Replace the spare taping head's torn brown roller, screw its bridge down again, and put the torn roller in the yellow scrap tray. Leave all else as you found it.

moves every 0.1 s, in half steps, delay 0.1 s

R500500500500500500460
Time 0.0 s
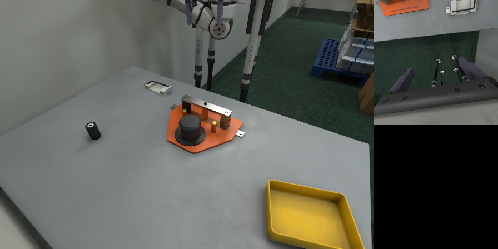C543 R512556449504599487410509542110e455534520

R499502494500504500460
R499506483502512499460
R500512462504524498460e501486473
R499520441505538496460e499486450
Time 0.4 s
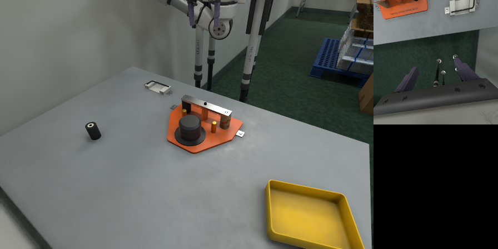C543 R512557446504599488412509547081e456533519

R498526419505550496460e505478438
R498530404505562496470e505484419
R499532397505568498500e498504395
R499536393506568495500e497518387
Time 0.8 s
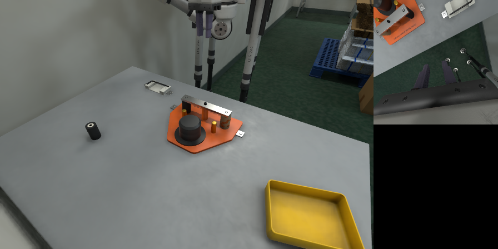C543 R512562429503600491437509577030e456530506

R499536393505568496500e503522391
R499534393505570498500e513512399
R499534393506570499500e519514401
R499534393504570500500e525514405
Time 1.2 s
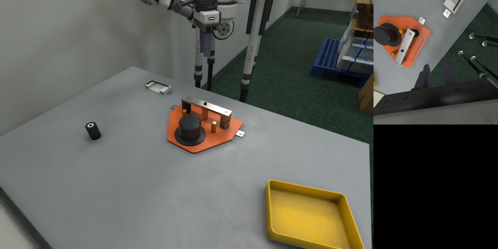C543 R512571404502600495487505599030e458533479

R500536394504568500500e532506415
R499538397504568500500e539498423
R499542406503566501500
R499548421503560501500
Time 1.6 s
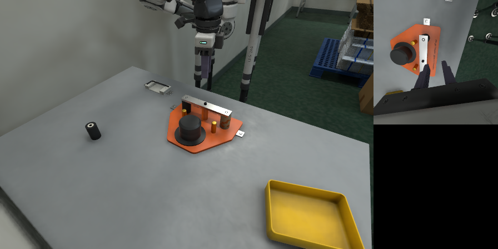C543 R512578386501600499529501596030e464534465

R499550445503548501500
R498550468500534500500
R500540485500520500500
R500526496500510500500
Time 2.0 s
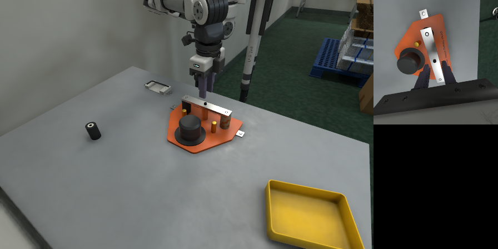C543 R511588376500600500557500582030e469536456

R500514500
R500506500
hold
hold
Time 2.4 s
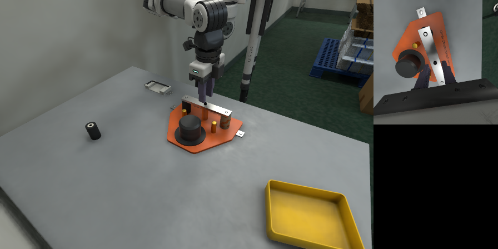C543 R511590375500600500559500580030e469537455

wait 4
R500502500500500500486
R500506500
R499510498
R499512498
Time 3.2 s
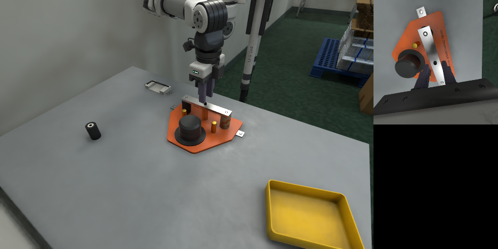C543 R511591375500600500559500581026e468537455

R499512498
R500512500
R500512500
R500510500
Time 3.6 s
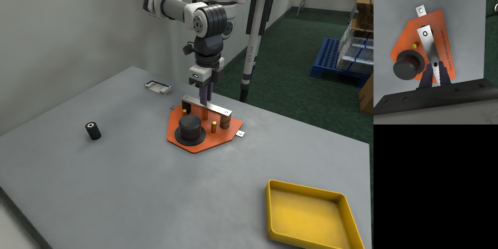C543 R511594375500600500559500581016e468539455

R499510498
R500510500
R500510500
R500510500
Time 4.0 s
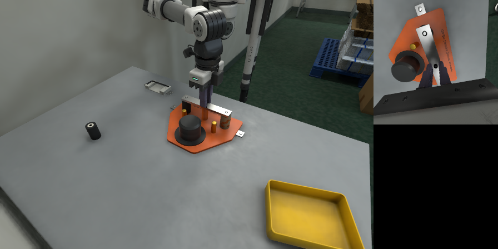C543 R511596375500600500559500580016e468539455

R500500500
hold
hold
hold
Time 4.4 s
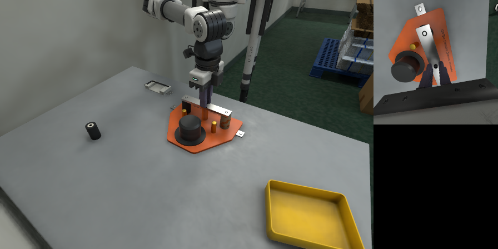C543 R511596375500600500559500580016e468539455

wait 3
R499498498
R499498498500510500500
R502498499500520500500
R500500500500518500500
R500500500
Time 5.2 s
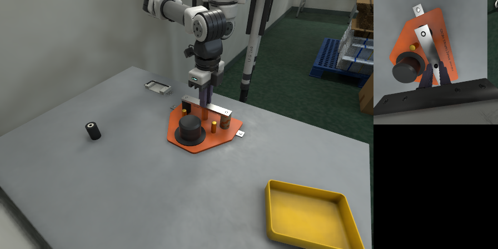C543 R511595375500600500566500575016e468539455

hold
R500500500500500500484
hold
hold
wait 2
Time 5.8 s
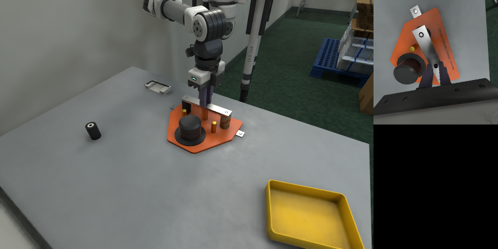C543 R511596375500600500567500574015e468539455

hold
hold
hold
R500500500498450501500
R500500500497400499500
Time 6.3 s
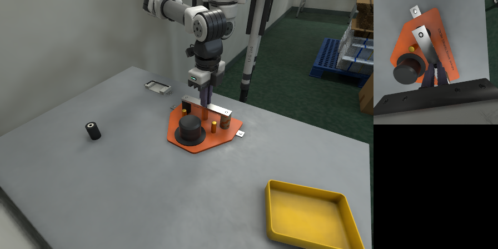C543 R511596375500600500565500576008e468539455

R500500500499376498500
R499500498500376500500
R499500498500376500500
R499500498499376498500
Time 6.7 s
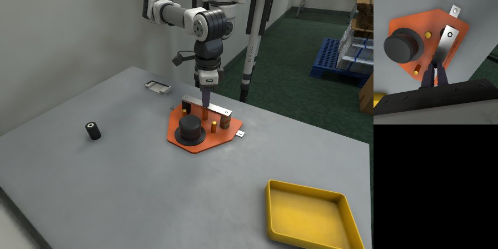C543 R511596375500600500484500599009e466544454

R499500498499376498500
R499500498497376499500
R499500498497376499500
R499500498497376499500
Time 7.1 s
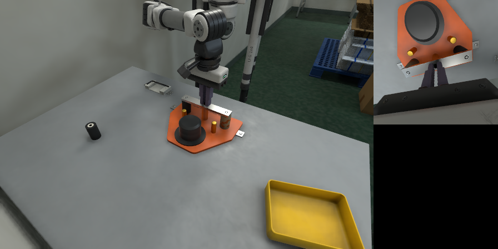C543 R511596375500600500408500540009e465550452

R501500497499376498500e497528493
R501500497499376498500
R501500497499376498500e502496499
R501500497497376499500
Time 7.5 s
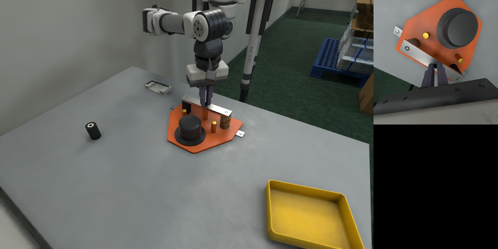C543 R511596375500600501407500464009e465554451

R501500497497376499500
R501500497499376498500e499508498
R501500497499376498500e503486501
R501500497499376498500
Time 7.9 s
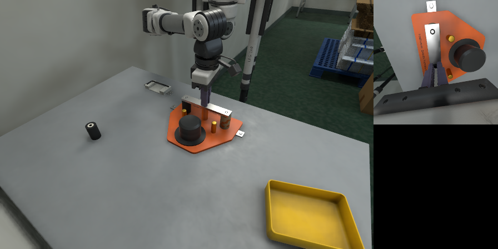C543 R511596375500600500469500405009e465554451

R501500497499376498500
R502500499499376498500e500502500
R502500499499376498500e503488501
R502500499500376500500
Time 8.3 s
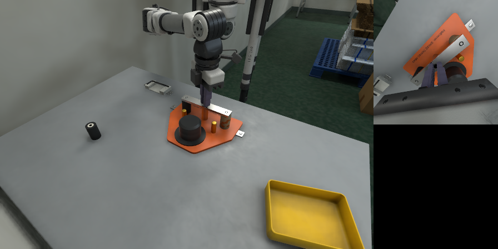C543 R511595375500600500555500416009e465554451

R502500499500374500500
R502500499499374498500
R502500499499376498500
R502500499499384498500
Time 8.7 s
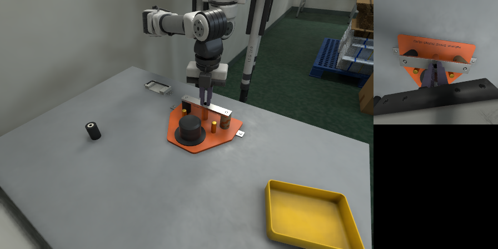C543 R511595375500600500600500501009e465556451

R500500500500426500500
R500500500500470500500
hold
hold
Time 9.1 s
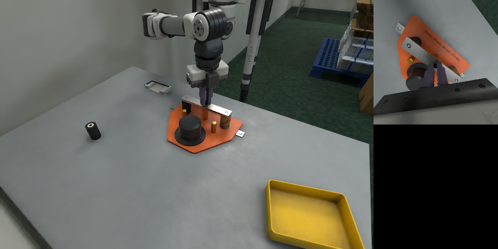C543 R511595375500600500594500534009e465557450

R500500500500500500510
R500500500500500500506
hold
hold
R500500500500508500500
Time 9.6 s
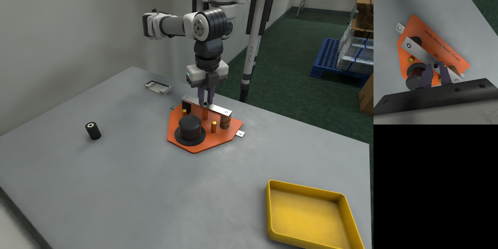C543 R511595375500600500594500534019e465557450

R500500500500550500500
R500500500500594500500e503456512
R500500500500618500500
R500498500500622500500
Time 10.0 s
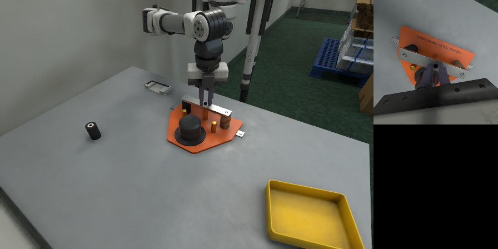C543 R511595375500600500598500480015e465551452

R500500500500624500500
R499500498500624500500
R500500500500622500500e502486504
R500500500500622500500
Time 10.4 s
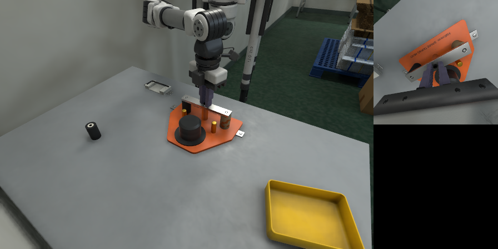C543 R511595375500600500547500411015e466547453

R500500500500624500500
R500500500500624500500
R500500500501622502500
R500500500501622502500e506482504
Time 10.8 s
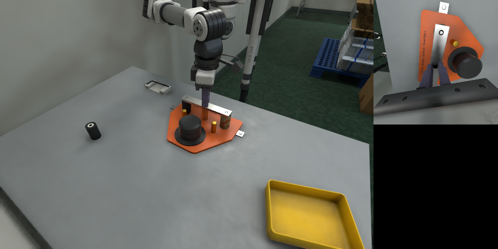C543 R511595375500600500461500408015e467542454

R500500500500622500500e499504498
R500500500500624500500e496508500
R500500500500624500500
R500500500501622502500e498504501
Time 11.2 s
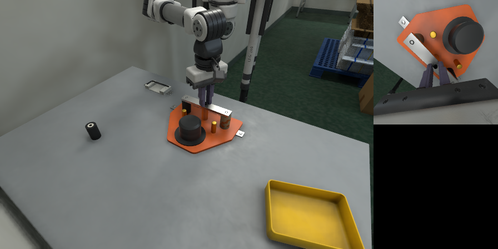C543 R511595375500600500404500472015e467541454

R500500500501622502500
R500500500500622500500e499506498
R500498500501624502500e498502501
R500500500501624502500
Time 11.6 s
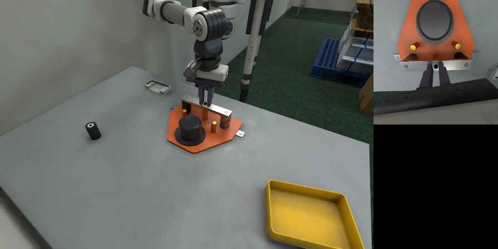C543 R511595375500600500411500546015e467541454

R500500500501624502500e501502497
R500500500500622500500
R500502500500622500500e498504501
R500500500501622502500e499504498
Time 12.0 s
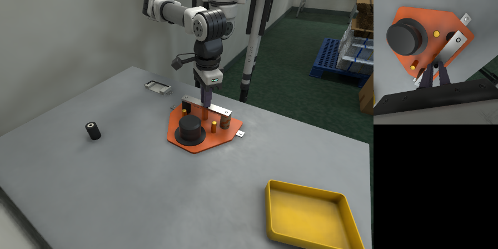C543 R511595375500600500479500598015e467542454

R503500501501624502500
R500500500500616500485
R500498500500574500500
R498500501500528500500
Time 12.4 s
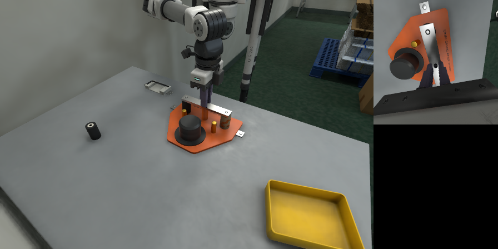C543 R511595375500600500561500579015e468539455

R500500500500504500500
hold
hold
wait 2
R500500500500450500500
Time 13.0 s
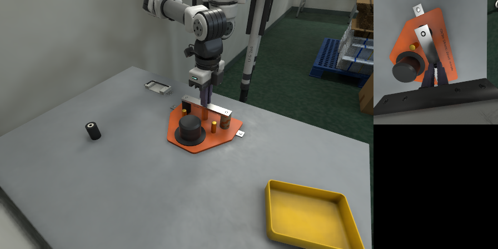C543 R511595375500600500562500578008e468538455

R500500500500402500500e490532493
R500500500500378500500
R499500498499376498500
R499500498499376498500
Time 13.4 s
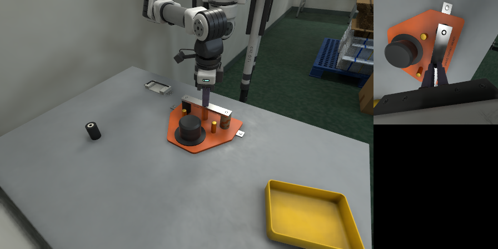C543 R511595375500600500501500600008e467543454

R499500498499376498500
R499500498497376499500
R499500498497376499500
R499500498497376499500
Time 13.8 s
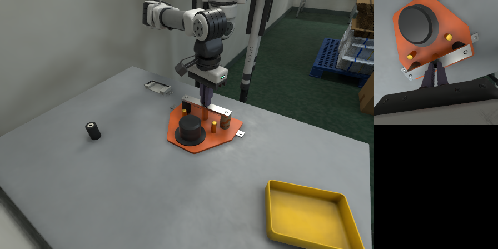C543 R511595375500600500416500554008e465550452

R499500498500376500500
R501500497499376498500
R501500497499376498500e499508498
R501500497499376498500e499496503
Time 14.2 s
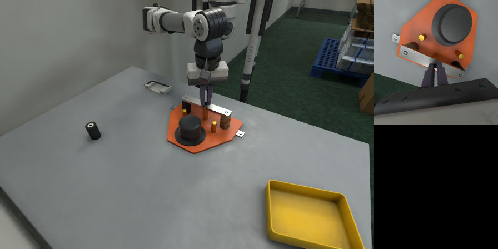C543 R511595375500600501402500480008e465553451

R501500497497376499500
R501500497499376498500
R501500497499376498500e501494502
R501500497499376498500
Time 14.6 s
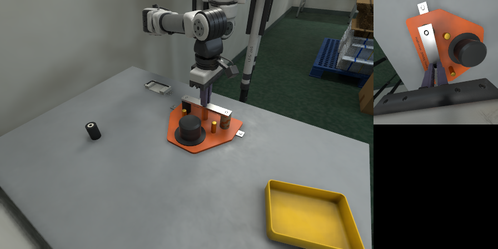C543 R511595375500600500454500411008e465554451

R501500497499376498500
R501500497499376498500e499508498
R502500499499376498500e502484504
R502500499499376498500
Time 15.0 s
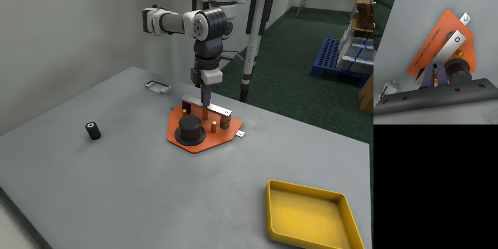C543 R511595375500600500550500413008e465553452

R502500499499374498500
R502500499499374498500e499506498
R502500499499376498500e503486501
R502500499500376500500
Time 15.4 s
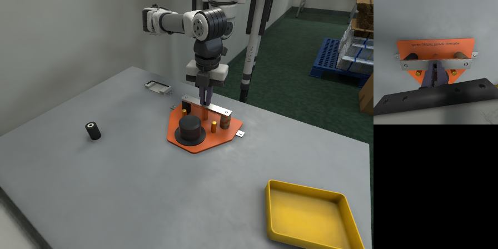C543 R511595375500600500599500485008e465552452

R500500500500384500510
R500500500500426500507
R500500500499470498500
hold
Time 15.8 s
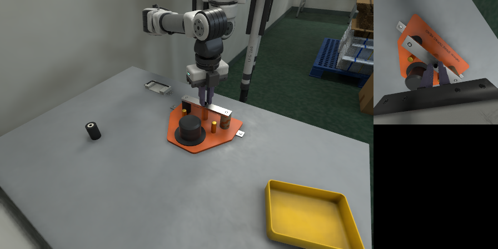C543 R511595375500600500592500539018e465554451

R500500500500508500500
R500500500501550502500
R500500500501596502500
R500500500500620500500
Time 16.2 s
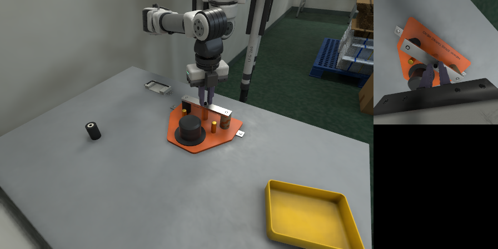C543 R511595375500600500598500518015e465553451

R500500500500624500500
R500500500500624500500
R500500500500624500500
R500500500500624500500
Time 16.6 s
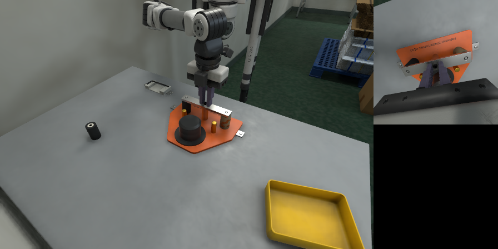C543 R511595375500600500576500435015e465549452

R500500500500624500500
R500500500501626502500
R500500500501626502500
R500500500500624500500e503492501
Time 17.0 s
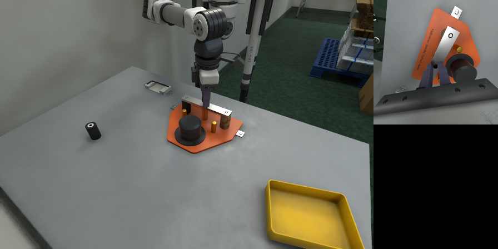C543 R511595375500600500497500400015e467544454

R500500500500624500500
R500500500500624500500e500500500
R500498500501624502500e498504501
R500500500500624500500
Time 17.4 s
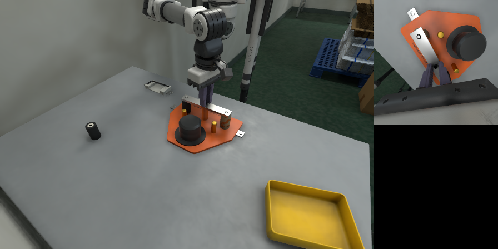C543 R512595375500600500420500440015e467541454

R500500500501624502500e498502501
R500500500501624502500e500500500
R500500500501624502500e502498499
R500500500501624502500e498504501
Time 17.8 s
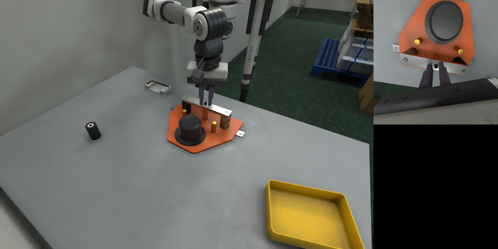C543 R511595375500600500406500535015e467541454

R500500500500624500500
R500500500500624500500e498502501
R500500500501624502500e500502500
R500500500501624502500e499504498
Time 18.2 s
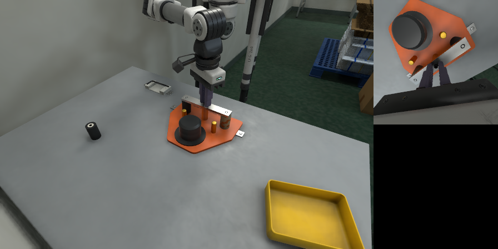C543 R511595375500600500458500591015e467541454

R500500500501624502500e499504498
R500500500500624500500
R500502500500616500485
R500500500501576502500
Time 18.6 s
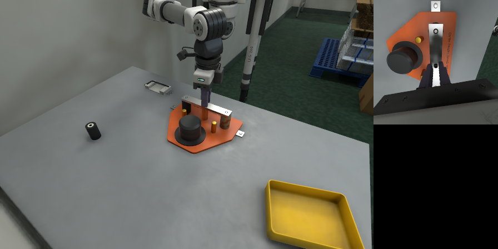C543 R511595375500600500552500586015e467540455

R500500500500530500500
hold
hold
hold
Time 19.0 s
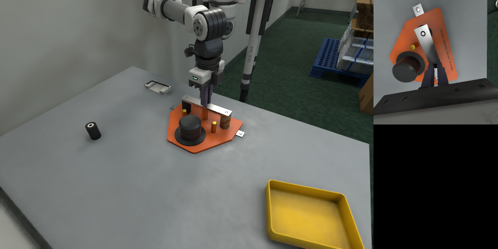C543 R511595375500600500563500578009e468539455

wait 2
R500500500500450500500
R500500500500400500500e492530493
R500498500500378500500
R499498498500378500500
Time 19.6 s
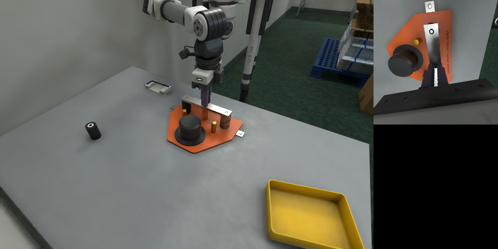C543 R512595375500600500533500594009e467542454

R499498498499376498500
R499498498499376498500
R499498498497376499500
R499498498497376499500
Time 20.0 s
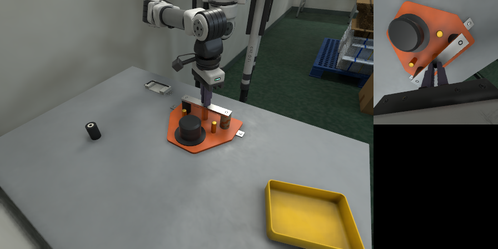C543 R512595375500600501448499585009e466547453

R498498496497376499500
R498498496499376498500
R500498496499376498500
R500498496497376499500e500498500
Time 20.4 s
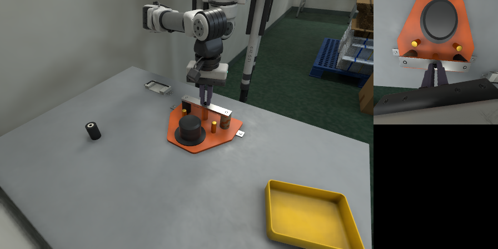C543 R511595375500600501401500513009e465552452

R501498497497376499500
R501498497497376499500
R501498497499376498500e500510496
R501498497499376498500e501492502
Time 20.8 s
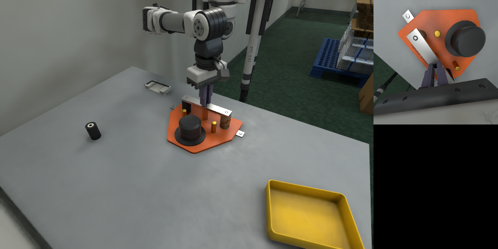C543 R511595375499600500427500431009e465553451

R501498497499374498500
R501498497499374498500
R502498499499376498500e500500500
R502498499499376498500e502484504
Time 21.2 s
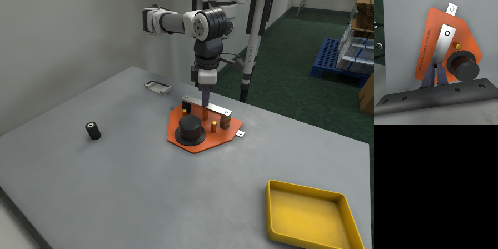C543 R511595375499600500509500400009e465554451

R502498499499376498500
R502498499499376498500
R502498499499376498500e502496499
R502498499500376500500e502486504
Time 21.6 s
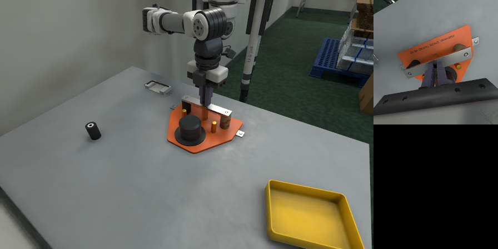C543 R511595375500600500588500453009e465553451

R502498499500376500500
R500498500500384500510
R500498500499424498506
hold
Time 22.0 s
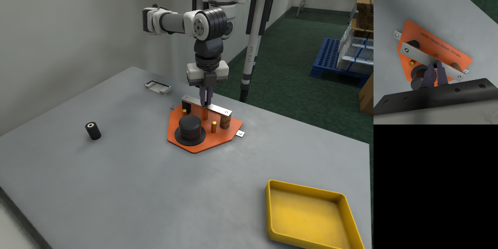C543 R511595375500600500594500534009e465554451

R500500500500496500500
R500502500501508502500
R500500500500550500500
R500500500500596500500
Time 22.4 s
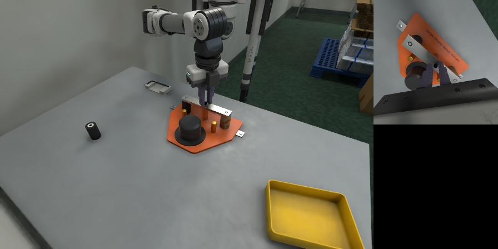C543 R511595375500600500593500538015e465554451

R500500500500620500500
R500500500500624500500
R500500500500624500500
R500500500500624500500
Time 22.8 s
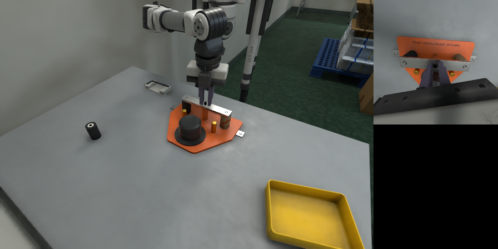C543 R511595375500600500588500453015e465550452

R500500500502624499500
R500500500500624500500
R500500500500624500500
R500500500500624500500e509464509
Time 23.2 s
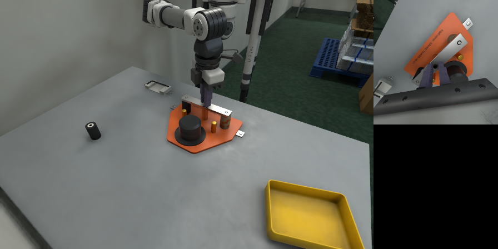C543 R511595375500600500530500405015e466546453

R498500501500624500500e504482505
R500498500501624502500e501496502
R500500500500624500500
R500500500500624500500e499504498
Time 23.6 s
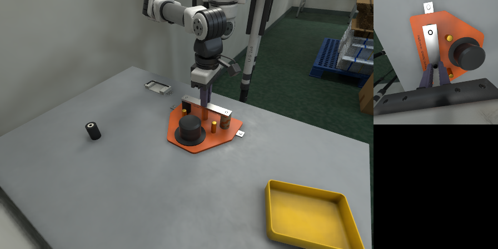C543 R511595375500600500436500423015e467541454

R500500500501624502500
R502500499501624502500e499504498
R500500500501624502500e499504498
R500500500500624500500
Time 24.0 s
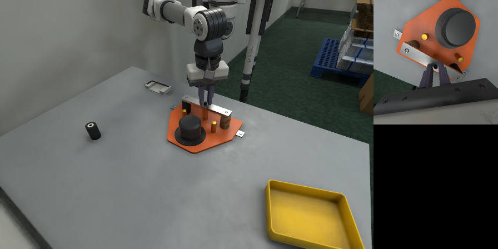C543 R511595375500600500400500491015e467541454

R500500500500624500500e498504501
R500498500500626500500
R500500500500626500500e500500500
R498500501501624502500e501502497
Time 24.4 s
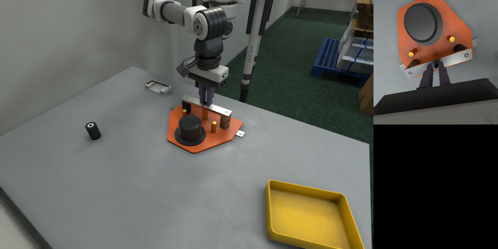C543 R512595375500600500430500572015e467542454

R501500502501624502500
R500500500501624502500e499504498
R500500500500624500500
R500502500500616500485e503494501
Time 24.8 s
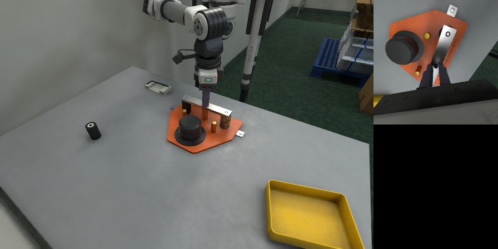C543 R511595375499600500512500599015e467541454

R500500500500574500500
R502500499500530500500
hold
R500500500
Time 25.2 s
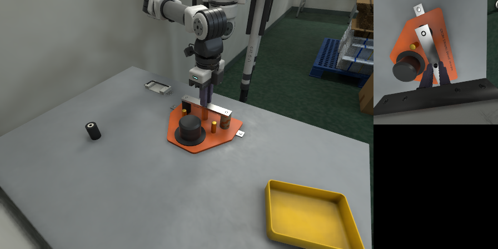C543 R511595375500600500563500578009e468540455

hold
hold
hold
R500500500500450500500
R500500500500400500500
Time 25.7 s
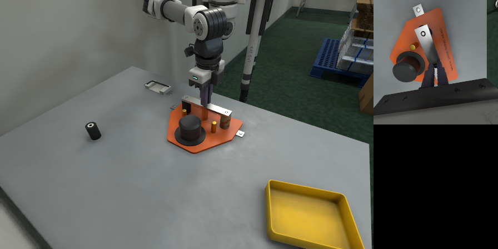C543 R511595375500600500553500585008e467541454

R500500500499378498500
R499500498499376498500
R499500498500376500500
R499500498500376500500
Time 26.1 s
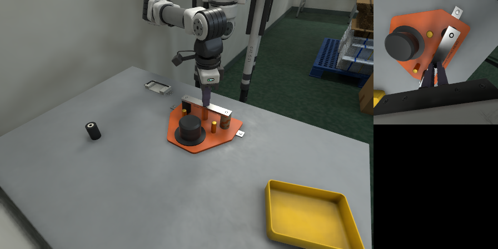C543 R512595375500600500478500598008e466545454

R499500498499376498500
R499500498499376498500
R498500496497376499500
R498498496497376499500
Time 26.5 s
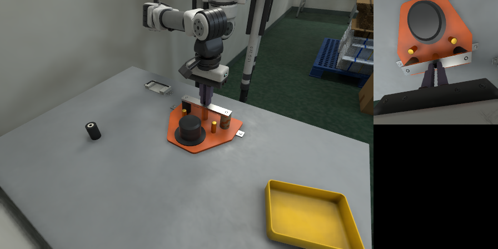C543 R511595375500600501411499545008e465550452

R500500496497376499500
R501500497499376498500e500498500
R501500497499376498500
R501500497499376498500
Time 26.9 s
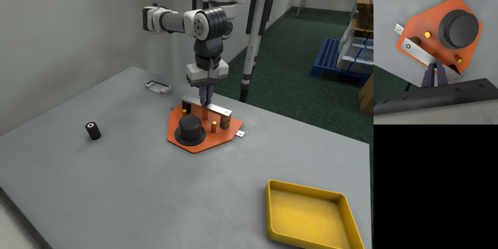C543 R511595375499600501414500449008e465552451

R501500497499376498500e499498503
R501498497499376498500e500490504
R501500497499376498500
R501500497499374498500
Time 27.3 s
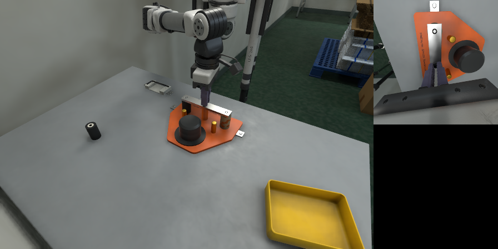C543 R511595375499600500486500401008e465553451

R501500497499374498500e501492502
R502500499499376498500
R502498499499376498500
R502498499499376498500e499508498
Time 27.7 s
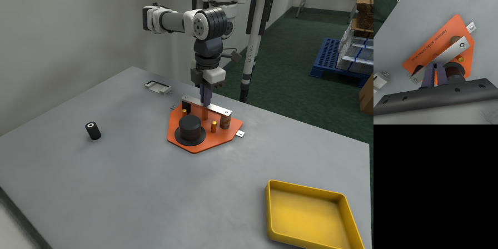C543 R511595375500600500560500420008e465552452

R502498499499376498500e502486504
R502498499500376500500
R502500499500376500500
R500500500500384500510
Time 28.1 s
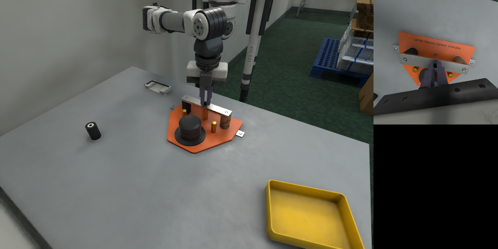C543 R511595375500600500600500507008e465553451

R500500500500424500507
hold
hold
hold
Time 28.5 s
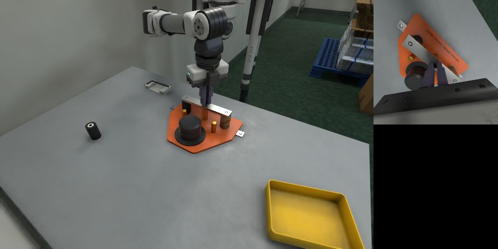C543 R511595375500600500592500540015e465555451

hold
R500500500500508500500
R500500500500550500500
R500500500500594500500
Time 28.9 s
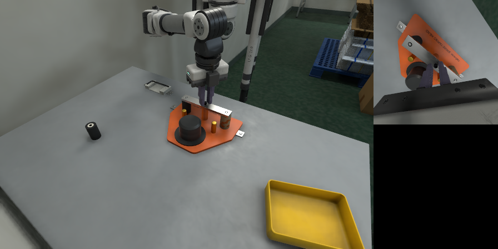C543 R511595375500600500594500534015e465555451

R500498500500618500500
R500498500500624500500
R500500500500624500500
R500500500500624500500
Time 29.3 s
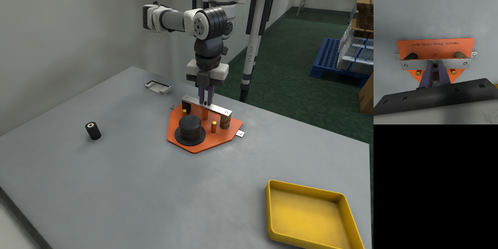C543 R511595375500600500588500453015e465551452

R500500500500624500500
R500500500500626500500
R500500500500624500500
R500500500500624500500e507466510
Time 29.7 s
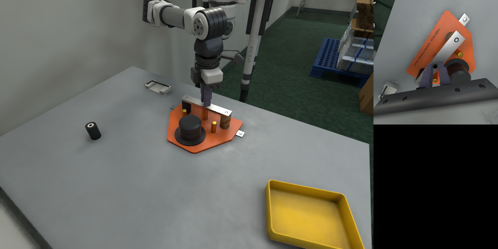C543 R511595375500600500519500402015e466546453

R500500500500624500500
R500500500500624500500e503492501
R500500500501624502500
R500500500500624500500e499504498
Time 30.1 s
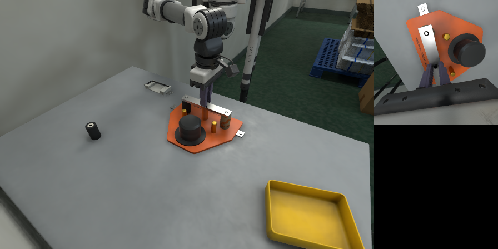C543 R511595375500600500436500423015e467541454

R500498500500624500500e497506499
R500500500500624500500e499504498
R500500500501624502500e499504498
R501500502501624502500
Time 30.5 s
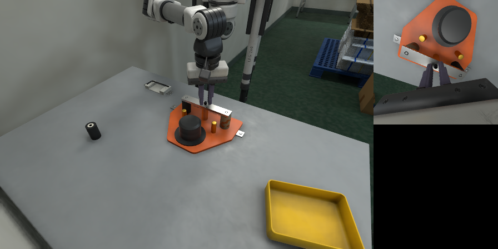C543 R511595375500600500401500513015e467542454

R500502500500624500500e499504498
R500500500500626500500e498504501
R500500500500626500500
R500500500501624502500e500502500
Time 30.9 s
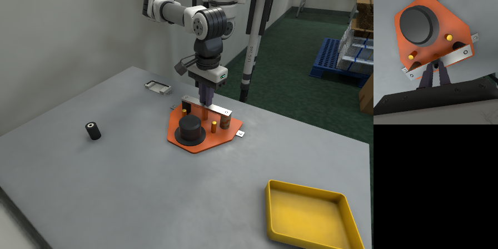C543 R511595375500600500439500579015e467542454

R500500500501624502500
R500502500500624500500
R500498500500624500500e501494502
R500498500500616500485e497506499
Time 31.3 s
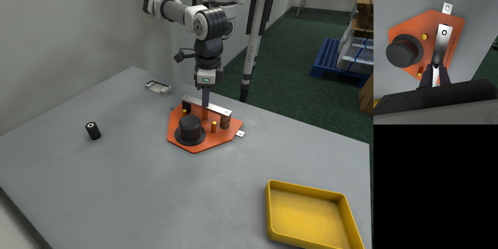C543 R511594375500600499534501594015e468540455

R500502500502574499500
R500500500500530500500
hold
R500500500500500500500
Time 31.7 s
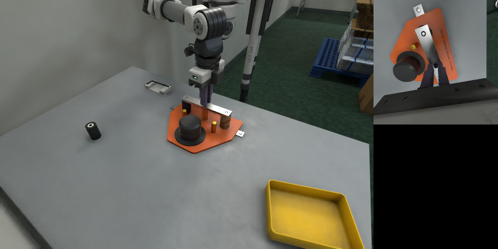C543 R511595375500600500563500578009e468540455

hold
hold
hold
R500500500500450500500
R500500500500400500500
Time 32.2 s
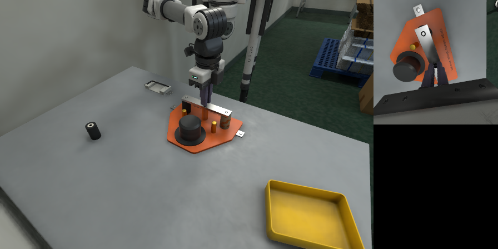C543 R511595375500600500561500580009e468540455

R500500500500378500500
R499500498500376500500
R499500498499376498500
R499500498499376498500
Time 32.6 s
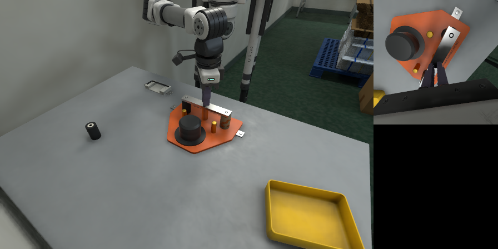C543 R511595375500600500478500598009e466545453

R499500498499376498500
R499500498497376499500e495530494
R499500498497376499500
R499500498499376498500
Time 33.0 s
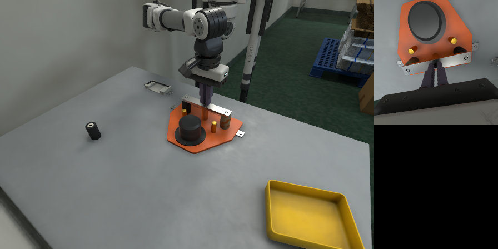C543 R511595375500600500410500545009e465550452

R501500497499376498500e501500497
R501500497499376498500
R501500497497376499500e498504501
R501500497499376498500
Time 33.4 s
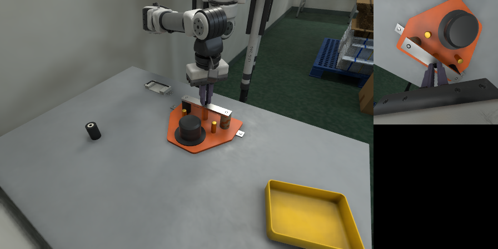C543 R511595375500600501409500459009e465552451

R501500497499376498500e500490504
R501500497499376498500
R501500497499376498500
R501500497499376498500e498506501
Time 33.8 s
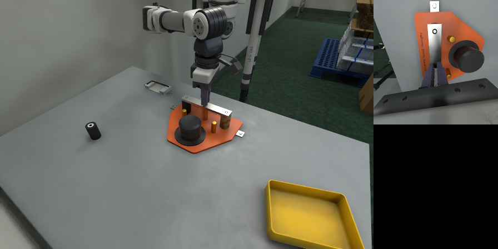C543 R511595375500600500475500403009e465552452

R502500499499376498500e500490504
R502500499499376498500
R502500499499376498500
R502500499499374498500e500498500
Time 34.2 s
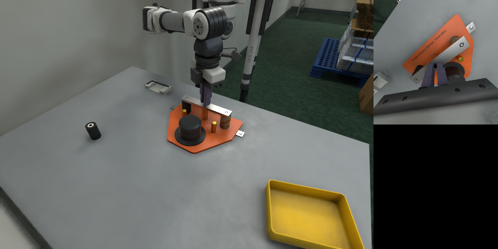C543 R511595375500600500559500420009e465553451

R502500499499374498500e502484504
R502500499500376500500
R502500499500376500500
R500500500499384498510
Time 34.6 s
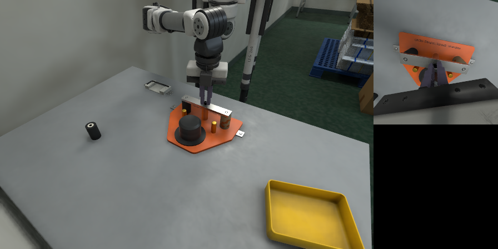C543 R511594375500600500600500496009e465552452

R500500500499426498506
R500500500500470500500
hold
hold
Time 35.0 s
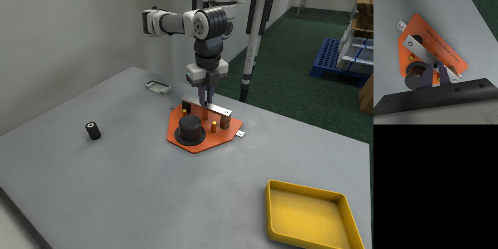C543 R511594375500600500592500540016e465555451

hold
R500500500500510500500
R500500500500550500500
R500500500500594500500
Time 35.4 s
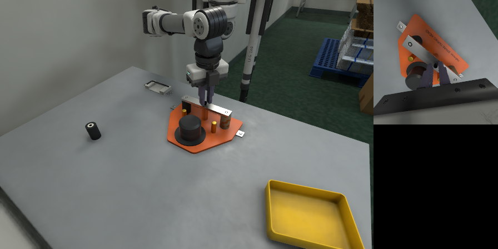C543 R511594375500600500594500534015e465555451

R500500500500618500500
R500500500500624500500
R500500500500626500500
R500500500500624500500
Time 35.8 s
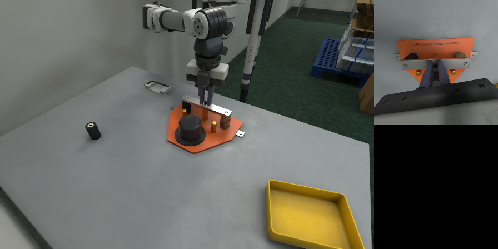C543 R511595375500600500583500444015e465550452

R500500500500624500500
R500500500500624500500
R500500500500624500500
R500500500502624499500
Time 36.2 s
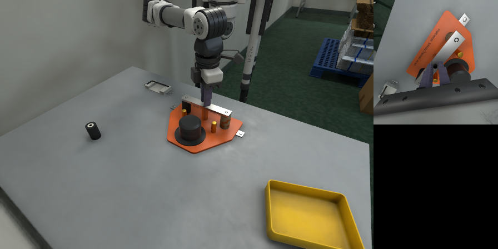C543 R511595375500600500508500400015e466545453

R500500500500624500500
R500500500501624502500e503488503
R500498500501624502500
R500500500500624500500e501496502
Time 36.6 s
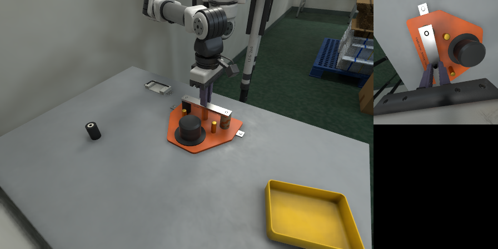C543 R511595375500600500428500431015e467541454

R500500500500624500500e497506499
R500500500500624500500
R500500500501626502500e499506498
R500500500501626502500
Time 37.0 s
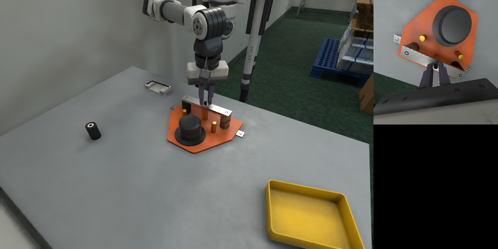C543 R511595375500600500400500502015e467541454

R500500500500624500500e499504498
R500498500501624502500e499504498
R500500500501624502500
R500502500500624500500e499504498
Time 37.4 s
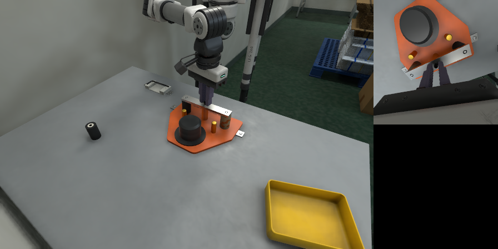C543 R511595375500600500448500585015e467541454

R500500500500624500500e498504501
R500500500500624500500
R500500500501624502500
R501498502501616502485
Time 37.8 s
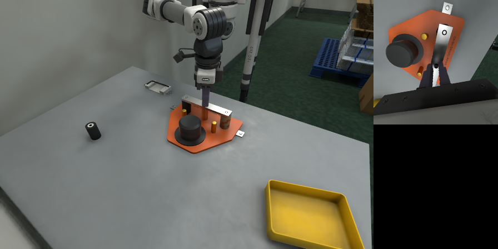C543 R511594375500600500533500594015e468539455

R500500500500576500500
hold
hold
R500500500500500500500
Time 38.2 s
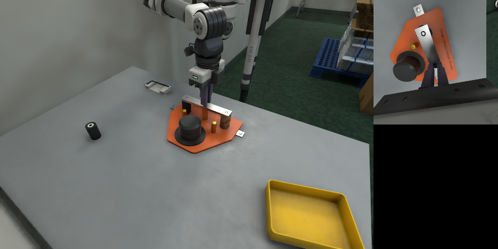C543 R512594375500600500563500578009e469536456

hold
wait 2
R500500500500450500500
R500500500500400500500e488532492
R500500500500378500500
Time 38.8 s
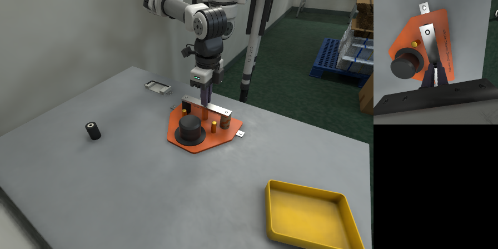C543 R512594375500600500543500590008e469537455

R499500498499376498500
R499498498499376498500
R499498498499376498500
R499498498497376499500
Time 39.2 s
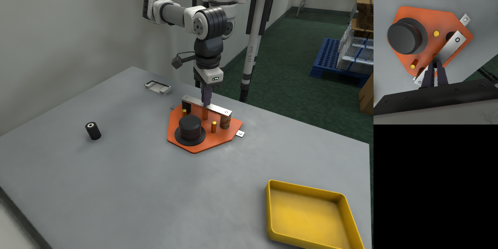C543 R512594375500600501457500590008e467544454

R499498498497376499500
R498498496497376499500
R498498496497376499500
R500498496497376499500
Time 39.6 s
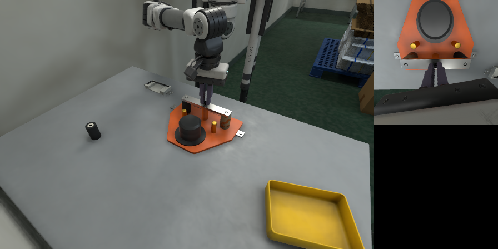C543 R511594375500600501403500524008e465549452

R500498496497376499500
R501498497499376498500e500500500
R501498497499376498500
R501500497499376498500
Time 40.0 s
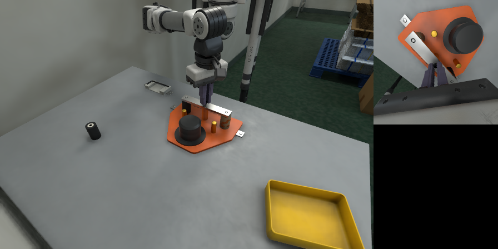C543 R511594375500600500428500431008e465552452

R501500497499376498500e499508498
R501500497499376498500e502488504
R502500499499376498500
R502500499499376498500
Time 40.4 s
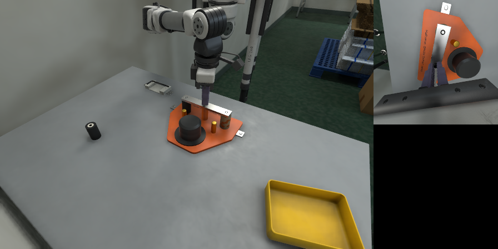C543 R511594375500600500497500400008e465552451

R502500499499376498500e500500500
R502500499499376498500e502484504
R502498499500376500500
R502500499500376500500
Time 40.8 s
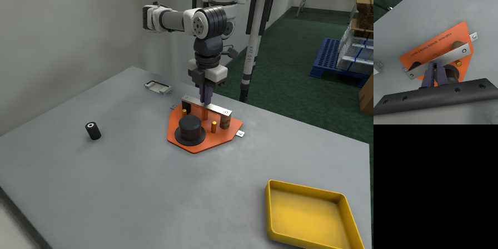C543 R511594375500600500583500444008e465552452

R500500500499374498500
R500500500499374498500
R500498500500384500500
R502500499500426500500
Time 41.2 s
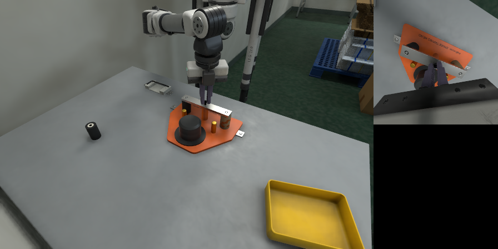C543 R511594375500600500596500527008e465556451

R500500500500470500500
hold
hold
R500500500500502500535
hold
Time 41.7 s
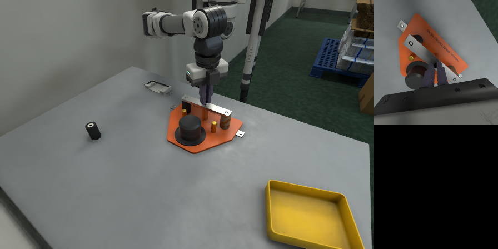C543 R511594375500600500592500540008e465556450

hold
hold
hold
hold
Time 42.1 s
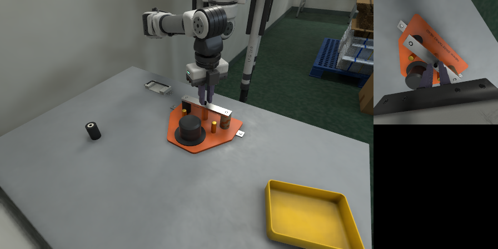C543 R511594375500600500592500539022e465556450

hold
hold
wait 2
R500500500500512500500
R500500500500528500500
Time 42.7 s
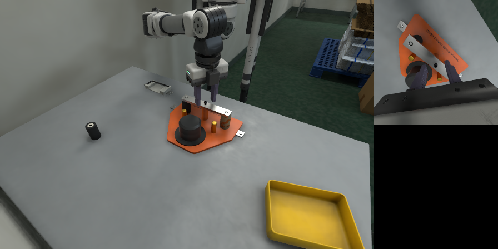C543 R511594375500600500592500539043e465556450

R500500500500554500500
R500502500500576500500e502462510
R500502500501590502500
R500500500501596502500
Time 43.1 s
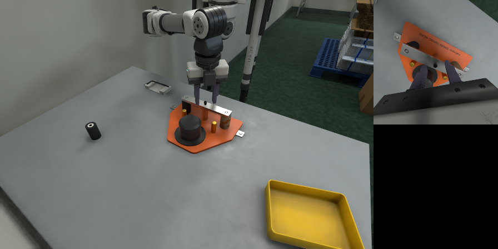C543 R511594375500600500600500505043e465553451

R500500500500598500500
R500502500500600500500e502476510
R500500500500600500500e502484505
R500500500500600500500
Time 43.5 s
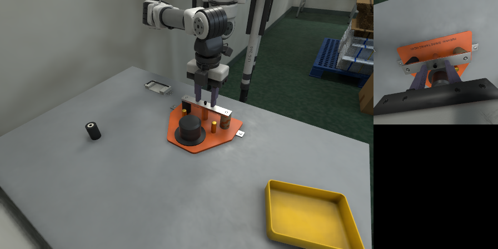C543 R511594375500600500580500439043e466547453

R500500500500600500500
R498500501500600500500
R500500500500598500500
R500502500500598500500
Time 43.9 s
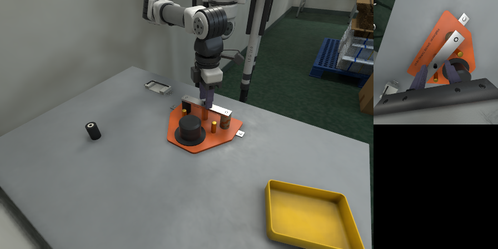C543 R511594375500600500511500401043e467543454

R502504499500590500500
R500506500500576500500e500500500
R500510500500550500500
R500514500500528500500
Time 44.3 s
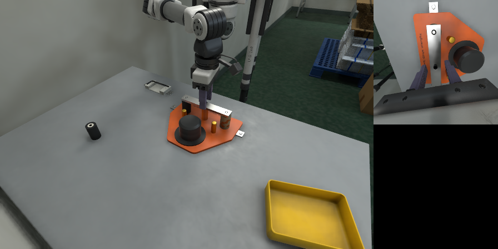C543 R511595375500600500458500409043e467541454

R500512500500512500500
R500508500
hold
hold
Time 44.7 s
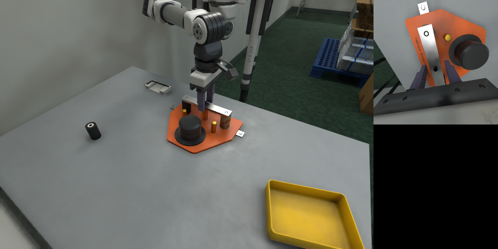C543 R511597375500600500446500416043e467542454

hold
R501500502500500500460
R500500500500500500460
R500500500500500500460
hold
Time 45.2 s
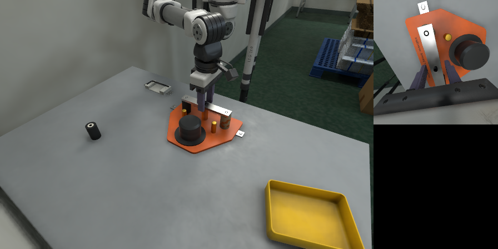C543 R511597375500600500446500416038e467542454

R500500500501500502462
R500500500
hold
hold
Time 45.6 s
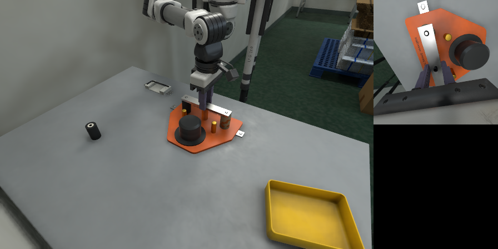C543 R511597375500600500446500416028e467542454

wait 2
R500498500
R500496500
R500488500
R502480504
R508478512
R514478522
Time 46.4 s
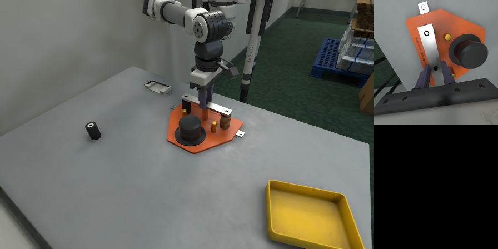C543 R512595375500600500446500416028e467540455

R526482539e488500517
R534486555e479520516
R541494565e479518521
R543500566
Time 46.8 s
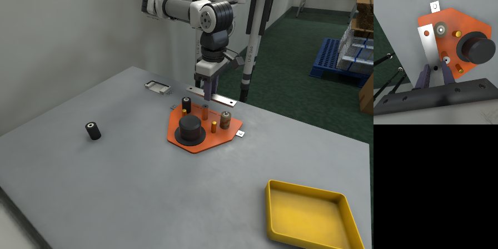C543 R517592384500600500446500416028e464542458

R538510560
R531520549
R519536531
R510550517
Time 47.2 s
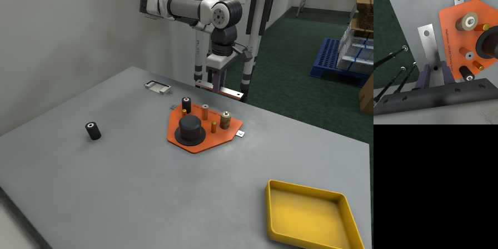C543 R524595395500600500446500416028e463542461

R505556506
R503556501
R500548500
R500536500
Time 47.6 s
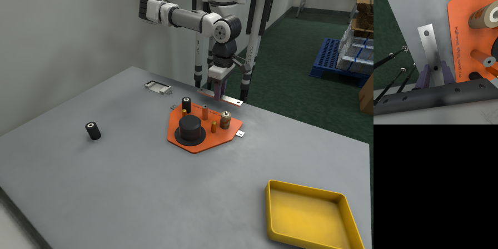C543 R526606397500600500446500416028e461546461

R500524500
R501514502
R501508502
R500502500
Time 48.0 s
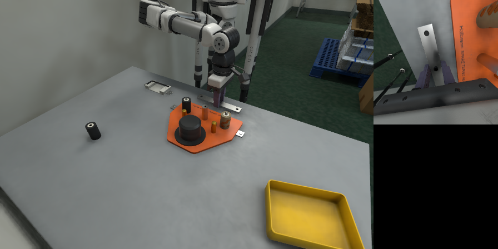C543 R526612397500600500446500416028e460549460

hold
hold
R500502500500500500516
hold
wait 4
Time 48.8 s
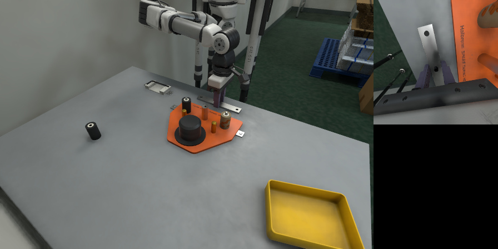C543 R526612397500600500446500416028e460549460

hold
hold
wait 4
R500494500
R499484498
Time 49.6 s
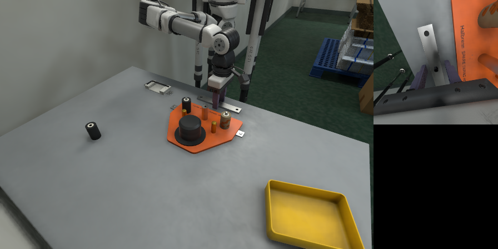C543 R526613397500600500446500416044e460549460

R499470494493508499500
R500460487487516500512
R502448475473530499500
R502442462461546496500
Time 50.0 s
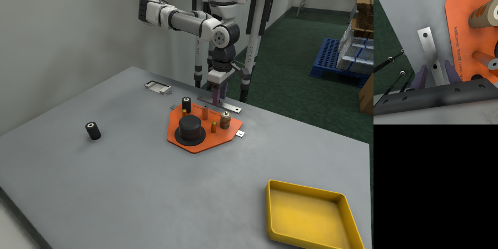C543 R526607396500600495442496419044e460546462

R503444448447560489500e483502530
R504450437439568482500e481520522
R504460426433570473500e483522516
R504470421432568467500e490520507
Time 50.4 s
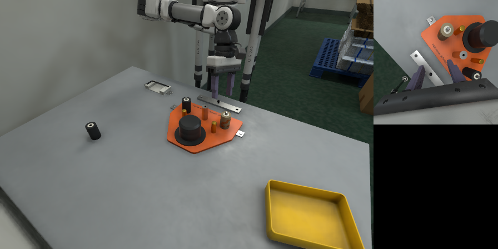C543 R526595384498590456411478460056e458545468

R504482428438558465500e492536493
R504492437447546467500
R503496454462530474500
R504498470475518483500
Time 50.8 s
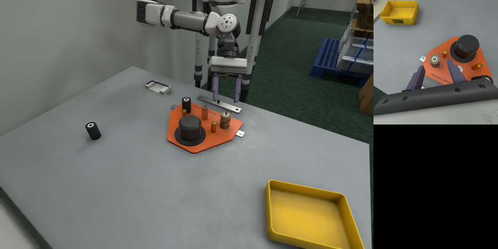C543 R527591371494569428400491500056e456551466

R502500486488510492500
R500500496495504498500
R500500500
hold
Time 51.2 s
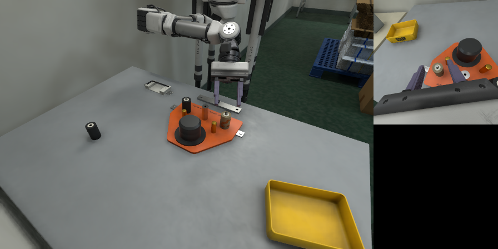C543 R528591367492560420400500509056e456556464

hold
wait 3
R499506498
R498516496
R499528494
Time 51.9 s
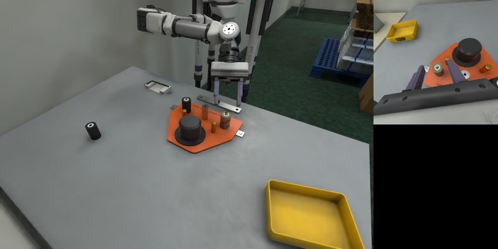C543 R527591367492560420400500509056e456556464

R500536491
R499538489
R499536487
R499528487
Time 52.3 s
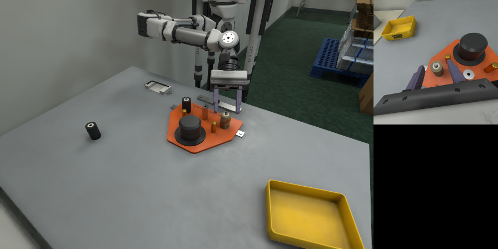C543 R527598365492560420400500509056e456560463

R499522487
R499516489
R499510494
hold
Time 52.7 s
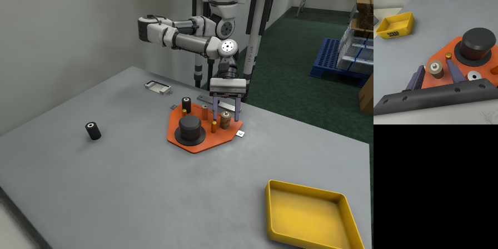C543 R527603362492560420400500509056e457564461

hold
R500500500
hold
R500500500500500500460
R500500500500500500460
R500500500500500500460
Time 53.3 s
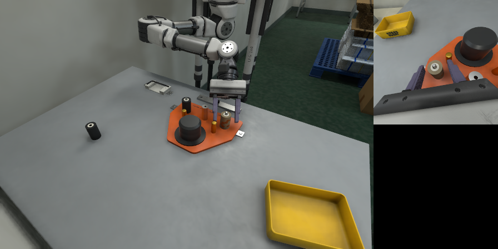C543 R527603362492560420400500509056e457564461

R500500500500500500460
R500500500500500500461
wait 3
R500496500
R500492500
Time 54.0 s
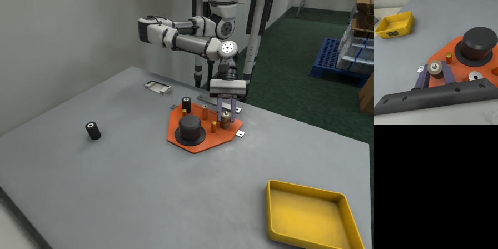C543 R527603362492560420400500509029e457564461

R500482500e503480501
R500470500
R500456500
R500448500
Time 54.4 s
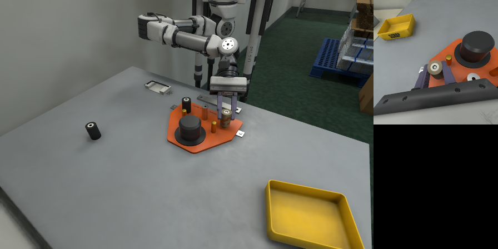C543 R527600362492560420400500509029e457561461

R503444492
R508446483500498500500
R518454463500496500500
R530466440497494499500
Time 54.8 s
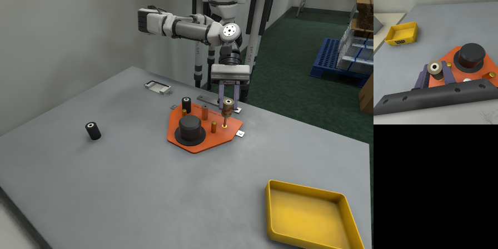C543 R528588360493561421400499509029e459554459

R537486422499494498500
R544496408500492500500
R549500401500492500500e557502428
R550500398500492500500e562502430
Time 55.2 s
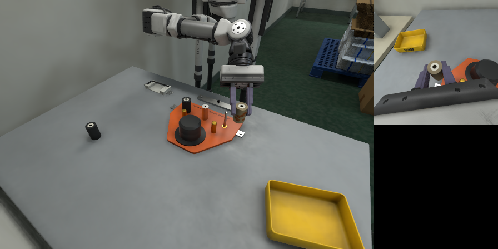C543 R535585346496561421400500504029e466554449

R548500399500490500500
R548500399498490501500
R549502396497490499500
R549502396497492499500
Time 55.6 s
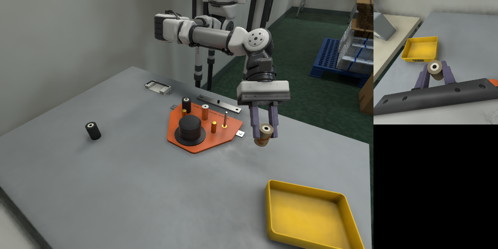C543 R546585322502561421400500497029e484557432

R549502396498492501500
R549500401498492501500
R543500410497492499500
R535500422497492499500
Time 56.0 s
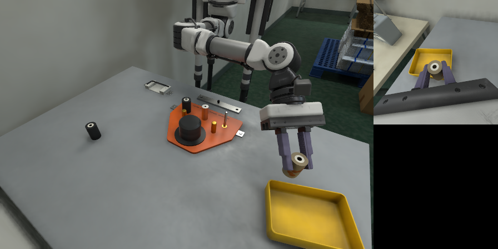C543 R556585301507561421400500491029e503560421

R527500444
R518500463
R508500483
R502500495500498500500
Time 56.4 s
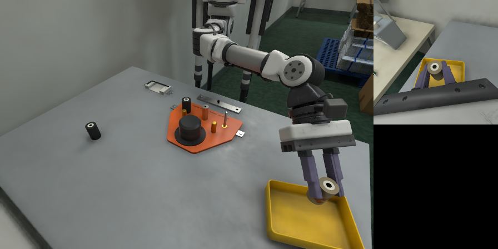C543 R561585290509560421401500489029e514562417

hold
hold
hold
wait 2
R500508500
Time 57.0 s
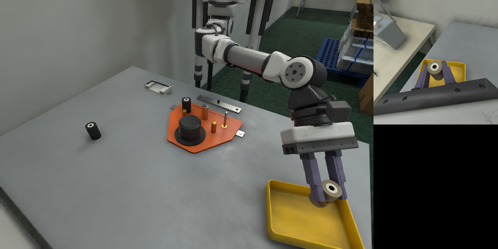C543 R561585290510560421401500488029e514562417

R500520500
R500538500
R501550502
R501556502
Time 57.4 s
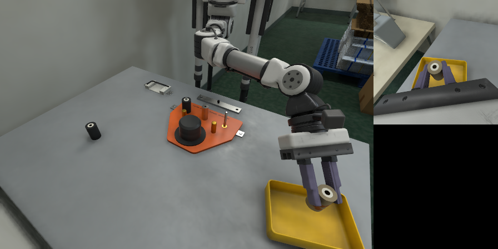C543 R561590290510560421401500488029e514564417

R500554500
R500544500
R501536502
R500522500
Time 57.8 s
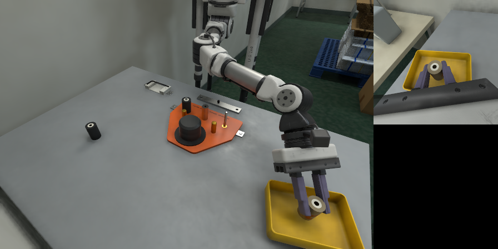C543 R562601290510560421401500488029e512569417

R500512500
R500506500
hold
R500500500
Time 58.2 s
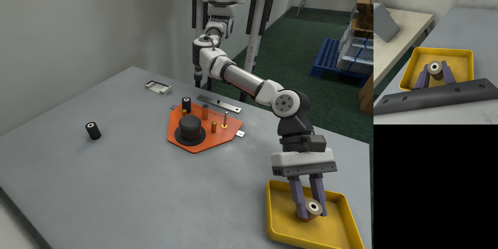C543 R562603290510560421401500488029e512570417

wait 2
R500504500
R500508500
R500510500
R500510500
R500500500
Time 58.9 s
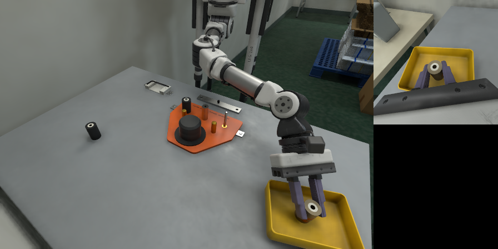C543 R561604290510560421401500488029e512571417

hold
hold
hold
hold
hold
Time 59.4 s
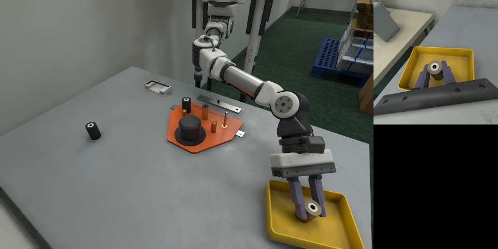C543 R562604290510560421401500488029e512571417

R500500500500500500519
hold
hold
hold
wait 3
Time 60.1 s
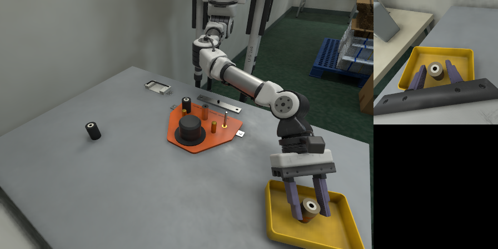C543 R561604290510560421401500488048e512571417

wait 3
R501492502
R500482504
R499466507
R494456511500502500516
R482448519500504500500
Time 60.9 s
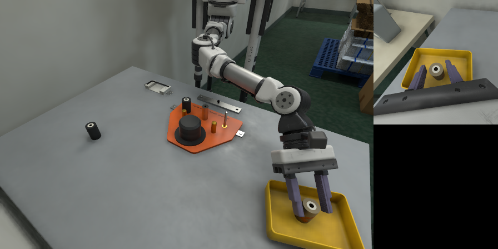C543 R561599292510560421401500488048e510568417

R465448525503506501500
R441456534503508501500
R420466541503512501500
R403478547504516500500
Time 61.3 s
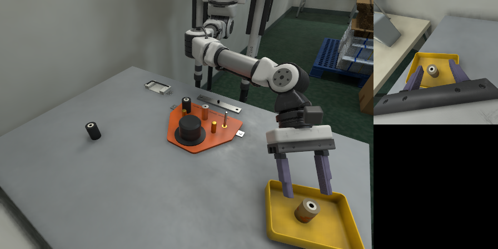C543 R555590296507561421400500492064e503563420

R397486549504518500500
R393494549504518498500
R389498551502518499500
R389500551503518501500
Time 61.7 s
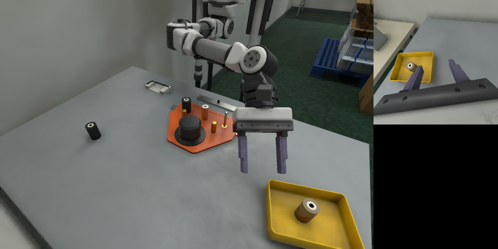C543 R534587306497562422400500504064e487560429

R392500552503518501500
R391500550503518501500
R389502551503518501500
R390502553501518502500
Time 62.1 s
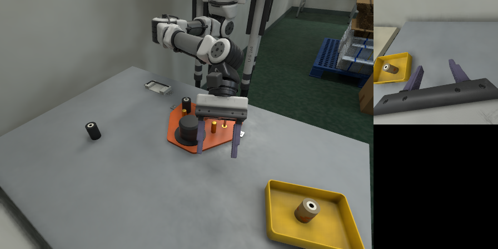C543 R511587317487563424401500516064e473559440

R392500552500518500500e449494563
R391500550500518500500e456490562
R391500550498518501500
R392500552498518501500
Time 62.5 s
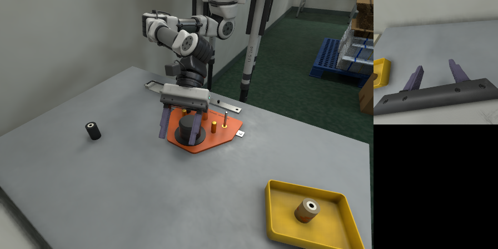C543 R485587329476563426405499531064e460557456

R392498552498518501500
R391498550499518503500
R393500549497518503500
R393504551496518502500
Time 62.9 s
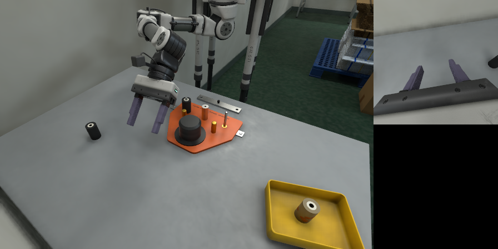C543 R465586338467562429409499541064e455558466

R392506552496518502500
R392512552495516502500
R397520549495516502500e481516555
R406524545495516502500e486512546
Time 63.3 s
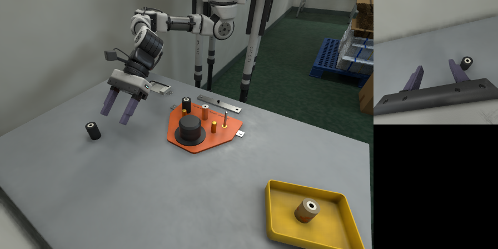C543 R443588349458559431415499552064e450560478

R420524537496514502500
R442520527496510502500
R464512517
R484504509498502501500
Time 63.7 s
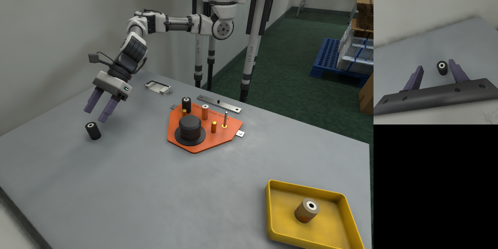C543 R426592357450556434420500560064e448564486

R493502503500502500500
R500500500
hold
hold
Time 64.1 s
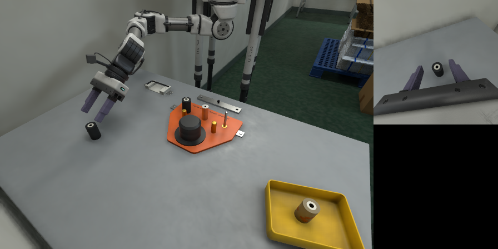C543 R424593358449556434421500561064e447564487

hold
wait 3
R499506498
R498514496
R495528494
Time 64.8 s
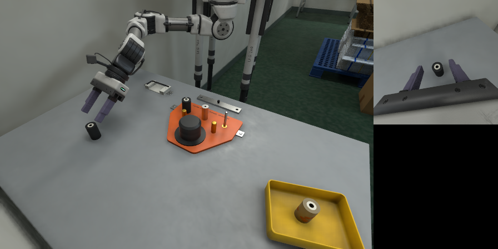C543 R424594357449556434421500561064e447565487

R491536491
R491538489
R491534489
R492528488
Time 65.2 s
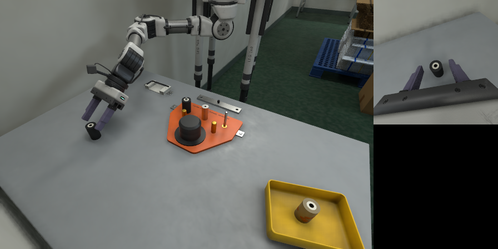C543 R422601356449556434421500561064e447568486

R492522488
R494516492
R496510495
hold
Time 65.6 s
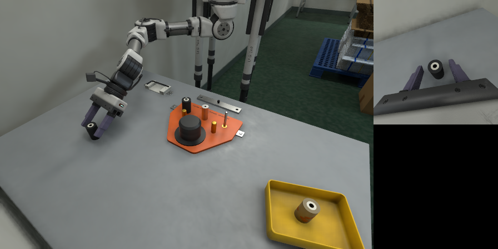C543 R421605354449556434421500561064e448571483

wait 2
R500500500500500500460
R500500500500500500460
R500500500500500500460
hold
R500500500500500500460
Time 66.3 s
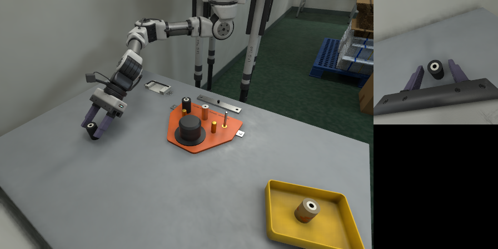C543 R421605353449556434421500561054e448572483

R500500500500500500460
hold
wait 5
R500492500
R500482500
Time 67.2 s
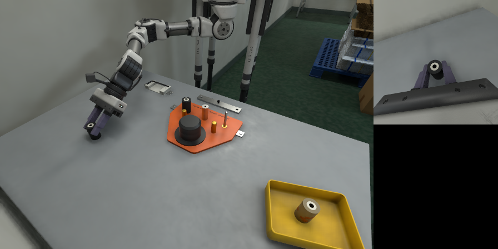C543 R421605353449556434421500561030e448572483

R507468501500498500500
R518458501
R538446502502494499500e502462504
R559440504502490499500e502458508
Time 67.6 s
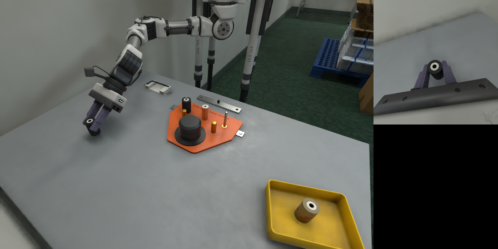C543 R422600354450556434420500560030e448569483

R580442507502486499500e501460513
R596450507504484498500e502464510
R606462506504482498500e503472503
R612474508503482497500e503476503
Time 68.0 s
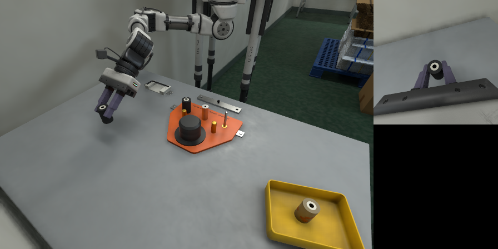C543 R440587355457558430414499552030e448559485

R614488509501482497500
R618496508502482499500
R620502507500482500500
R621502509500482500500
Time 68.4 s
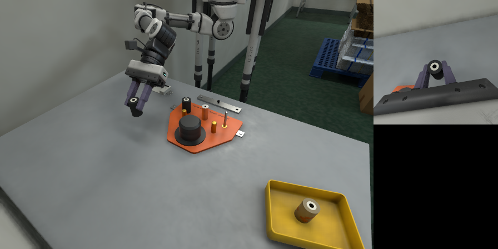C543 R461584357466559426409500542030e449557485

R619502510500482500500
R619500510500482500500e509490472
R619502510500482500500e510488469
R619502510497482499500e515492460
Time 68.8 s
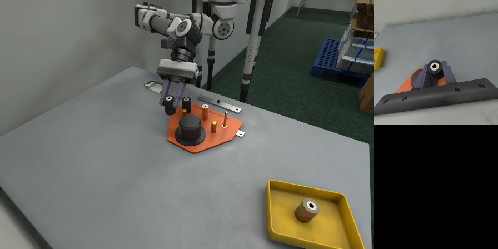C543 R486585359476558422405500530030e450556480

R618502508497482499500
R616500509498484501500
R607500508498484501500
R591500507498486501500
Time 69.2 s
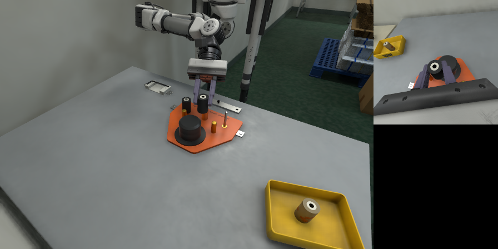C543 R511585361485557419402500518030e454555471

R566502505497490499500
R543500502497494499500
R521500502
Re504492498
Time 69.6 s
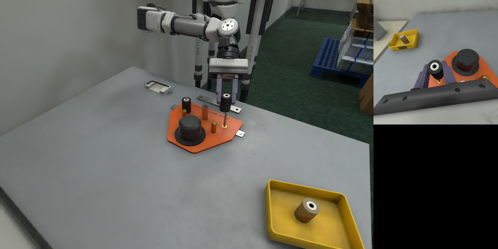C543 R526585362492556417401500510030e457555463

hold
hold
hold
hold
hold
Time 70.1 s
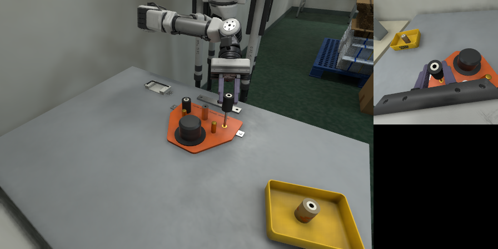C543 R527585362492556417401500510030e457554463

R500504500
R501508502
R501510502
R501508502
hold
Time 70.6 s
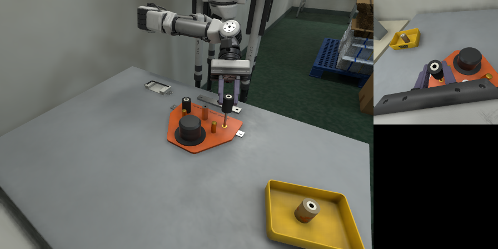C543 R527586362492556417401500510030e457555463

hold
hold
R500502500
hold
R500504500
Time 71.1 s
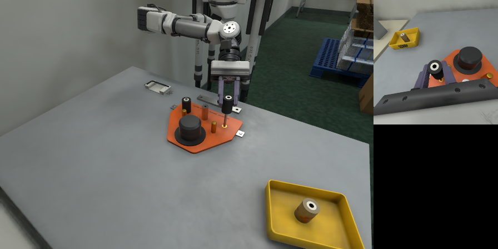C543 R527587362492556417401500510030e457555463

R500508500
R500512500
R500512500
R500512500
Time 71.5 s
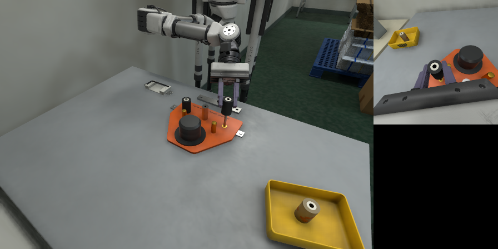C543 R527589362492556417401500510030e457556463

R500512500
R500512500
R500510500
R500512500
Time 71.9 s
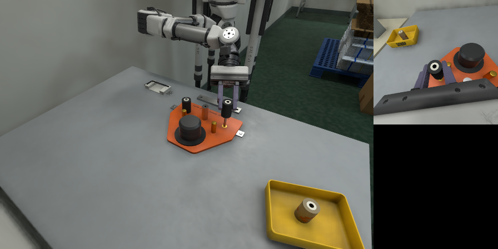C543 R527591362492556417401500510030e457557463

R500512500
R500512500
R500510500
R500512500
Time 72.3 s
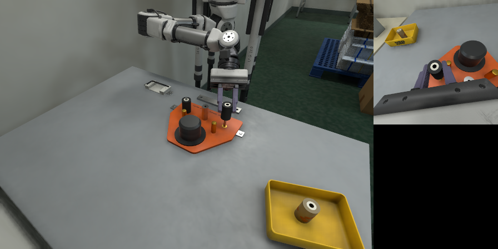C543 R527594362492556417401500510030e457559462

R500512500
R500512500
R500510500
R500512500
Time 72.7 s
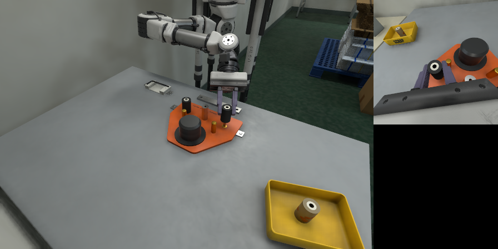C543 R527597362492556417401500510030e457561462

R500512500
R500512500
R500510500
R500512500
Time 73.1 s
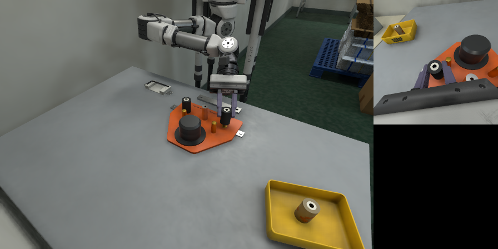C543 R527599362492556417401500510030e456562462

R500512500
R500512500
R500510500
R500512500e500496500
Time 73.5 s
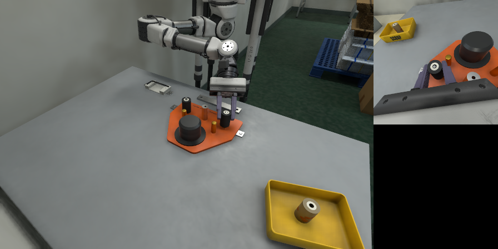C543 R527601362492556417401500510030e456564462

R500512500e500496500
R500512500e498504501
R500512500
R500500500
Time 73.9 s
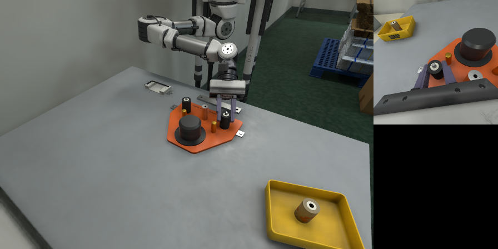C543 R527603362492555417400500510030e456564462

hold
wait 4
R500500500500500500519
hold
hold
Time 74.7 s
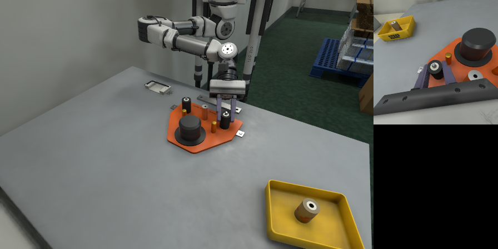C543 R527603362492556417401500510030e456564462

hold
hold
hold
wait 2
R501494502
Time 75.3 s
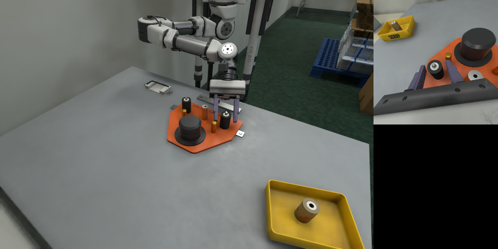C543 R527603362492556417401500510049e456564462

R501486506
R501476511501498502500
R501466517503498503500
R502460528513492509500
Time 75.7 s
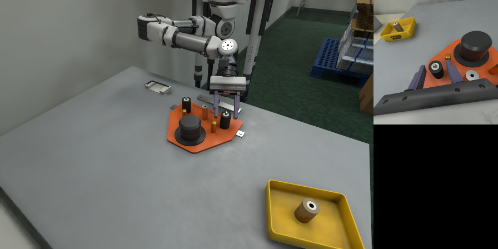C543 R527600364492556417400499509049e456563462

R500460539525482517500
R498468549540470526500
R498476558554458532500
R498488567565444536500e511462504
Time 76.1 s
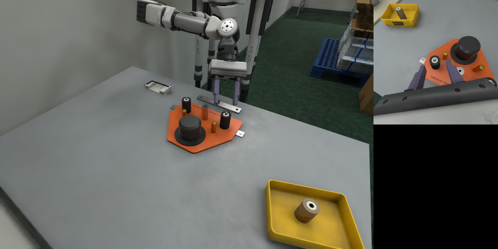C543 R527592374495575434402482487049e458545468

R498498573570436534500e509494485
R497512576573430526500e510506473
R498518573570430519500
R498528563558438511500
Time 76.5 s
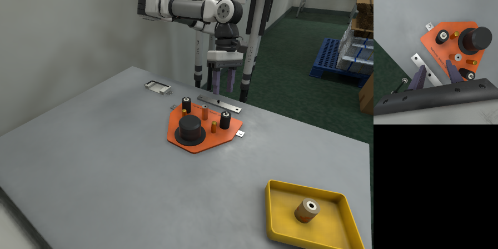C543 R526592387499596470422481441049e459544466

R496536548546450505500
R497538532529468502500
R499534518516484501500
R500526509507494501500
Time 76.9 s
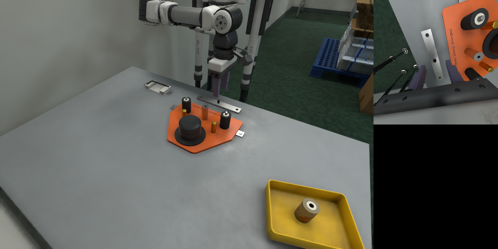C543 R526600397500600499445499417049e461548460

R499518503
R500510500
hold
hold
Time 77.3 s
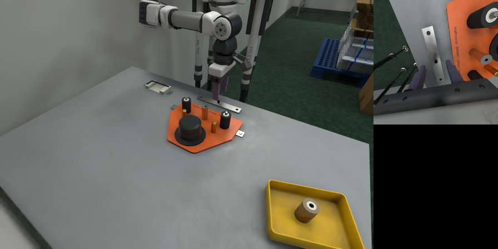C543 R526603397500600500446500416049e460549460

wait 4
R500506500
R500516500
R500528500
R500536500
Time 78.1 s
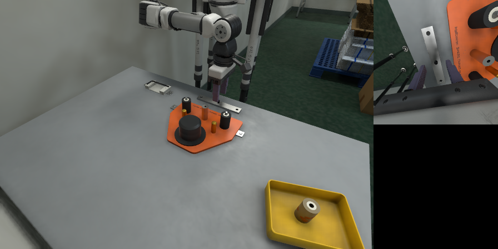C543 R526606397500600500445500416049e460551460

R500534500
R500530500
R500520500
R500512500
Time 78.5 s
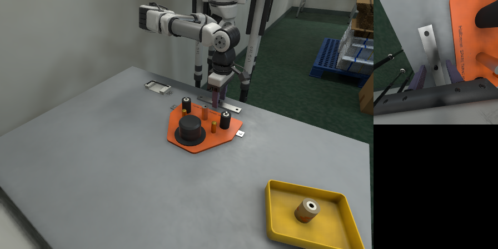C543 R526612397500600500446500416049e460554459

hold
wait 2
R500500500500498500460
R500500500500498500460
R500500500500500500460
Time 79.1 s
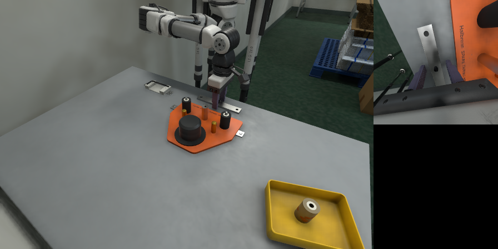C543 R526612397500600500446500416049e460554459

R500500500500500500460
R500500500500500500470
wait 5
R500496500
R500490500
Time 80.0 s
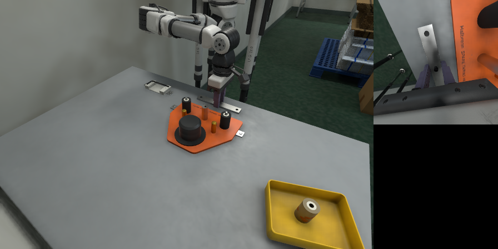C543 R526612397500600500446500416028e460554459

R500476500
R498462501
R498444501
R498434496
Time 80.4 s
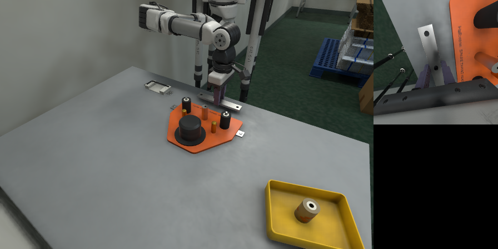C543 R526608397500600500446500416028e460552460

R494434487
R488444479
R477458464
R469472452
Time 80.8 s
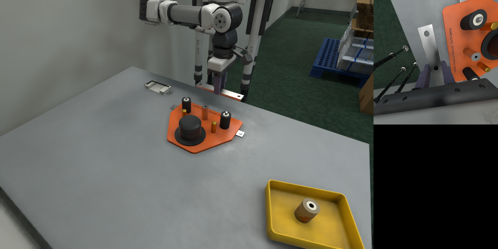C543 R524594394500600500446500416028e462546459

R466484450
R470492454
R478496466
R485498476
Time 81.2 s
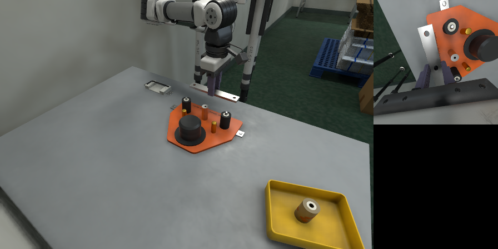C543 R518592385500600500446500416028e464546457

hold
R498498496
hold
hold
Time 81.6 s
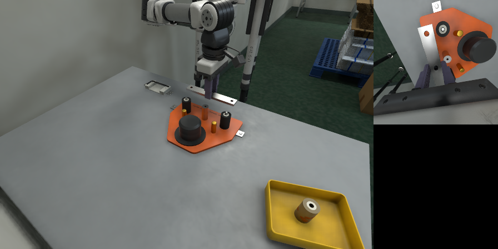C543 R516592382500600500446500416028e464546456

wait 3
R495498494
R491498484
R484500474
R480502470
R482506475
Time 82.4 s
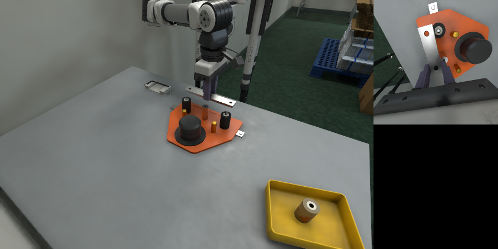C543 R514592378500600500446500416028e465547454

R490508483
R496506491
R498504496
R498502501499500498500
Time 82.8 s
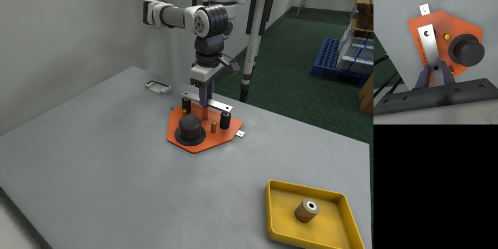C543 R512593375499600500446500416028e466548452

hold
R500498500
hold
hold
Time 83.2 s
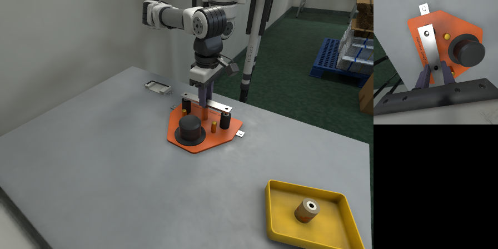C543 R511594375500600500446500416028e465548453

hold
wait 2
R499502503
R499506503
R500508500
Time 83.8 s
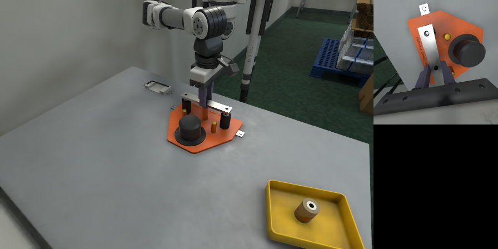C543 R511595375500600500446500416028e465548453

R502508499
R502508499
R500508500
R498508501
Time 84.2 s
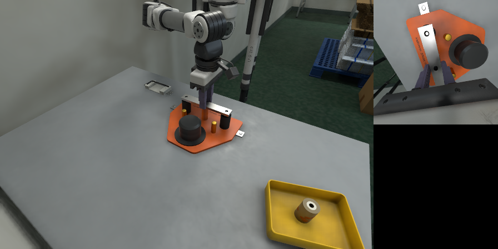C543 R511597375500600500446500416028e465550453

R500508500
R500506500
R500498500
hold
hold
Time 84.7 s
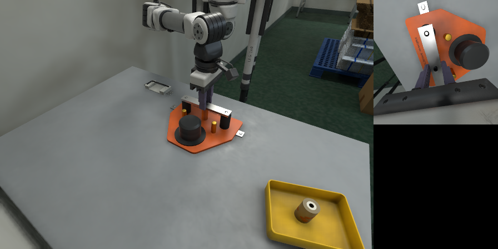C543 R511597375500600500446500416028e465550453

hold
hold
hold
R500500500500500500510
R500500500500500500508
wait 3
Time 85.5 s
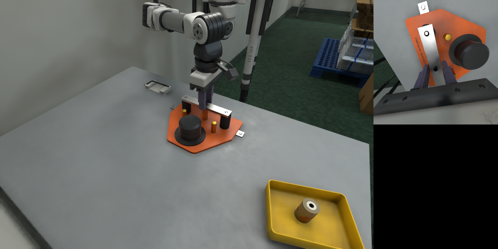C543 R511597375500600500446500416038e465550453

hold
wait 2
R501494502
R501488502
R500486500501500502500
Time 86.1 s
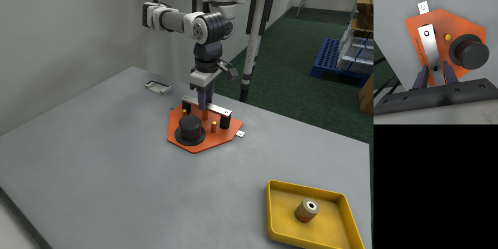C543 R511597375500600500446500416036e465549453

R500486500501492502479
R500492500500454500500
R498496501500412500500
R498500501500388500500
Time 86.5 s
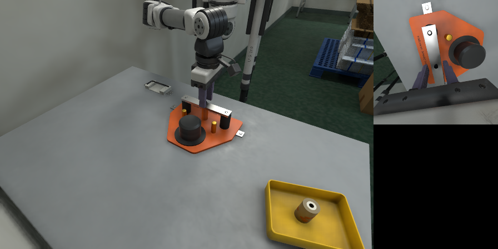C543 R512594375500600500457500410036e466549452

R500500500500382500500
R500500500501382497500
R500500500501384497500e502494499
R500500500500384500500
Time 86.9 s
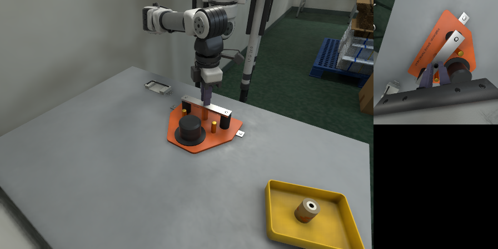C543 R511594375500600500546500411015e465553452

R500498500500382500500
R502502499500382500500e501502497
R499502498500382500500e502486504
R500498500500382500500
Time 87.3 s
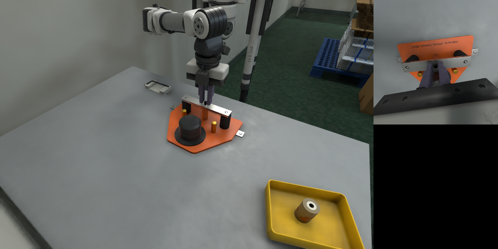C543 R511594375500600500594500466015e465553451

R500500500501390497485
R500500500502430499500
R498500501500474500500
hold
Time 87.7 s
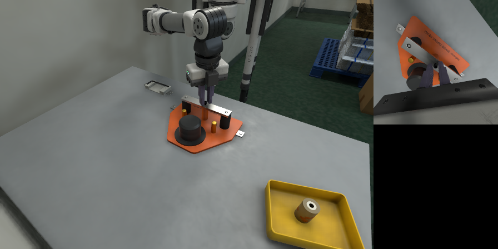C543 R511594375500600501593500536015e465554451

R500500500500500500500
hold
hold
hold
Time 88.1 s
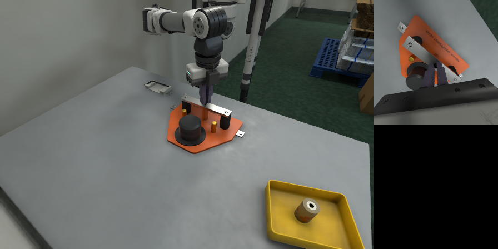C543 R511594375500600500593500538008e465553451

hold
hold
R500502500500550500500
R500502500500598500500
R500502500501622502500
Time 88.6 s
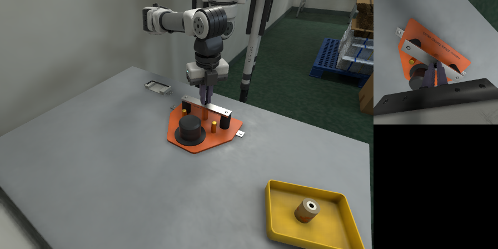C543 R511594375500600500600500505008e465552452

R500502500501624502500
R500502500499624503500
R500502500499624503500
R500502500500624500500
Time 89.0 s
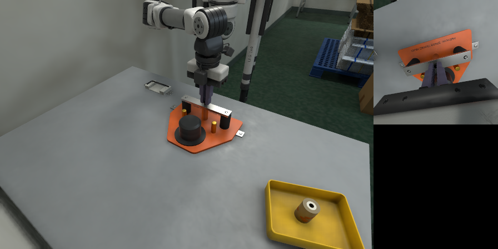C543 R511594375499600500575501433008e466548452

R500502500500624500500e507468510
R500502500501624502500
R500502500501624502500e504484505
R500502500501624502500e500498500
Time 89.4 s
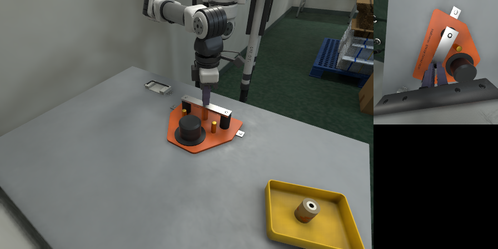C543 R511594375500600500484500401008e467542454

R500502500501624502500
R499502503501624502500e498502501
R499502503501624502500
R501502502501624502500e497508499
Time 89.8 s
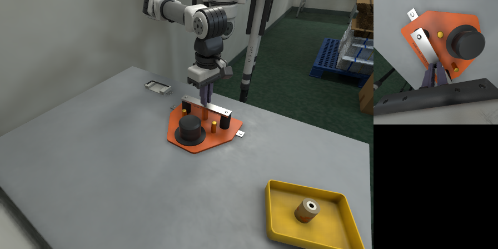C543 R511594375500600500413500450008e467541454

R501502502501624502500e497508499
R501502502501624502500
R501502502501624502500e499504498
R501502502501624502500
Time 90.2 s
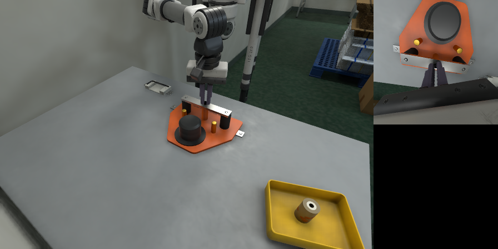C543 R511594375500600500403500526008e467541454

R501502502500624500500e497506499
R501502502500624500500e499506498
R501502502503624501500
R501502502503624501500e501504497
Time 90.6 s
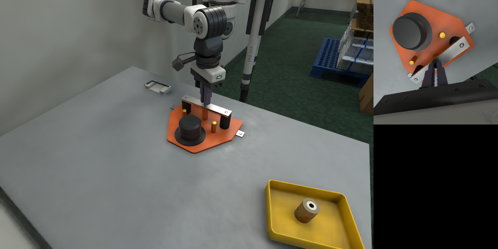C543 R511594375500600500470500595008e467541455

R501502502501624502500e499504498
R501502502500624500500
R501502502500616500510
R501502502501576502507
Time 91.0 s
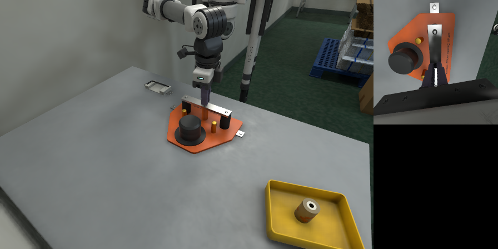C543 R511594375500600500545500589008e467540455

hold
hold
R500502500500492500500
R502500499499450498500
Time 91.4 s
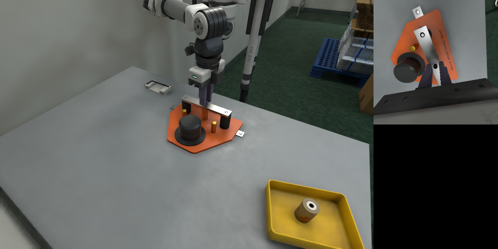C543 R511595375499600500563500578015e468538455

R502500499501404497500
R499500498502380499500
R499500498500376500500
R500500500499376498500
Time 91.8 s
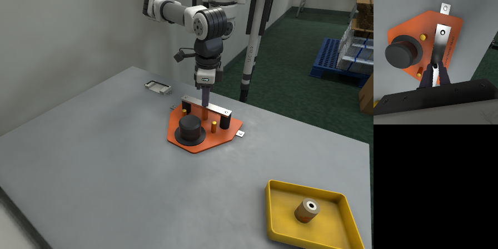C543 R511595375500600501503499600015e467542454

R500500500499376498500
R500500500499376498500e492532493
R500500500500376500500
R500500500500376500500
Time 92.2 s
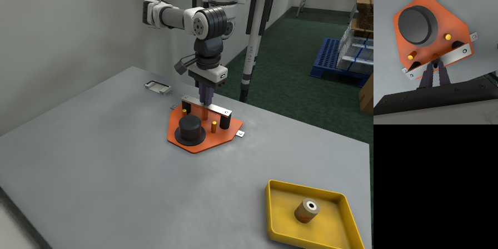C543 R511595375500600500417500556015e465549452

R500500500500376500500
R500500500499376498500
R500500500499376498500e500502500
R500500500499376498500
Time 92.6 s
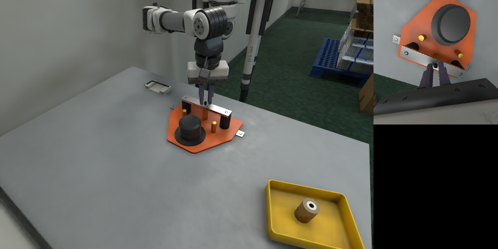C543 R511595375500600500404500471015e465552452

R500500500500376500500e501502497
R500500500500376500500
R500502500500376500500e501490502
R500502500502376499500
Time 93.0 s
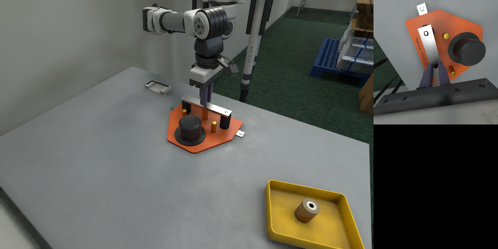C543 R511595375500600500452500412015e465553451

R500498500502376499500
R500500500501374497500e500502500
R500500500499374498500e500490504
R500500500499376498500
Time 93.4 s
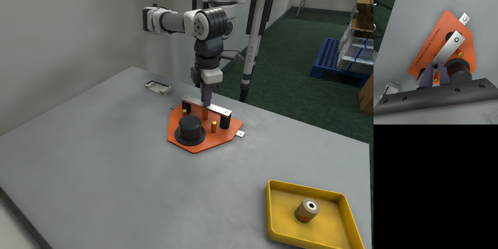C543 R511595375500600500539501408015e465553451

R500500500500376500500
R500502500500376500500e502496499
R500500500500376500500e502486504
R500498500502376499500
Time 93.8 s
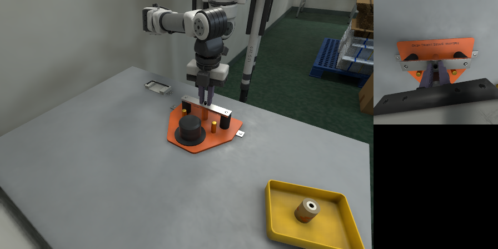C543 R511595375499600500596501472015e465553451

R500500500502384499485
R500502500499426498500
R500500500500470500500
hold
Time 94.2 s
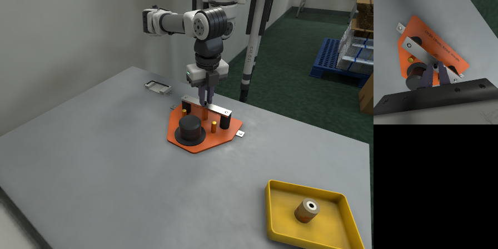C543 R511595375500600500593500537015e465554451

R500500500500500500500
hold
hold
hold
R500500500500550500500
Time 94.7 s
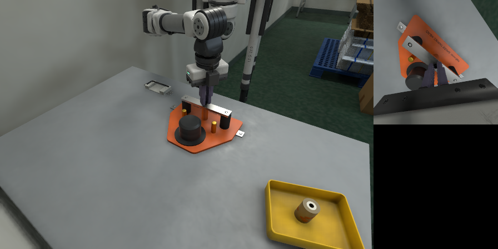C543 R511595375500600500593500538009e465554451

R500500500500600500500
R500500500501622502500
R500500500501622502500
R500500500501624502500
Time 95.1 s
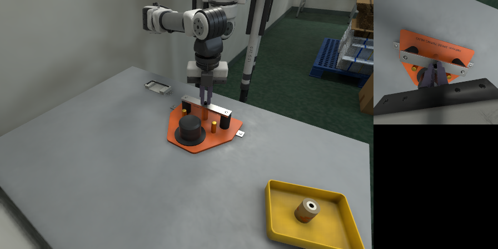C543 R511595375500600501596500472009e465551452

R500500500498624501500
R500500500499624503500
R500500500501624502500
R500500500500626500500
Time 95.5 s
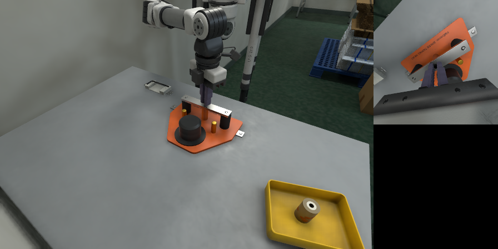C543 R511595375499600500539500408009e466545453

R500500500500626500500
R500500500501624502500e503488503
R500500500501624502500
R501500502501624502500e500498500
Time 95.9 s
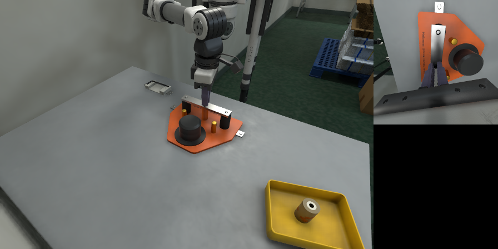C543 R511595375500600500452500412009e467542454

R501500502501624502500e497506499
R501500502501624502500
R501500502501624502500e500502500
R501500502501624502500e500502500
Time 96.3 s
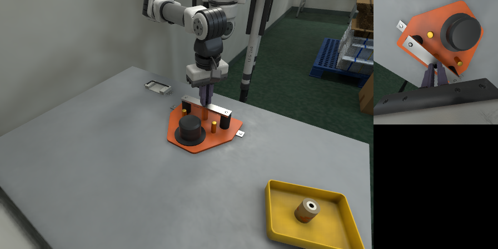C543 R511595375500600500404500471009e467541454

R501500502501624502500e502498499
R501500502501624502500e499504498
R501500502501624502500
R501500502501624502500e500502500
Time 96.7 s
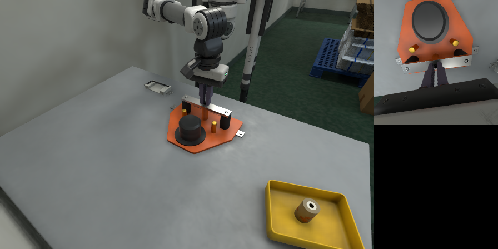C543 R511595375500600500418500557009e467542454

R501500502501624502500e500502500
R501500502500624500500
R501500502500624500500e499502498
R501500502501624502500
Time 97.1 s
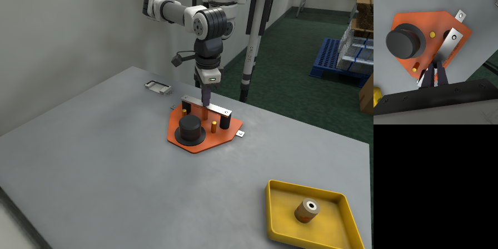C543 R511595375500600500503500600009e467541455

R501500502502616499510e504490500
R501500502500574500506
R500500500500528500500
hold
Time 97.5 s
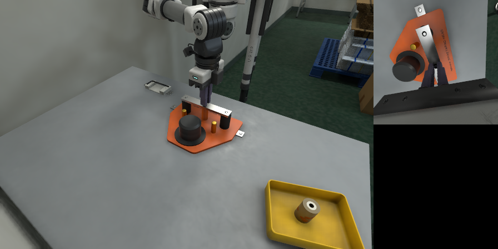C543 R511595375500600500564501577009e468539455

R500500500502500499500
hold
R500500500500492500500
R500500500500450500500
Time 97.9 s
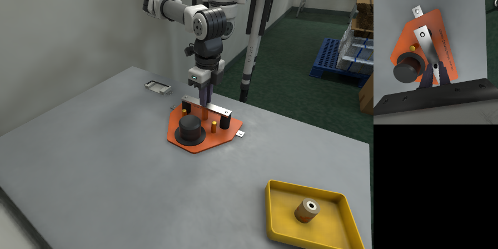C543 R511595375500600500564500576015e468539455

R500500500500404500500
R502500499499380498500
R502500499499376498500
R500500500500376500500
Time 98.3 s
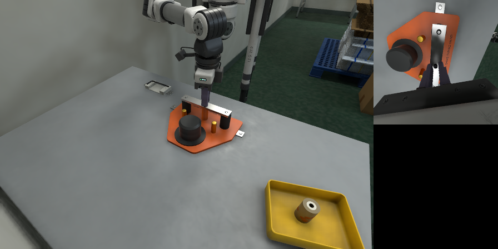C543 R511595375500600500514500599015e467543454

R500500500500376500500
R500500500500376500500
R500500500499376498500
R500500500499376498500e495530494
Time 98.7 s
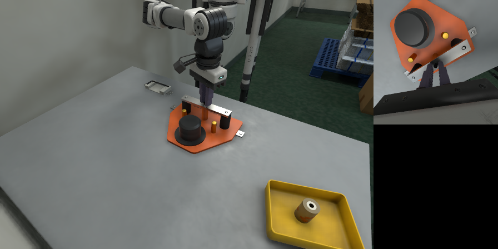C543 R511595375499600500424500565015e465549452

R500500500500376500500
R500502500500376500500e500508496
R500500500500376500500e501492502
R498500501500376500500
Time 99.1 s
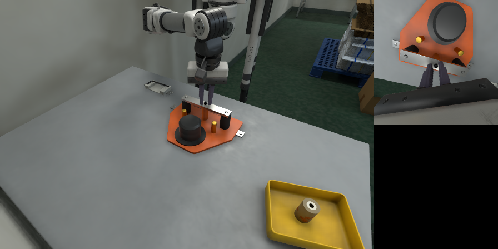C543 R512595375500600500400500493015e465553451

R500500500501376497500
R500500500501376497500e500498500
R500500500500376500500e500490504
R500498500500376500500
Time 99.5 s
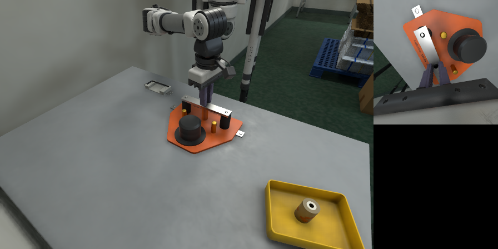C543 R511595375500600501443500418015e465553451

R500500500501376497500
R500502500501376497500e501492502
R500500500500376500500
R500498500500376500500
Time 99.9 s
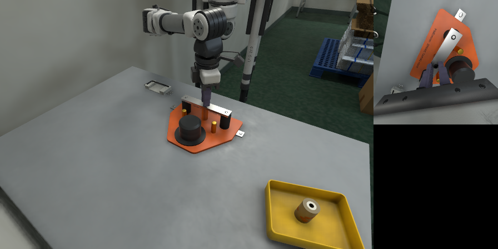C543 R511595375500600501528501404015e465553451

R500502500499374498500e499508498
R500502500499376498500e500488504
R500498500500376500500
R500498500500376500500
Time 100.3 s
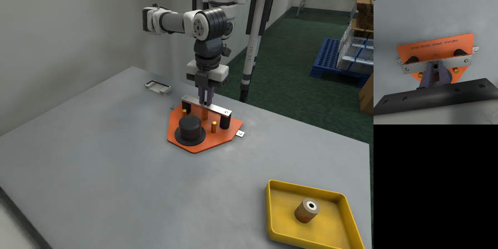C543 R511595375500600500592500461015e465552452

R500502500502384499485
R500502500502424499500
R500500500500470500500
hold
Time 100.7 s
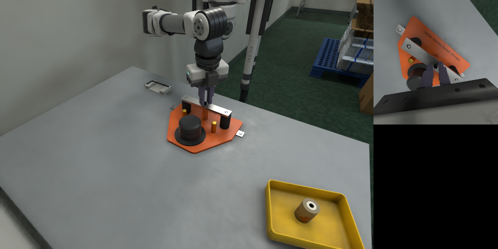C543 R511595375500600501593500536015e465555451

hold
hold
hold
hold
R500500500500550500500
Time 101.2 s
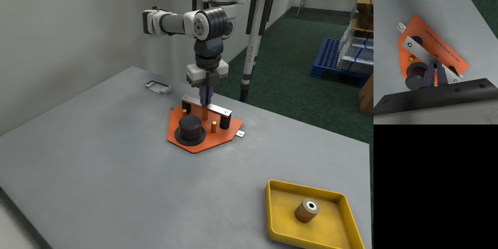C543 R511595375499600500593500537008e465555451

R500500500500598500500
R500500500500622500500
R500500500501624502500
R500500500501624502500
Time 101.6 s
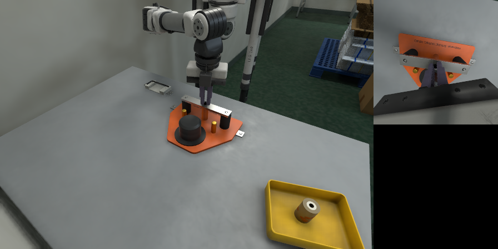C543 R511595375500600500596500472008e465553452

R500500500501624502500
R500500500498624501500
R500500500499624503500
R500500500501624502500
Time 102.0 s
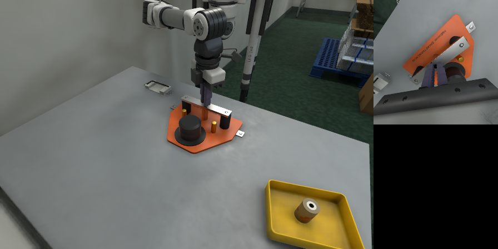C543 R511595375500600500528500404008e466546453

R500500500501624502500e509466509
R500500500500624500500
R500500500501624502500e503492501
R500500500501624502500
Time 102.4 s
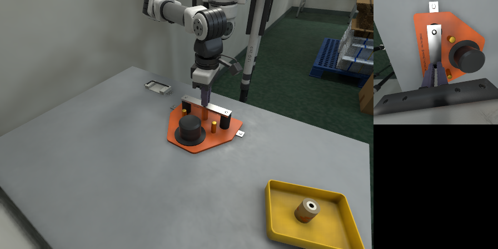C543 R511595375500600500453500412008e467541454

R501500502501624502500e496510500
R501500502499624503500
R501500502501624502500e500500500
R501500502501624502500e497508499
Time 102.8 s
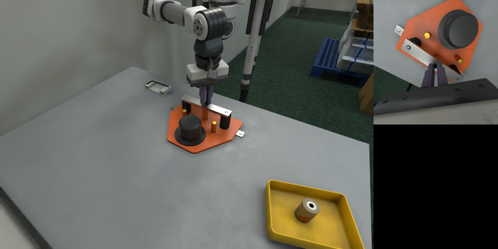C543 R511595375500600500402500482008e467542454

R501500502501624502500
R501500502501624502500e500502500
R501500502501624502500e500502500
R501500502501624502500e501496502
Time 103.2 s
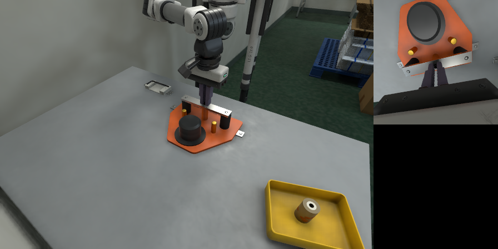C543 R511595375500600500432500573008e467542454

R501500502501624502500e499504498
R501500502501624502500
R501500502500624500500
R501500502500624500500e509474505
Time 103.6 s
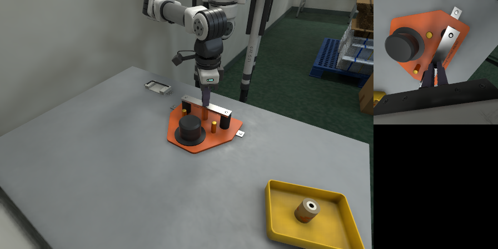C543 R511595375500600500514500599008e468540455

R501500502500616500510e505486502
R501500502501576502507
hold
hold
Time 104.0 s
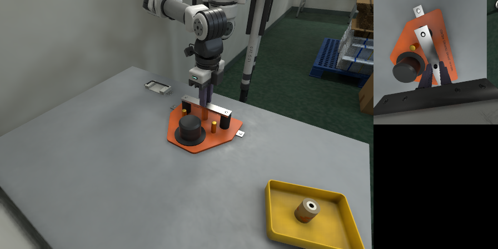C543 R511595375499600500564501577018e468538455

R499500498501492497500
R499500498501450497500
R500500500500406500500
R500500500500380500500e490536492
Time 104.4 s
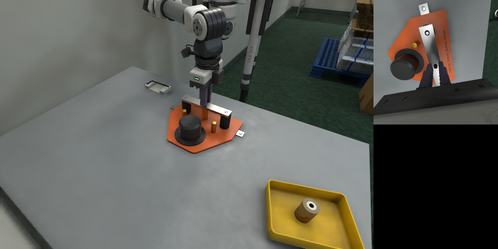C543 R511595375500600501545500589015e468539455

R500500500499376498500
R500500500499376498500
R500500500500376500500
R500500500500376500500
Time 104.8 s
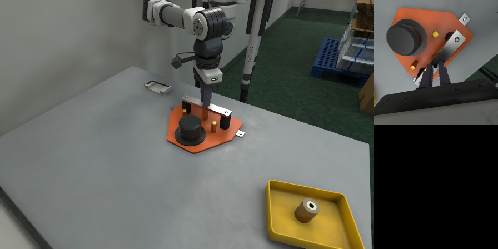C543 R511595375500600500450500586015e466547453

R500500500500376500500
R500500500499376498500
R500500500499376498500
R500502500500376500500
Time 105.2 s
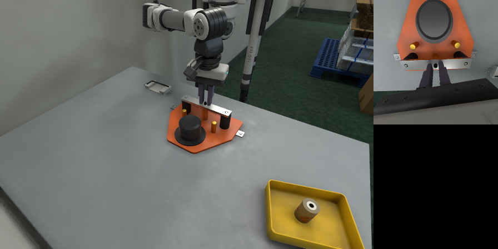C543 R511595375500600500401500515015e465552452

R500500500500376500500e499506498
R500500500500376500500e502494499
R500500500501376497500
R500500500501376497500
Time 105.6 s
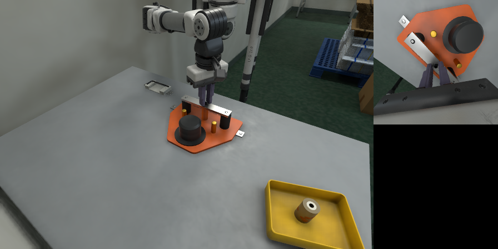C543 R511595375499600500419499441015e465552452

R499500498499376498500e499496503
R500500500500376500500
R500498500500374500500
R500502500499374498500e500510496
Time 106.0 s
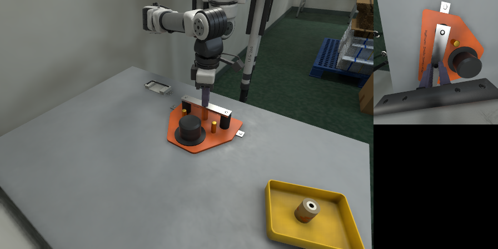C543 R511595375499600500495500400015e465552452

R500502500499376498500e502484504
R501500502500376500500
R500498500500376500500
R500500500502376499500e501506497
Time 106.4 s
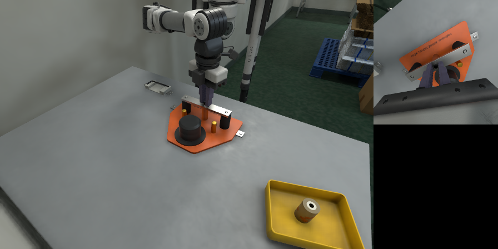C543 R511595375499600500575500434015e465552452

R500500500502376499500e503490501
R500500500500376500500
R499500498499384498485
R500502500499426498500
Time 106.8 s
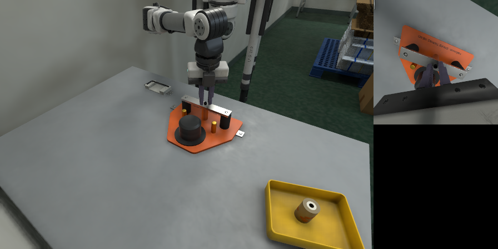C543 R511595375499600500599501516015e465553451

R500500500500470500500
hold
hold
hold
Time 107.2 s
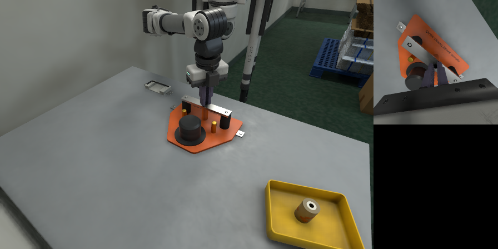C543 R511595375500600500593500538009e465555451

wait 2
R500500500500550500500
R500500500500600500500
R500500500500622500500
R500500500501624502500
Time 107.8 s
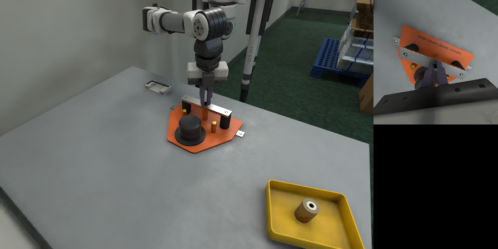C543 R511595375500600500599500483009e465552452

R500500500501624502500
R500500500501624502500e506466508
R500500500500624500500
R500500500501624502500
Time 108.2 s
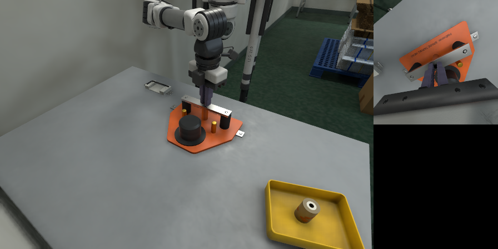C543 R511595375500600500558500419009e466548453

R500500500501624502500
R500500500499624503500
R500500500499624503500e499498503
R500500500501624502500
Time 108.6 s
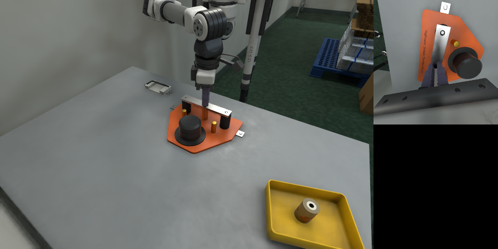C543 R511595375500600500473500404009e467541454

R501500502500624500500e500500500
R501500502499624503500e498502501
R501500502501624502500
R501500502501624502500e499506498
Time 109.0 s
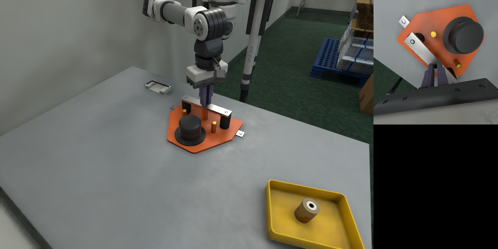C543 R511595375500600500404500471009e467541454

R501500502501624502500
R501500502500624500500e497506499
R501500502500624500500e497504499
R501500502501624502500
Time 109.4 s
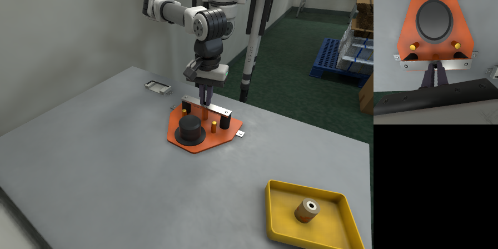C543 R511595375500600500417500556009e467542454

R501500502501624502500e500502500
R501500502501624502500e499506498
R501500502500624500500e499504498
R501500502500624500500e499502498
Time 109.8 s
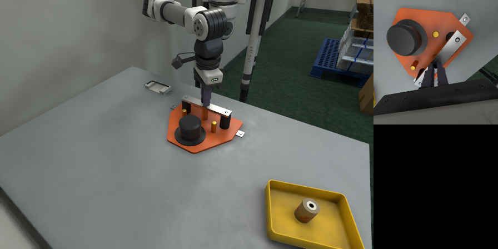C543 R511595375499600500481500598009e467542454

R501500502500624500500
R501500502500616500510
R501500502501576502506
hold
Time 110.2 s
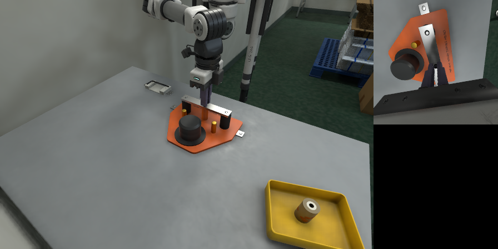C543 R511595375500600500560501580009e467540455

R501500502502504499500
R500500500
hold
R500500500500492500500
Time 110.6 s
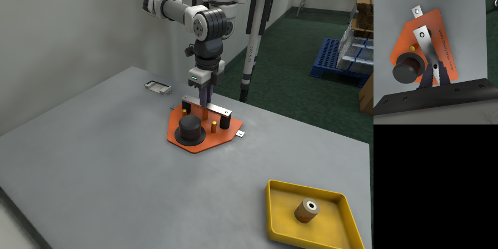C543 R511595375500600500564500577015e468539455

R500500500500450500500
R500500500500404500500e491528495
R500500500499380498500
R500500500499376498500
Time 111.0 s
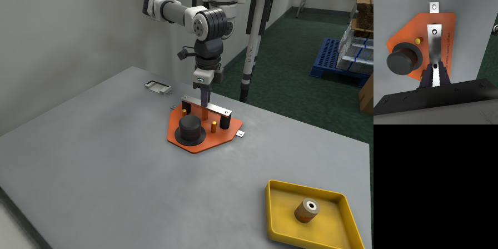C543 R511595375500600500525500597015e467541454

R500500500499376498500
R502500499500376500500
R500500500500376500500
R500500500500376500500
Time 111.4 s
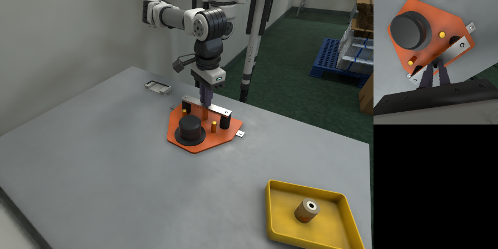C543 R512595375500600500440500580015e466547453

R500500500499376498500
R499500498499376498500
R500500500500376500500
R500500500500376500500e500500500
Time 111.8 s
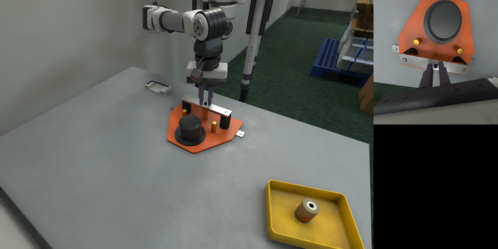C543 R511595375500600500400500493015e465553452

R500500500500376500500
R498500501500376500500
R500502500501376497500e501504497
R500502500501376497500e502486504
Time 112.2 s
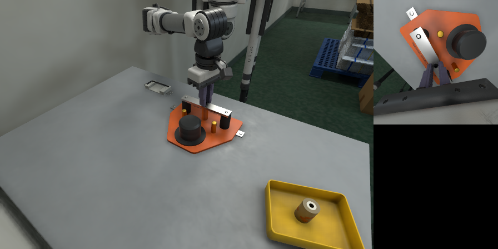C543 R511595375499600500434500425015e465553451

R500498500500376500500
R500498500500376500500
R500500500499376498500e498502501
R500502500501376497500e501492502
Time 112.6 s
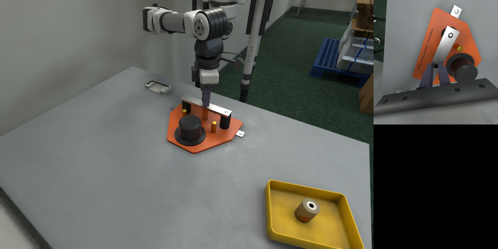C543 R511595375499600500517500401015e465553451

R500500500500376500500
R500500500500376500500
R500500500499376498500e499496503
R500500500502374499500
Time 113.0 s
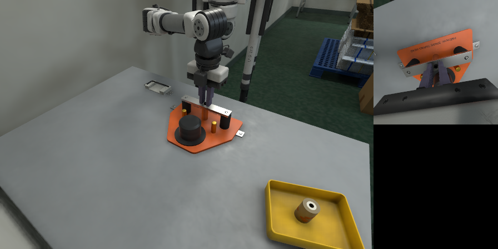C543 R511595375500600500587500451015e465554451

R500498500500374500500e501502497
R502502499500384500485
R500500500500426500500
R500500500500470500500
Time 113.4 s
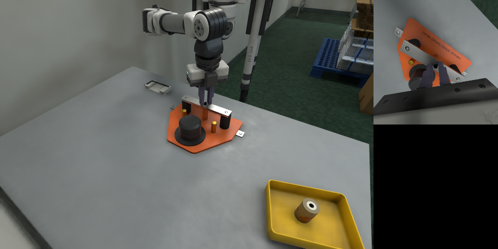C543 R511595375499600500595501532015e465554451

hold
hold
hold
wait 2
R500500500500550500500
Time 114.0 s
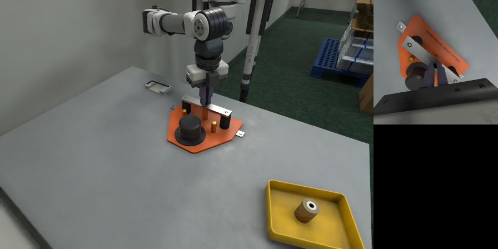C543 R511595375499600500593501538008e465555451

R500500500500600500500
R500502500500622500500
R500502500500624500500
R500502500500624500500
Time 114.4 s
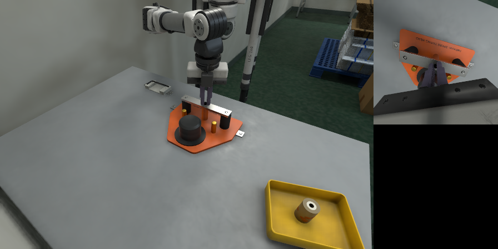C543 R511595375500600500596500472008e465551452

R500502500501624502500
R500502500501624502500
R500502500501624502500
R500502500500624500500
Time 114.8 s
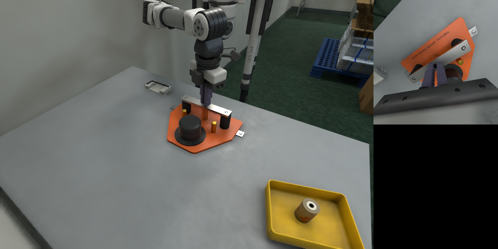C543 R511595375500600500549501413008e466547453

R500502500500624500500
R501502502501624502500
R501502502501624502500e503492501
R501502502501624502500
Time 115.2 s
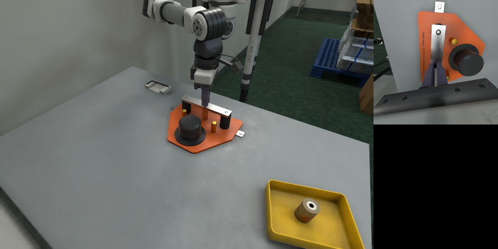C543 R511595375500600500452500412008e467541454

R501502502501624502500e498510496
R501502502501624502500
R501502502501624502500e499506498
R501502502501624502500e499506498
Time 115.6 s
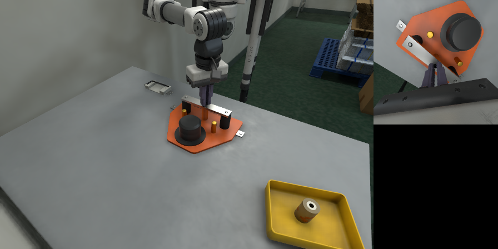C543 R511595375500600500404500471008e467542454

R501502502501624502500
R501502502501624502500e499504498
R501502502501624502500
R501502502500624500500e499504498
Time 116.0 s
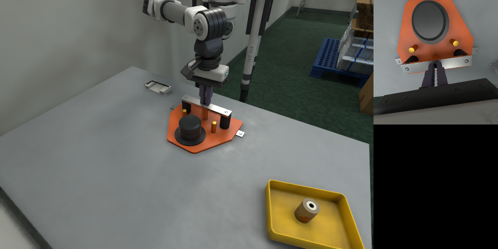C543 R511595375499600500417500556008e467542454

R501502502500624500500e497508499
R501502502500624500500
R501502502503624501500e502498499
R501502502503624501500e499504498
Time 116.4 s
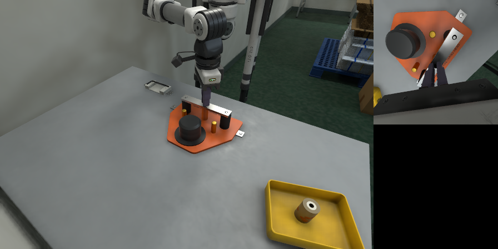C543 R511595375500600499492500600008e467541455

R501502502500616500510
R501502502500574500507
R501502502502530499500
hold
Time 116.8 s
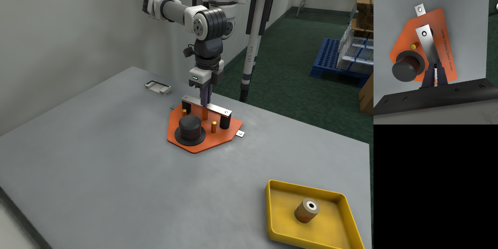C543 R511595375500600499563501578008e467540455

hold
hold
R499500498500490500500
R499500498500450500500
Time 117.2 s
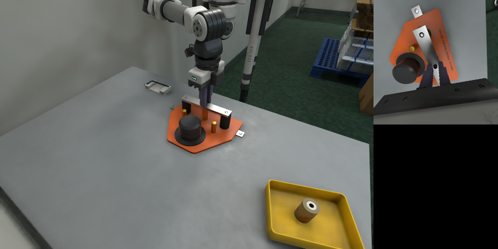C543 R511595375500600500565500576015e467540455

R500500500500406500500
R502500499500380500500
R500500500499376498500
R500500500499376498500
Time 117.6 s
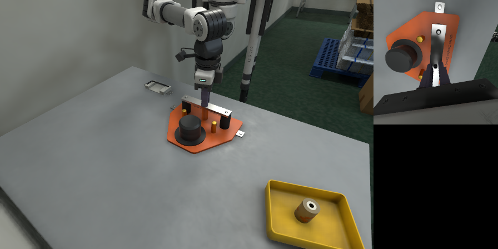C543 R511596375500600501503499600015e466545453

R500500500499376498500e494532492
R500500500500376500500
R500500500500376500500
R500500500500376500500
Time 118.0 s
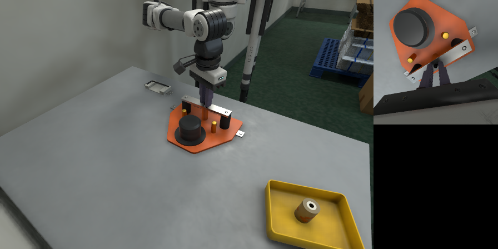C543 R511596375500600501424499565015e465551452

R500500500499376498500
R500500500499376498500e497510499
R500500500499376498500e499496503
R500500500500376500500
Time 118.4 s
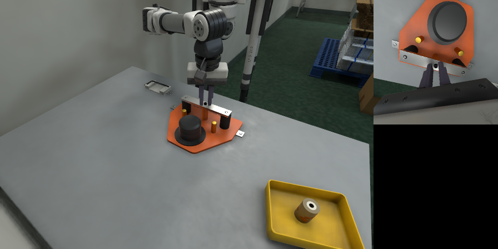C543 R511595375500600500400500493015e465553452

R500500500500376500500
R500500500500374500500e500500500
R500500500501374497500e500490504
R500500500501376497500
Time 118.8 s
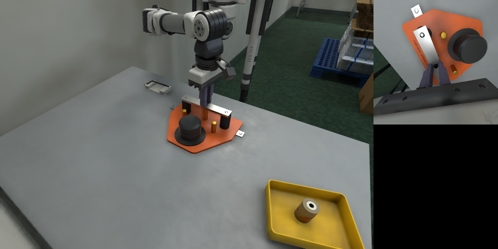C543 R511595375499600500453500412015e465553452

R500500500500376500500
R500502500500376500500e501492502
R500500500500376500500
R500498500499376498500
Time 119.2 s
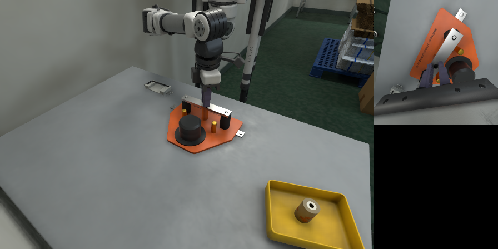C543 R511596375499600500539501408015e465552452

R500500500501376497500e499508498
R500502500502376499500e502486504
R500500500500376500500
R500500500500376500500
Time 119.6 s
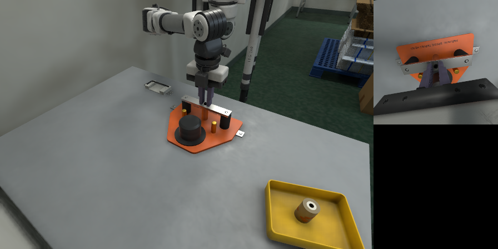C543 R511596375500600500596500472015e465552452

R500500500500384500485
R500500500500424500500
hold
hold
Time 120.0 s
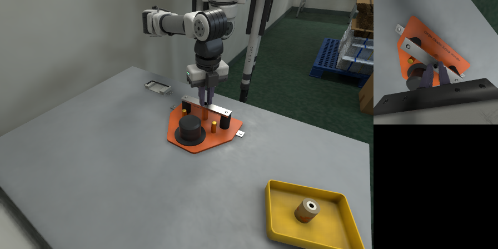C543 R511595375499600500593501536015e465555451

hold
hold
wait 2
R500500500500546500500
R500500500500592500500
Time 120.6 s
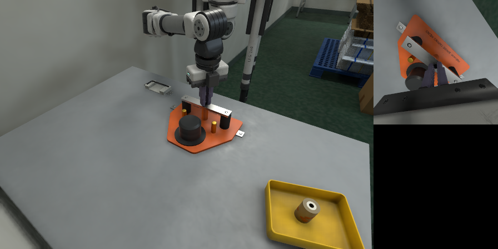C543 R511595375499600500594501535009e465555451

R500500500500614500500
R500500500500614500500
R500500500500614500500
R500500500501614502500
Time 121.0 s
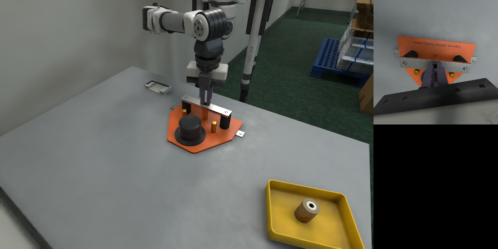C543 R511596375500600500590500457009e465551452

R500500500501616502500
R500500500501616502500
R500500500500616500500
R500500500499616503500
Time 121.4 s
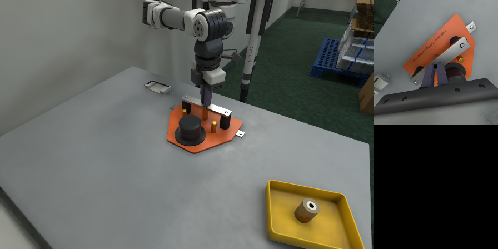C543 R511596375500600500539501408009e466547453

R498500501501614502500
R498500501501614502500
R498500501501616502500e501496502
R499500503501616502500
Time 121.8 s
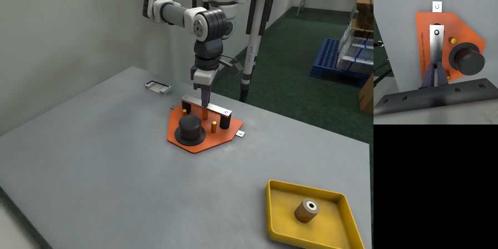C543 R511596375500600500459500409009e467542454

R501500502501616502500e500502500
R501500502499610503500e499504498
R502500499500584500500
R500500500500470500500e500500500
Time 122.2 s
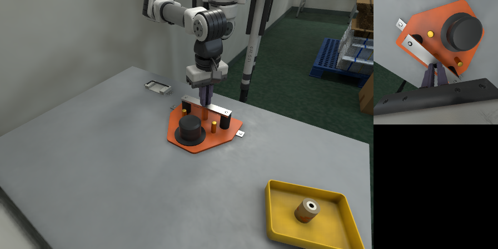C543 R511596375499600500405499467008e467543454

hold
R500500500500468500500
hold
hold
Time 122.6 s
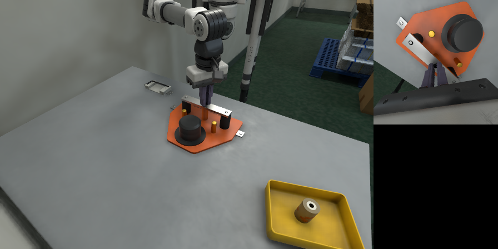C543 R511596375499600500411499455008e467543454

R500500500500500500522
hold
hold
hold
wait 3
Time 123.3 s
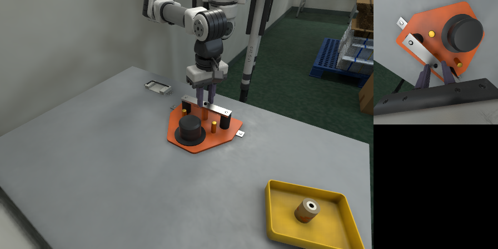C543 R511596375499600500411499455030e467543454

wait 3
R500494500
R497486503500500500492
R491474513496496502500
R479466527493492503500
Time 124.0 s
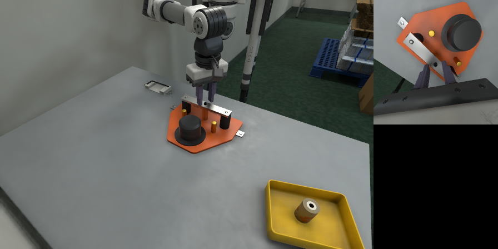C543 R510593376499600499411499455030e466541456

R465464544490486507500e468492556
R455468560489484509500e457508570
R446480573486480513500e451510590
R440490580484478514500
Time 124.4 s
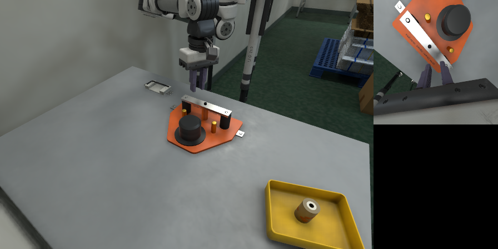C543 R503587386494599492416491447022e461541465

R437496584484478514500
R438502586485478516500
R438504586485478516500
R436504586486478517500
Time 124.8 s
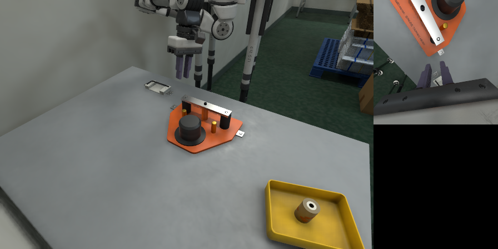C543 R490586403485596478428475436022e452543489

R436502586486478517500
R438504586487480519500
R444508579489482518500e512534633
R450514569490482516500e522536620
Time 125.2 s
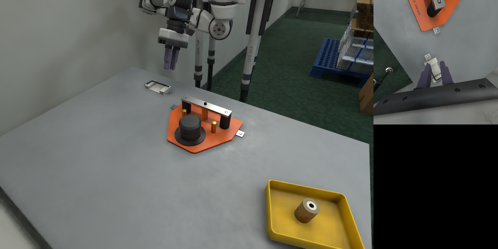C543 R477587421477591465442459430022e450550518

R461526553492486512500
R473538537495492509500
R487546519498496505500
R495544509
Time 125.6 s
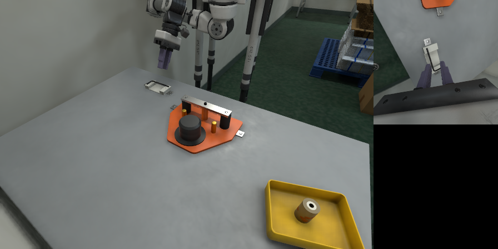C543 R469594431473587458453450427022e454560539

R499534503
R500522500
R500510500
R500504500
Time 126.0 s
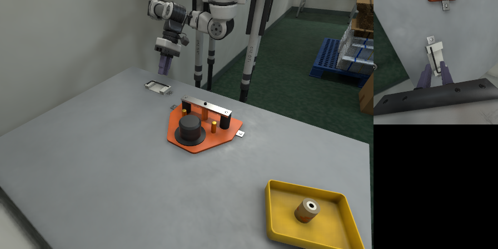C543 R469599432473587458453450427022e454563540

hold
hold
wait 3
R497504499500500500492
R497512497
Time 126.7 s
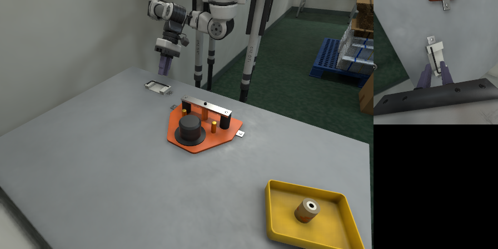C543 R469600432473587458453450427022e454563540

R493522494
R491528491
R491530491500498500500
R491528491
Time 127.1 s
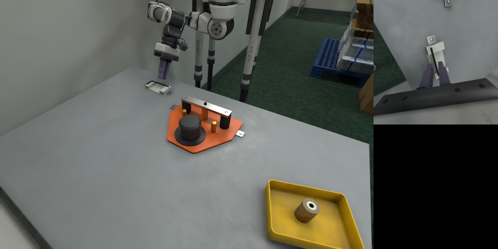C543 R468605430473587458453451427014e453565539

R492524493
R495518494
R498512495
R498508496
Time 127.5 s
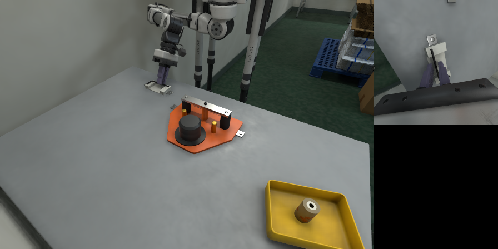C543 R466609429473587458453451427014e452567539

hold
hold
hold
R500500500500500500486
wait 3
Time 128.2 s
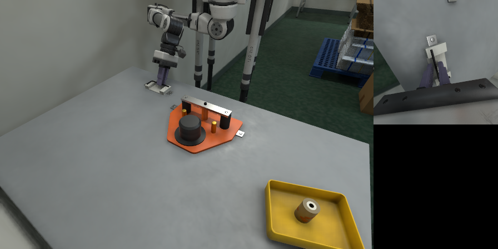C543 R466610428473587458453450427014e452568538

hold
hold
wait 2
R500494500
R499486498499500498500
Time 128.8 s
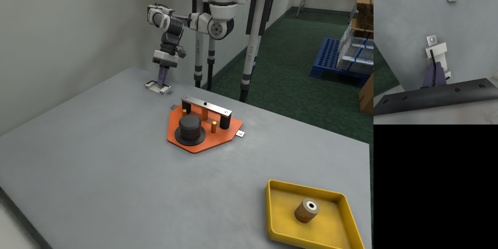C543 R466610428473587458453451427004e452568538

R504470494497504493500
R508456488496510486500
R515440475494520472500
R523426463492528458500
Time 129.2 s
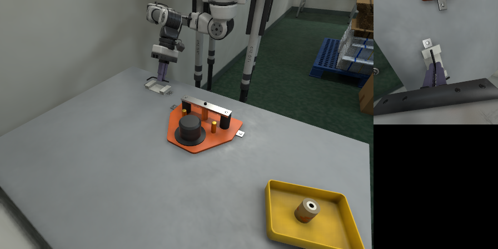C543 R467603427478588458446453430004e452566537

R529416452490536445500
R536414444492542435500
R542422433494544430500
R545438425498544428500
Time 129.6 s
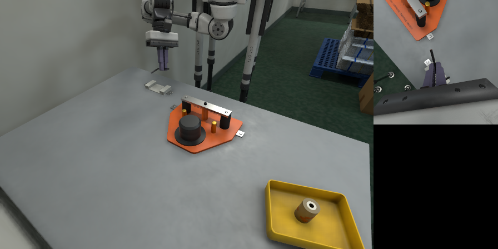C543 R475583414507589455412484455004e448563523

R550458416503544428500
R554474407507544429500
R558486401511542429500
R557492399513540428500
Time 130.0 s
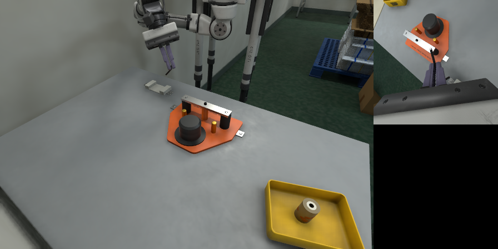C543 R485577398533581452406528481004e446563511

R557498399518538428500
R555502400522534428500
R552512408524530432500
R546520417523526439500
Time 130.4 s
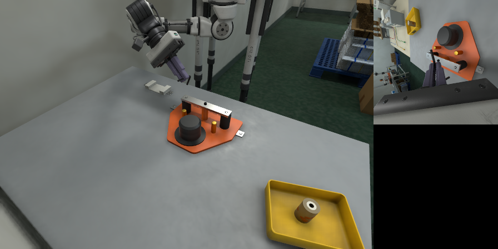C543 R497577377559564451431572511004e446569492

R533526439519520454500
R523530459514512467500
R512524479507506481500
R505516491
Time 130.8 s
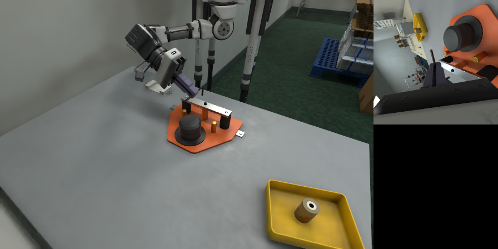C543 R503582366571550451458586528004e448578481

R499508498500502500500
hold
R500500500500500500500
hold
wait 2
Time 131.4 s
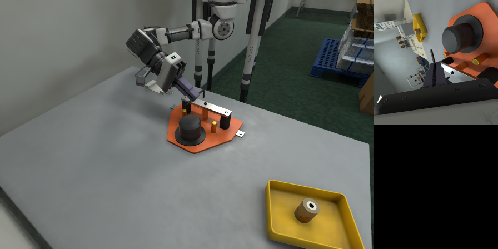C543 R504584365571550450459587529004e449580481

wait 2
R504506498
R508512494499500498500
R510514493
R506512495
R504506498
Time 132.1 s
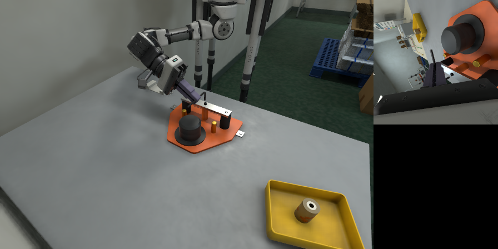C543 R505585364572549450460587528004e449581480

hold
hold
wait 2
R499502498
hold
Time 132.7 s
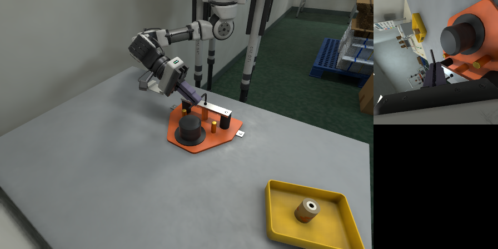C543 R505586364572549450460587528004e449582480

R499504498
R500506500
R500506500
R500506500
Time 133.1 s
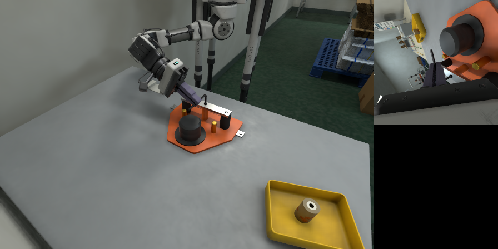C543 R505587364572549450460587528004e449582480

R500506500
R500506500
R500506500
R500504500
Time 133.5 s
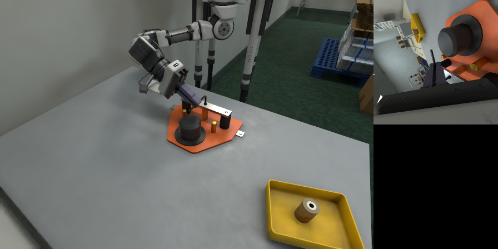C543 R505588364572549450460587528004e449583480

R500504500498500501500
hold
hold
R498504501500506500500
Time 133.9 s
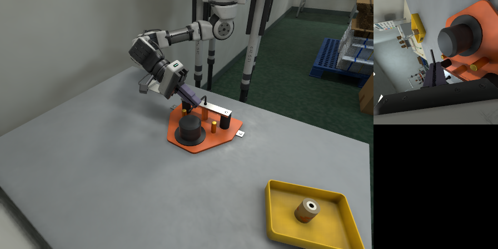C543 R505588364572548450461588528004e449584480

R496504502500514500500
R494502505499520503500
R492502506499526503500e491488537
R491504509501528502500e489480544
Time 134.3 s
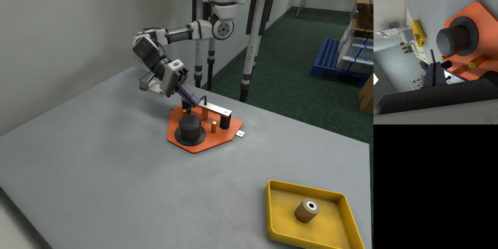C543 R504588365564548440465588533004e447582486

R489504509502528499500
R489504509503528501500
R490504511503530501500
R490504511503530501500
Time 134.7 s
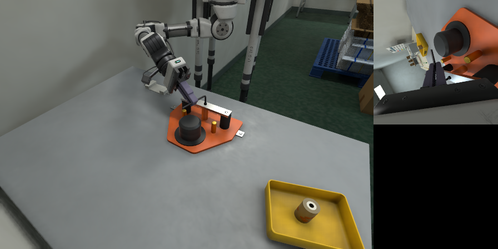C543 R502588366553548430471588539004e446577493

R491504513501528502500
R491504513503528501500
R491504515503528501500e511416524
R491506515503528501500
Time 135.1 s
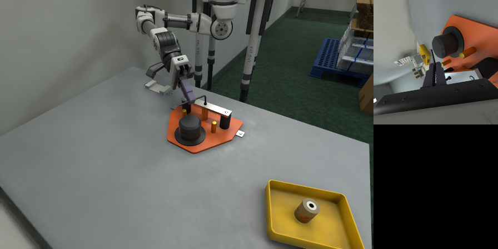C543 R500588368537548420480588543004e446562500

R492506517503528501500
R493506519504530500500
R495506518504530498500
R495506518504528498500
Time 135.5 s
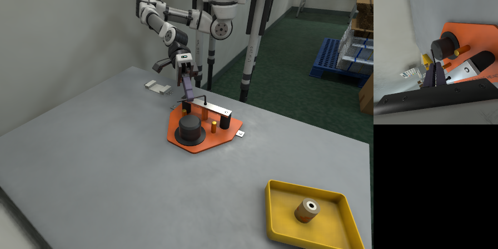C543 R499588371519548414489588547004e448553502

R498506519504528498500e496520495
R498506519504528500500e497518488
R498506519503528501500e496530482
R500506520502528499500e495546476
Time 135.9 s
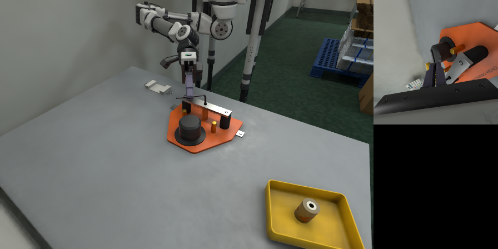C543 R499588373501548412499588548004e446559500

R500506520504530498500e498548466
R500506520504530498500e502546457
R503506521504528498500e504542456
R504506518504524498500e504532461
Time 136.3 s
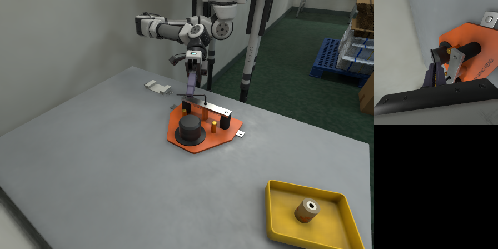C543 R499588376481548414510588547004e446571491

R503506516504518498500e504524470
Re503514483
hold
hold
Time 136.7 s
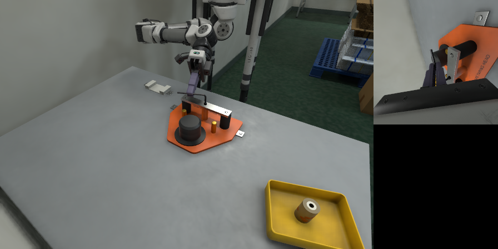C543 R499588377475548416514588546004e447574487

hold
R502504505502498499500e498512505
R501502502502494499500e499526507
R501500497502490499500e500532509
R500500496500490500500e499530512
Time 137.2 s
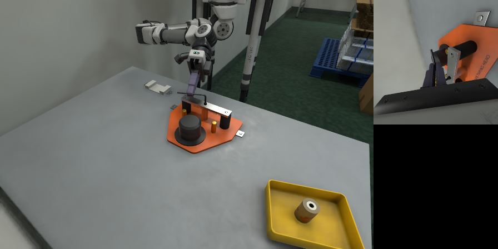C543 R499588377476548416513588546004e447576487

Re499520507
hold
hold
hold
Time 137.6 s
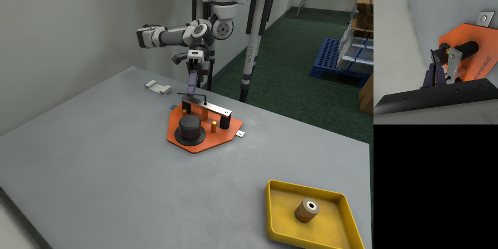C543 R499588377480548415511588546004e447581489

R500498500
R500494500
R500490500
R500490500
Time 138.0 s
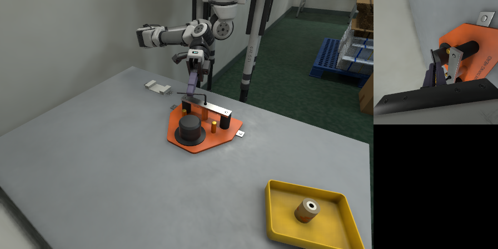C543 R499587377480548415511588547004e447580488

R499492498
hold
hold
hold
R501496502500498500500
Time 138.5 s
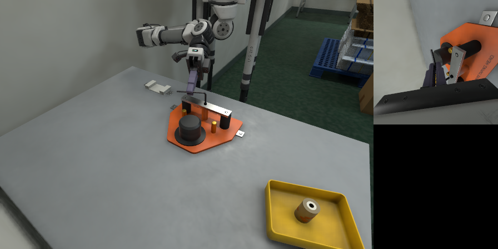C543 R498586376480548415511588546004e447579488

R500488504502496504500
R494480511508492512500
R487474519513486525500
R476472533521476541500
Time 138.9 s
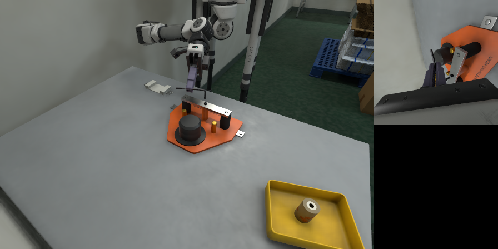C543 R497582378480550416500586551004e446574491

R470476545527466554500e498412567
R466482555533458562500
R462490561536454565500
R459498565537450567500
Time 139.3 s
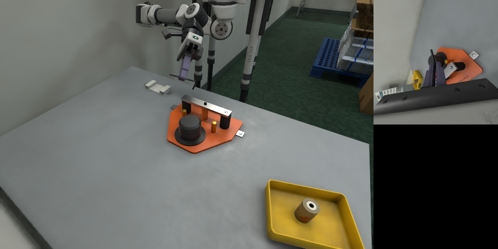C543 R491579388479558421458568561004e446560501

R457502566538446564500
R457504566537444562500
R457502566537442562500
R459504565538440560500
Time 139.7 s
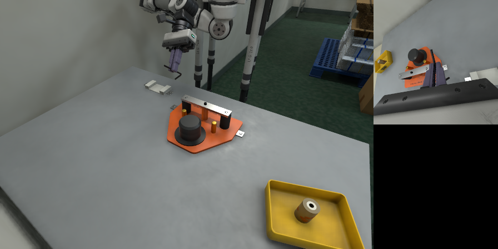C543 R483579401479568430415522548004e450549519

R459506565539440557500
R462512561538438555500
R465522558539434552500
R469538552540432550500
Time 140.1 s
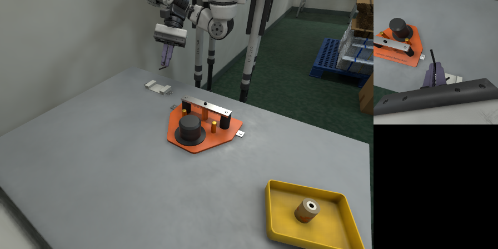C543 R474582416477578442404471499004e456545535

R472550544539432548500
R476558539539432546500
R479560536536434541500
R483560530533444533500
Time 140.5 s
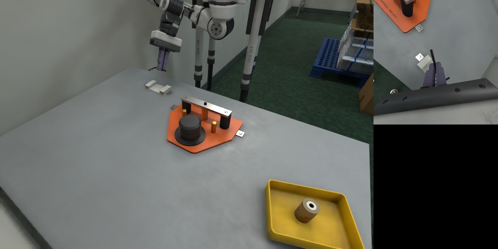C543 R469591424476584452426452453004e457546539

R487556524525456526500
R491548515516470517500
R495536509508484507500
R499524503503494503500
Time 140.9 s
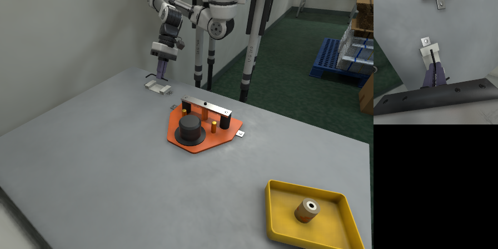C543 R466603428475587458452451427004e457548540

R501516502
hold
R500502500
hold
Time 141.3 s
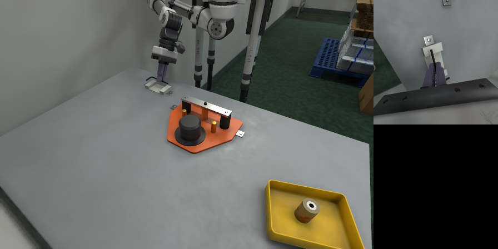C543 R466605428475587459453452426004e457549540

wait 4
R500502500
R500506500497498499500
R502510499497496497500
R502512499496494495500
R500510500
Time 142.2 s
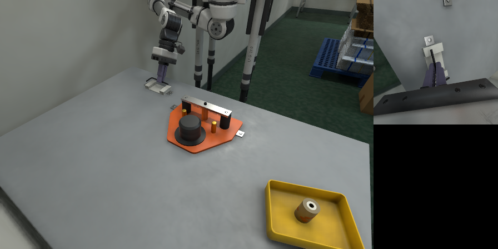C543 R466607428476587457454451426004e456551541

R500510500497498499500
R500510500
R500510500
R500508500
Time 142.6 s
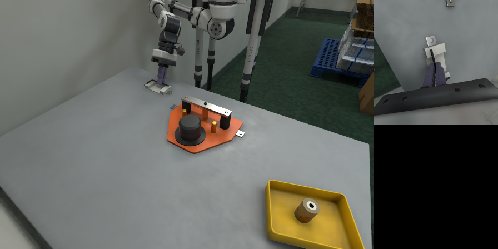C543 R466609428478587455454450426004e456553542

R500508500
R500500500
hold
hold
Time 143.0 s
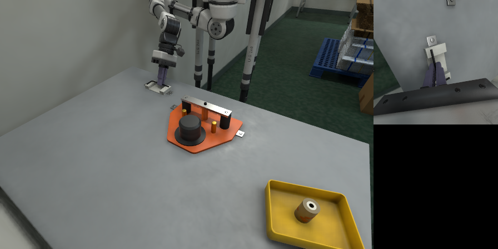C543 R466610428478587455454450427004e456554542

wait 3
R500500500500500500510
R500500500500500500509
hold
hold
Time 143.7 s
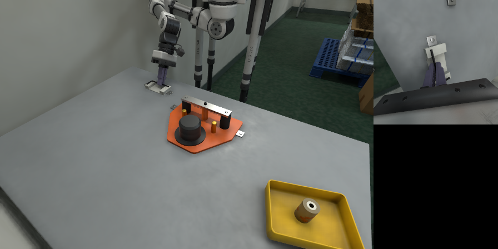C543 R466610428478587455454450426004e456553542

hold
hold
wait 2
R501494502
R502488505
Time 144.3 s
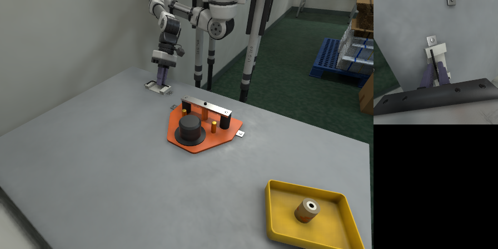C543 R466609428478587455454450426013e456553542

R505478511
R506468513
R506450513498500501500
R504432509497500503540
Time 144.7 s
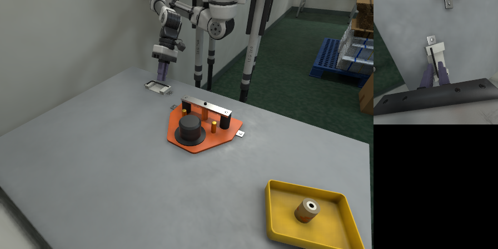C543 R467602430478586455454450427013e459550545

R500412504491502509540
R498400501487502515540
R497400497485502516540
R496408495485502516540
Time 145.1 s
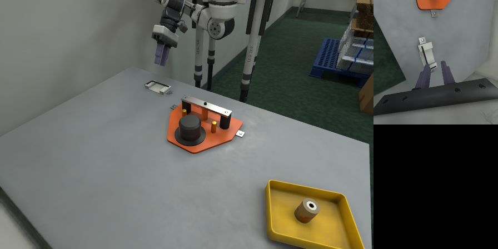C543 R467585431471581450458442430034e462546548

R494432496488502512540
R496456500492502510540
R497480499496500506540
hold
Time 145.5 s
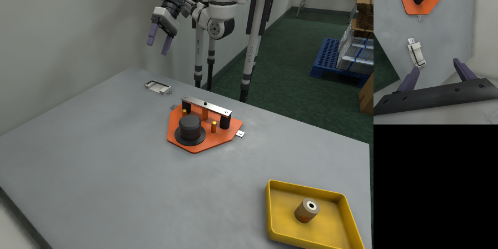C543 R467572431464575444462433436092e465542551

hold
R500500500
hold
hold
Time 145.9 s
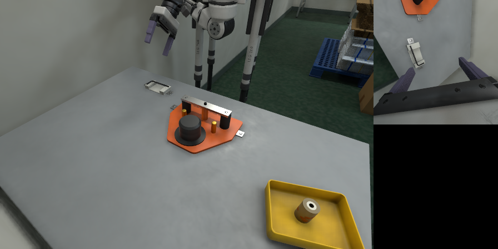C543 R467572431464574444462433436110e465542551

hold
hold
hold
hold
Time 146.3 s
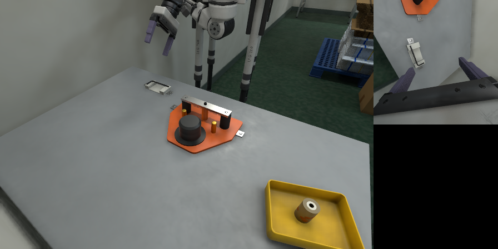C543 R467572431464574444462433436110e465542551

hold
hold
hold
hold
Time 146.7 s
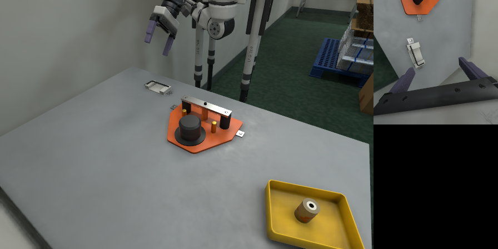C543 R467572431464574444462433436110e465542551

done
